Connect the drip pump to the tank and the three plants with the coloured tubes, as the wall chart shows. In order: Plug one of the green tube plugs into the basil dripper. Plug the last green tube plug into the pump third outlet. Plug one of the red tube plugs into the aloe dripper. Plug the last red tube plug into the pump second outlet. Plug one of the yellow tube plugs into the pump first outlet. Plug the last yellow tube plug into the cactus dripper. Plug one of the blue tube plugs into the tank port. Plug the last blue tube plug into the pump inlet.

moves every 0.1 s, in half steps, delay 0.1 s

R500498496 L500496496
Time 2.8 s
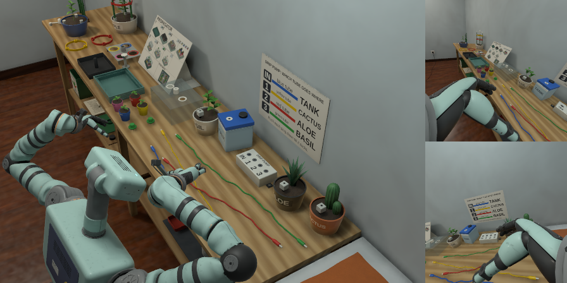C538 R474745535475551582595499530081t513490603i518589604m503590605e511736438 L398757607578561511524487404081t513510603i518411604m503411605e316780586

B501504499
B503514497
B506527494
R493498511 B510539491
B512549490
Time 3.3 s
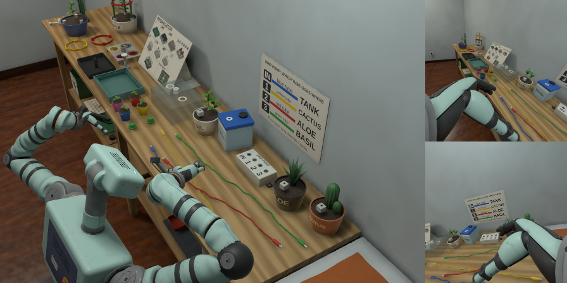C538 R472745540475550583596499529081t513490603i518589604m503590605e508737442 L397756613578561510523488403081t513510603i518411604m503411605e315779593

B514556489
B514558487
L498496497 B514557487
B513552489
R500496493 B511545491
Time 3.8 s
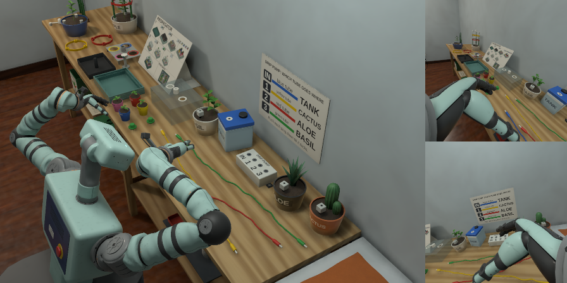C538 R464745568479551583597499525081t513490603i518589604m503590605e496737466 L392757645579561506518487403081t513510603i518411604m503411605e310779625

B508535493
B505521495
B502508498
hold
hold
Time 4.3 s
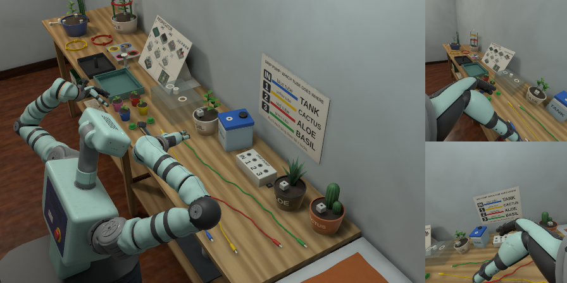C538 R461745579481551584597499523081t513490603i518589604m503590605e490737478 L391757657579561505516487402081t513510603i518411604m503411605e308779642

L498498501
hold
hold
hold
hold
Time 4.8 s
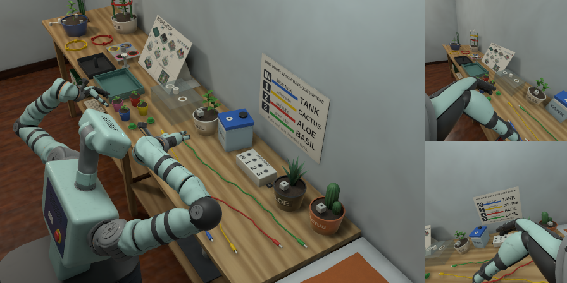C538 R461745579481551584597499523081t513490603i518589604m503590605e490736479 L391757657579561505516487402081t513510603i518411604m503411605e308780642

hold
hold
hold
Li499500500m500507500
Li497500500m500525495
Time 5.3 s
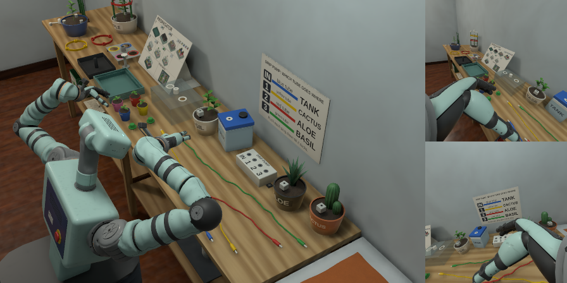C538 R461745578481551584597499523081t513490603i518589604m503590605e490736478 L391757656579561505516487402081t513510603i518411604m503411605e308779641

Li496500500m501545478
Li496500500m502544461
Lm501527463
Lm500508480
Lm501501493
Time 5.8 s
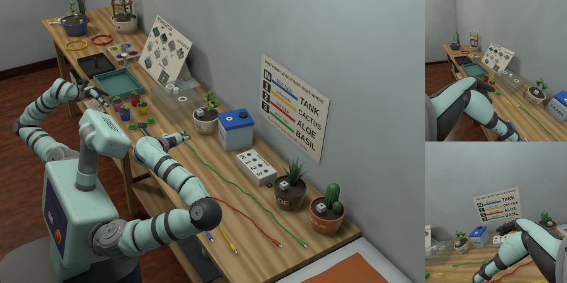C538 R461745578481551584597499523081t513490603i518589604m503590605e490736478 L391757656579561505516487402060t513510603i513412604m505463567e308779641

Lm500500497
hold
Ri499500500m500493500
Ri497500500m500474495
Ri496500500m501455478
Ri496500500m502456461
Rm501474463
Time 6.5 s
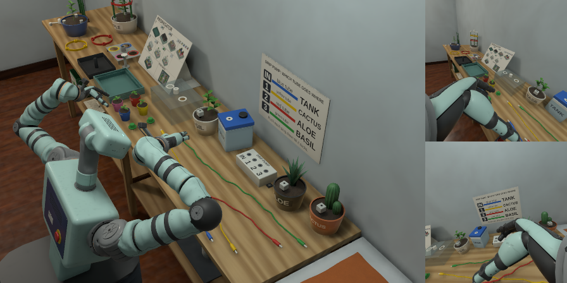C538 R461745578481551584597499523074t513490603i515589604m504563600e490736478 L391757656579561505516487402060t513511603i513412604m505463562e308779641

Rm501491479
hold
Rm500499497
Rm500500498
Le486486485
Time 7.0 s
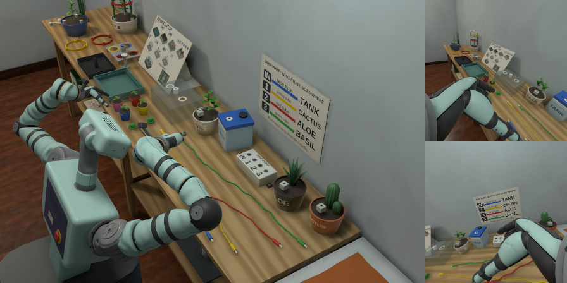C538 R461745578481551584597499523060t513489603i513588604m505536563e490736478 L391757656579561505516487402060t513511603i513412604m505463562e308779641

Le471472469
Le467468462
Le468466461
Le472464459
Le471460454
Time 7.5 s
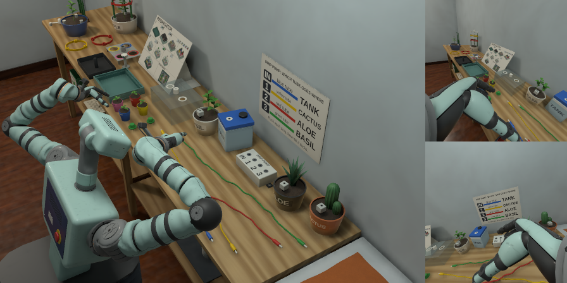C538 R461745578481551584597499523060t513489603i513588604m505537562e490737478 L391757656579561505516487402060t513511603i513412604m505463562e301773634

Le481468465
hold
hold
hold
R499502498499492513500t500501501i500498501 L511504510488504489500t500499501i500502501e511524521
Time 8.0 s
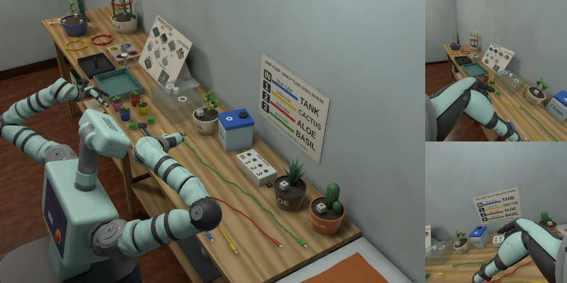C538 R461745578481551584597499523060t513489603i513588604m505537562e490736478 L391757656579561505516487402060t513511603i513412604m505463562e297767627

R499506498498484527500t500507501i500493500 L523510521475510475500t500493501i500507500e521548537
R501510497498480539500t500510499i500488494 L533516531465514467500t500490499i500512494e518554533
R500508496499478548500t500512494i500488489 L540520534460516462500t500488494i500512489
R499504494501478551500i500489487 L540522534455514458500i500511487
R499502494503478554500i500490491 L539522532452514457500i500510491
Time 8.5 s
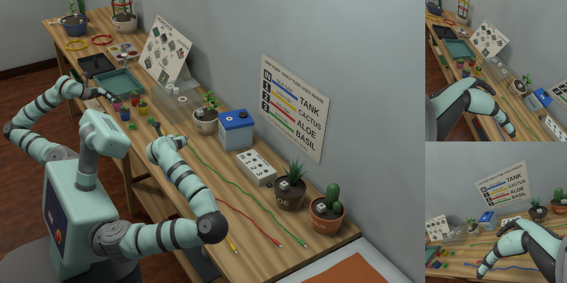C538 R460747578449538577585534540035t516506603i513571595m505537562e496749475 L401762664592531478495452412036t516494603i513429595m505463562e302781635

R500500493502480556500t497499492i501490496 L538524531450514458500t497501492i501510496
R502496492502482556500i500497499 L536524532449512459500i500503499
R503492493504486556500t499500488i501496500 L538524531448510462500t499500488i501504500
R505490492504488556500t499507492 L539526528446510463500t499493492
R508488490504488556500t500510495i500497500 L535526525444510464500t500490495i500503500
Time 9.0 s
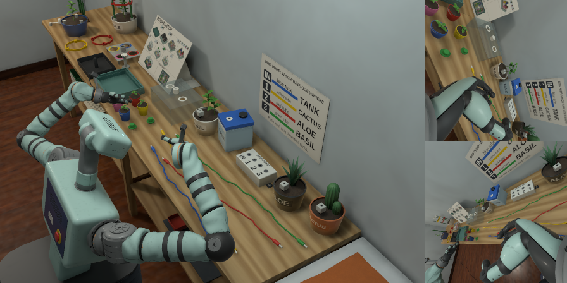C538 R460746577428505569554567551030t513507594i514563591m505537562e499762473 L411767672592485464465426443030t513493594i514437591m505463562e308794640

R511486491504490556500t501506499i500499500 L534524524446510466500t501494499i500501500
R514484492504492556500t500504499i501493498m500500499 L535524523442510468500t500497499i501507498m500501499
R516482492504492556500t500498499i500500501m500500501 L534524521442510470500t500502499i500500501m500501500
R519482493503494554500t500503499i500501501m500500501 L532522518441508473500t500497499i500499501
R521482492505496553500t500502499i500501500m500500501 L532522518441508473500t500498499i499500500
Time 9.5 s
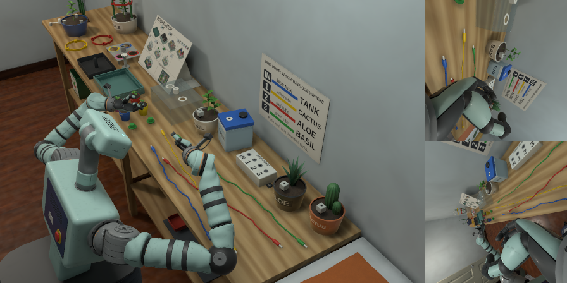C538 R465740575433460563504582557021t513515591i514559592m505537563e501782474 L422774680575438480436423497021t513486591i514441592m505464562e322815643

R525482491506496555500t501509498i502491496m500500498 L531522516440508476500t501490498i502509496m500500498
R529482494506498555500t501501500i500501500m500500499 L530520514439508477500t501499500i500499500m500499500
R531482493505500553500 L530520514438508480500
R534482493505500553500t500498501m500500501 L529520513437508483500t500502501
R536484494505502553500 L528520511437506485500m500500501
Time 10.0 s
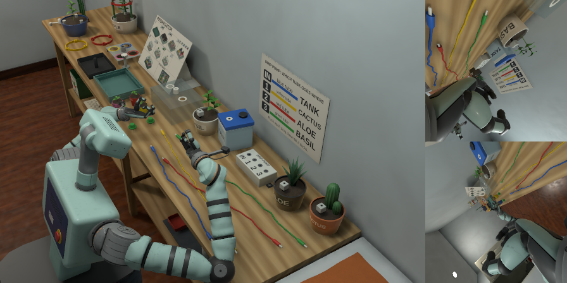C538 R473735573459431559466572560017t514519590i514559591m505537562e500793476 L429779685562422513424447538017t514482590i514441591m505463562e333826641

R538486493504502552500 L526520512435506486500
R541488493506504551500 L524518511436506488500
R543490494506506551500 L524516511437504490500
R541492493505504546500 L522516510439502493500
R536494494504504540500 L518514506448502497500
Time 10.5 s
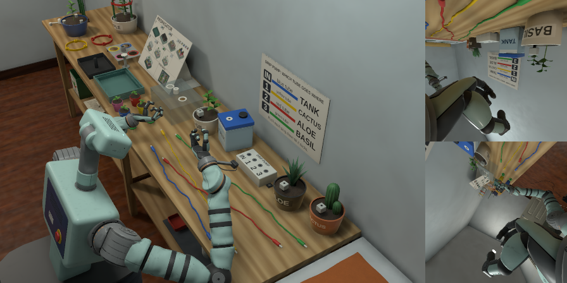C538 R487732572502417556437542565018t514518591i514561592m505537563e497803475 L437786691555441559423492563018t514481591i514439592m505463563e339833638

R521496496503504524500 L508506502470502497500
hold
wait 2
L499496498
R498496497 L499494498
R497494495 L498492497
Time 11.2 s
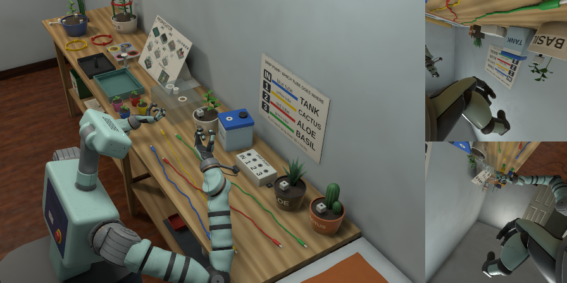C538 R491732572512417555434534567018t514518591i514561592m505537563e497804474 L439788692555448566424501565018t514481591i514439592m505463563e338832639

hold
hold
hold
R522500493501500513500 L503500501489502497500
R547506489502502529500 L508504505475506494500
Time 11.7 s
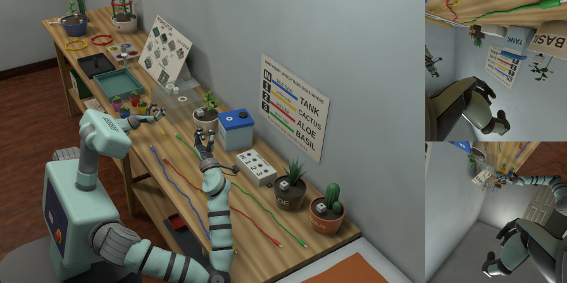C538 R493732571515417554433532567018t514518591i514561592m505537563e496804474 L439788692555450567424504565018t514481591i514439592m505463563e338832639

R564512486504504540500 L510506505468510494500
R577516483507506545500 L511508507462510496500
R581522482506508548500 L511508507457510496500
R581526482506510551500 L511508507458510498500
R583528481504510552500 L511510507459508502500
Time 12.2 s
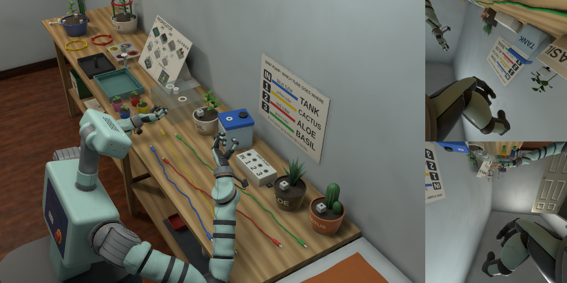C538 R512737567548427549430502571018t514518591i514561592m505537563e494809471 L442791694559472575430529566018t514481591i514439592m505463563e339830641

R583532481504512552500 L510510508458506505500
R581534482504514552500 L509510506459504507500
R577538483504514552500 L509508506460502508500
R575542481503516550500 L510508505461500510500
R573546481503518550500 L510510505461498513500
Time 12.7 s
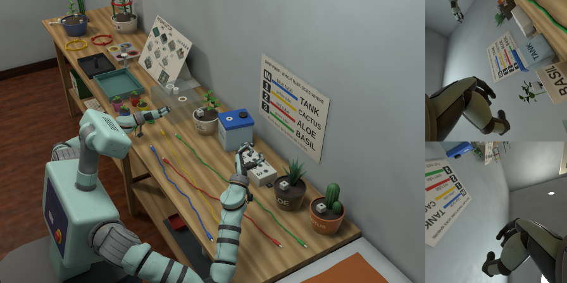C538 R538750562584461537449465578018t514518591i514561592m505537563e493805463 L446797697563509577430549551018t514481591i514439592m505463563e334815650

R570548480503518550500 L509510506462496514500
R566552480500520549500 L509510506465494515500
R562554478500522549500 L509510504466490517500
R559556477500522549500 L509510504467488518500
R555558478499522548500 L508512505469486519500
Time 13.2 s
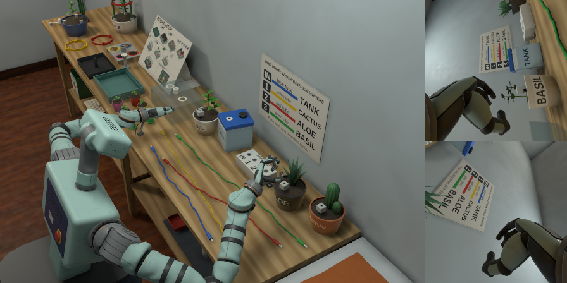C538 R557766556598504519486447584018t514518591i514561592m505537563e494799461 L449802699553544572419552528018t514481591i514439592m505463563e335794658

R551562475499524548500 L508512505471484521500
R545562474498526546500 L509512504472480520500
R541564475496526547500 L507512503474476519500
R535566473496526547500 L507514503475474520500
R530566472495528545500e509494525 L507514503476472522500
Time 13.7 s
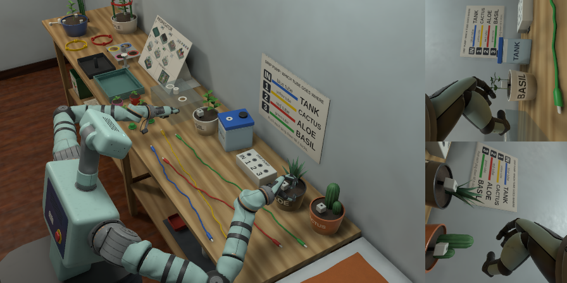C538 R570787548588546496529451582018t514518591i514561592m505537563e496797465 L451808701528570566408539497018t514481591i514439592m505463563e344779662

R525566472494528544500e509494530 L506516501478470521500
R521566473494528544500 L507518500479468520500
R515566472493530542500 L507518500480464522500
R510566470490530541500 L507518500483462522500
R505558474491528539500 L506518499487464517500
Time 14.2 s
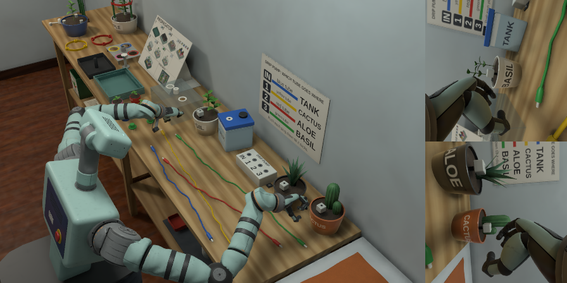C538 R575805540562574474563473573018t514518591i514561592m505537563e498797471 L451814702496583556408519465018t514481591i514439592m505463563e356784665

R501552476492526533500 L504516500491466515500
R496540479493520526500 L502512499492472514500
R495530484494516520500 L502508499495478510500
R496514490497510511500 L499502498499486506500
L499498498
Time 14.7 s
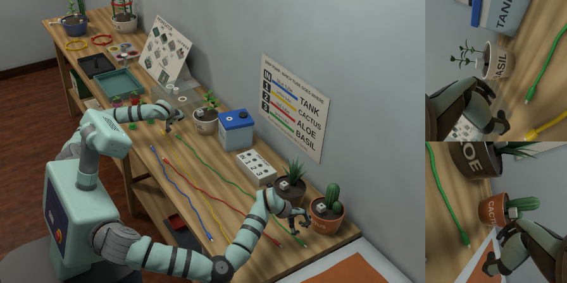C538 R574818535534585460580496559018t514518591i514561592m505537563e499798479 L452818701472585545419504442018t514481591i514439592m505463563e371790665

R496494498500500500500
hold
R499496498
hold
L497498499
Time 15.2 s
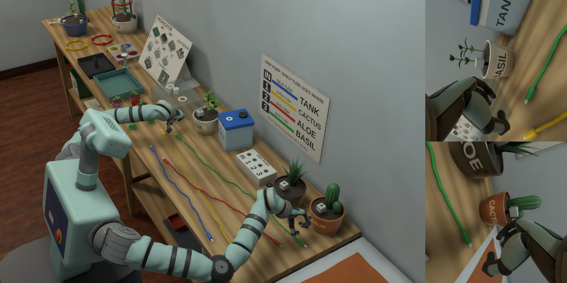C538 R574818534534585459581496559018t514518591i514561592m505537563e499798479 L452818701471585545420504441018t514481591i514439592m505463563e372790665

hold
L497498499
hold
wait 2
R499518503 L505516492
R501538509500498500500 L510538486500502500500
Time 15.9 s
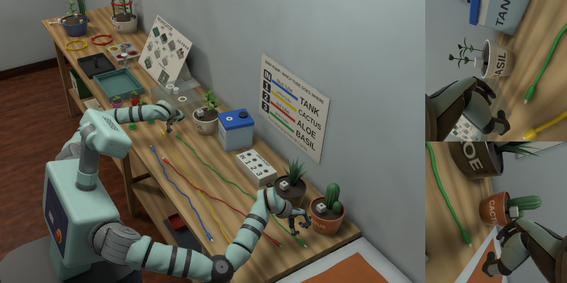C538 R574819535534585459581496559018t514518591i514561592m505537563e499799480 L452819702471585545420504441018t514481591i514439592m505463563e372791664

R502552511500496500500 L515550483500504500500
R500556512500496500500 L514554484500504500500
R499550506 L509550488
R497542502500498500500 L505542492500502500500
R497532499 L501532494
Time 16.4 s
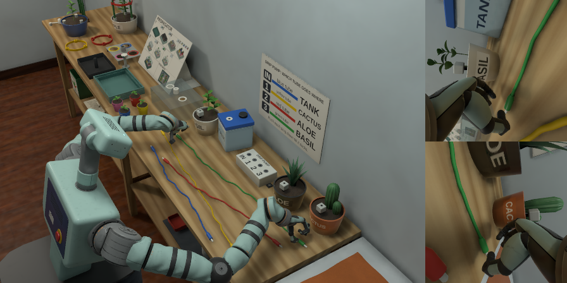C538 R575832537534585460579497561018t514518591i514561592m505537563e498804481 L455832699472585545418503443018t514481591i514439592m505463563e374797663

R499520498 L498520497
R499508498
R497500499 L499500498
Lt500501500
hold
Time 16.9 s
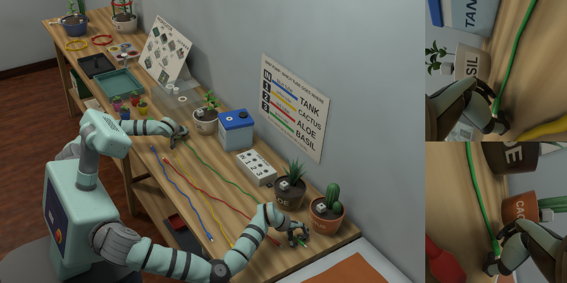C538 R575838538535585460579497561018t514518590i514561592m505537563e497806482 L456838698472585545418503443018t514481590i514439592m505463563e374800662

Rt500499500
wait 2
L497498499
Rt501505500i500495500 Lt501495500i500505500
hold
R499498498i501495500 Li501505500
Ri501495500 Li501505500
Ri500495500 Li501505500
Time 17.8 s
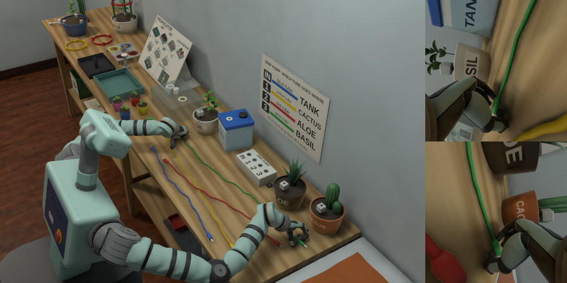C538 R575838538535585460579497561012t514522590i514556592m505537563e497806482 L456838698472585545418503443012t514478590i514444592m505463563e374800662

Rt500502500i500495500 Lt500498500i500505500
Rt500503500i500495500 Lt500497500i500505500
Rt501504500i501495500 Lt500497500i500505500
Ri501495500 Lt501497500i501505500
Rt500499500i500499500 Lt500497500i500503500
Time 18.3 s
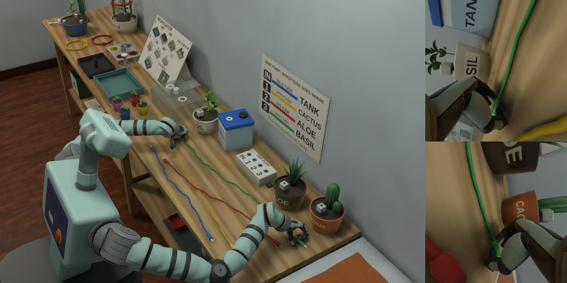C538 R575838538535585460579497561006t514525590i515550592m505537563e497806482 L456838698472585545418503443006t514475590i515450592m505463562e374800662

Rt500503498i500496497m500500499 Lt501497499i501504498m500500499
Rt501508496i502492495m500500497 Lt501493496i502508495m500500497
Rt501512495i502489494 Lt501489494i502511493
Rt501507498i501493497m500500497 Lm500500497
Rt501508497i501492496m500500497 Lt501489495i502512494m500500497
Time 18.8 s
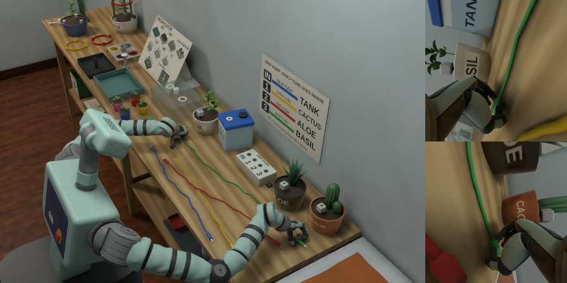C538 R575838538535585460579497561003t514527589i516548591m505537560e497806482 L456838698472585545418503443003t514473590i516452591m505463560e374800662

Rt501504499i501496498
Rm500500497 Lm500500497
Rt501503498 Lt502489495
Rm500500497
R497496499t501505498 L499498498t502487494i501512493m500500498
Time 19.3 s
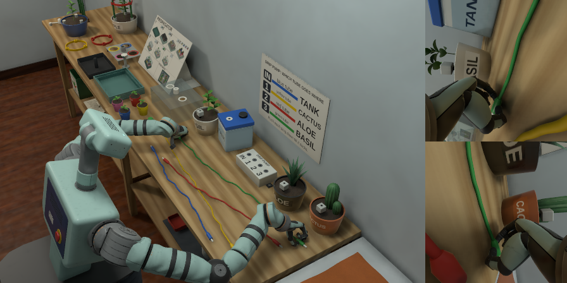C538 R575838538535585460579497561004t515526590i516548591m505537556e497806482 L456838698472585545418503443003t514473590i517452591m505463556e374800662

R496480500t501506498i501494497m500500498 L499480498t503484492i502515490m500500498
R497458502m500501498 L499458498t503483491i502516490m500500498
R496434505t500508497i501492496e511470507 L499436498t503486493i503514492m500499498
R493418507 L497420499t501490496i502510495
R489406516 L500406500t501492497i502508496
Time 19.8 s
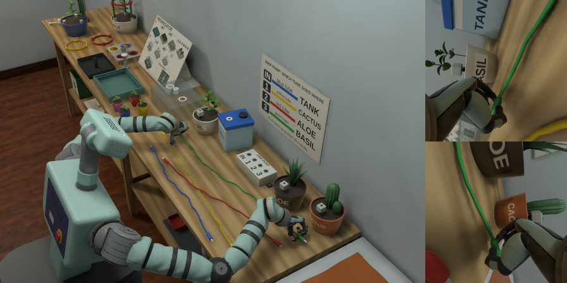C538 R575830539535585460579497561004t515527590i515548591m505538553e498802482 L456830698472585545418503443002t515473590i515452592m505463553e374797663

R489396524 L502394503499500498500
R486392530507504500500 L503392505496496493500e519454504
R482392535517508501500 L501392506492492484500
R478394540525512503500 L503394508490488476500
R476398545531516504500 L504398510488486472500
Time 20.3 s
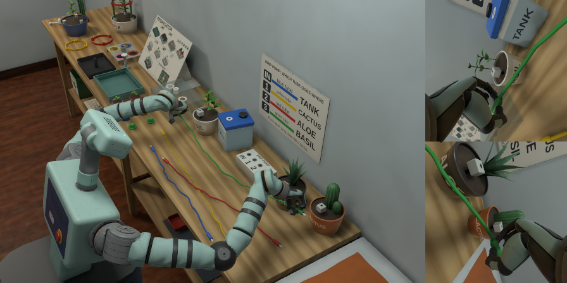C538 R571803546533587465581493559004t514527590i515548591m505538553e501791489 L457803699476588542420507441003t515473590i518452592m505462553e376785665

R476406555534516505500 L505404511485484469500
R473412562536518506500 L507410512484484467500
R467420568539518506500t502509497i502491496 L507418512483482466500
R463430570541518505500t502511495i502490494e490464551 L506428513484482463500
R463444570540520503500t502513494i502488493 L506442513484482463500t502492496
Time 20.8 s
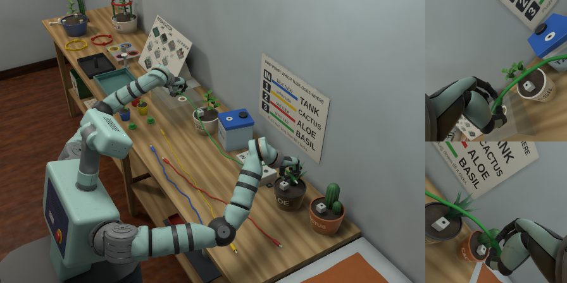C538 R563776566524597494590480538003t514527590i516548592m505538553e500778506 L460776703501597524436519426003t514473590i518452592m505462553e381775664

R466458571541520505500t502514493i502486492 L506454513484482463500t503490495i500510494
R465474569543518504500t502516492i502485490 L506468513484482463500
R466486566543520504500t503517491i502484489 L505480511484480463500t502492496i499509495
R467500561541520505500 L504492510484480463500t502492497
R469512557541518505500 L504502510483482461500
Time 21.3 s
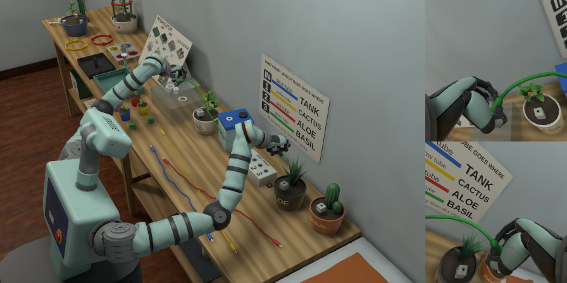C538 R555768587522594527596474510002t514528590i516547592m505538553e497778517 L463767707533594510459524412003t515473590i516452592m505462553e380776665

R471526551541518505500 L503514508483482461500i501508496
R473538547541520505500 L501522506484482463500t501491496i502508496
R477550543541520505500t503515492i503485490 L500530504482482464500
R478558537541518505500t503511495i502488493m500500499e488558503 L502538503481482462500
R481570531544518506500t502507497i501492495e486564497 L502546503483482461500
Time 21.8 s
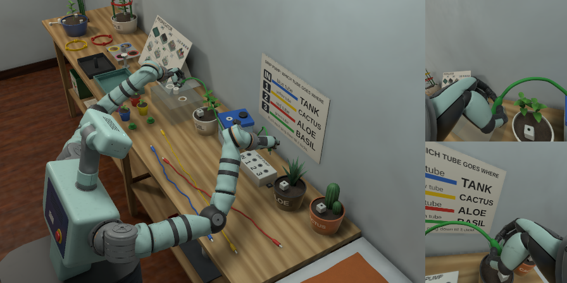C538 R548777601526580554597479486002t514528590i516548592m505538553e494789521 L465772709560580504480519404003t516473590i516452592m505462553e374783665

R485578526542520507500i502492496e480570498 L501552502484482463500
R489582521539520506500e477568498 L502554499483482466500
R492586517537518503500m500500501 L503554498484484467500
R493580511533514503500 L503550498488486472500
R494572506525512503500 L503544498489488479500
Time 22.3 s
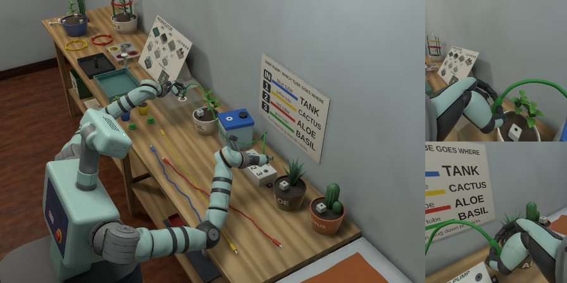C538 R545798609534556575593494463003t515527590i517548592m505538552e488808520 L466786710583556505502506400003t515473590i517452592m505462553e367797664

R498560504515508502500 L505534497493492485500
R501548502e493512497 L505526497
R500526500 L502514496500500500500
R501506497
hold
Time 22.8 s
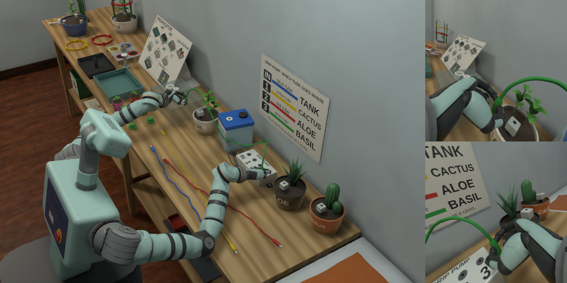C538 R545813611538547580590500457003t515527590i517548592m505538553e485816519 L468795711588547507508500400003t515473590i517452592m505462553e366805661

hold
hold
hold
L500494496
R498496497
L500494496
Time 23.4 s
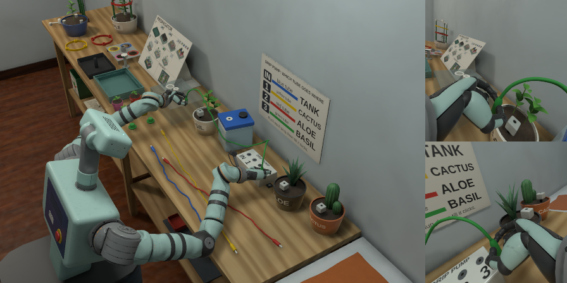C538 R545814611538547580590500457003t515527590i517548592m505538553e485816519 L468795710588547507508500400003t515473590i517452592m505462553e366805661

hold
hold
hold
hold
hold
Rt503508497i500492495
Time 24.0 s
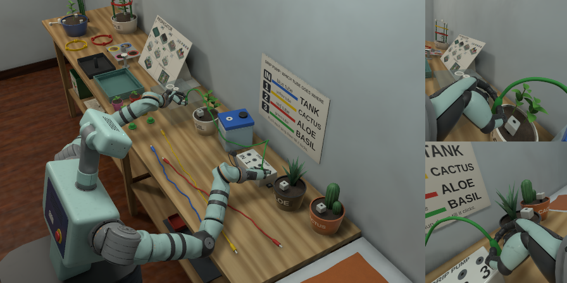C538 R545814611538547580590500457003t515527590i517548592m505538553e485816519 L468795710588547507508500400003t515473590i517452592m505462553e366805661

hold
hold
hold
hold
hold
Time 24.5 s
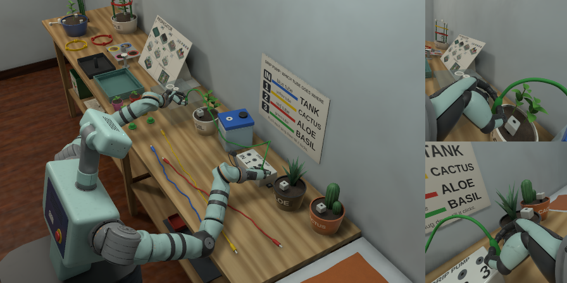C538 R545814611538547580590500457004t517527590i516547592m505538553e485816519 L468795710588547507508500400003t515473590i517452592m505462553e366805661

hold
hold
R510496520501498497500 L526496496
R520498544502498496500 L552498496
R525504551504498495500t500509496i501491495 L562504497t502491496i500510494
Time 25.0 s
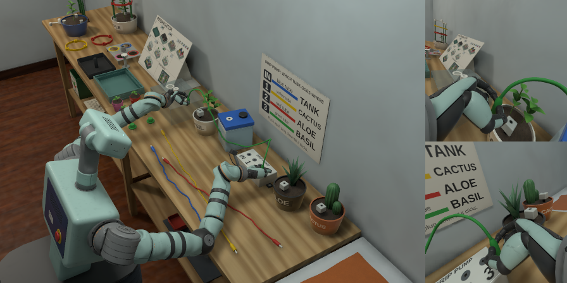C538 R547813615538546580591499458004t517527590i516547592m505538553e485814521 L472795710588547507508500400003t515473590i517452592m505462553e369805661

R522506547506498494500t500511495i501490494 L556508496500498500500t502489495i501511493
R515508531507498493500t501513494i502488493 L539510495499498498500t502487494i502512492
R507512515506498494500t501515493i502487491 L522512493t502485493i503514491
R502508503502500496500t502513494i502487492 Lt502489495i502510494
Rt501509496i502492495m500500499 Lt502492497i501508495
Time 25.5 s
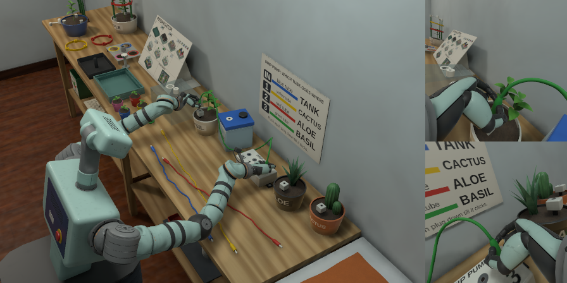C538 R552817625539541583591496459003t516527590i515547591m505538553e482807531 L483799710588547507509499400003t516473590i516452592m505462553e382807659

R498496497t501508497i502492496 L498498497
Lt501492497
hold
hold
hold
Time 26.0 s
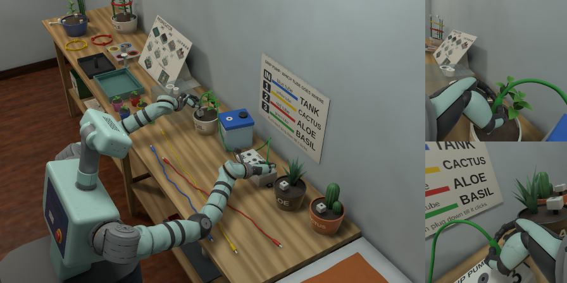C538 R552817625539541583591496459003t516527590i518548592m505538552e482807531 L483799710588547507509499400003t516473590i516452592m505462553e381807659

hold
hold
hold
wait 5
R497498495506502506500 L499498498502500496500
R494500494510506513500 L500500500506502491500
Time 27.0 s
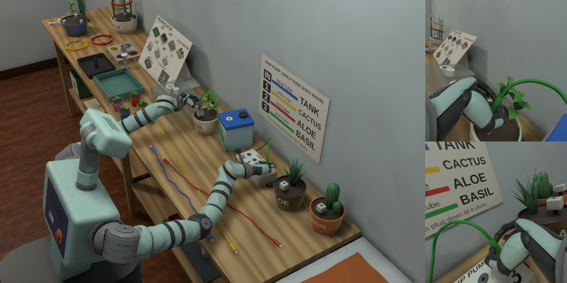C538 R552817625539540583591498458003t516527590i518548592m505538552e482807531 L483800710589546507509499400003t516473590i516452592m505462553e381808659

R495504496508506509500 L499504498
R496506498 L498506497
R498506497 L500506496
R498504497 L501502497
L499500498t501491496i502509495
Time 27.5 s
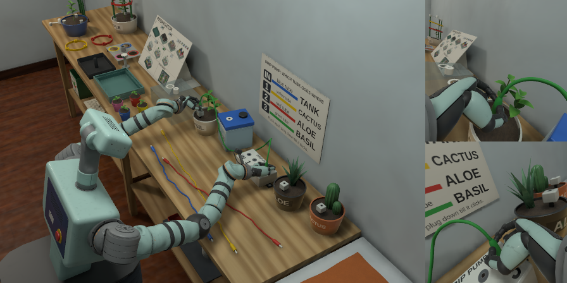C538 R551819625540539583590503456003t516527590i518548592m505538552e481808532 L483802710590543507508501400003t516473590i516452592m505462553e380810658

Rm500500501
Lt500492496
Li499509495
Rt502509496i500490494 Lt500489495i498510494
R500498496t502510495 L499498498t501484492i500514490
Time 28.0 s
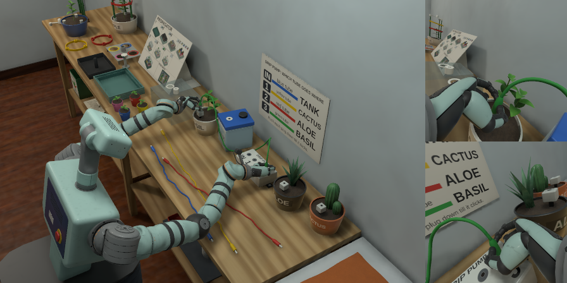C538 R551819625540539583590503456003t516527590i518548592m505538553e481808532 L483802710590543507508501400003t516473590i517453592m505462553e380810658

R500500496i500489493 L498500497t502482491i502516489
R500500496 L498502497t502480489i504518487
R499502494t501512495 L498504497t503479487i505519485
R498504497t502514493i503487492 L498506497t502478486i505520484
R496506498t502516492i504485491 L500506496t502478487
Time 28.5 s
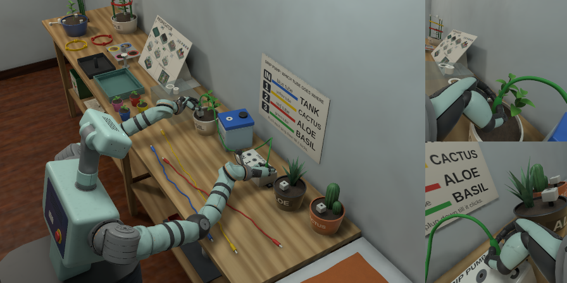C538 R552820624540538583590503456003t517527590i515548592m505538553e481808532 L483803710590543508508501400002t516472590i515452592m505462553e380810658

R496506498t502518490i504483488 L500506496
R496508498t502520488i505481486 L498510497t502479487i505521484
R496512498t502521487i505480484 L499512498
R497516499 L501516497
R497520499 L501520497
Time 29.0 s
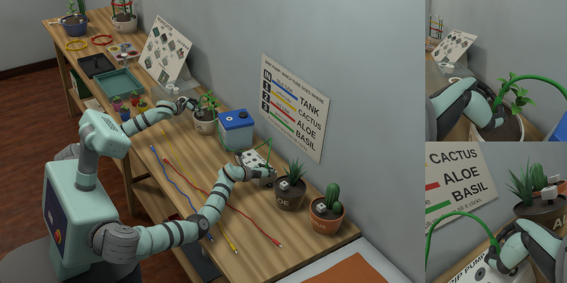C538 R551821624540538583590503456002t518528589i516548592m505538553e480808532 L483803710590543508508502400002t517472590i516452592m505462553e380811658

R499522498t500520488i505479484 L502524499
R499524498499500503500 L502524499
R499524498 L502520499
R499524498 L500520500
R500522500 L501518502
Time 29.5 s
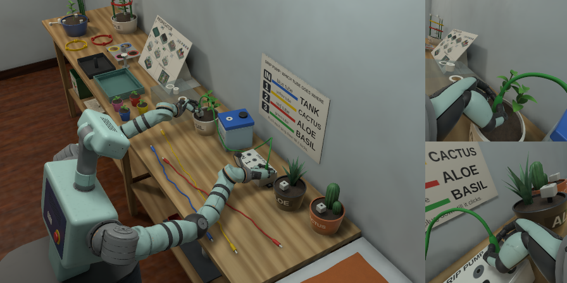C538 R551822624539538584590503456001t521529589i516549592m505538553e480808533 L483805709590542508508502400002t518471589i516452592m505462553e380812657

R500512500 L501510502e498498504
R500504500 L501502502e498494504
R500502500 L501500502
L500500500
hold
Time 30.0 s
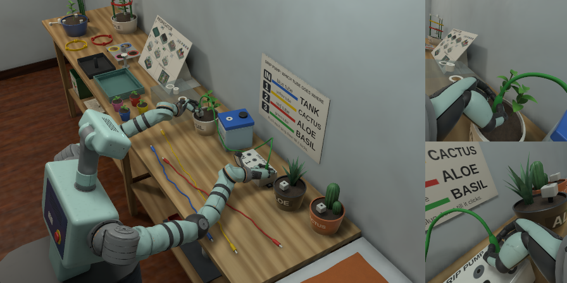C538 R551822625539539583590503456001t520529589i515548592m505538553e480808533 L483805710590543508508502400002t518472589i515452592m505462553e380811658

hold
R498504497 L499498498500500500500
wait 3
L499496498
hold
hold
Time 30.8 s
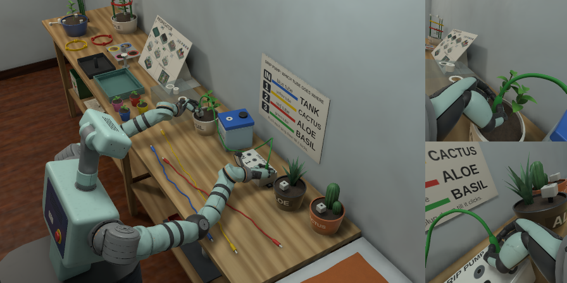C538 R551822625539539583590503456001t519529589i515548592m505538553e480809532 L483805709590543508508502400002t517472590i515452592m505462553e379811658

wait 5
Lt501483490i504518487
Lt500493497i501508496
Lt500501500i500500501
Lt500501500i500499500
L501498497t500501500i500498500
Lt500502499i500498499
Lt500505500i500494499m500500501
Lt498511500i498488498m500501505
Lt498509501i499490499
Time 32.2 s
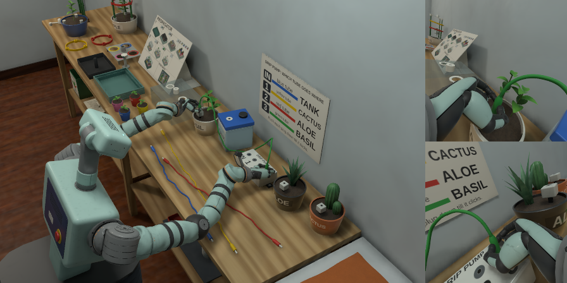C538 R551822625539539583590503456001t519529589i515548592m505538553e480809532 L483805710590543508508502400008t517476590i515448592m505462553e379811658

Lt498503501i499495500m500500505
Lm500500505
Lt499498500m500500505
hold
hold
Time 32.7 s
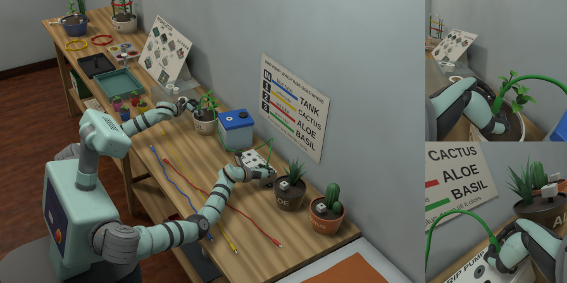C538 R551822625539539583590503456001t519529589i515548592m505538553e480809532 L483805709590543508508501400018t514482591i514439592m505463561e379811658

hold
hold
L501498497
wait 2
R498498497t499516491i504482487
R498494497t500506497i502492496
R498494497t500499500i500500501 L499498498
R498494497t500499500i499501500
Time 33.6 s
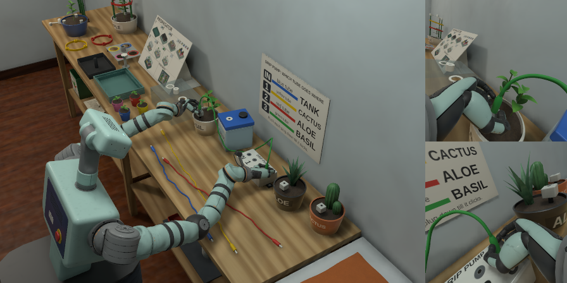C538 R551822625539539583590503456002t519529589i516549592m505538553e480809532 L483805710590543508508501400018t514482590i514439592m505463562e379811658

Rt500499500i499502500
R498494497t500499500i499502499
Rt500496500i500506499m500500501
Rt497488500i499512498m500499504
Rt496489500i499511499m500500505
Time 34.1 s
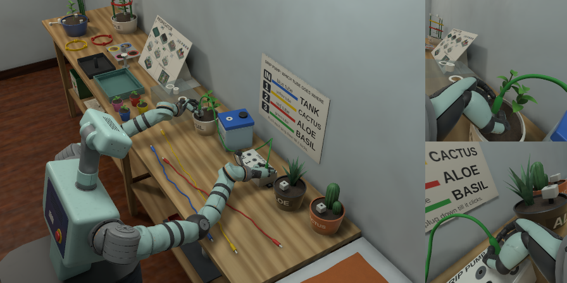C538 R551821625539539583590503456007t519525589i515552592m505538553e480808532 L483805710590543508508501400018t514482590i514439592m505463562e379811658

Rt496493501m500500505
R498496497t498499501i500502500m500500505
Rt498501501m500499504
Ri500498500m500499503
R497494495t499502499
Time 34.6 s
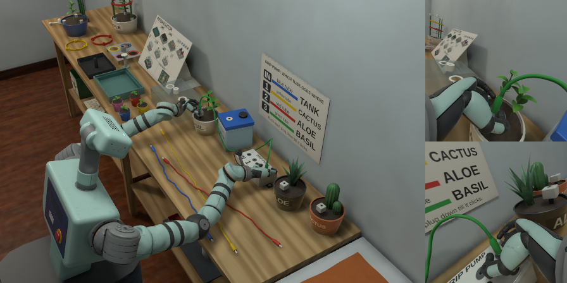C538 R551821625539539583590504456021t514516591i514563591m505537561e480808532 L483805710590543508508501400018t514482590i514439592m505463562e379811658

R497490495t500507498i501493498m500500499
R500490496t500505500i500496500m500500501
R501490497t501507499i501493498m500500499
R498494497t500498501i500500501m500500501
Rt500500499i500497500
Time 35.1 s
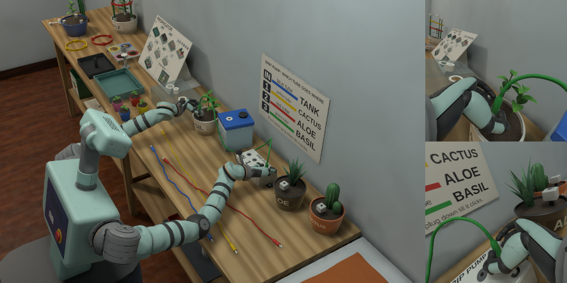C538 R551820625539539583590504456011t514523590i515556590m505536561e480808532 L483805710590543508508501400018t514482590i514439592m505463562e379811658

Rt500508498i501491497m500500499
Rt500500501i500498501m500500501
Rt500502501i500497501
Rt500497501i499502502
Rt501507497i501493497m500500499
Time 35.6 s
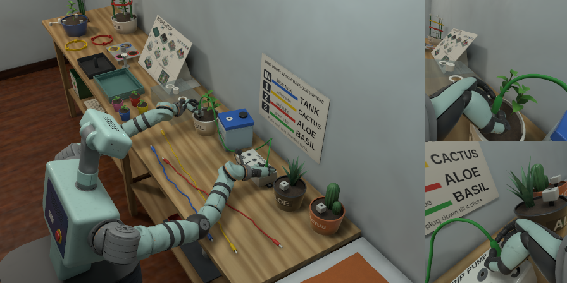C538 R551820625539539583590504456007t514524590i515552591m505536562e480808532 L483805710590543508508501400018t514482590i514439592m505463562e379811658

Rt502517492i503485491m500500497
Rt500503501i500496501m500501500
Rt501504499i501495498
Rt501512494i502488493m500500499
Rt503520487i505481485m500500497
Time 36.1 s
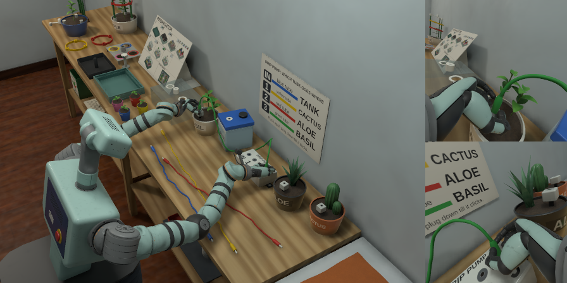C538 R551820625539539583590504456003t515527590i515549592m505537562e480808532 L483805710590543508508501400018t514482590i514439592m505463562e379811658

hold
Rt503522487i504479485m500500497
Rm500500497
Ri505479484
Rm500500497
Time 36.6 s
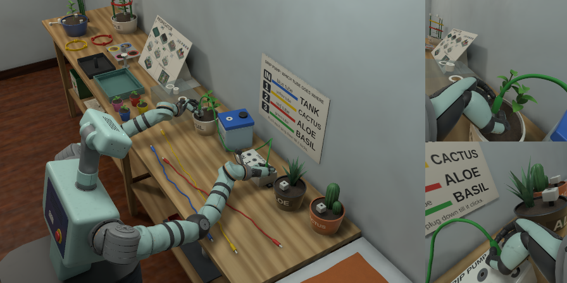C538 R551820625539539583590503456002t515528590i516549592m505537557e480808532 L483805710590543508508501400018t514482590i514439592m505463562e379811658

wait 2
R498496497m500501498
hold
R498498497
R497500495
R497504495
R499508494
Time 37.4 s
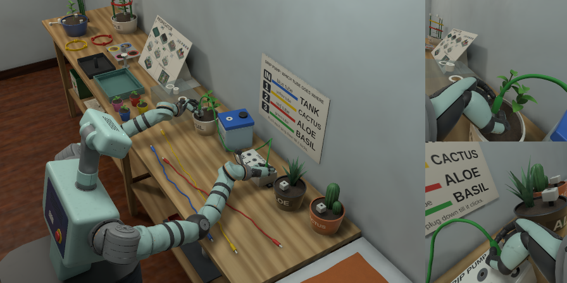C538 R551820625539538584590503456003t515528590i516549592m505538553e480808532 L483805710590543508508501400018t514482590i514439592m505463562e379811658

R500512496
R498514497 L501496497
R498518497
R498522497
R498520497
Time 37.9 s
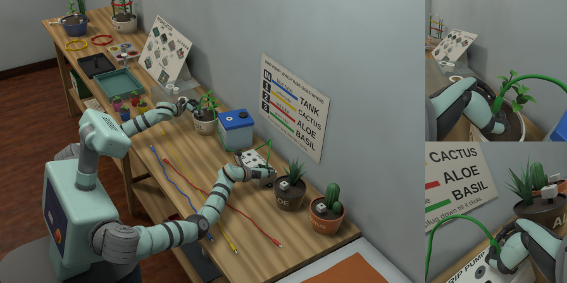C538 R551822625539538584590503456002t516528590i516549592m505538553e480809532 L483805709590543508508501400018t514482590i514439592m505463562e379811658

R500520496
R500520496
hold
R500508496
R500500496
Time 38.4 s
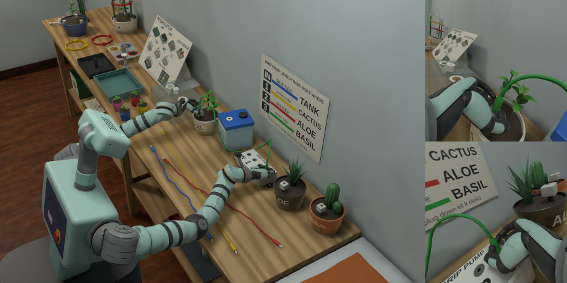C538 R551823625539538584590503456002t518529589i516549592m505538553e480809532 L483805709590543508508501400018t514482590i514439592m505463562e380811658

R500498496
hold
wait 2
R500496496500500500500
hold
hold
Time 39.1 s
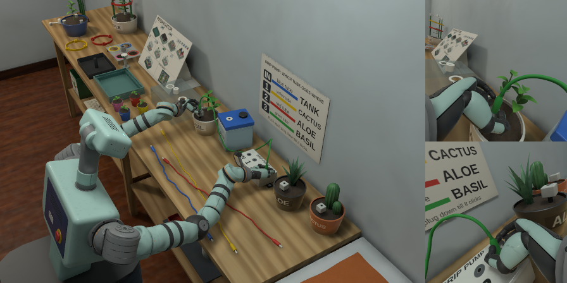C538 R551822625539539583590503456002t517529590i515549592m505538553e480809532 L483805710590543508508501400018t514482590i514439592m505463562e379811658

hold
R498496497
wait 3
Rt502520488i505480485
R500498496t500510495i502489494 L499498498
R500500496t500499500i500499500 L499502498
R500502496i500501500 L499504498
R500502496501500502500t500498500i500502500
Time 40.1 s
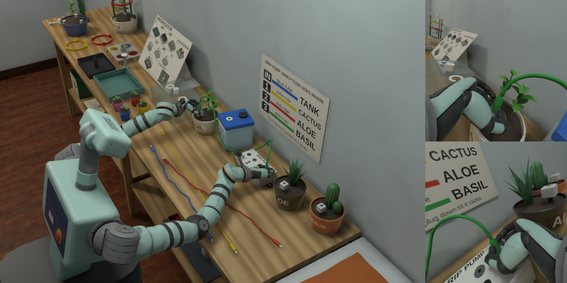C538 R551822625539539583590503456004t517527590i515550593m505538553e480809532 L483806710590543508508501400018t514482590i514439592m505463562e379811658

Rt500498500i500502500
Rt500497500i500503500 L501496497
Rt498491500i499509499m500499504
Rt497490501i499509499m500500505
Rt497494500m500500505
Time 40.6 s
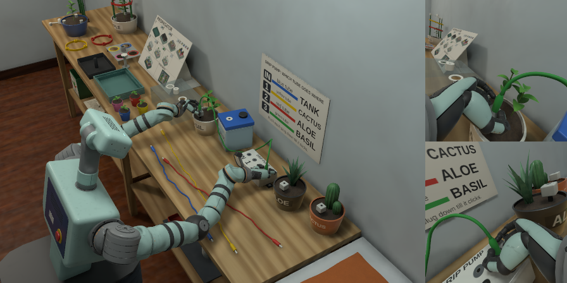C538 R551823625539539583590504456016t515519590i514558592m506537556e480809532 L483806710590543508508501400018t514482590i514439592m505463562e379811657

Rt499499501m500500505
Rm500499504
R498496497m500499503
Rt500501500m500500502
L500494496
hold
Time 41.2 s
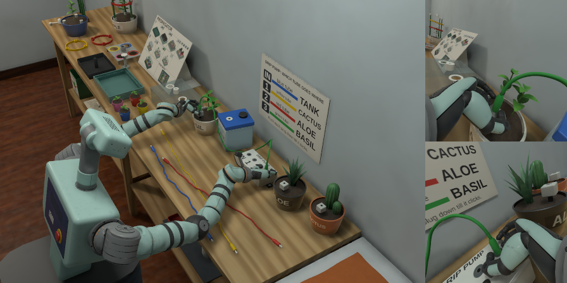C538 R551823625539539583590504456019t514517591i514561592m505536562e480809532 L483806710590543508508501400018t514482590i514439592m505463562e379811657

Li500501500
R493484488 L491486496
R486468478 L477470493t500495499i501506498m500500499
R482452467492496498500 L467456488501502506500t500498500i500502500m500501500
R480440461481490496500 L463448486506506517500t501495499i501505498m500500499
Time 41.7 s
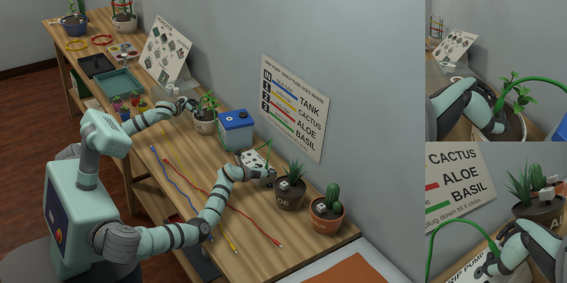C538 R550820623539539583590504456018t514518591i514561592m505537562e481811529 L481803710590543508508501400016t514481590i514441591m505463562e377811658

R481434455468484494500e530490465 L461446482512512530500t501490497i502509497m500500497
R484428451457480491500e537474465 L462448477515516540500t500501500i500499500m500500501
R488428444451476490500 L462456469516518544500i499496502
R493434436450474491500 L465464463516518544500m500500502
R498444428450474491500 L467472455517518546500
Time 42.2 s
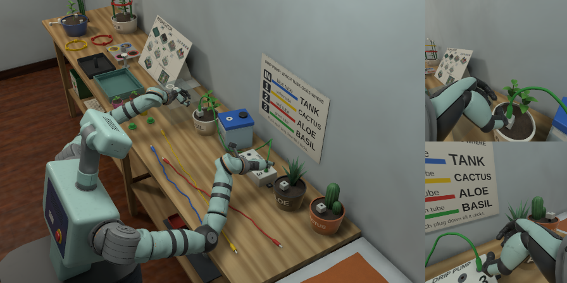C538 R545803610530562572595486472018t514518591i514561592m505537562e489809519 L470791704575566505494513401010t514477590i515445591m505464562e370797664

R502452421450474491500 L469482446517518546500
R506464411450476491500 L470492436517520546500
R509478405448476492500e528468443 L470500429515520547500
R512492398448476492500e524472433 L470510425515518547500
R514502394447474491500 L470518422517518546500
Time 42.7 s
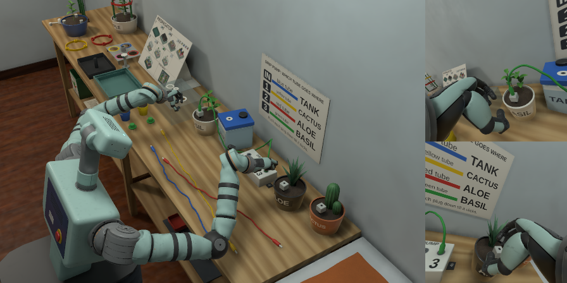C538 R546794587523588542596472505018t514518591i514561592m505537562e497801505 L460789689541591508469522407014t514480590i514442592m505464562e366786665

R515516392447474491500 L473530418517518546500
R517528391448476492500 L473540418515518547500
R515542396448476492500 L474548420515518547500
R513552404448476492500 L476556423517518546500
R512560417451476493500 L479562433516518544500
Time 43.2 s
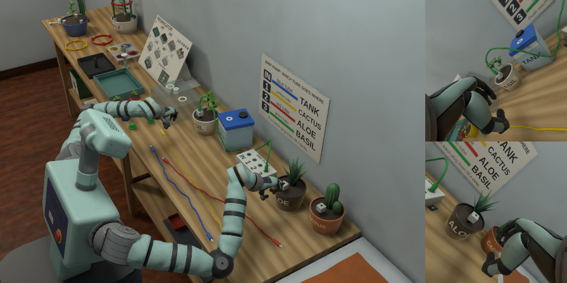C538 R549800557526596502588475541018t514518591i514561592m505537562e499799484 L451800669502598522445519419014t514480590i514442592m505464562e369781666

R510566430453478492500 L484566444513516544500
R505564447457480491500 L489566455514514541500
R502558466464484494500 L494560468512514535500e543510494
R501554478472488496500 L495554480508510524500e530510495
R500548488485492498500 L495548489503504512500
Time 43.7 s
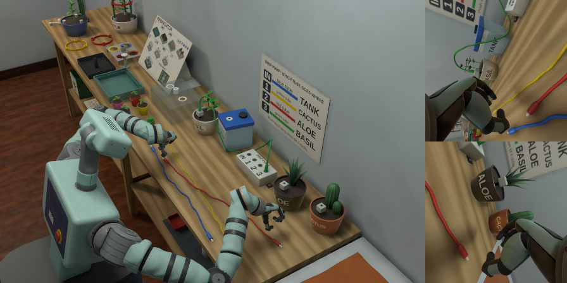C538 R552818539536588468576492565018t514518591i514561592m505537562e496802471 L446818656470587538429506430014t514480590i514442592m505464562e380783664

R499532494 L496534493501502506500
hold
R497500499
L498496497
hold
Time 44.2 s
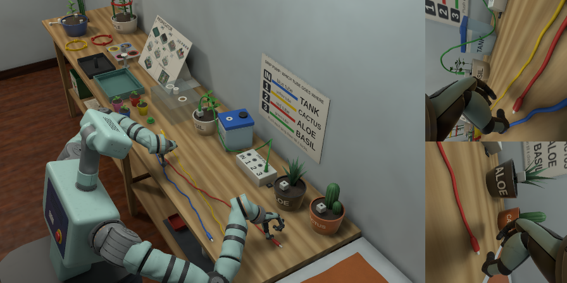C538 R552825537538585464573496568018t514518591i514561592m505537562e495805469 L445825654466584541427503432014t514480590i514442592m505464562e382785664

hold
hold
R498496501
hold
hold
R497500499 L499500498i500499500
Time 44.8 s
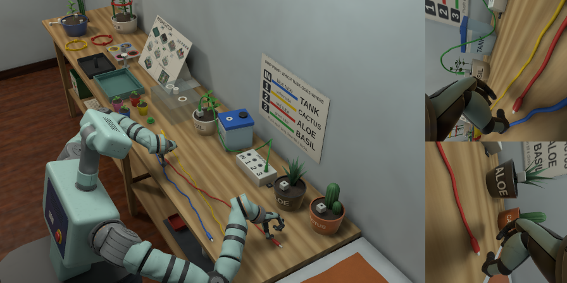C538 R552826538538585464573496568018t514518591i514561592m505537562e495805469 L445825654466585541427503432014t514480590i514442592m505464562e382785664

R497516499499502498500 L500518504500506500500t500504501i500495500
R500532500497506499500 L503536508500512500500
R498540501 L501542506499512498500
R498540501500504500500 L499538503499508498500
R499530498 L497528499
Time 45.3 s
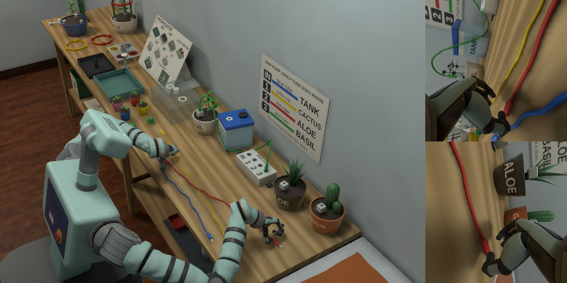C538 R553833538537585462575497566018t514518591i514561592m505537562e494808470 L446833656469585543422503437020t514483591i514438592m505464562e379792664

R499520498 L497518499502502499500
R497510499 L499508498
hold
hold
R499498498i500499500 Lt500498500i500503500
Rt500501500 Lt500496499i500503499
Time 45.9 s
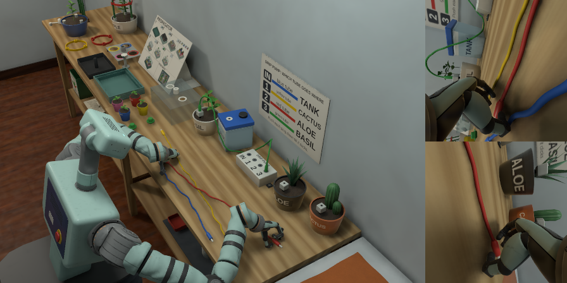C538 R552838538537585461576497565018t514518591i514561592m505537562e493810471 L446837656470585544421503439020t514483591i514437592m505464562e378795663

L499498498t500498500i500502500
Lt500496499i500504499m500500499
Rt501503500i500497500 Lt501499500i500502500m500499500
Rt500502499i500498499 Lm500500501
Rt501505499i501495498m500500498 L497500499t501496499i501504499m500500498
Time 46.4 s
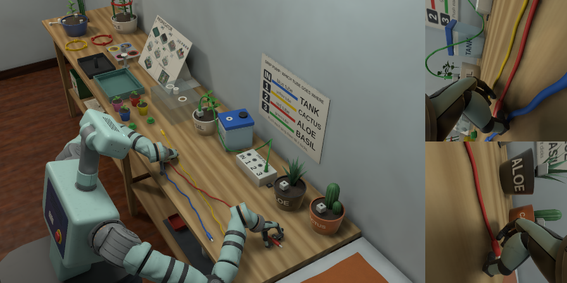C538 R553838538537585461576497565015t514520590i514558592m505537562e493810471 L446837656470585544421503439015t513480591i514442591m505463562e378795663

Rt501509498i501492497m500500497 Lt501496500i500503501m500501500
Rt501511497i502489496 L499500498t501498499i500502499
Rt500498501i500501502m500500502 Lt501493498i501506498m500500499
Rt500496502i500503503 Lt501496500i500504500m500499501
Rt500499500i500498500m500500501 L498500501
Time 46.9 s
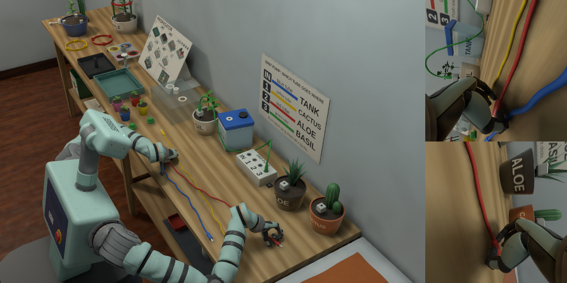C538 R553838538537585461576497565004t515527589i515551589m506537560e493810471 L446838656470585543421503439011t513479590i515446590m505464562e378795663

Rt501508497i501491496m500500497 Lt501497501i500503502
Rt501511495i502488494m500500497 Lt502496500i501504501
Rt501510496i502491496m500500497 Li501505500
Rt501510496i502491496m500500497 Lt502496500i501505500
Ri501491496 Lt501498499i500502499
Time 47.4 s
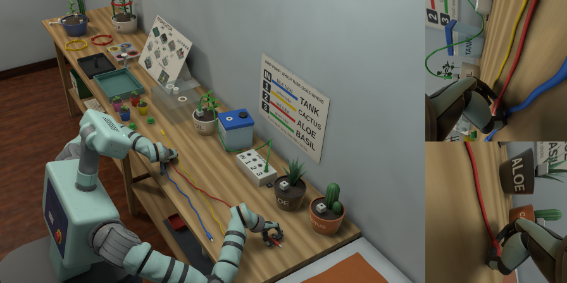C538 R553838538537585461576497565003t515527589i516549590m506537559e493810471 L446838656470585544421503439005t514475591i516451592m505463563e378795663

Rt501510496i501489495m500500497 Lt502493497i501507497m500500498
Lt502488494i502511493m500500497
Lt502487494i502512493
Rt501511495m500500498 Lm500500497
hold
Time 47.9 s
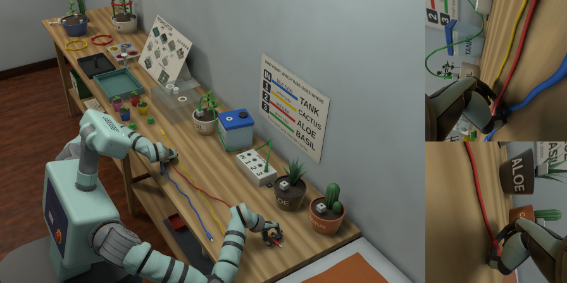C538 R553838538537585462576497565003t515528590i515549591m506537555e493810471 L446838656470585544421503439003t514474590i516452591m505463560e378795663

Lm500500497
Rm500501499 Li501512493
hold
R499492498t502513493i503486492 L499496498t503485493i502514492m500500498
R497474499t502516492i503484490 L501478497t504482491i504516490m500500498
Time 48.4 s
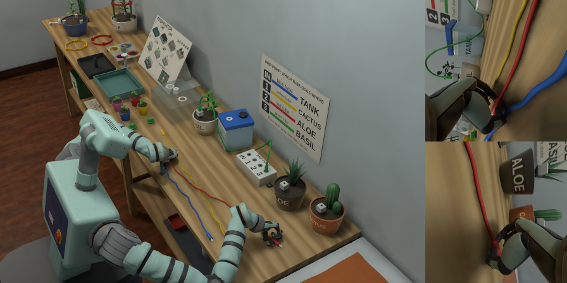C538 R553838538537585462576497565003t514528590i515549591m506538553e493810471 L446838656470585544421504439003t513473590i515452591m505463557e378795663

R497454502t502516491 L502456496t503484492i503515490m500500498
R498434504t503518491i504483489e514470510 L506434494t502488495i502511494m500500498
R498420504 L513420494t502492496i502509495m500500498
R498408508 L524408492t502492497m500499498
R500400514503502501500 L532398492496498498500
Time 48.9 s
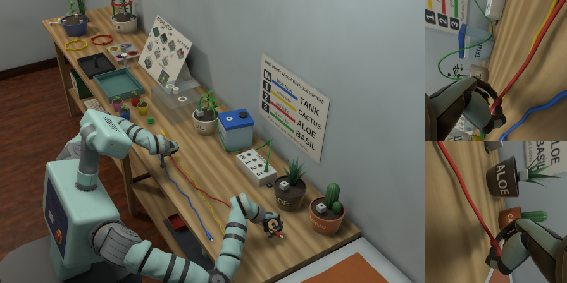C538 R552824539537585462576496565003t514528590i515549592m506538553e496804472 L448825655470585544421504439002t513473590i518453592m505463554e381788664

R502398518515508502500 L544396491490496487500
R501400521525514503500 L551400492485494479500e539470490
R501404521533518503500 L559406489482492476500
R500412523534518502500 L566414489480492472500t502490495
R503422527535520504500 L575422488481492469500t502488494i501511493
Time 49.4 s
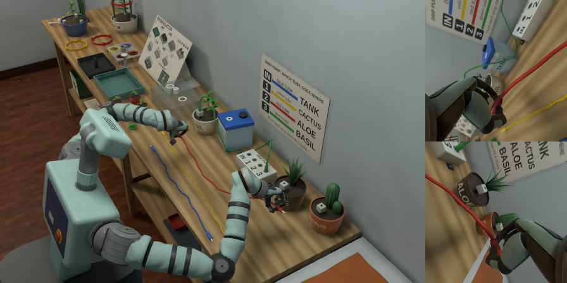C538 R553798544532591474582488556002t515528590i515549592m506538553e500794480 L462799652479592533425506434003t514473590i517453592m505462552e391776662

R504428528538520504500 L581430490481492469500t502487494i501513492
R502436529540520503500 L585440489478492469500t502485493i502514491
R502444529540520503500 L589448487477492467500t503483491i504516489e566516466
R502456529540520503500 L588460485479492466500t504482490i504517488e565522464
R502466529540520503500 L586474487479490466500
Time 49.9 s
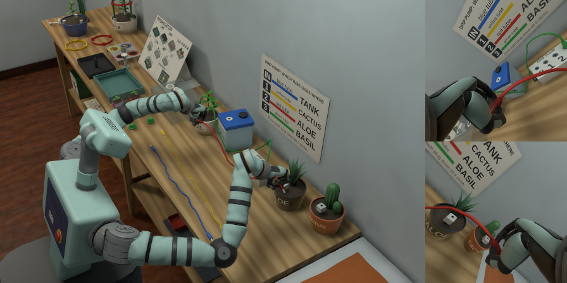C538 R554780554526597502591475532002t515529590i515549592m506538553e502787488 L486781649504599511433511426003t513472590i516453592m505462552e407773654

R501476528540522503500 L582486489479490466500t503482490
R499484529540522503500 L579494486481490465500
R497494525539520502500 L571506486481490465500
R498504523540520503500 L566516489479492466500
R498512520540522503500 L560528491479492466500
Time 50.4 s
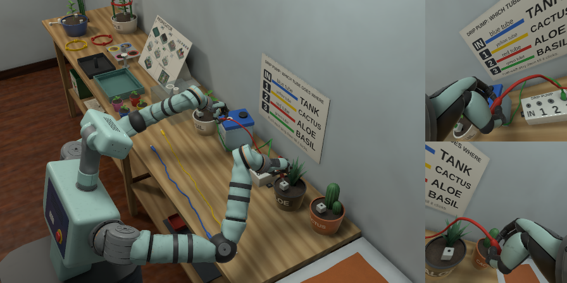C538 R556775563527589536596472500002t515529590i515549592m506538553e501792494 L511778644536593490445512417002t513472590i515453592m505462552e420779645

R498518520540522503500t502516491i504483488 L555538489479490466500
R497526518540520503500 L547546489479490466500
R498530515540520503500 L539552490476490465500
R497534511540520503500e485544498 L531560490476490465500
R497538511538520504500e483546499 L525564491479490466500
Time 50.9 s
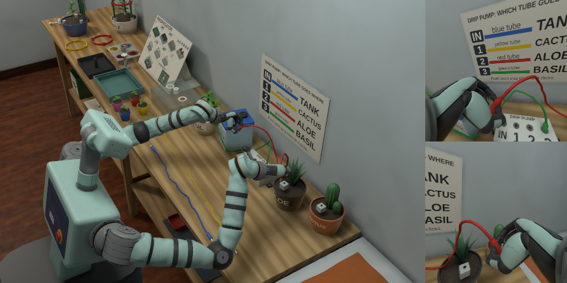C538 R556781569533573559594480473002t515529590i515549592m506538553e498801495 L525788641560576477455508411002t513472590i515453592m505462552e422789642

R496538509538520504500e480548503 L519566493481492469500
R498536508535518504500 L515566493480492472500
R500532507530516503500 L510558494482492476500t503485492i504516489
R499528506523514502500 L506550494487494480500t503484491i504517488
R498524504513508501500 L504546495493498488500t502488494i503513492
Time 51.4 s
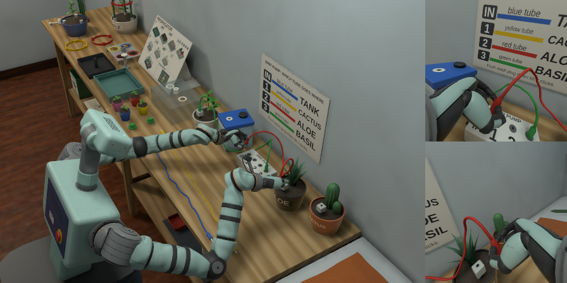C538 R557791572543550575587497451002t515529590i515549592m506538553e492815496 L532806639581551470464501407002t513472590i515453592m505462552e417809639

R499518506 L504540495497500495500t501492497i502509495
R499510503 L502522499
hold
hold
hold
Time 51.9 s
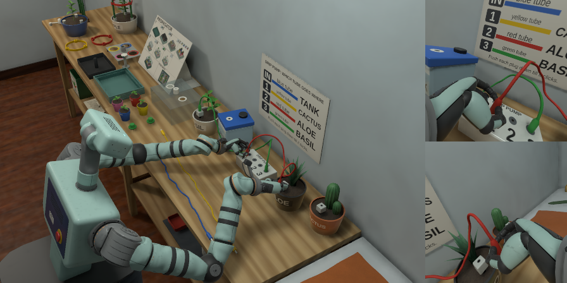C538 R557795573545548576586499449002t515529590i515549592m506538553e491817496 L533813638583547469465500406003t513473590i517453592m505462552e417812637

hold
R499496498
Ri504482487 L496496500
hold
hold
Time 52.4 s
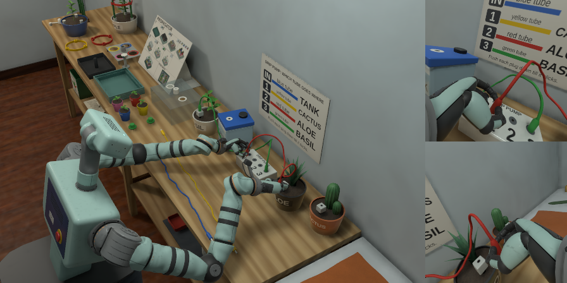C538 R557795573545548576586499449002t515529590i515549592m506538553e491817496 L533813638583547469465500406003t513473590i517453592m505462552e417812637

hold
hold
hold
hold
hold
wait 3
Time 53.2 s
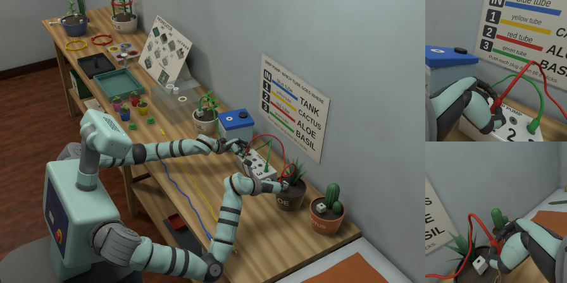C538 R557795573545548576586499449002t515529590i515549592m506538553e491817496 L533813638583547469465500406003t513473590i517453592m505462552e416812637

R506496517503500498500 L514496492497498499500e519488488
R515496535 L532496483496498498500e535480476
R519498542505500497500 L543498478494498499500
R520500544506498494500 L543502478493496497500t503489495i501510494
R519502538506498494500 L537504479493496497500t503487494i501512492
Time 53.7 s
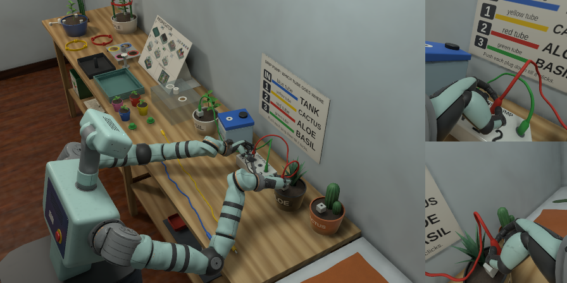C538 R561795581546544577586499450002t515529590i516549592m506538553e492815500 L541814635584545468466497406003t513473590i517453592m505462552e422809633

R513508532506498494500 L527506483492496498500t503486493i501514491
R505508520506500494500 L517508489492496498500t503484492i501515490
R501510509505500497500 L506510494493496497500t503485493i502514491
R499506503503498498500 L500504496t502490496i501510494
Re505494497 L497500499t502492497i501509495
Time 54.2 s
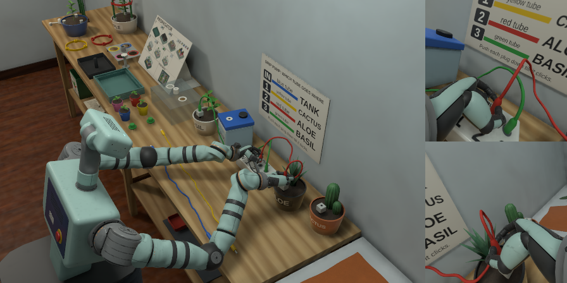C538 R564798587546539580587498450002t515529590i516549592m506538553e491813505 L547817632586541468469491405003t513473590i516453592m505462552e428807625

Rt501516492i504482486
hold
hold
hold
hold
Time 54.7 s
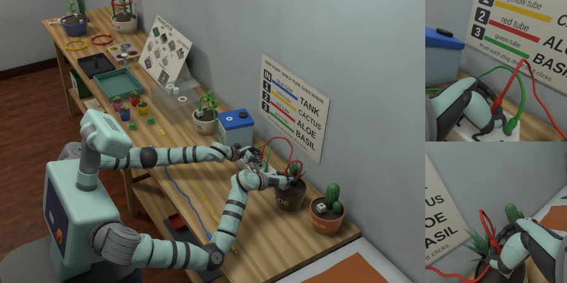C538 R564798587546538580587498451002t515528590i515549592m506538553e492813504 L547817632586541468469491405003t514473590i515453592m505462552e428807625

hold
hold
hold
hold
hold
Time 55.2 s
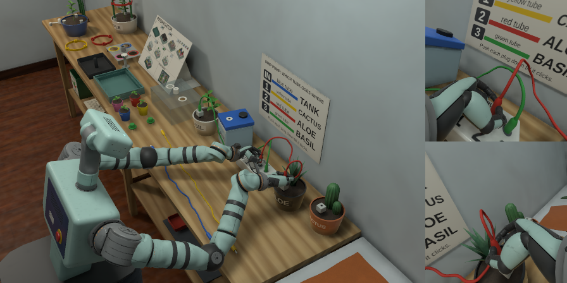C538 R564798587546538580587498451002t515528590i515549592m506538553e492813504 L547817632586541468469491405003t514473590i515453592m505462552e428807625

hold
hold
hold
hold
hold
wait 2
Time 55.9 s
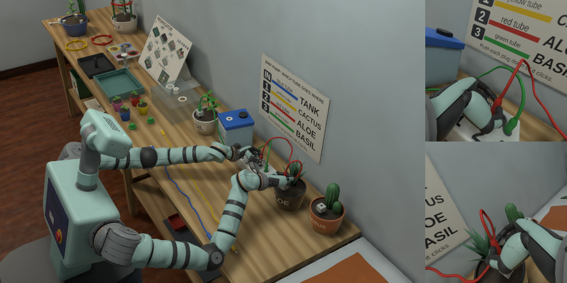C538 R564798587546538580587498451002t515528590i515549592m506538553e492813504 L547817632586541468469491405003t514473590i515453592m505462552e428807625

hold
hold
hold
Lt500491496
hold
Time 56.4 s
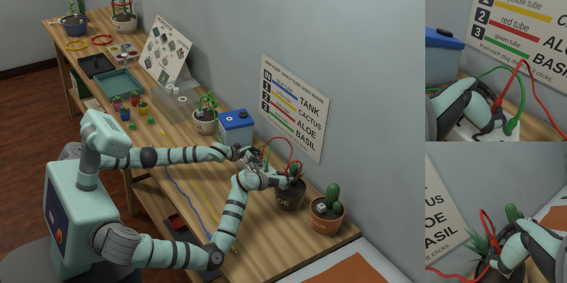C538 R564798587546538580587498451002t515528590i515549592m506538553e492813504 L547817632586541468469491405003t514473590i515453592m505462552e428807625

hold
hold
hold
hold
hold
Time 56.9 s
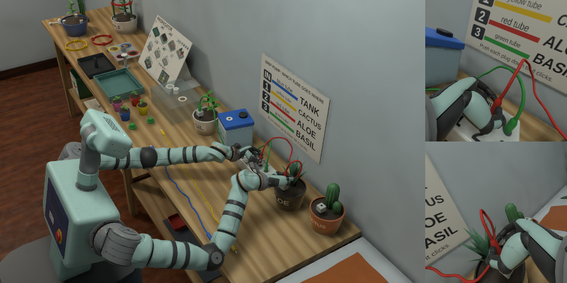C538 R564798587546538580587498451002t515528590i515549592m506538553e492813504 L547817632586541468469491405003t513473590i515453592m505462552e428807625

hold
hold
hold
hold
hold
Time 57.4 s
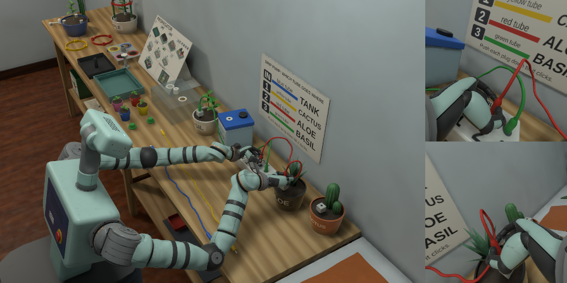C538 R564798587546538580587498451002t515528590i515549592m506538553e492813504 L547817632586541468469491405003t513473590i515453592m505462552e428807625

hold
hold
hold
hold
hold
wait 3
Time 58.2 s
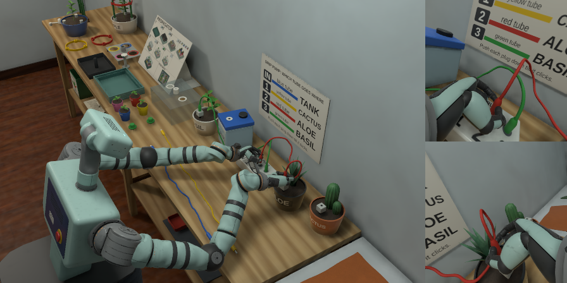C538 R564798587546538580587498451002t515528590i515549592m506538553e492813504 L547817632586541468469491405003t513473590i515453592m505462552e428807625

hold
hold
hold
hold
hold
hold
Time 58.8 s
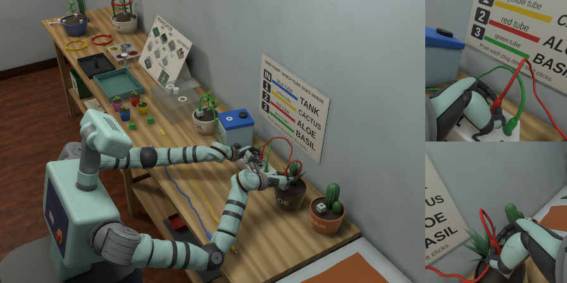C538 R564798587546538580587498451002t515528590i515549592m506538553e492813504 L547817632586541468469491405003t513473590i515453592m505462552e428807625

hold
hold
hold
Rt501515493i504482485
hold
hold
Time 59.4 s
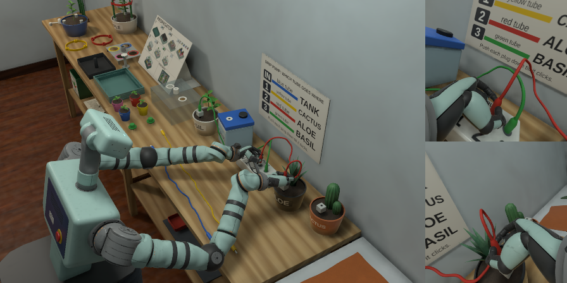C538 R564798587546538580587498451002t515528590i516548591m506538553e492813504 L547817632586541468469491405003t513473590i515453592m505462552e428807625

hold
hold
hold
R497500499498502501500 L496496500505502497500
R497504499498504504500 L496498500510504494500
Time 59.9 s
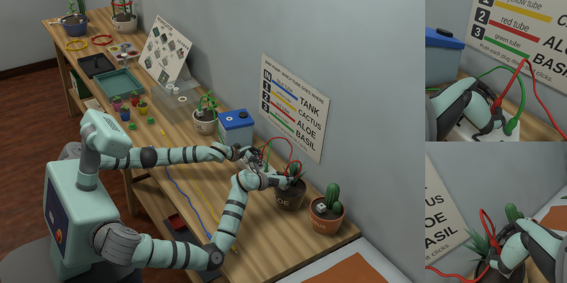C538 R564798587546539580587498451002t515528590i516548591m506538553e492813504 L547817632586541468469491405003t513473590i515453592m505462552e428807625

R497504499 L496502500
R497504499 L497506499
R499504498 L497506499
R499504498 L496504498
hold
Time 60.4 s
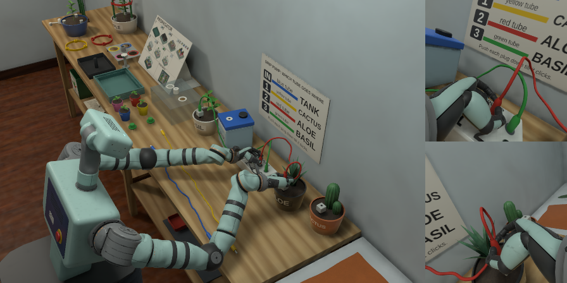C538 R565801587547540579586499449002t515528590i516548591m506538553e491814504 L547819632586540469468496406003t513473590i515453592m505462552e427809625

L497498499
R497498499
hold
hold
hold
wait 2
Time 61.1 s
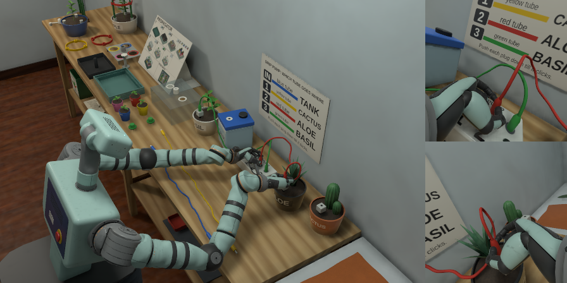C538 R564801587547540579586499449002t515528590i516548591m506538553e491814504 L547819632586540469467496406003t512473590i515453592m505462552e427809625

R497498499
R497500499t502519490i505480482 L497498499t501490495i502511493
Rt502520489i505479481 L497500499t501489495
R497502499
L497500502t501488495i501512493
R497504499 L497502502t502486493i501514491
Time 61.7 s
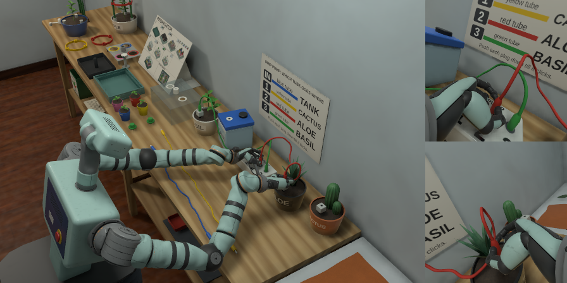C538 R564801587547540579586499449002t515528590i516548591m506538553e491814504 L547819632586540469467496406003t513473590i518453592m505462552e427809625

L498504501t502484492i502516489
R500506500 Lt503482490i504518487
R500506500 L497506499t503480489i504519485
R497508499 L497508499t504478487i505521483
R497512499 L498510501
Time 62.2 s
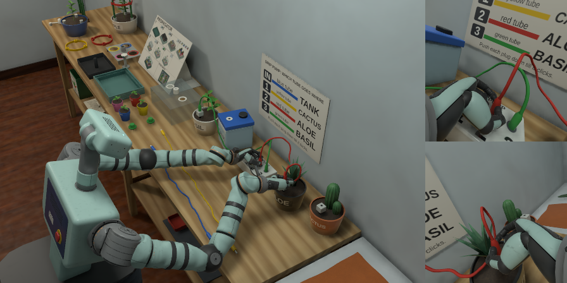C538 R564802587547540579586499449002t515528590i516548591m506538553e491815504 L547820632586540469467496406002t512472590i516453592m505462552e427809625

R498516501 L498514501
R501520502 L498518501500500500500
R501522502 L498522501
R501522502t502522486i504480486 L499524503t505479487
R501520502 L499524503
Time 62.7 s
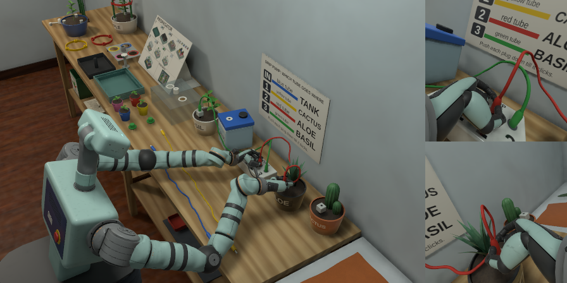C538 R564804586547539579586498449002t516528590i516548591m506538553e491816504 L547822632587539468467496406002t514472589i516453592m505462552e428809624

hold
L498514501
R501508502 L498506501
R501500502 L498498501
R501498502 L498496501
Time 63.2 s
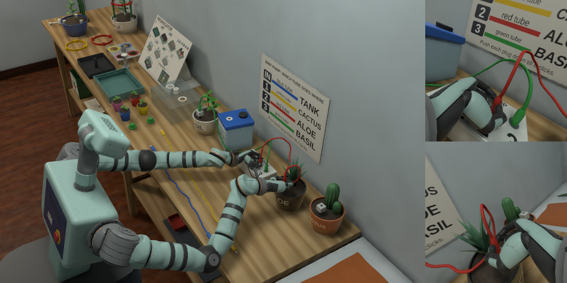C538 R564805587547540579586498449002t518529590i516549592m506538553e490816504 L547823632586539468467496406002t515472589i516453592m505462552e428810624

hold
hold
hold
R497498499
hold
R499498498
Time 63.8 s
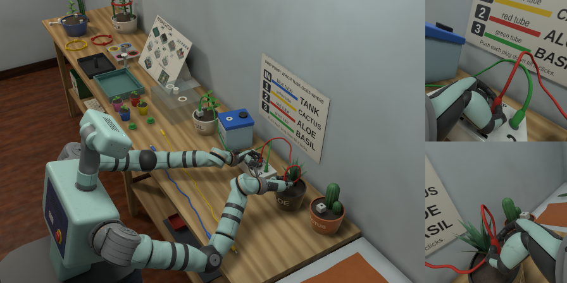C538 R564804587547540579586499449001t516530590i515549592m506538553e490816504 L547822632586539469467496406002t515472589i516453592m505462552e427810624

hold
R497496499
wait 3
Rt501515492i503484490 Lt502484492i503516490
R499500498t501505498i501495498 Lt501495498i501505498
R502502499t500499500i500501500 Lt500501500i500499500
Rt500499500 Lt500501500
Rt500499500i500502500 Lt500502499i500499499
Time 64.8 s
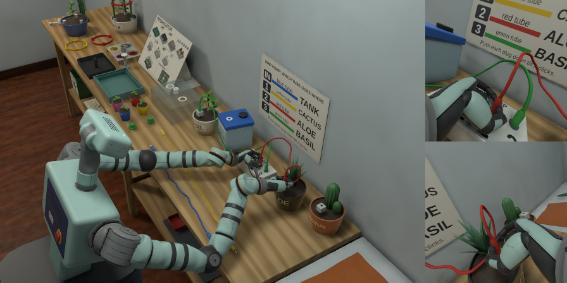C538 R564804587547540579586499449004t516527590i515550592m506538553e490816504 L547822632586539469467496406005t515473590i516451593m505462552e427810624

Rt500498500i500502500 Lt500502499i500499499
Rt499494500i499507500m500499502 Lt500506501i499492499m500501502
Rt497490500i498510499m500499505 Lt499511501i498486499m500501506
Rt497490500 Lt499510502i498490500m500502506
Rt498496500m500500505 Lt499503500m500501506
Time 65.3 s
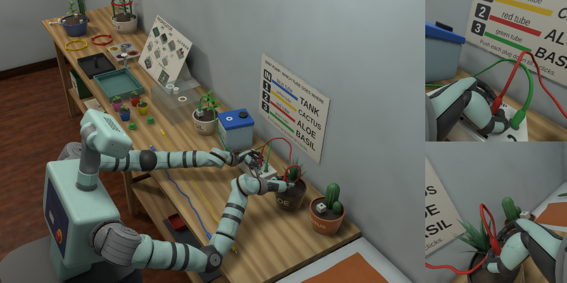C538 R565805587547540579586499449016t515519590i514558592m506537556e490816504 L547823632586540469467496406017t514482590i514441592m505463556e427810624

Ri500501500m500500505 Lm500500505
Rt500502500 Lt500497500i500501500
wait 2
L496496498
hold
R495492496 L493492500
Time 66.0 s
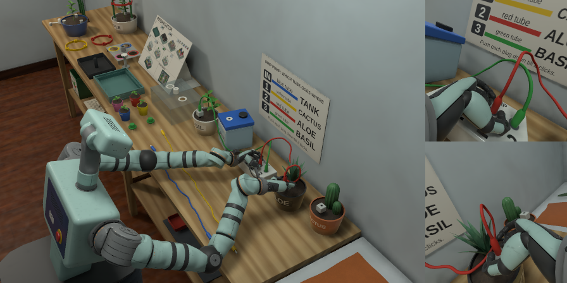C538 R565805587547540579586499449018t514518590i514561591m506537562e490816504 L547823632586540469467496406018t514482591i514440592m505463562e427810624

R488480489 L482480502
R483468480498498501500 L473466505501502502500
R479458473491496501500 L466452507507504507500
R474454466481494500500 L459442507513508513500
R473452460469488500500e520474476 L453434508521512522500
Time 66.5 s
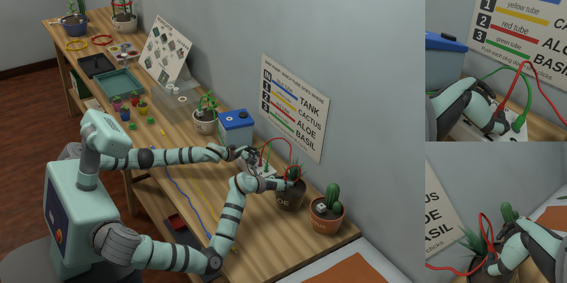C538 R561799583545543578587498451018t514518590i514561591m506537562e491816501 L542816633585543469466497406018t514482591i514440592m505463562e424811629

R473454453459484502500e524464474 L447430509528514530500
R473460441454484502500e521464470 L442430513532516532500
R472466433452482502500 L437436513533518534500
R473476430454482502500 L433446514531516535500e482448539
R475482426459486502500 L431456515529514531500e479454534
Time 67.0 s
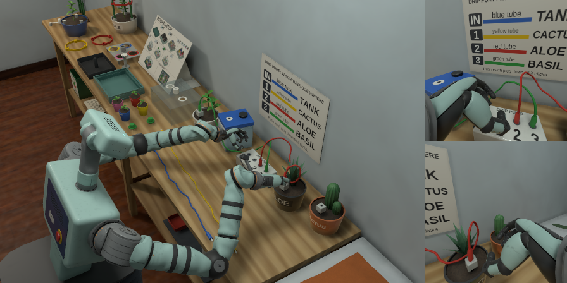C538 R554789568535570562593483467018t514518590i514561591m506537562e496809493 L527800637567570474453511412018t514482591i514440592m505463562e419800642

R477490429463488502500 L437468513524514527500e478466528
R481496436469488503500 L445476513519512523500
R485500446476492503500 L453486511516508518500
R488498458482494502500 L463490509513506513500
R491498478489496502500 L480494505
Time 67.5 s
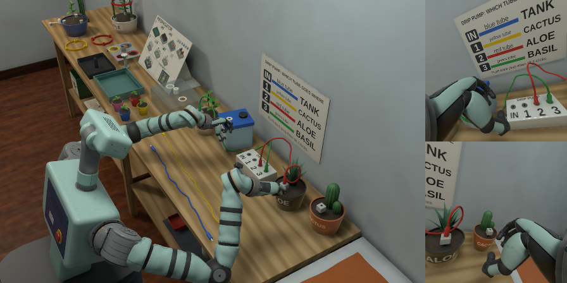C538 R548788549528587541596477485018t514518590i514561591m506537562e497805479 L510793641545588486440518422018t514482591i514440592m505463562e411792651

R496498493
L497498499499500503500
hold
L499496498500500500500
L497496499
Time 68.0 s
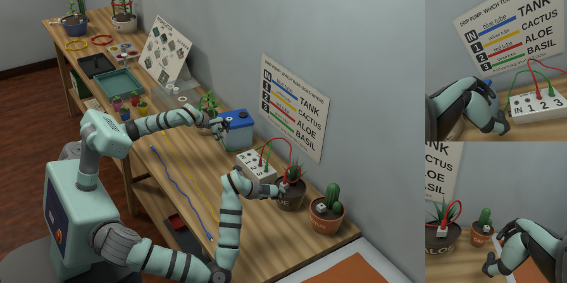C538 R547789547526589538596477487018t514518590i514561591m506537562e497804479 L508793642543589487439518423018t514482591i514440592m505463562e411791651

hold
R496496500
hold
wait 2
B501504500
B503514500
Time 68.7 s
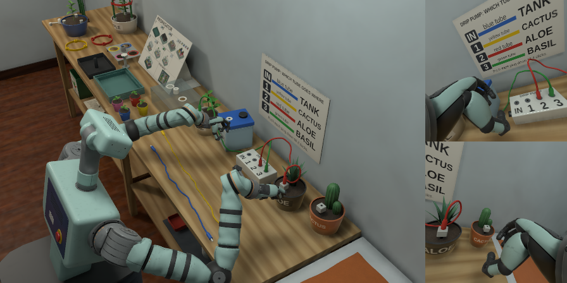C538 R547789547526589538596477487018t514518590i514561591m506537562e497804480 L508793642543589487439518423018t514482591i514440592m505463562e411791652

B505527500
B507539500
B509548500
B511555500
B512558501
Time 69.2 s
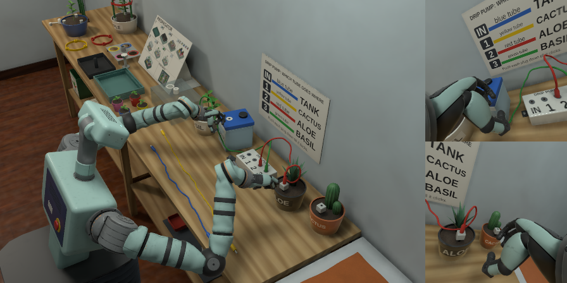C538 R541788563526589538596477487018t514518590i514561591m506537562e492804496 L503793658543589487439518423018t514482591i514440592m505463562e405791667

B512558501
B511554500
B509547500
B507538501
B505526500
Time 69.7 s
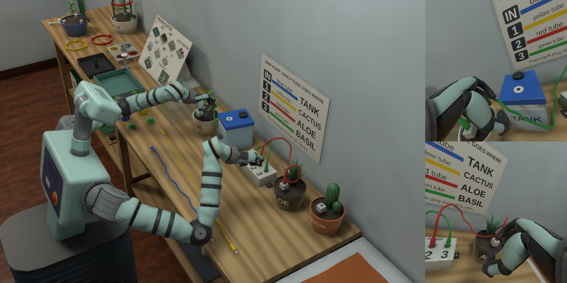C538 R531788595527589538596477487018t514518590i514561591m506537562e481804528 L492793690543589487439518423018t514482591i514440592m505463562e394791700

B502512500
Li500499500
hold
hold
Li500500499
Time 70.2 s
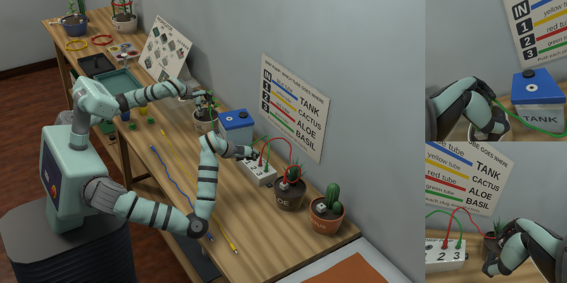C538 R529789598526589538596477487018t514518590i514561591m506537562e479805531 L491793693543589487439518423018t514482591i514439592m505463562e393791702

hold
hold
hold
hold
hold
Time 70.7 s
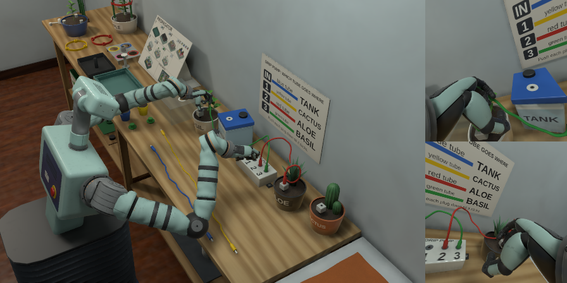C538 R529789599526589538596477487018t514518590i514561591m506537562e479804531 L490793694543589487439518423018t514482591i514439591m505463562e393791702

R490500476490496499500 L477496505506504506500
R484504448481492500500 L454496510513506513500
R479506428475490501500 L438496510519508519500i499500501
R477510413468490501500 L429500514522512524500
R475518403463488502500 L419508518524512527500
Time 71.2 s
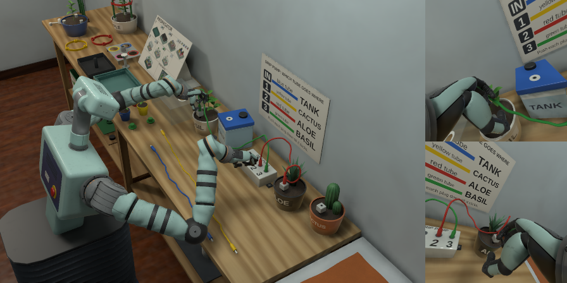C538 R527790589525593528597476495018t514518590i514561591m506537562e478804522 L482793695535594494434520427018t514482591i514439591m505463562e388790706

R472526395460486504500 L411516520527512528500
R473534392459486502500e461502416 L409524521528514530500
R473540392459486502500e454512423 L409532521526514531500
R472548395457486503500e448518431 L413544519527514532500
R474554401454484502500e444526441 L416552517528514534500
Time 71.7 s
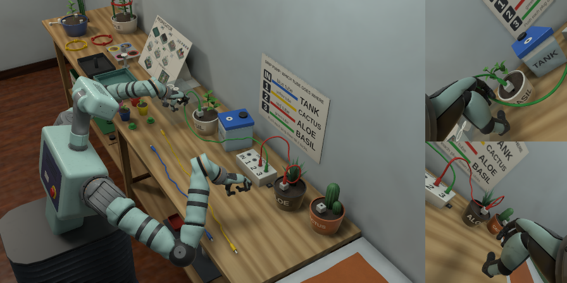C538 R519799559522597497596479516018t514518590i514561591m506537562e468804499 L458799702511598516421519441018t514482591i514439592m505463562e372787713

R477562411453484504500e444534452 L426560513528514534500
R480568423454486502500e446538463 L436566511530514533500
R486564443459488502500e456532475 L453564508528514530500i500500499
R490558461464490503500 L470558505523512526500
R493552478478492502500 L484550501513506518500
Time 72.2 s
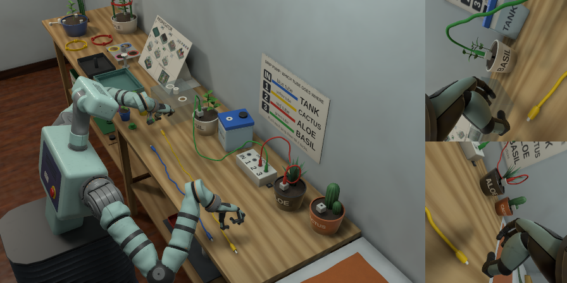C538 R514816536523589461593491536018t514518590i514561591m506537562e452813486 L439816706487589544410508457018t514482591i514439592m505463562e360789716

R495544489490496499500 L490542499504502507500
R497524495 L496522500501500502500
L497504499
L497498499500500500500
hold
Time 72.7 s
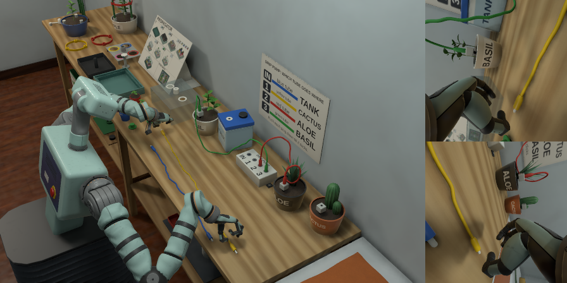C538 R513825532524585453591496540018t514518590i514561591m506537562e447817484 L437825707482585550408504461018t514482591i514439591m505463562e360793715

hold
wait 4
R500518500498498501500 L501518497500502500500
R501538502498494501500 L501540497
R499542503 L501544497500502500500
R499538498500496500500 L499540498
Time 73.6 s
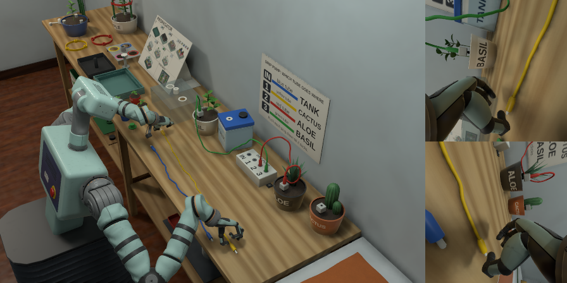C538 R513832533525584453590497542018t514518590i514561591m506537562e445819484 L437833707482585550408503462018t514482591i514439591m505463562e359797714

R497530499 L497530499
R497520499 L497520499
R497510499 L499510498
hold
hold
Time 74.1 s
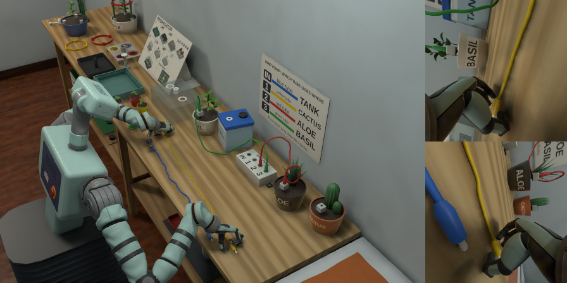C538 R513838532526585453590497544018t513518590i514561591m506537562e442821483 L437838706482585550408503462018t513482590i514439591m505463562e359800714

Rt500502500i500497500 Lt501497500i500502500
Rt501504500i501495500 Lt502495500i501504500
Li501504500
Rt501503500i501495500 Li500504500
Ri500495500 Li500504500
Rt500502500i500495500 Li500504501
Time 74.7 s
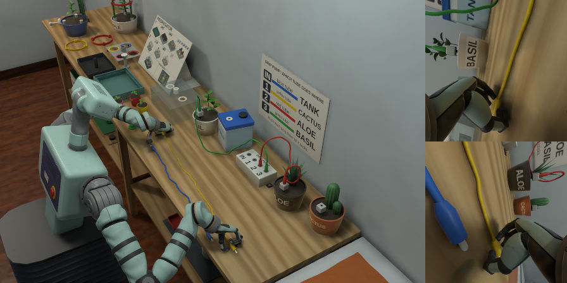C538 R513838533526585453590497544011t514522590i515555591m506537562e442821483 L437838706482585550408503462011t514477590i514444591m505463562e359800714

Rt500503500i500495500 Lt501498500i501504500
Rt501503500i501495500 Lt501497500i501505500
Rt501503500i501495500 Lt501497500i501505500
Rt500503500i500495500 Lt500497500i500505500
Rt500501500i500498499 Lt500497500i500505500
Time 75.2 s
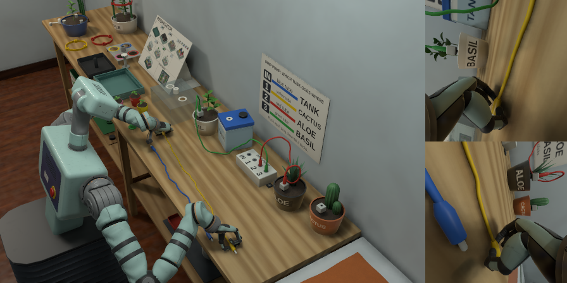C538 R513838533526585453590497544005t515525590i515549592m506537562e442821483 L437838706482585550408504462005t514474590i515450591m505463562e359800714

Rt500506497i501494496m500500498 Lt500500499i500502499
Rt501510495i502491494m500500497 Lt501495498i501505497m500500498
Rt501511495i502490494 Lt502490495i502509494m500500497
Rt501508497i501492496m500500497 Lt502489495i502510494
Rt501506498i501493497 Lt502489495i502511494m500500497
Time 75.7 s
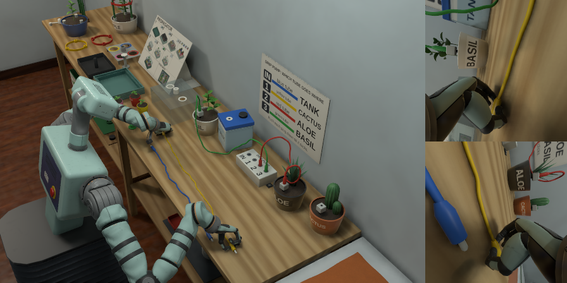C538 R513838533526585453590497544003t514527589i515548591m506537559e442821483 L437838706482585550408503462003t514473589i515451591m505463560e359800714

Rt501505499i501495498m500500497 Lt501491497i502509496
Lt501492497m500500497
Rm500500497 L497500499t501491497i500509496
R500494500t501506498i501493497 L497496499t502488495i501512494m500500497
R500476500t501510496i502490495m500500498 L499478498t503484492i502515491
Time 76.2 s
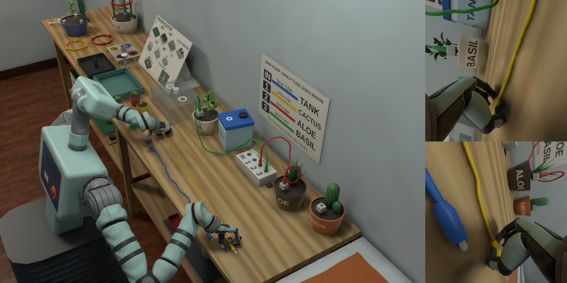C538 R513838533526585453590497544004t514526590i515548591m506537555e442821483 L437838706482585550408503462003t514473589i516452591m505463556e359800714

R500452500t501508497i502492496m500501498 L501454497t502486493i502514491m500500498
R502430499 L504432495t501489495i502511494m500500498
R503416498 L506416491t501492497i501508496m500499498
R509402499 L511402488
R513392501 L518392487
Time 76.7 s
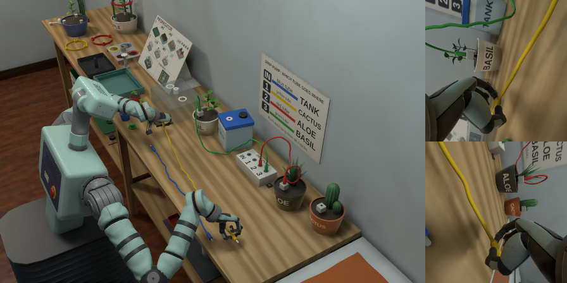C538 R514821533526585453590497544004t514527590i517548592m506538553e448815484 L439822705483585550408504462002t514472590i517452592m505463553e362794715

R518388503503502501500e552426512 L524388482499500498500t502490496i502510494
R523390502504502500500e547424515 L529388479496498498500t502492497i502509496
R528390504512506500500e540426515 L536390478490496492500
R533392503521510499500 L541394475486494485500t501492497
R537396503527510497500t502509496i500491495 L544398472484492482500i501509495
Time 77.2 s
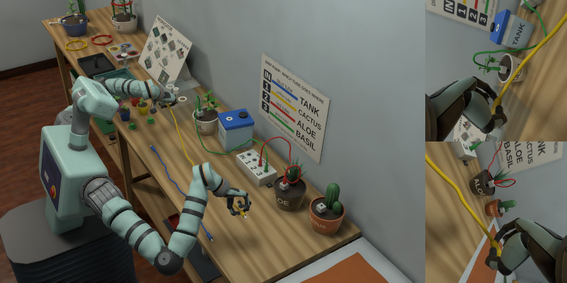C538 R522792534524588458591494540004t514527590i517548592m506538553e461795486 L448792700485588545409506460003t515473590i516452592m505462553e374778713

R543402504528512496500t502510495i501490494e532450529 L549402469481492481500t501491496i501510494
R548408505528512496500t502512494i501488493e537458541 L556406465480492479500t501489495i501511493
R552414508528512496500t502514493i502487491e536464546 L562414464480490479500t502487494i502513492
R556418510530514495500t502515492i499486490e536472553 L567420460479490478500t502486493i501514491
R560424510532514494500t503517491i501484489e540476564 L570426457478490476500t503484492i501515490
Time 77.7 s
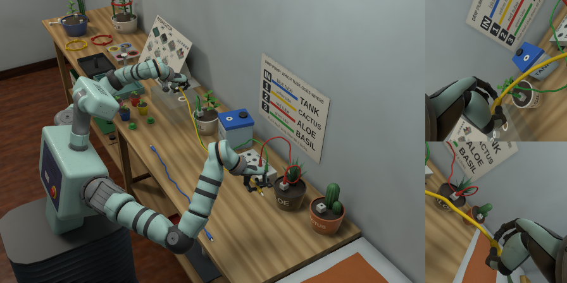C538 R535767535521596480595484526003t514527590i517547591m506538553e469779494 L464767689498596527414512450003t514472590i516452592m505462553e389763705

R565434509532516494500e538482568 L574436456477490474500t503482490i503516488
R568444512535516495500 L581446452477490474500
R572454514536516494500 L584458450476488473500
R573466511539518495500 L586470449474486469500t504483491
R570480510539520495500 L586484449473486468500
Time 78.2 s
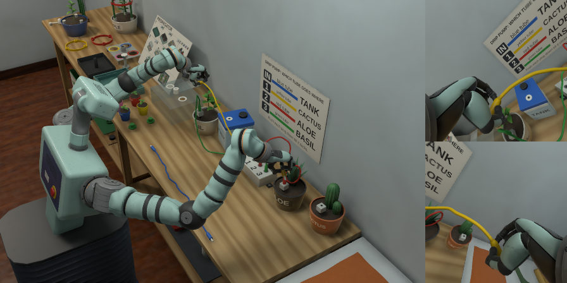C538 R555751538522597510597478504003t515528589i515547592m506538553e478771511 L487752675518598504424516437002t513472589i516452591m505462552e406756689

R568494512539522495500 L583500448472486466500
R565510509541522493500 L578520451472486466500
R560524510541520493500 L573536454471486469500
R554538507541520493500 L564552460471486469500
R545550505541522493500 L557568462470486467500
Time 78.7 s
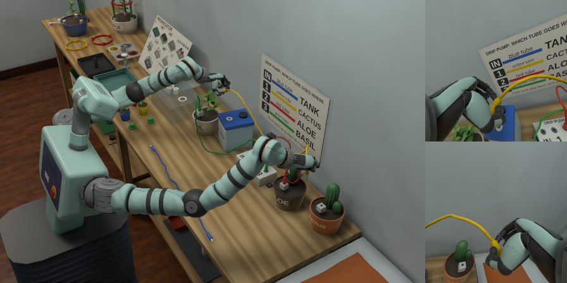C538 R573753541529586541595479477003t515528589i515547592m506538553e481767520 L511756660544588482438516423002t514472590i516452591m505462552e416759675

R538564504542522495500 L548584468470486467500
R531574504542520495500 L539594471471486469500
R521580503540520496500t502514493i503486490 L530604476472488470500
R514580503538518497500t502510496i502489493m500500499 L523610481473488472500e497586502
R509580504534516498500t502506498i502493496 L515610486474488474500e492582498
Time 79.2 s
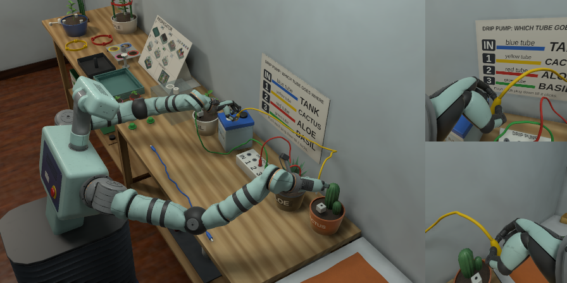C538 R584772542543564564587490452003t515527590i516547592m506538553e481783517 L524781651569565468453508412002t514472590i516452591m505462552e419780674

R505578504531514497500i501492495 L510608489479490478500t503487494i502513492e490580492
R500570504524510497500 L506596491485494483500t503492497i501509495e490568487
R500560504515508498500 L502584496488496489500t502493498i501508496e492554486
R500546504 L501566497e494536487
R498534504 L500550500499498498500e499522487
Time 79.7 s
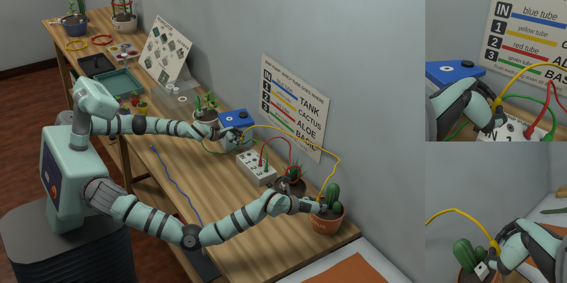C538 R586792543551547572581500442004t516526590i516547591m506538552e477800514 L527808648581547464460500409003t515473590i515452592m505462552e416799673

R497516502500500500500 L497526499
L497504499
R496496500 Lt500490495i501509495
hold
hold
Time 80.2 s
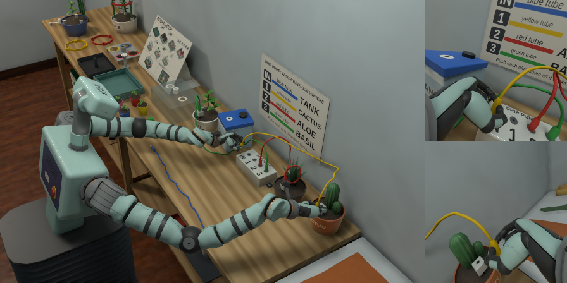C538 R586796543551547572581500442004t516526590i516547591m506538552e476803514 L528813648581547465460500408003t515473590i515452592m505462552e415802671

hold
R495494503 L497496502
Rt500508496i501493496m500500501 L495496503
R494494501
hold
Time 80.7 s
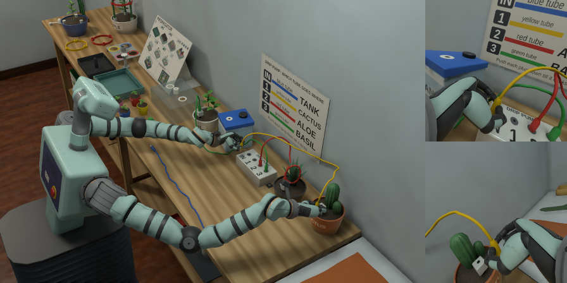C538 R586795544551548572581500442004t516526590i515547591m506538552e476803514 L528813649581547465460500408003t514473590i515452592m505462552e415802672

hold
R506494517502500499500 L514494492499500498500
R516494533503500498500 L531496481498500497500
R521498541504500495500 L540498477498500497500i502510495
R522500543504498495500 L542500476500500496500t502488495i503511494
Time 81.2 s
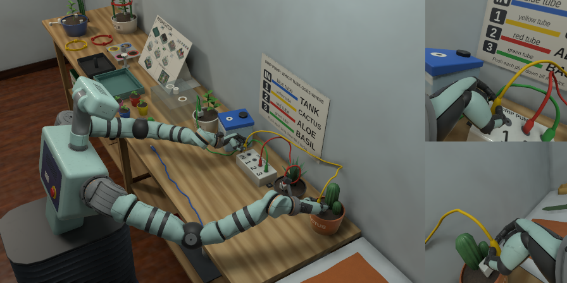C538 R589795548551546573582500442004t515526590i515547591m506538553e478802518 L533813646581546464460500408003t514473590i515452592m505462552e417801667

R520502539506498494500 L537504479499500494500t502486493i503513492
R515504531505500492500t501509496i502492495 L527506483499500494500t502485492i503515491
R507508519504500495500t500508497i501493496 L516508488500498496500t503483491i504516489
R502510511504500495500i501493496 L506508494498498497500t503482490i504517488
L498504497t502484491i503516489
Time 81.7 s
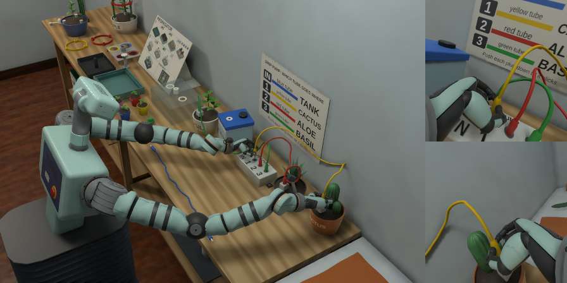C538 R594798556553540575582499443004t515526590i515547591m506538553e480800526 L542816641583542464460500408002t514472590i515452592m505462552e423795652

Lt502488495i503512493
Lt501492497i502509495
hold
hold
hold
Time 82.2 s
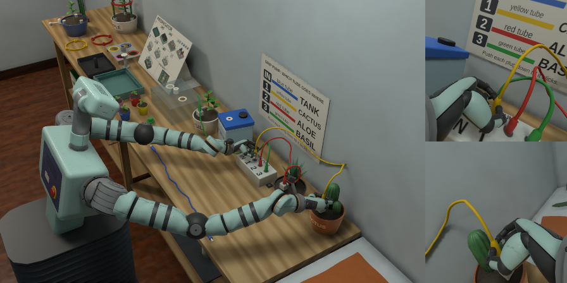C538 R595798557553539575582498443004t515527590i515548591m506538553e480800527 L542817641584541464461500408003t514472590i517452592m505462552e424795650

L491496501
L490496499
R494496501
hold
hold
hold
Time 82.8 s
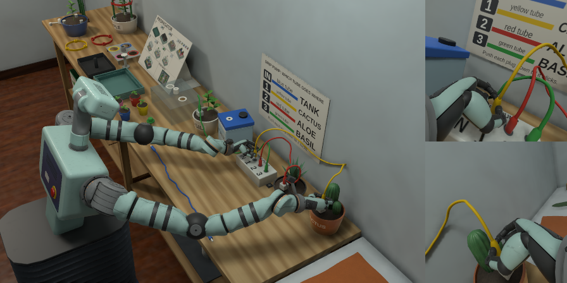C538 R595798557553539575582498443004t515527590i515548591m506538553e480800527 L542817641584541464461500408002t514472590i517452592m505462552e423795650

R494496501495500503500 L490496504496496509500
R494498501490500506500 L489500502494494518500
R494502501 L490506499497496514500t502490496i500510494
R494506501 L490508499t502491496i500509495
R496506500 L492504503
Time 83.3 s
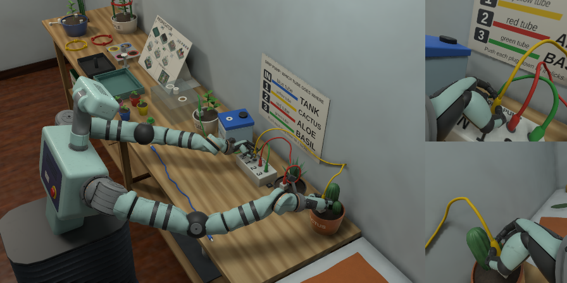C538 R594800557552544574582498443004t515527590i515548591m506538553e481799527 L541818641581548465464494407002t514472590i518452592m505462552e424793648

R496502500 L494502501
hold
hold
hold
hold
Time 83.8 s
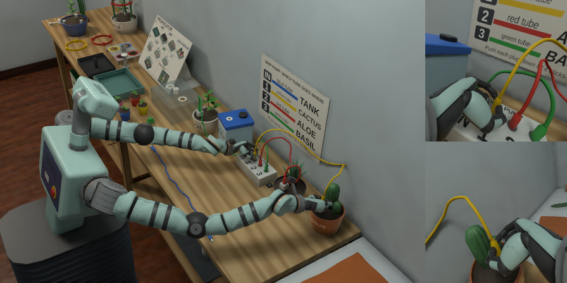C538 R595801557552544574582498443004t515527590i515548591m506538553e480800527 L541819641581548465464494407002t514472590i518452592m505462552e424793647

R494498501 L493498500
Rt501510496i502491495 Lt502489495i500511493
R496500500t501511495i502489494 L494500501
R496500500t501514493i503487492 Lt502487494i501514492e503490493
R494500499t500511495i501489494 L493502500t502484492i503515490
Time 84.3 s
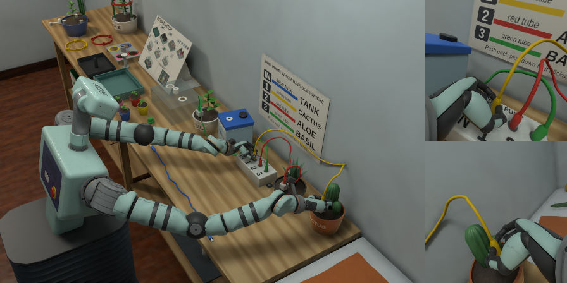C538 R594801557552544574582498443003t515527590i517547591m506538553e480800527 L542820641581548466464494407002t514472590i515452592m505462552e424792647

R496500498t501513494i501488492 L493502500t503482490i504517488
R497502499t502515492i503486490 L493502500t503480489i504519487
R497504502t501517490i503484488 L493504500t503479487i504521484
R497508502t502519489i504482487 L494506499t504478487
R496510500t502521488i505480485 L493508500
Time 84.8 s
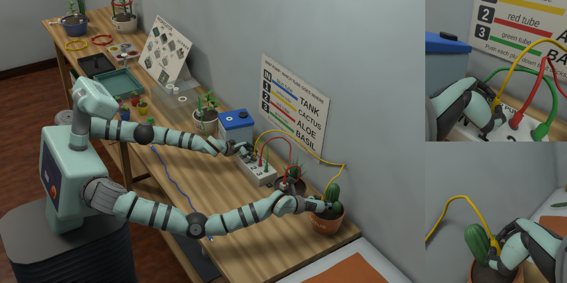C538 R594802557552544574582498443003t516527589i516547591m506538553e480800527 L541821641581548465464494407001t514471589i516452592m505462552e424792647

R496510500 L493512500
R496514500498500501500 L494514501e502496485
R498518501i505480484 L494518501e502496485
R498520501 L495520503e500504486
R498522501 L496522500e500508486
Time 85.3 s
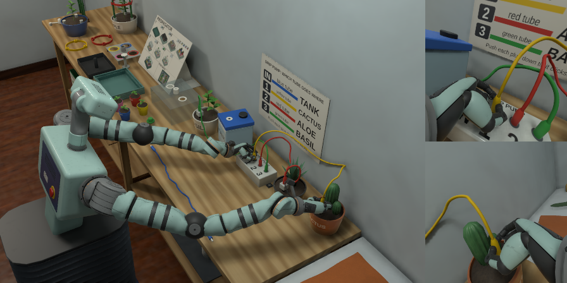C538 R594804556552543573582497443002t516528589i516548592m506538553e480801528 L541822641581547465463495407001t517471589i516452592m505462552e425791643

R499520503 L496524500e500510486
R499518503
R501516502 L497518502
R501508502 L498508501i504523482
R501500502 L498502501
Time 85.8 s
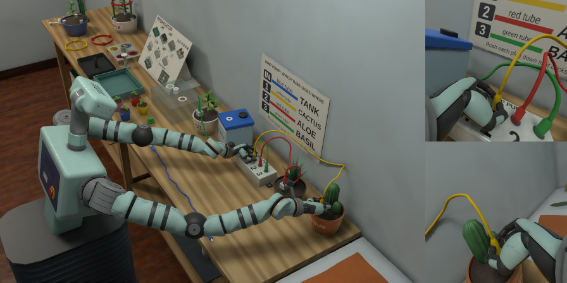C538 R594804557552543573582497443002t517528589i516548592m506538553e480801528 L541823641581548466463495407001t519470589i516451593m505462552e425791641

L497500502
R498500501
hold
hold
R498498501
hold
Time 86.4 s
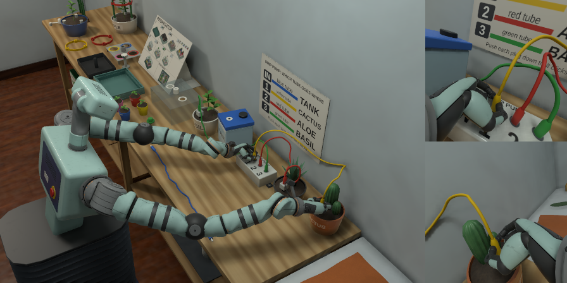C538 R594804557552544573582497443002t516528589i515547592m506538553e480801527 L541822641581548466464495407000t518470589i516451593m505462552e425791645

hold
hold
R497498502
hold
hold
hold
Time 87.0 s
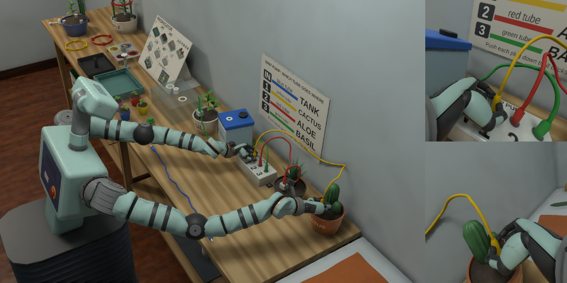C538 R594804557552544573582498443002t516528589i515548592m506538553e480801527 L541822641581548466464495407000t518470589i516451593m505462552e425791645

R497496502
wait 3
Rt502517490i504483488
Rt500507497i501493496
Rt500499500i500500501
Rt500499500i500501500
Rt500498500i500502500
Rt500498499i500502499
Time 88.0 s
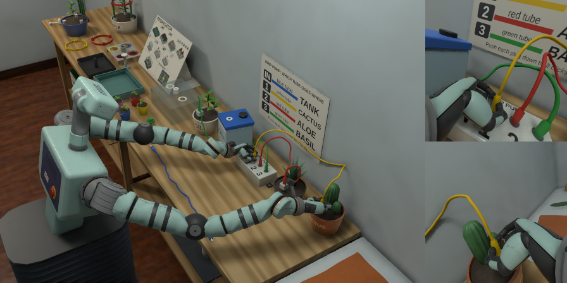C538 R594804557552544573582498443005t515526590i515550592m506538553e480801527 L542822641581548466464495407000t518470589i516451593m505462552e425791645

Rt500495500i499506499m500500501
Rt499490500i499512499m500499504
Ri499510500m500500505
Rt498497501i499506500m500500505
Rt499501501m500500505
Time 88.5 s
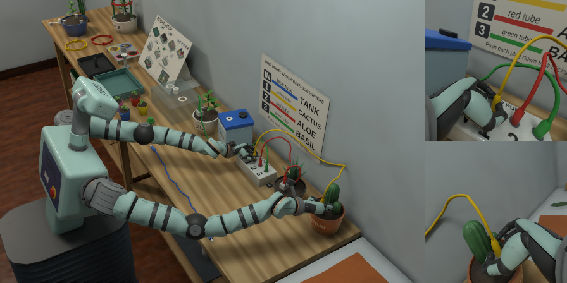C538 R594804557552544573582498443020t515516590i514560591m506537557e480801527 L542822641581548466464495407000t518470589i516451593m505462552e425791645

hold
Rm499499503
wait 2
Rm500500501
R496498500
hold
R497498499
hold
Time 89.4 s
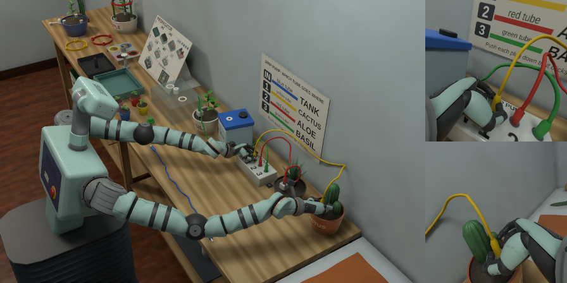C538 R594804557552544573582498443018t514518591i514561591m505536563e480802527 L542822641581548466464495407000t518470589i516451593m505462552e425791645

R497498502
hold
Lt501483491i504519487
L492498503t500493497i501508496
L492494503t500501500i500501500
L492494503t500501500i500499500
L492494503t500501500i500499500
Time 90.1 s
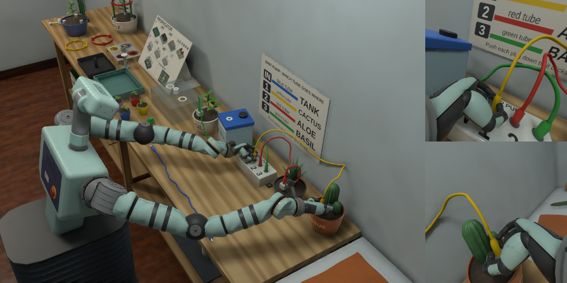C538 R594804557552544573582498443018t514518591i514561591m505536563e480802527 L542822641581548466464494407003t518472589i515450593m505462552e425791646

Lt500501500i500498499
L491494501t500504500i500494499m500500501
L491494501t497511500i499488498m500501505
L491494501t496514501
L491494501t497509501m500500505
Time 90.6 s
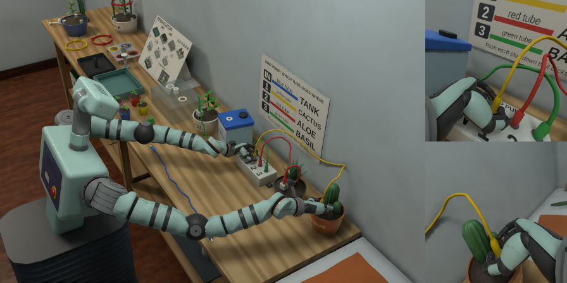C538 R594804557552544573582498443018t514518591i514561591m505536563e480802527 L542822641581548466464494407018t515482590i514440592m505463556e425791646

Lt498501501m500500505
Lm500500505
hold
hold
hold
L488496500
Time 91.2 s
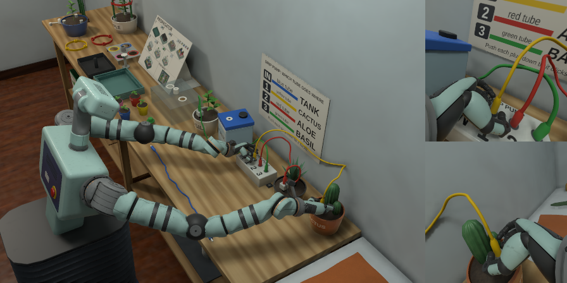C538 R594804557552544573582498443018t514518591i514561591m505536563e480802527 L542821641581548466464494407021t513484591i514437591m505463562e425791646

hold
hold
hold
L491494501t500499500i499502500
L489490502t500497499i500504499
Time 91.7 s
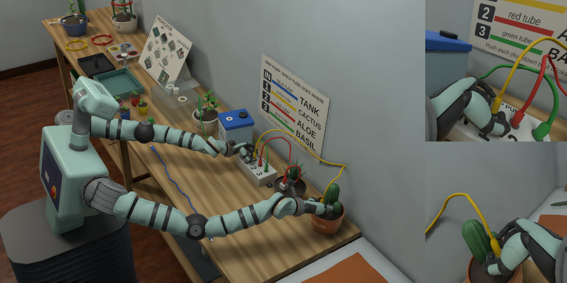C538 R594804557552544573582498443018t514518591i514561591m505536563e480802527 L541821641581548466464494407021t513483591i514437591m505463562e425791648

L489490502t500498500i500502500
L491492501t500497499i500503499
Lt501489496i502511496m500500498
L491494501t500498500i500502501m499500500
Lt501495499i501505499m500500499
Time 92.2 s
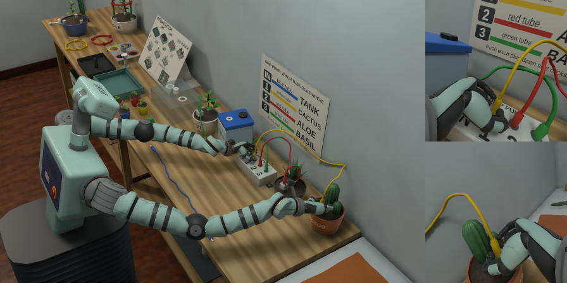C538 R594804557552544573582498443018t514518591i514561591m505536563e480802527 L541820641581548465464494407009t514476589i515446589m505463561e424791649

Lt500504502i499499502m500500501
Lt500499501i500504501
Lt500499501
Lt500497501i500504501
Lt501496500i501505500
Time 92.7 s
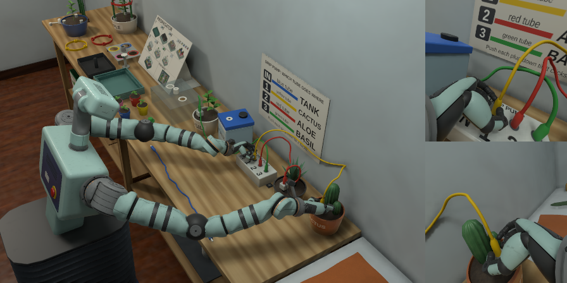C538 R594804557552544573582498443018t514518591i514561591m505536563e480802527 L541820641581548466464494407007t514475590i515448592m505463562e424791650

L493496500i501505500
Lt500499500i500500499
Lt501492496i502509495m500500499
Lt502483490i503517489m500500497
Lt503478485i504521484
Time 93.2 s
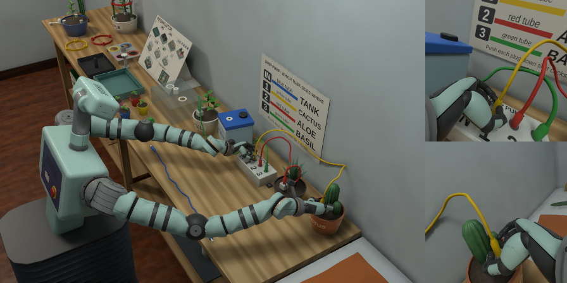C538 R594804557552544573582498443018t514518591i514561591m505536563e480802527 L541820641581548465464494407003t515473590i516451592m505463562e424791650

Lt503478486i504521484m500500497
Lt503479487i504520485m500500497
Lt502483490i503518488
Lt502487493i503515492m500500497
Lt502485492i503516491
Lt502487493i503514492m500500498
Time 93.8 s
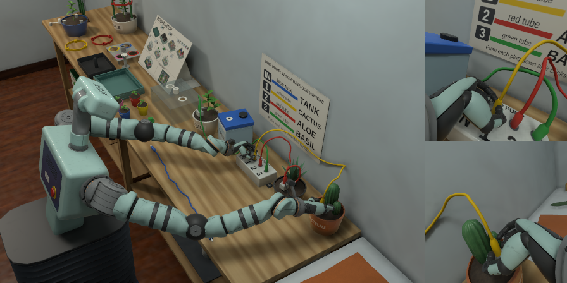C538 R594804557552544573582498443018t514518591i514561591m505536563e480802527 L541820641581548466464494407003t514472591i515451593m505463556e424791650

L492496498t503485492i504516490m500500498
Lt503483490i504518488m500500498
Lt503481488i504520486m500499498
Lt504479486i505522484
L490498499t504477485i505523482
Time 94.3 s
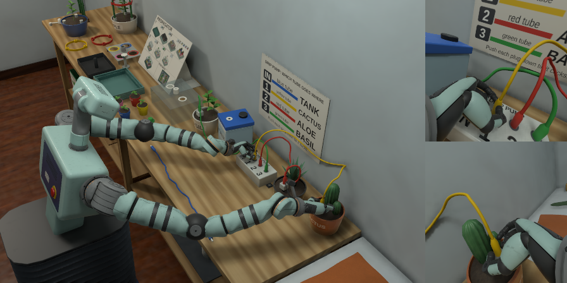C538 R594804557552544573582498443018t514518591i514561591m505536563e480802527 L541820641581548466464494407003t514472591i516451593m505462553e424791650

L491500501t503480488i504520485
L493504500
L493508500t504478486i505522483
L493514500t504476484i505523481
L494518501
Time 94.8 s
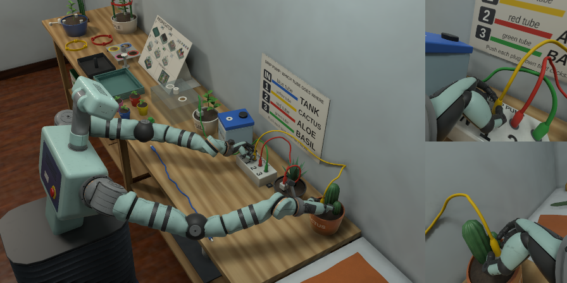C538 R594804556552544573582498443018t514518591i514561591m505536563e480801527 L541820641581548465464495407003t515472591i516451593m505462553e424791650

L494520501
L494518499t503477485
L493518500
L493518500
hold
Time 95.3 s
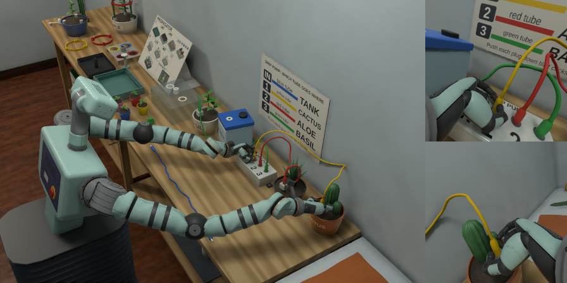C538 R594804556552544573582498443018t514518591i514561591m505536563e480801527 L541822641581547466463495407003t517472590i516451593m505462553e424792648

L494506499
L494498499
L494496499
hold
hold
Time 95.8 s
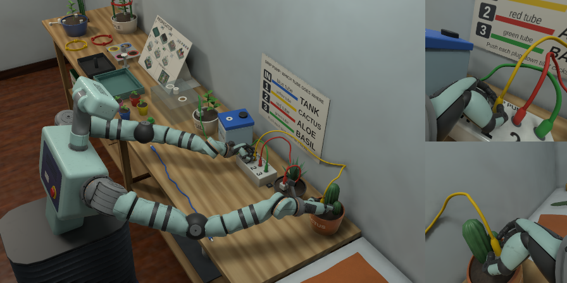C538 R594804557552544573582498443018t514518591i514561591m505536563e480802527 L541822641581548466464494407003t517472590i515451593m505462553e424792649

hold
L493496500
hold
hold
hold
L493496500
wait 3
Lt501478486i505523482
Lt500488495i502513493
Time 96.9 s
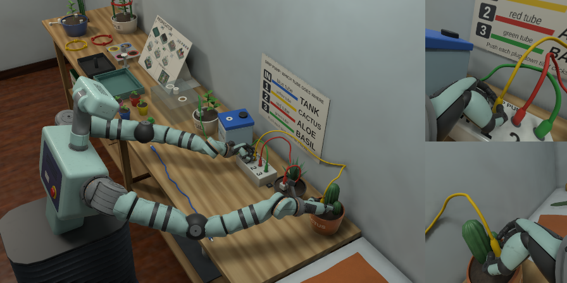C538 R594804557552544573582498443018t514518591i514561591m505536563e480802527 L541822641581548466464494407003t517472590i515451593m505462553e424792649

R496500500 L493498500t500501500i500501500
Li499499500
Lt500502500i498498500
Lt500502500i499497500
Lt500504500i499496499
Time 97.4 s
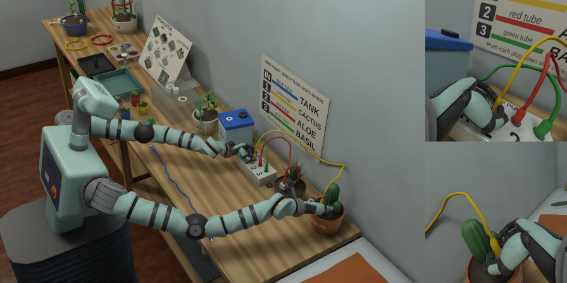C538 R594805556552544573582498443018t514518591i514561591m505536563e480802527 L541822641581548466464494407006t517474590i516449594m505462553e424792649

Lt498509500i498489498m500501504
Lt497509500m500502506
Lt498505500i499494499m500502506
Lt499501500m500500505
Lt499499500m500499504
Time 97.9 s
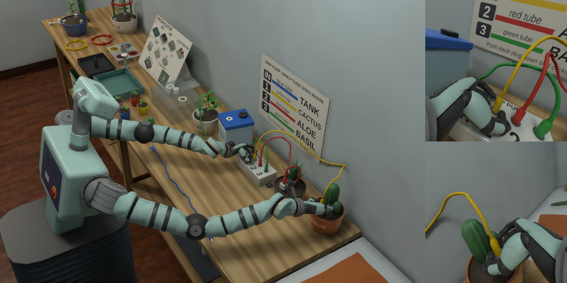C538 R594805557552544573582498443018t514518591i514561591m505536563e480802527 L541822641581548465464494407019t515483590i514439592m505464559e424792649

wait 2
R494494501
hold
L491494501
R490486495 L485486502
R483472487 L475472506
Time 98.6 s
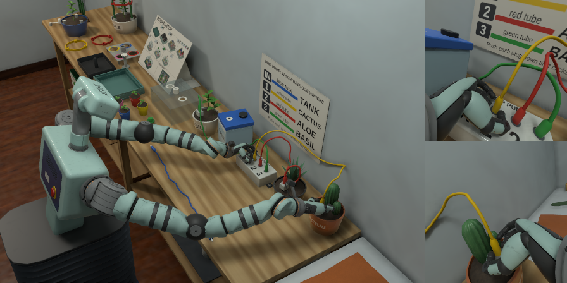C538 R594805556552544573582498443018t514518591i514561591m505536563e480802526 L541822641581548465464494407018t514482590i514439592m505463562e424792652

R474460481496498500500 L466456507502502503500
R469454477487494501500 L460446508508506509500
R467452473475488501500 L456440509518510517500
R461452472465484501500 L451436509525512525500e491458543
R456456471459482502500 L447438509528514530500e491450539
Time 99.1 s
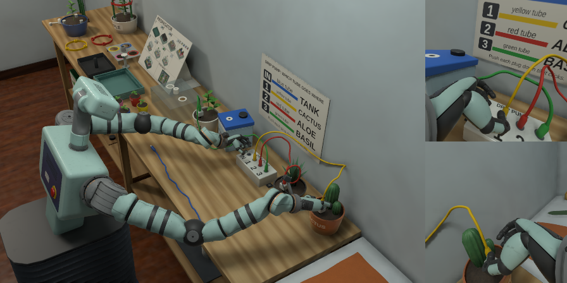C538 R589796551548552570585493447018t514518591i514561591m505536563e478801519 L533811643576556467461498408018t514482590i514439592m505463562e421790665

R450464472454480502500 L441442508529516531500e491452534
R445474476454480502500 L437452509529516531500
R443484477457480503500 L434460508529514531500i500501499
R444492478464482503500 L438470506527514528500
R448498481469486503500 L442480505522512524500
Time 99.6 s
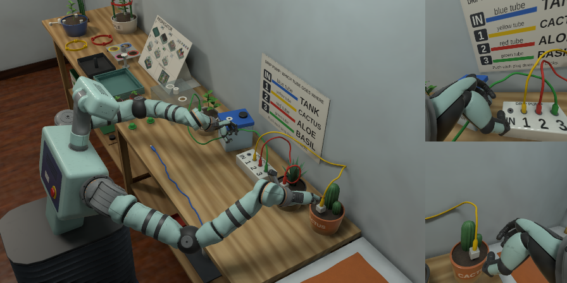C538 R573789542535580548593476472018t514518591i514561591m505536563e474796505 L515798646551583479446511416018t514482590i514440591m505463562e417777678

R454502486473488503500 L448486504517508520500
R460502489479490504500 L457490503515508517500i500499500
R473500491488494503500 L472494504510506513500
L487496501
R496498500498498501500
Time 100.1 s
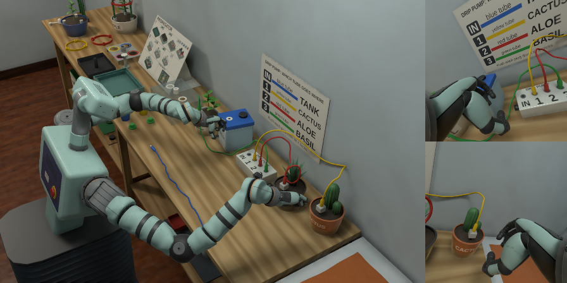C538 R564790539530589535595474484018t514518591i514561591m505536563e470795498 L504796648538592488439515422018t514482590i514439591m505463562e415774681

hold
hold
hold
hold
R497494499 L500498500
L503498501
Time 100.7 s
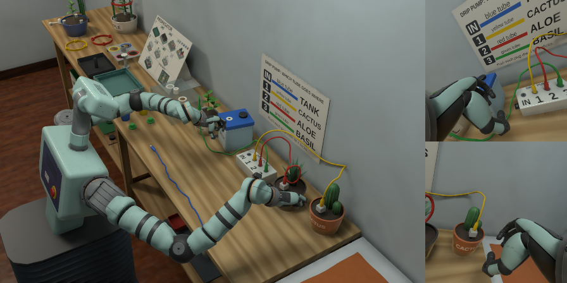C538 R564790539530589535595474485018t514518591i514561591m505536563e470795498 L504796648537592488439514422018t514482590i514439591m505463562e415774681

R497496499
hold
hold
L496496500
R496496500 B498506500
B494519500
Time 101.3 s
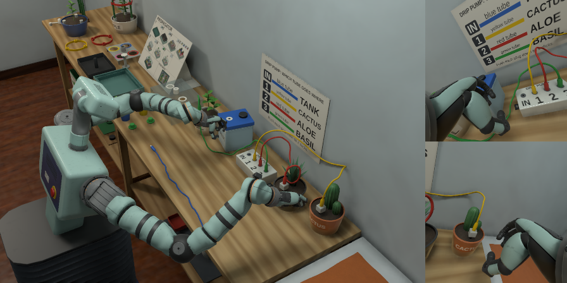C538 R564790538529589535595474485018t514518591i514561591m505536563e471795498 L505797648537592488439514422018t514482590i514439591m505463562e415774680

B490534500
B486544501
B484549501
B485548501
B487542501
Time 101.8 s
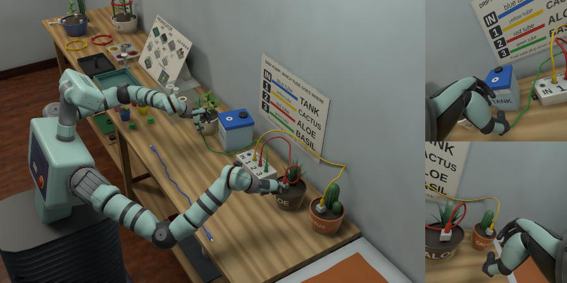C538 R546789555530589535595474485018t514518591i514561591m505536563e456795512 L487796664537592487439514422018t514482590i514439591m505463562e400774695

B491530501
B495515500
hold
hold
hold
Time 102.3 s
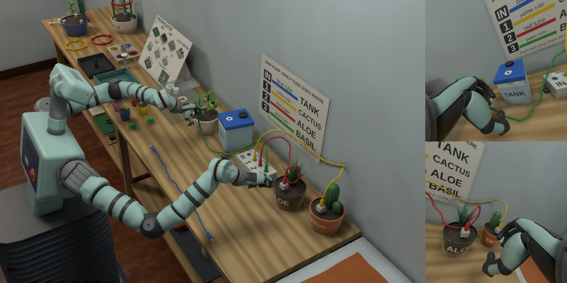C538 R539790562529589535596474485018t514518591i514561591m505536563e446795522 L479797671537592488439514422018t514482590i514439591m505463562e390774703

hold
hold
hold
hold
hold
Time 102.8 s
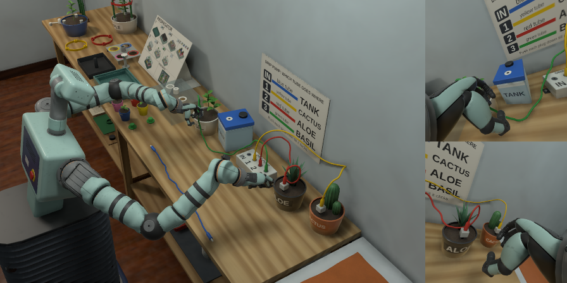C538 R539790562529589535595474485018t514518591i514561591m505536563e446795522 L479796671537592488439514422018t514482590i514439591m505463562e390774703

hold
R474500495488496500500 L473496503507504507500
R450506489477490500500 L447498505514508515500
R432514481468486501500 L426502506521510522500
R419524475462484503500 L413508507527512528500
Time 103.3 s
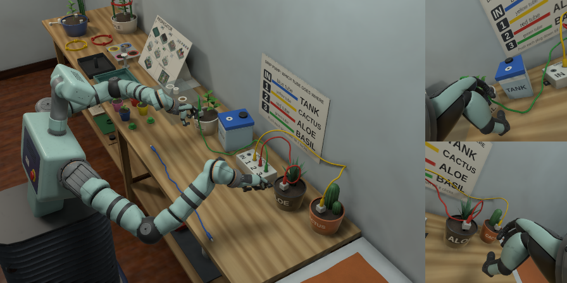C538 R530793559527593523596473495018t514518591i514561591m505536563e441794514 L470797672528596495434516427018t514482590i514439591m505463562e387772707

R407536471455480504500 L401520508532516532500
R399546471451478505500e448502447 L392532508534516535500
R398554472449478506500e448512455 L392542508533516538500
R404560475449478506500e450514461 L400552506533516538500
R418564478449478506500e459510472 L413558505532516536500
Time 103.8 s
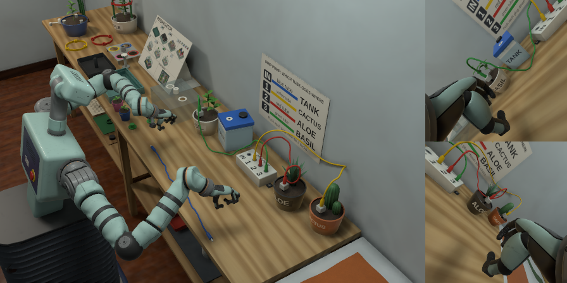C538 R507805551524596488595479522018t514518591i514561591m505536563e428796502 L444806675502598521420514442018t514482590i514439591m505463562e382767714

R433564483451480505500e466510479 L429558504531514535500
R449558490458484505500 L448554504529512531500
R464550494465486505500 L465548501523510526500
R479544497476490503500 L478544499513508518500
R487536499487494501500 L487538501508504509500
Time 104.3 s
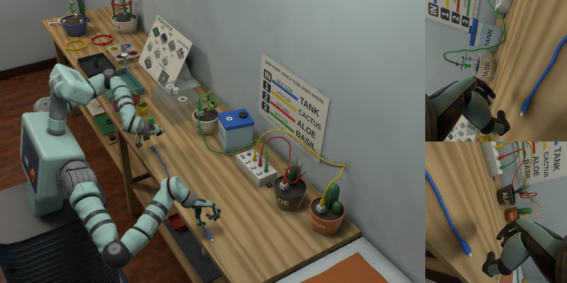C538 R492822547526586455590495543018t514518591i514561591m505536563e419799496 L428822676481586547411505455018t514482590i514439591m505463562e384766711

R493520500 L491522501
L496504500501500502500
hold
hold
R497516499 L502518499499494498500
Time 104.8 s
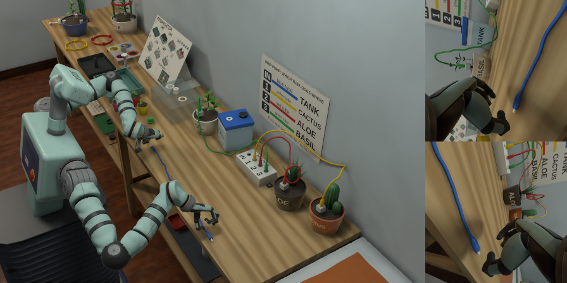C538 R492825546526585454590497544018t514518591i514561591m505536563e418800496 L428826677479585549410504456018t514482590i514439591m505463562e385767710

R499536498500498500500 L503538498497490499500
R500542500 L503542498498492501500e511540491
R498538501502498499500 L500540500500494500500e508540495
R496530500 L498530501e505532497
R497518499500498500500 L497520499
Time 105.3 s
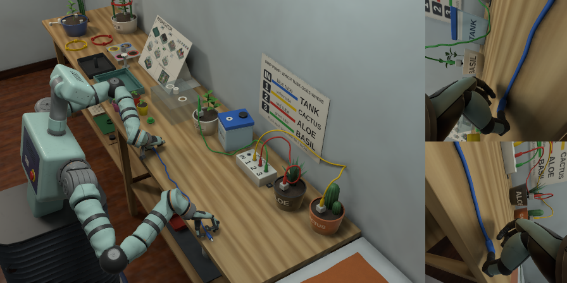C538 R492836546527585454589496545018t514518591i514561591m505536563e415806496 L429837676476585547413503450018t514482590i514439591m505463562e387775708

R497506502 L497508499
R496500500
hold
Rt500502500i500497500 Lt501498500i500502500
Rt501504500i501495500 Lt501495500i500504500
R500496500 Li500504500
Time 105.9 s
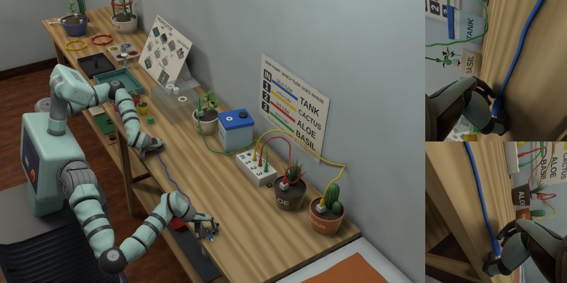C538 R492838546527585454589497546017t513519590i514561591m505536563e415807497 L429838676476585547413503450018t513481590i514439591m505463562e387777708

Rt501503500i501495500 Li500504500
Ri500495500 Li501504501
Rt500502500i500495500 Li501504501
Rt500502500i500495500 Lt501498500i501505500
Rt501503500i501495500 Lt501498500i501505500
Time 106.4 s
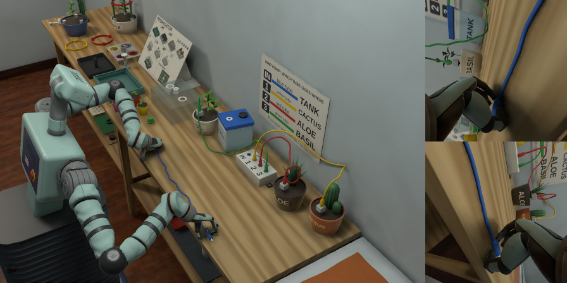C538 R492838546527585454589497546009t514523590i515553591m505536563e415807497 L429838676476585547413503450010t514477590i515445592m505463562e387777708

Rt501503500i501495500 Lt500497500i500505500
Rt501503500i501495500 Lt500497500i500505500
Rt500501499i500498499 Li500505500
Rt501505497i501494496m500500498 Lt500500499i500502499
Rt501510495i502490494m500500497 Lt501495497i501506496m500500498
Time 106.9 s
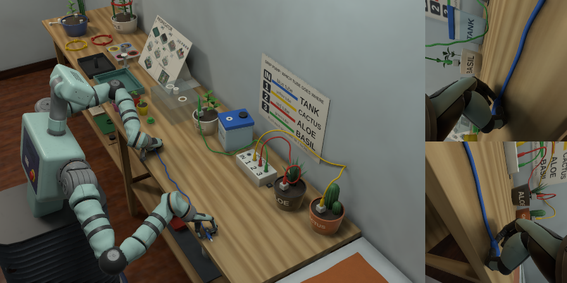C538 R492838546527585455589496546005t515525591i516549592m505536562e415807497 L429838676476585547413504450005t514474590i515450592m505463562e387777708

Rt501508497i501493496 L496500500t501490495i502510494m500500497
Rt500503499i500497498m500500497 Lt501489495i502510494
Rm500500497 Lt501491497i502509496m500500497
Lt501490496i502510495
Rt501505499i501494498m500500497 Lm500500497
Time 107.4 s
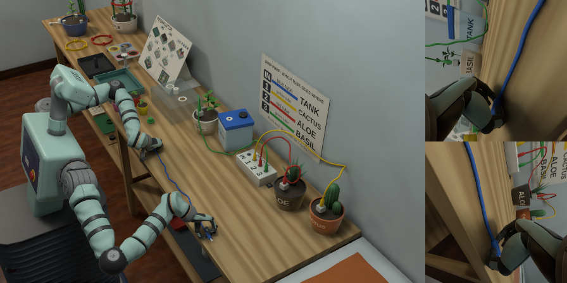C538 R492838546527585455589497546004t515526590i515548591m505537558e415807497 L429838676476585547413503450003t514473589i515451591m505463559e387777708

Lt502489495i502512494
Lm500500497
Rm500500498 Lt501490496i502510495
Lt501489495i502511494m500500498
R498498501 Lm500499498
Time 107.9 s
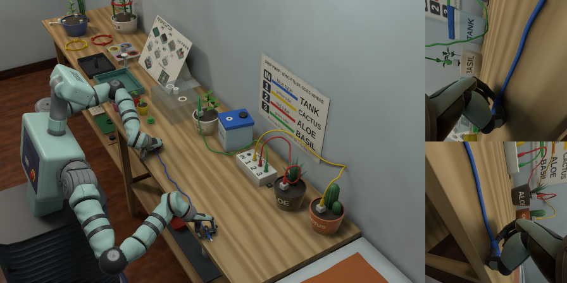C538 R492838546527585455589497546003t515526590i516548592m505537555e415807497 L429838676476585547413504450003t515473590i515452591m505463555e387777708

Rm500501499
Lt502489495i499511494
hold
Rt501507497i501493496m500501499
Rt501508497
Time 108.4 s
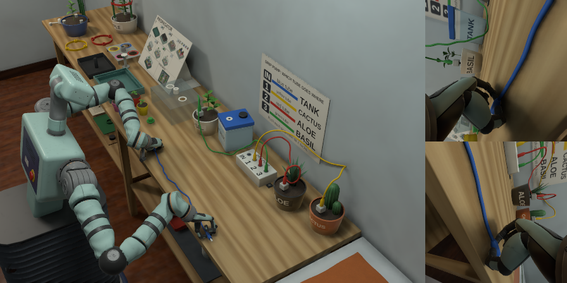C538 R492838546527585455589497546004t515526590i516548592m505537553e415807497 L429838676477585547413504450003t513472589i517452591m505462553e387777708

Rt501509496i502491495
R498492501t501513494i502489493 L498492501t503486493i503514492
R498474501t502517491i503484490 L498474501t503484492i503516490
R498450504t502515493i502486491 L501450502t503486494i503514492
R497428511t502509496i500490494 L506428501t502491497i502509495m500500499
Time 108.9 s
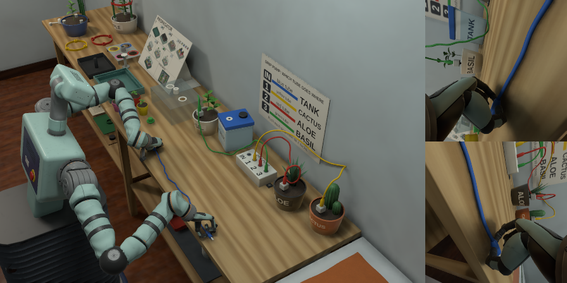C538 R492836546527585454589497546003t514527590i518548592m505538553e416806496 L429836676476585547413503450003t514472589i515452591m505462553e387775708

R501412516t502507497i500492495 L513414501t502493498i501507496e494452499
R504400526504502500500t502507497 L525402503498498497500e493454497
R509392537512506500500 L536396506492494491500e492458498
R512392546523510502500 L546396509486490481500e489468505
R517396553531512504500 L553400514481488474500t501492496m500500501e490482506
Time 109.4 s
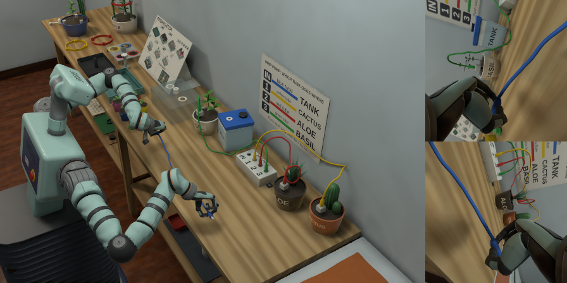C538 R494812553526587457590494544004t515527590i515548592m505538552e425791499 L435812677478587544415505448003t515473590i515452592m505462552e385760708

R518400559534514502500t501509496i502491495 L562406516478488469500t502491496i502509495
R521404564539514502500t501511495i502490494e535422537 L568412519477486467500t501489495i502510494
R525410567542516502500t502513494i503488493e542458545 L574422520476486465500t502487494i503512493
R527418570543516501500t502515493i503486491e554496556 L581430520477486463500t502485492i503513491e506514494
R529426576543516501500t502516492i503485490e560520566 L584442521477484463500t502484491i503515490e519520481
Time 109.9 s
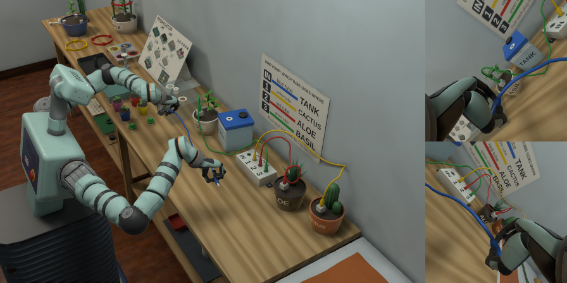C538 R500786570519597485595485527003t515527590i516547592m505538552e436770508 L454788680499597522425514436003t515473590i515452591m505462553e384758708

R529434576543516501500t503517491i504484489 L581452520474484462500t503483491i504516489
R527444573543516501500t502517491 L578464522474484462500t502484491
R525452570543516501500 L572472521476484461500
R522462562544516499500 L564484519475484459500
R522470555544516499500 L558494518475484459500
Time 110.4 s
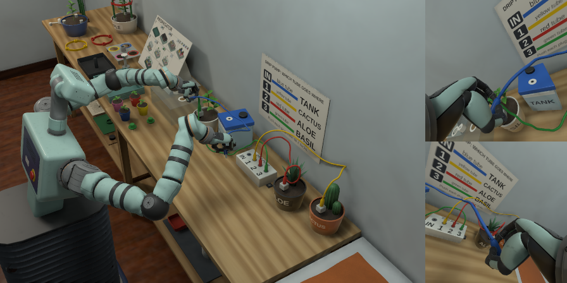C538 R509769590517596522598482504003t515528590i515548591m505538552e449773525 L478776685529596500442518421002t515472589i515452591m505462553e389761702

R520478547543516501500 L552502515476484461500
R516488542543518501500 L545512512476484461500
R514496534543518501500 L536520513475484459500
R511500526543516501500 L530526510474484462500
R508508521542516502500 L521532508474484462500
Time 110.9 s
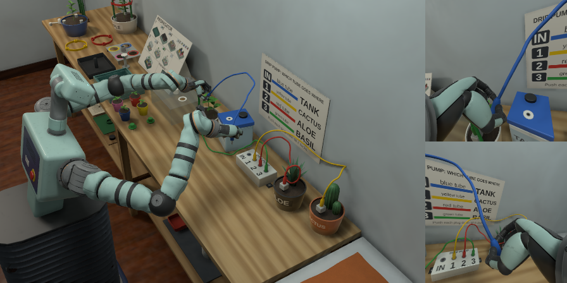C538 R515765604522580555597486481003t515528590i515548591m505538552e453778531 L494777689562577486461514409002t515471589i515452591m505462553e391768701

R505516516539516502500 L515534505475486464500
R502520511536514501500t502514493i503486491e497548499 L511532503478488469500t502485492
R501520509532512502500t501509496i502490494 L507532500481488474500t501489495i502512493m500500499e500534500
R501524509522508501500t501507497i502492495 L506532499488492481500t501494498i502508496e501528494
R500522507512506500500 L504524500494496490500i501508496e504530491
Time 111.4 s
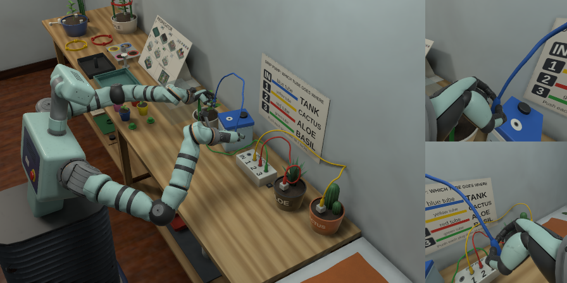C538 R518769609531555577593499464003t515527590i516548592m505538552e451790530 L500787690585550481477501403002t515472589i517452592m505462552e390781703

R498512504 L500512500497498495500e504520491
hold
L496496500
hold
hold
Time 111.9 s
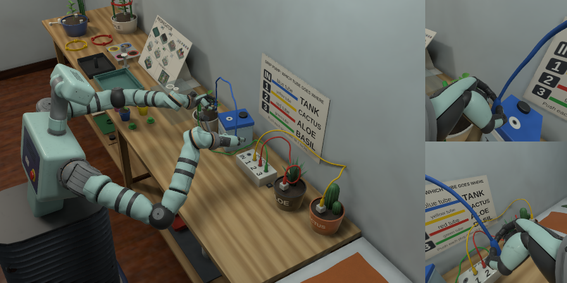C538 R518772609533553578592500462004t515527590i517547591m505538552e451791530 L501789690586547481478500402003t515473590i515452592m505462552e390784702

L501496497
L522496491
L545496486
L554500481t501491496i502508495m500500501
L552504482t501489495i502510494
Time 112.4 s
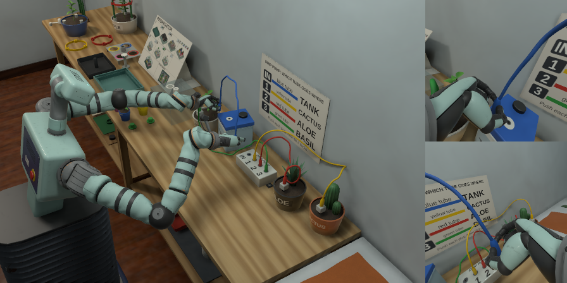C538 R518772609533553578592500462004t515527590i517547591m505538552e451791530 L509790687586547481478500402003t515473590i515452592m506462552e396780691

R496496500 L536508487t501488494i502512493
L516510492502498499500t501486493i502513491
L503506498t502485492i503514490
Lt503486493i502514491
L493496500500500500500t502490496i501510494m500500499
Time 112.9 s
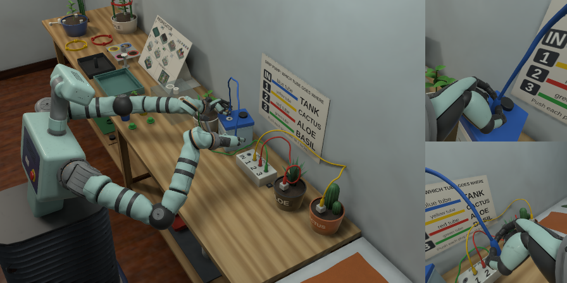C538 R518772609533553578592500462004t515527590i517547591m505538552e451791530 L517793685586547481479500402002t514472589i516452591m505462553e400778677

Lt501493498i501507497
Lt501493498i501507496
hold
hold
hold
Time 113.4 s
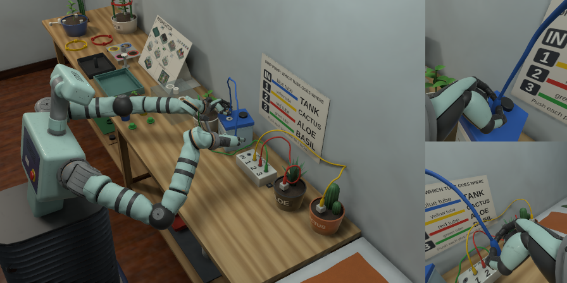C538 R518772609532553578592500462004t515527590i517547591m505538552e451791530 L517793684586547481479500402003t514473590i516452591m505462552e400778677

L490498499498498504500
L486500497494496506500
L487504499496498505500
L491508501
L493508500
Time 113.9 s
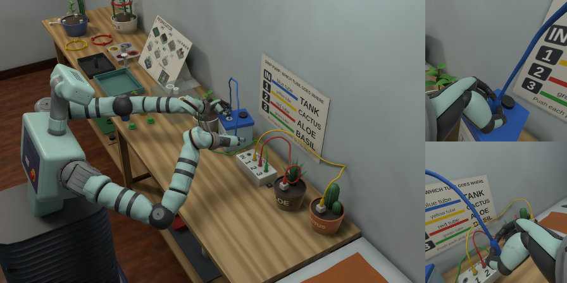C538 R518772609532553578592500462004t515527590i517547591m505538552e451791530 L516794684585549482480497402003t515473590i516452591m506462552e400777676

L491504501
L490500499
hold
Lt502490495i502509495m500500501
Rt502508497i500492496 Lt502488494i502511494
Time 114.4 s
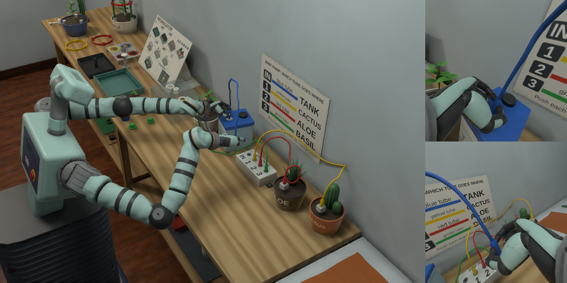C538 R518772609532553578592500462004t515527590i517547591m505538552e451791530 L516795684585550482480497402003t515473590i516452591m506462552e400778676

L493498500i502511493
L493498500498498501500t501493497i500507496
L491498501498498504500t501491496i501509495
L491498501500500504500t501489495i502510494
L491498501500500504500t502487494i503512493
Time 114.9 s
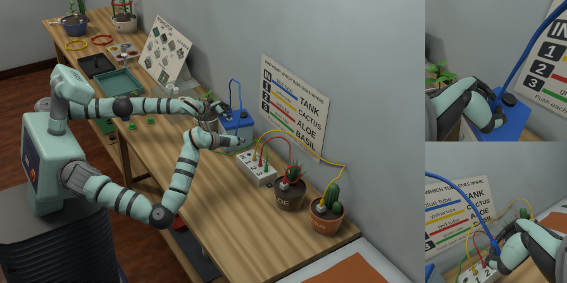C538 R518772609532553578592500462004t515527590i515548592m505538552e451791530 L516795684584551482481496402003t515473590i515452591m505462553e400777673

L491500501t502486493i503514491
L492502498t502484492i503515490
L490506499i503516490
L491506501i503516489
hold
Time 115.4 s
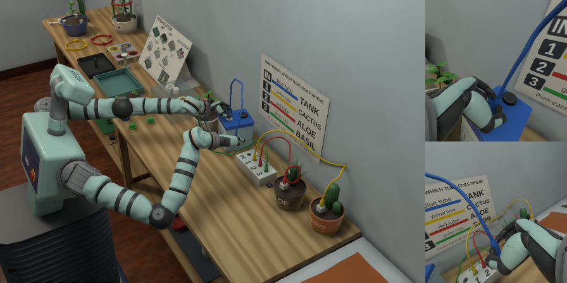C538 R518772609533553578592500462004t516527590i515548592m505538552e451791530 L516796684583553482481496402002t515472589i516452591m505462553e401777672

L491500501
hold
hold
L491498501t503482490i504518487
Lt503480489i504519486
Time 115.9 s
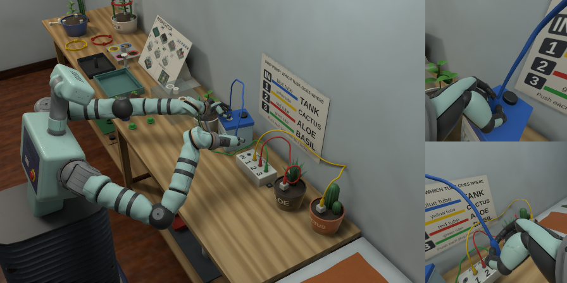C538 R518772609532553578592500462004t516527590i515548592m505538552e451791530 L516797684583553482481496402002t515472589i516452591m505462553e401777671

Li504520485
L490498499
Lt503480488
L490502499
L490506499
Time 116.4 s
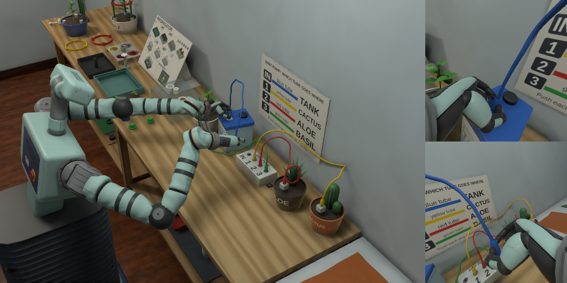C538 R518772609532553578592500462004t516527590i515548592m505538552e451791530 L516797684583553482481496402002t515471589i516452591m505462553e401777672

L490508499
L491512501
L493516500
L493520500
L493522500
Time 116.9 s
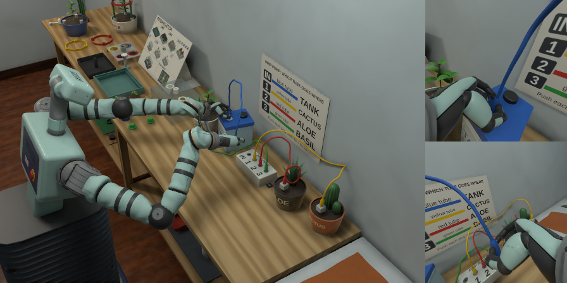C538 R518772609533553578592500462004t516527590i515548592m505538552e451791530 L516798684583552482481496402001t516471589i516452591m505462553e401778672

L494522501
L494524501
hold
hold
L492506503
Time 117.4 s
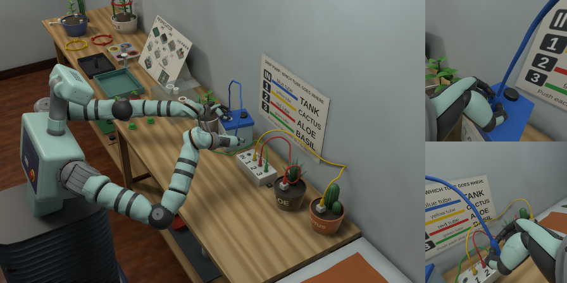C538 R518772609533553578592500462004t516527590i515548592m505538552e451792530 L516799684583552482481497402001t518470588i516451592m505462553e401779671

L492498503
hold
L492500503
hold
hold
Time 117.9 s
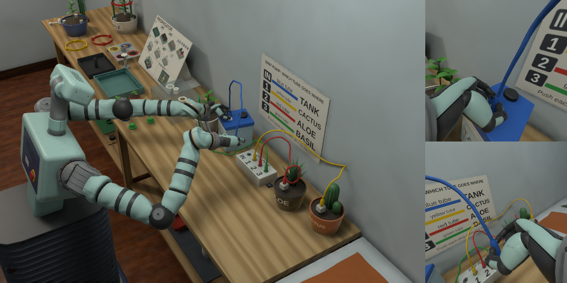C538 R518772609533553578592500462004t516526590i515548592m505538552e451791530 L516799684583553482481496402001t517470588i516452592m505462553e401778672

L491496501500500500500
hold
L491498501
hold
hold
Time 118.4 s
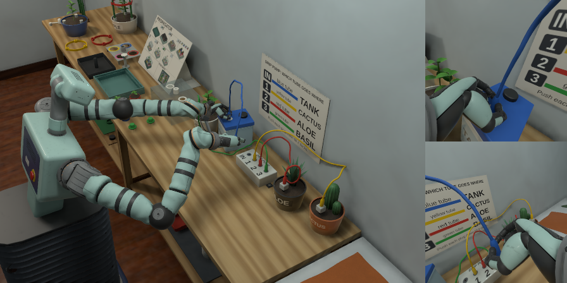C538 R518772609532553578592500462004t516527590i515548592m505538552e451791530 L516799684583553482481497402000t516470588i516452592m505462553e401778672

L489496502
hold
hold
hold
Rt500508496
L488496500
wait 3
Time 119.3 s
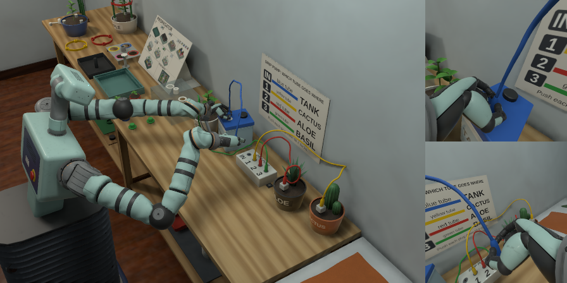C538 R518772609532553578592500462004t515527590i515548592m505538552e451791530 L516799684583553482481496402000t516469587i516452592m505462553e401778672

L489498502t502488494i503515490
L489500505t500497499i500504498
L489502505499500498500t500501500i500499500
Lt500501500
Lt500501500i501499500
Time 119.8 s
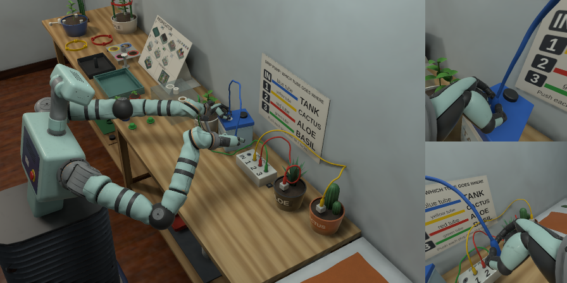C538 R518772609533553578592500462004t515527590i515548592m505538552e451791530 L516799684583552482481496402003t516471588i515450593m505462553e400779673

Lt499502500i500498499
Lt498507500i499492499m500501502
Lt497512501i498488499m500501506
Lt497512502i499492500m500502506
Lt499505502i499496500m500501506
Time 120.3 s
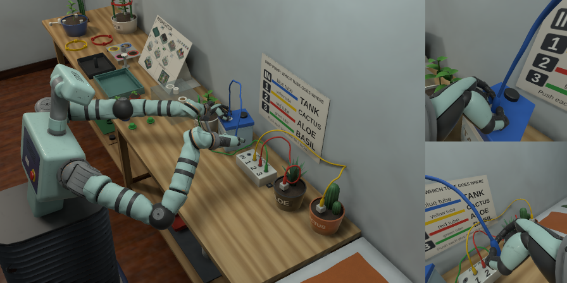C538 R518772609532553578592500462004t515527590i515548592m505538552e451791530 L516799684583552482481496402013t515479589i515443592m505463555e400779673

Lt500499501m500500504
hold
Lm500499502
hold
hold
hold
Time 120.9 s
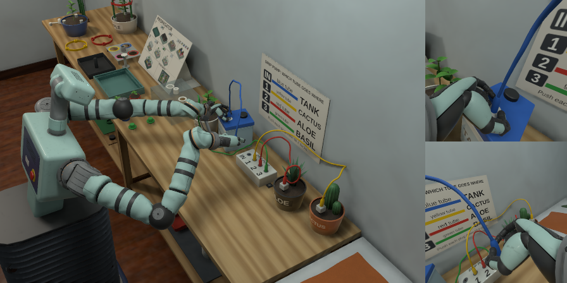C538 R518772609532553578592500462004t515527590i515548592m505538552e451791530 L516799684583552482481496402018t514482590i514439592m505463562e400779673

L487490501t499504500i499496500
L475472501
L460454504i500497500
L449436506t500502500
L444424504
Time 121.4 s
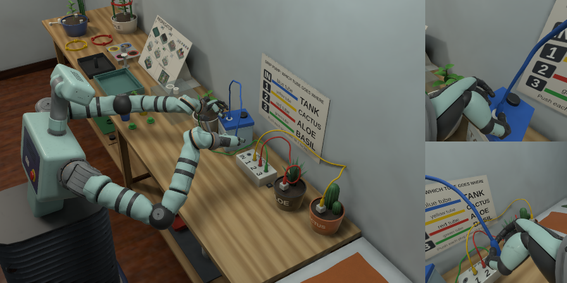C538 R518772609532553578592500462004t515527590i515548592m505538552e451791530 L511792685583552482481496402024t513486590i513435592m505463562e398780684

L444418502e482482547
L444416497e486474537
L444416490
L444424483
L446434475
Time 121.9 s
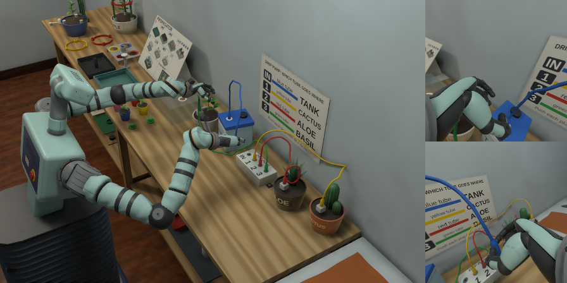C538 R518772609532553578592500462004t515527590i515548592m505538552e451791530 L496771684584552482481496402025t513486590i514435592m505463562e393776697

L451444471
L460458473
Rt500507497i502492495 L468470480e500486500
L482482490
hold
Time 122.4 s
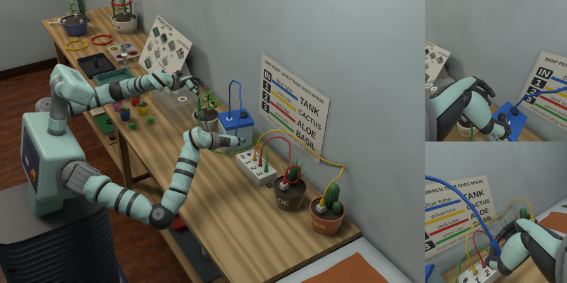C538 R518772609532553578592500462004t515526590i516547592m505538552e451791530 L486759677583552482481496402025t513486590i514435592m505463562e392773699

hold
hold
hold
hold
R496496498 B500501500
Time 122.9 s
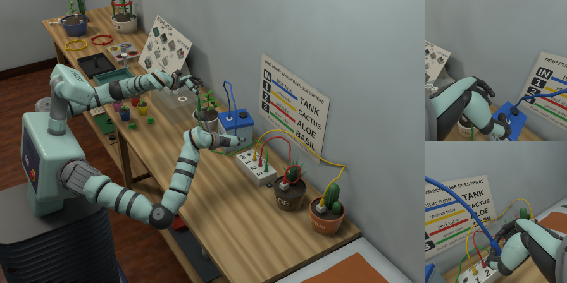C538 R518772609532553578592500462004t514526590i517547591m505538552e451791530 L486759677583552482481496402025t513486590i514435592m505463562e392772699

R500496496 B500502500
R500496496 B500503500
R500496496 B500504500
R500496493 B500505500
R503496489 B501506500
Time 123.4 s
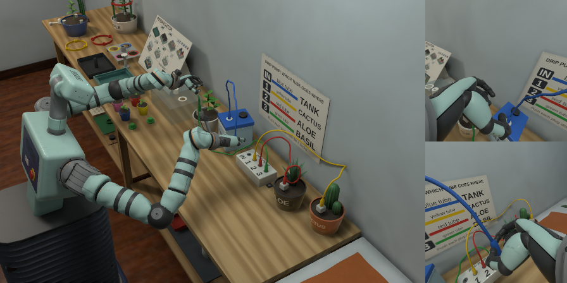C538 R518772609533553578592500462004t514526590i517547591m505538552e450791531 L485759679583552482481496402025t513486590i514435592m505463562e391772701

R504496488 B501507500
R504496488 B500508500
R503496486 B500509500
R504494483 B501510500
R506496482t502508497 B501510500
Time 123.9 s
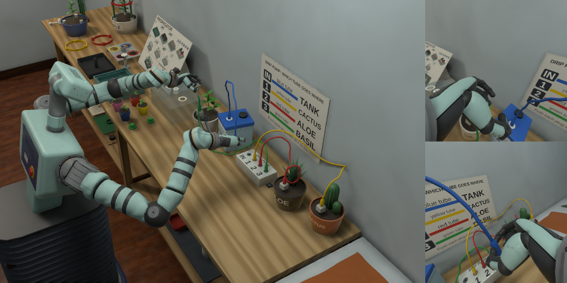C538 R518772609532553578592500462004t514526590i517547591m505538552e447791532 L483759682583552482481496402025t513486590i514435592m505463562e389772704

R507498481 B501511500
R509496480 B500512500
R509496480 B500513500
R507494477 B501513500
R509494476 B501514500
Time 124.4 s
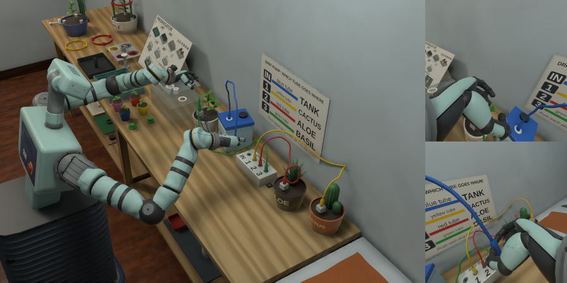C538 R518772609532553578592500462004t514526590i517547591m505538552e443791535 L480759688583552482481496402025t513486590i514435592m505463562e386772710

R511498476 B501514500
R510498475 B501515500
R511496472 B501516500
R509494473 B501516500
R510494475 B501516500
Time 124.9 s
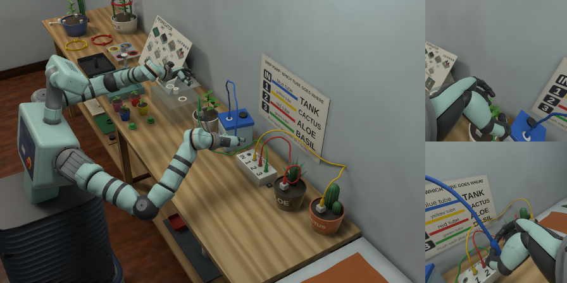C538 R518772609532553578592500462004t514526590i517547591m505538552e438790539 L477759696583552482481496402025t513486590i514435592m505463562e383772717

R512496474 B501516500
R513498471 B501516500
R513496471 B501517500
R513496471 B501517500
R511494472 B501517500
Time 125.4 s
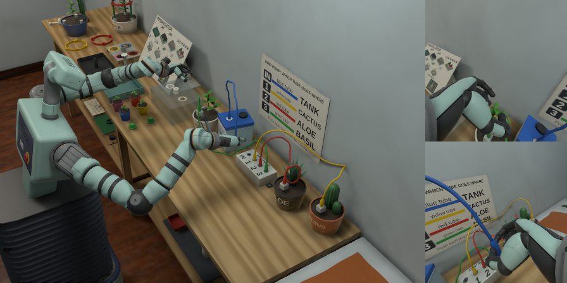C538 R518772609532553578592500462004t514526590i517547591m505538552e432790545 L473759704583552482481496402025t513486590i514435592m505463562e379772725

R511496472 B500517500
R513496471 B500517500
R511496469 B501517500
R511496472 B501516500
R512496474t503508497 B501516500
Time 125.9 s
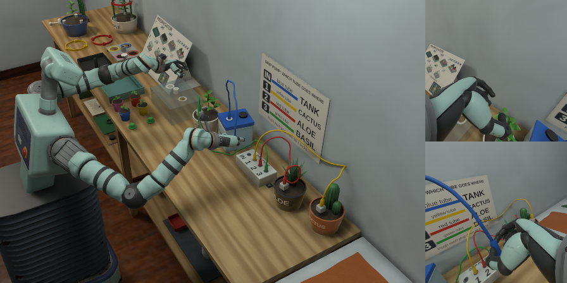C538 R518772609532553578592500462004t514526590i517547591m505538552e426789554 L468759713583552482481496402025t513486590i514435592m505463562e373772735

R511496472 B501516500
R509496473 B501516500
R510496475 B501515500
R510496475 B501515500
R509496476 B501514500
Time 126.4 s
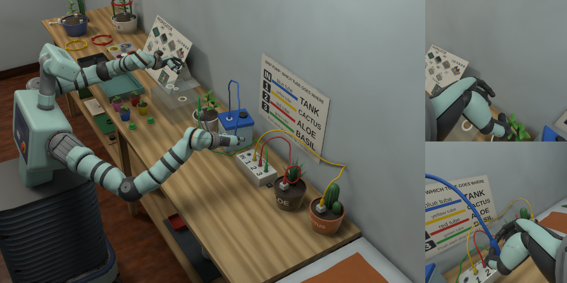C538 R518772610532553578593500462004t516526590i517547591m505538552e423789560 L464759720583552482481496402025t513486590i514435592m505463562e370772742

R508496479 B501514500
R510496478 B500513500
R508496479 B500512500
R506494480 B501512501
R506496482 B501511500
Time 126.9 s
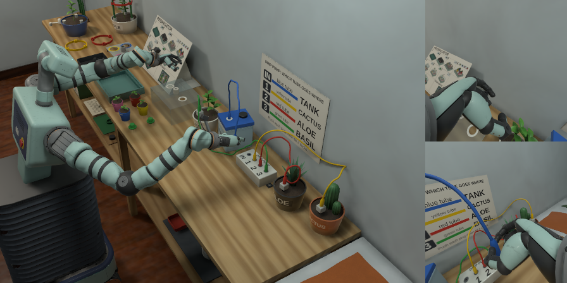C538 R518772610532553579593500462004t516526590i517547591m505538552e420788567 L461759726583552482481496402025t513486590i514435592m505463562e367772748

R505498485 B501510500
R506496482 B500510500
R505494485 B500509500
R501494487 B501507500
R501496487 B501506500
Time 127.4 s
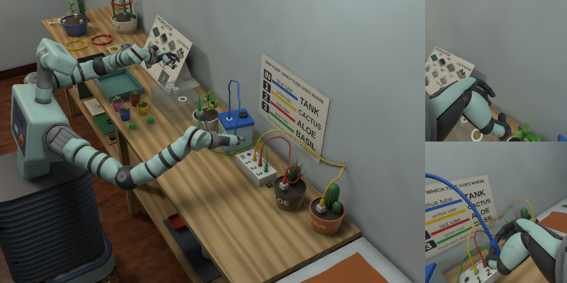C538 R518772610532553578593500462004t516526590i517547591m505538552e418787574 L458759732583552482481496402025t513486590i514435592m505463562e364772754

R504498491 B500506500
R500496493 B500505500
R497494495 B500504500
R497496495 B500503500
R498496497 B500502500
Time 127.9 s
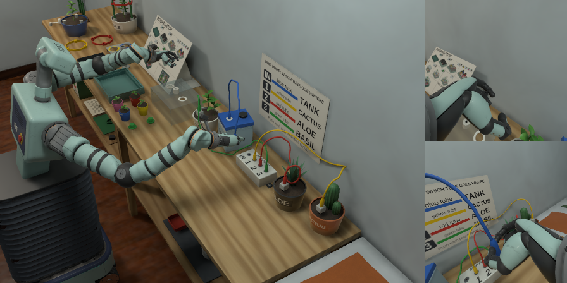C538 R518772610532553578592500462004t516526590i517547591m505538552e417786576 L457759734583552482481496402025t513486590i514435592m505463562e363772756

hold
hold
hold
R491506524502508499500
R490520551502516499500
R490534567501524497500
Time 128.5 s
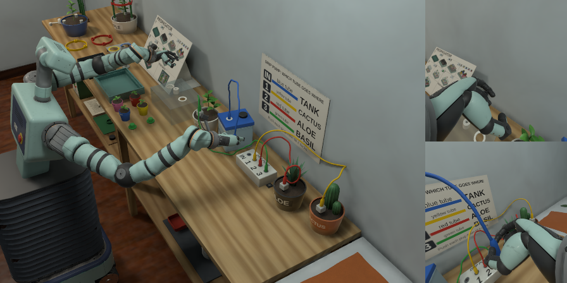C538 R517774614536552577591500458004t516526590i517547591m505538552e416788576 L457759734583552482481496402025t513486590i514435592m505463562e363772756

R491544576502528496500
R492554578505530497500
R494560574505534497500
R496560566504536495500
R498562558504536495500t500510496
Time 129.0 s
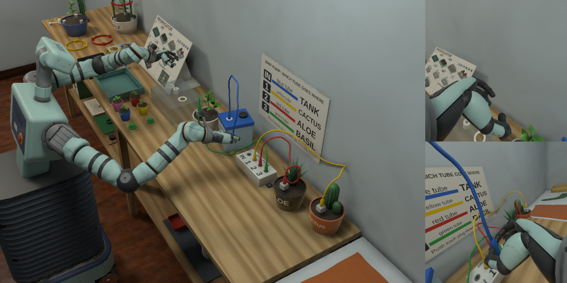C538 R517787631556550567577499436004t517526590i517547591m505538552e417798581 L457759734583552482481496402025t513486590i514435592m505463562e363772756

R502564548505534497500t500511495i500490495
R505564539503534498500t501513494i501489494
R506560529502532496500t501515492i501487492
R507554522502530496500t502516492i503486491
R506542513501524497500t502518490i504485489
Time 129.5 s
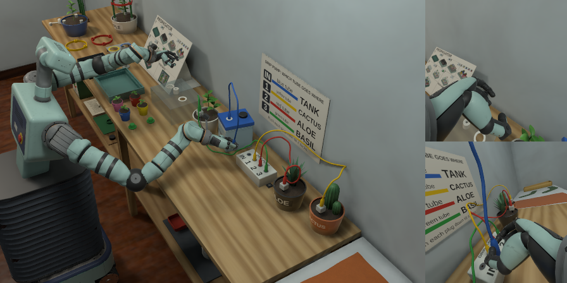C538 R520805643576545547553500415003t516527590i515547591m505538552e420812598 L457759734583552482481496402025t513486590i514435592m505463562e363772756

R504532507501518497500e498524553
R500516504502510499500t501513493i503488492
R497504502500504500500t500510495i502490495
R497496499t500507497i502493497
hold
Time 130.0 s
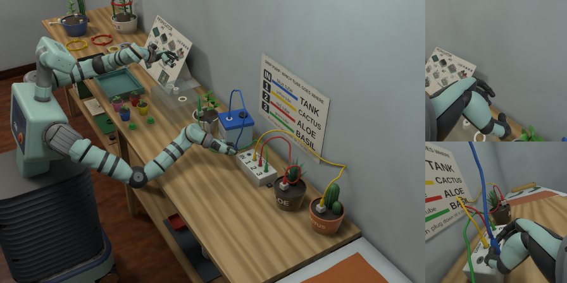C538 R521813645582544537541500409003t517527590i515547591m505538552e419818608 L457759734583552482481496402025t513486590i514435592m505463562e363772756

Ri501492496
Ri500492495
hold
hold
hold
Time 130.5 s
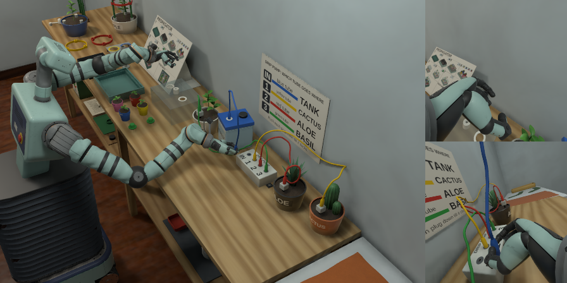C538 R521813645582544536541500409004t516527590i515548592m505538552e419818608 L457759734583552482481496402025t513486590i514435592m505463562e363772756

hold
hold
hold
hold
hold
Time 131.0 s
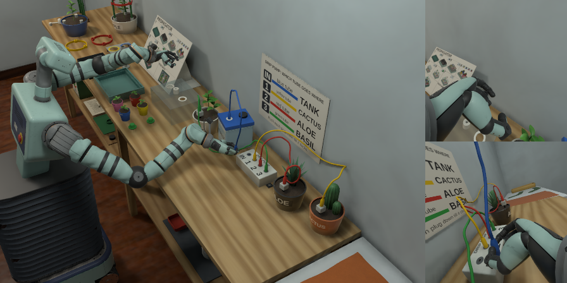C538 R521813645582544536541500409004t516527590i515548592m505538552e419818608 L457759734583552482481496402025t513486590i514435592m505463562e363772756

hold
hold
hold
Rt499508496
hold
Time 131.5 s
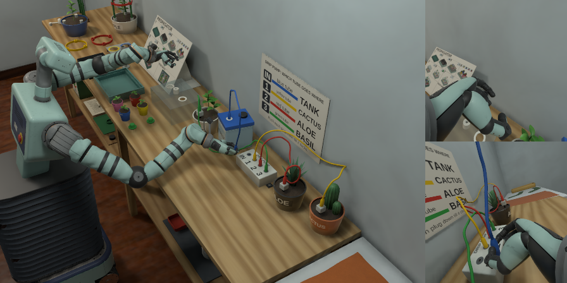C538 R521813645582544536541500409004t516527590i515548592m505538552e419818608 L457759734583552482481496402025t513486590i514435592m505463562e363772756

hold
hold
hold
hold
hold
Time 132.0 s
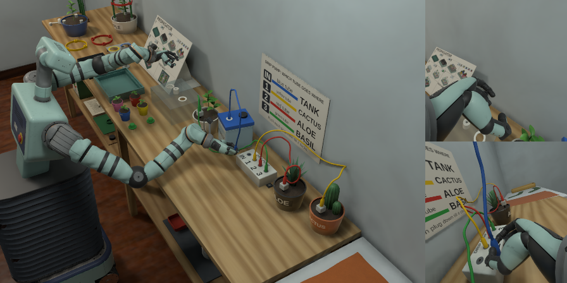C538 R521813645582544536541500409004t515527590i515548592m505538552e419818608 L457759734583552482481496402025t513486590i514435592m505463562e363772756

hold
hold
hold
hold
hold
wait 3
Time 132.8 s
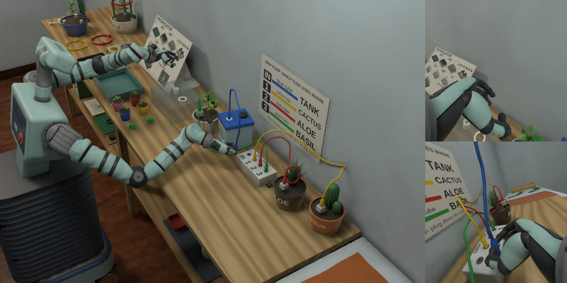C538 R521813645582544536541500409004t515527590i515548592m505538552e419818608 L457759734583552482481496402025t513486590i514435592m505463562e363772756

hold
hold
R522496510
R548498520497500499500
R555502524494498499500i502491494
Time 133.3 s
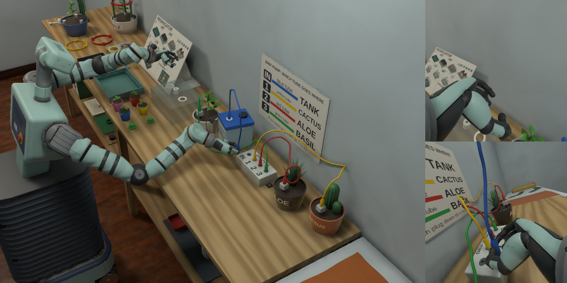C538 R526813646582544536540500409004t515527590i515548592m505538552e420816610 L457759734583552482481496402025t513486590i514435592m505463562e363772756

R550504523493496500500t500510495i502489493
R534508517t501512494i503488492
R517510508496498500500t501514493i502487491
R505506504t502515493i502485490
Ri503485491
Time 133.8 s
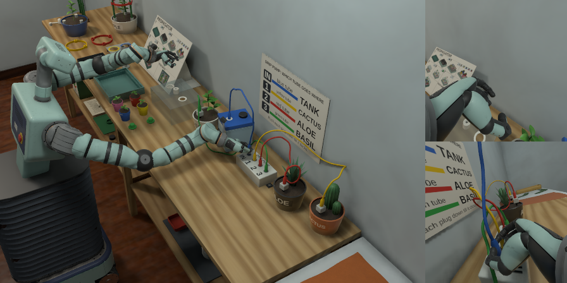C538 R536817650581546536542495410003t514527590i516547591m505538552e425807621 L457759734583552482481496402025t513486590i514435592m505463562e363772756

Rt501511495i502489494
Rt501509497i502491496
hold
R496494500499500498500i501491495
hold
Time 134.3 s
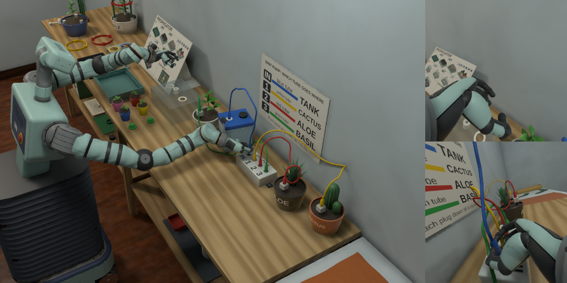C538 R537817651582546536542495410003t514527590i517548592m505538552e425806622 L457759734583552482481496402025t513486590i514435592m505463562e363772756

hold
hold
hold
hold
hold
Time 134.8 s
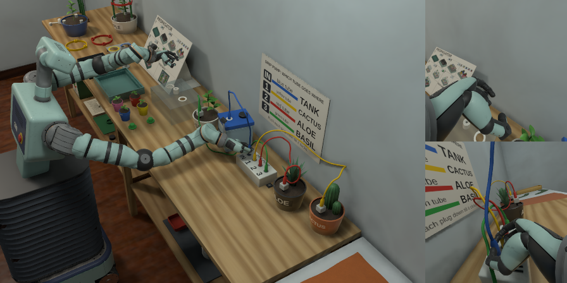C538 R537817651582546536542495410003t514527590i517548592m505538552e425806622 L457759734583552482481496402025t513486590i514435592m505463562e363772756

hold
hold
hold
hold
hold
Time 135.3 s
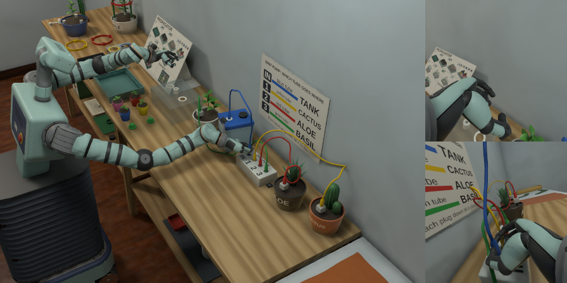C538 R537817650582546536542495410003t514527590i517548592m505538552e425806622 L457759734583552482481496402025t513486590i514435592m505463562e363772756

hold
hold
hold
hold
hold
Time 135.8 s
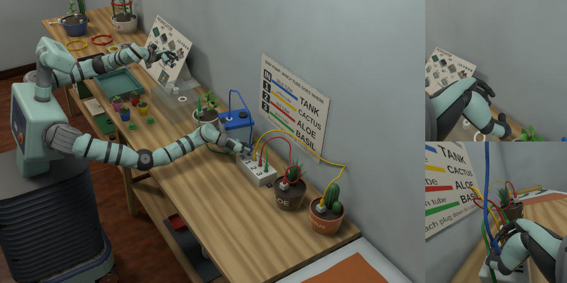C538 R537817650582546536542494410003t514527590i517548592m505538552e425806622 L457759734583552482481496402025t513486590i514435592m505463562e363772756

hold
hold
hold
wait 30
R494496501505504508500
R492500503512508516500
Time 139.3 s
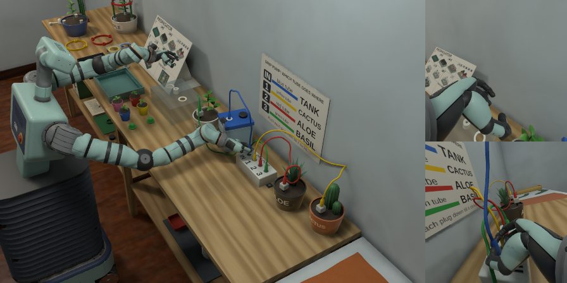C538 R537817650582546536542494410003t514527590i517548592m505538552e425806622 L457759734583552482481496402025t513486590i514435592m505463562e363772756

R492504503509506511500
R494506501
R496504500
R496502500
hold
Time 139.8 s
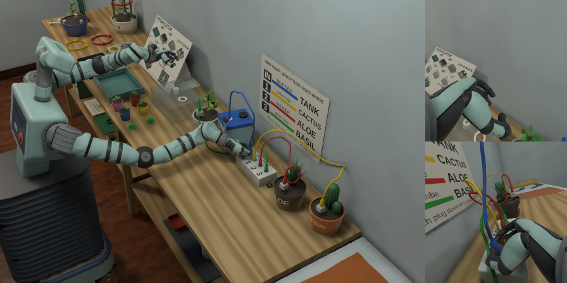C538 R536819651580549535539503408003t514527590i517548592m505538552e425805624 L457759734583552482481496402025t513486590i514435592m505463562e363772756

hold
hold
R496498500t502511496i501489494
Rt502513494i502487492
R494500499t502515492i502485490
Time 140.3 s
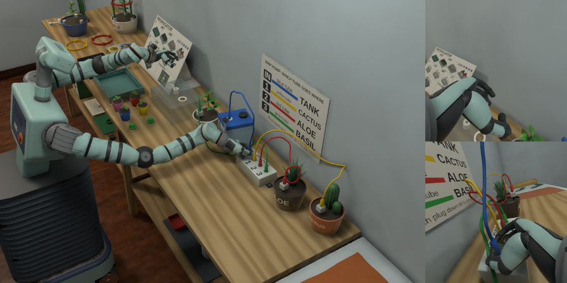C538 R536819651580549535539503408003t514527590i516548592m505538552e425805624 L457759734583552482481496402025t513486590i514435592m505463562e363772756

Rt503517490i504483488
R496502500t503520489i505481486
Rt503521487i505480484
R496502500t503523485i505478482
R496504500
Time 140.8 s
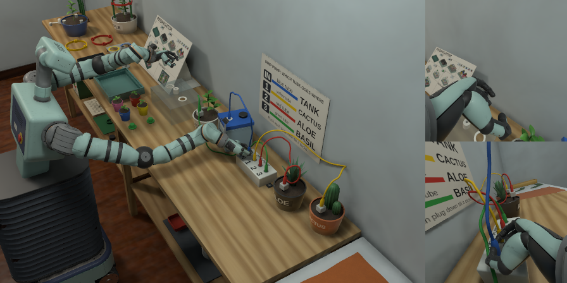C538 R536820651580549535539503408003t515527590i515548592m505538552e425805624 L457759734583552482481496402025t513486590i514435592m505463562e363772756

R494508501
R494508501
R496510500
R496514500
R496518500
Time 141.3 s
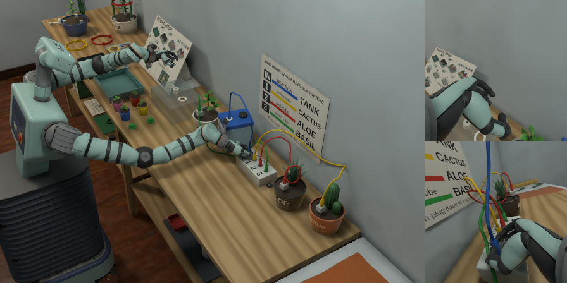C538 R536821651580549535539503408002t515528590i516548592m505538552e425806625 L456759734583552482481496402025t513486590i514435592m505463562e363772756

R496520500
R496520500
R494518499
hold
hold
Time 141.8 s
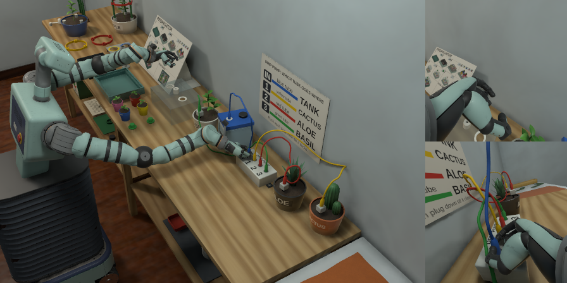C538 R536823651580549535539502408002t516528590i516548592m505538552e425806625 L456759734583552482481496402025t513486590i514435592m505463562e363772756

R496508498
R496500498
hold
R494500499
hold
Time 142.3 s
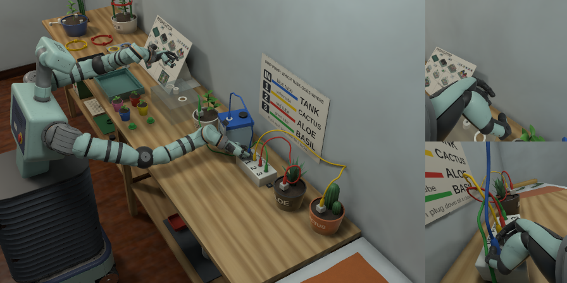C538 R536823651580549535539503408002t516528590i516548593m505538552e425806625 L457759734583552482481496402025t513486590i514435592m505463562e363772756

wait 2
R496496500
hold
R494496499
hold
R496494500
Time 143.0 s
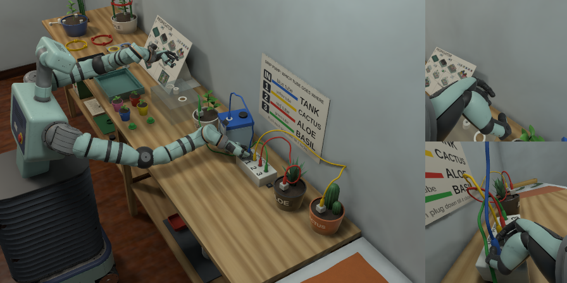C538 R536822651580549535539503408002t515528590i516548593m505538552e425806625 L457759734583552482481496402025t513486590i514435592m505463562e363772756

hold
hold
hold
R494496499t503522486i505477482
R494498499t503518490i504482486m500499502
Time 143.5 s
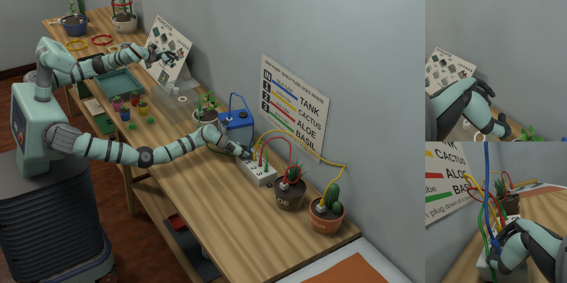C538 R536822651580549535539503408002t515529590i516548593m505538552e425806625 L457759734583552482481496402025t513486590i514435592m505463562e363772756

R493502497t501506497i501495495m500499505
Rt500495501i499507498m500499508
R494502499t499492501i499510499m500500506
Rt499492501i499510500m500501503
Ri499506500m500500502
Rt500499500i500502500m500499502
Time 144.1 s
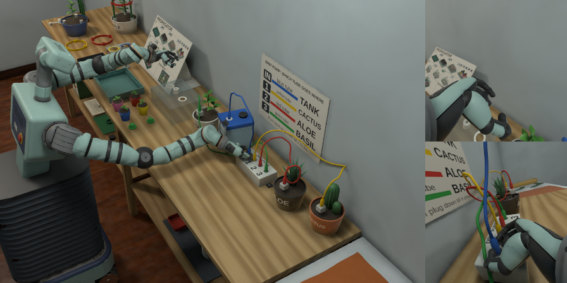C538 R536823651579549535539503408012t515522591i515557591m505537560e425806625 L457759734583552482481496402025t513486590i514435592m505463562e363772756

Rm500499502
Rt500501500i500500501
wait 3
R496494500
hold
R483488496
R469478491t499498500i499502500
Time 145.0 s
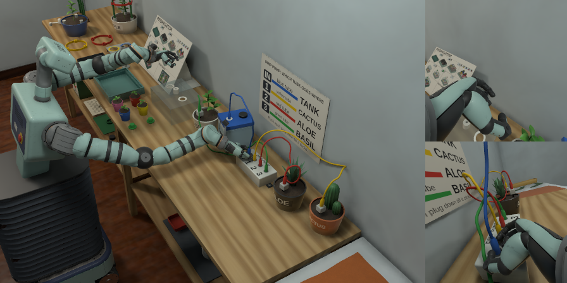C538 R536823651580549535539503408013t514521591i514558592m505536562e425806625 L457759734583552482481496402025t513486590i514435592m505463562e363772756

R454466484500498500500t499492501i499507500
R442456475500496500500t499488501i499512501
R432448467500492500500t499488502i499512502
R429444462500488500500t499492502e478528434
R428442456500486500500e478520431
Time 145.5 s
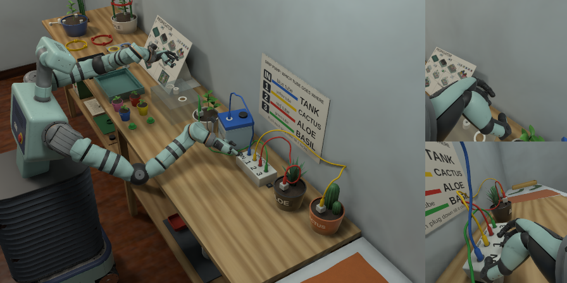C538 R519811643577549540544503410033t513508593i513571594m505536562e418818608 L457759734583552482481496402025t513486590i514435592m505463562e363772756

R428442453500484500500e477514432
R435446456500482500500
R442450461498480501500
R454458468498482501500
R463464474500486500500
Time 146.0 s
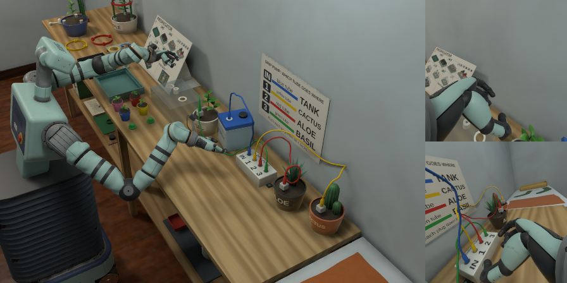C538 R504799633571550551557503418035t513507593i513572594m505536562e413821594 L457759734583552482481496402025t513486590i514435592m505463562e363772756

R476476484500490500500
hold
hold
hold
hold
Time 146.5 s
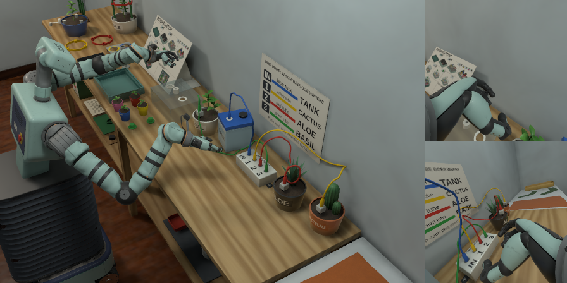C538 R500796631567550555562503421035t513507593i513572594m505536562e411820588 L457759734583552482481496402025t513486590i514435592m505463562e363772756

hold
hold
hold
hold
hold
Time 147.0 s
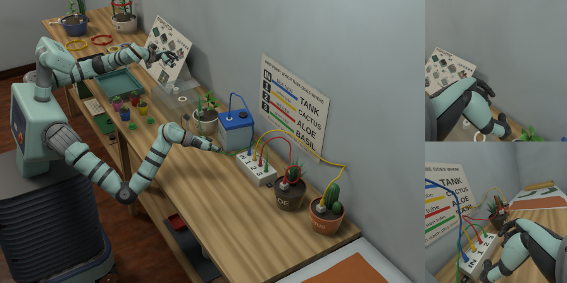C538 R500796631567550555562503421035t513507593i513572594m505536562e411820588 L457759734583552482481496402025t513486590i514435592m505463562e363772756

hold
hold
hold
hold
hold
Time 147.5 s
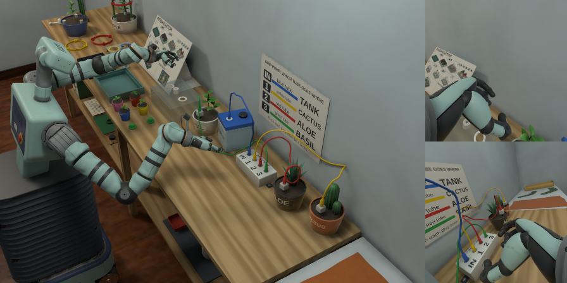C538 R500796631567550555562503421035t513507593i513572594m505536562e411820588 L457759734583552482481496402025t513486590i514435592m505463562e363772756

done
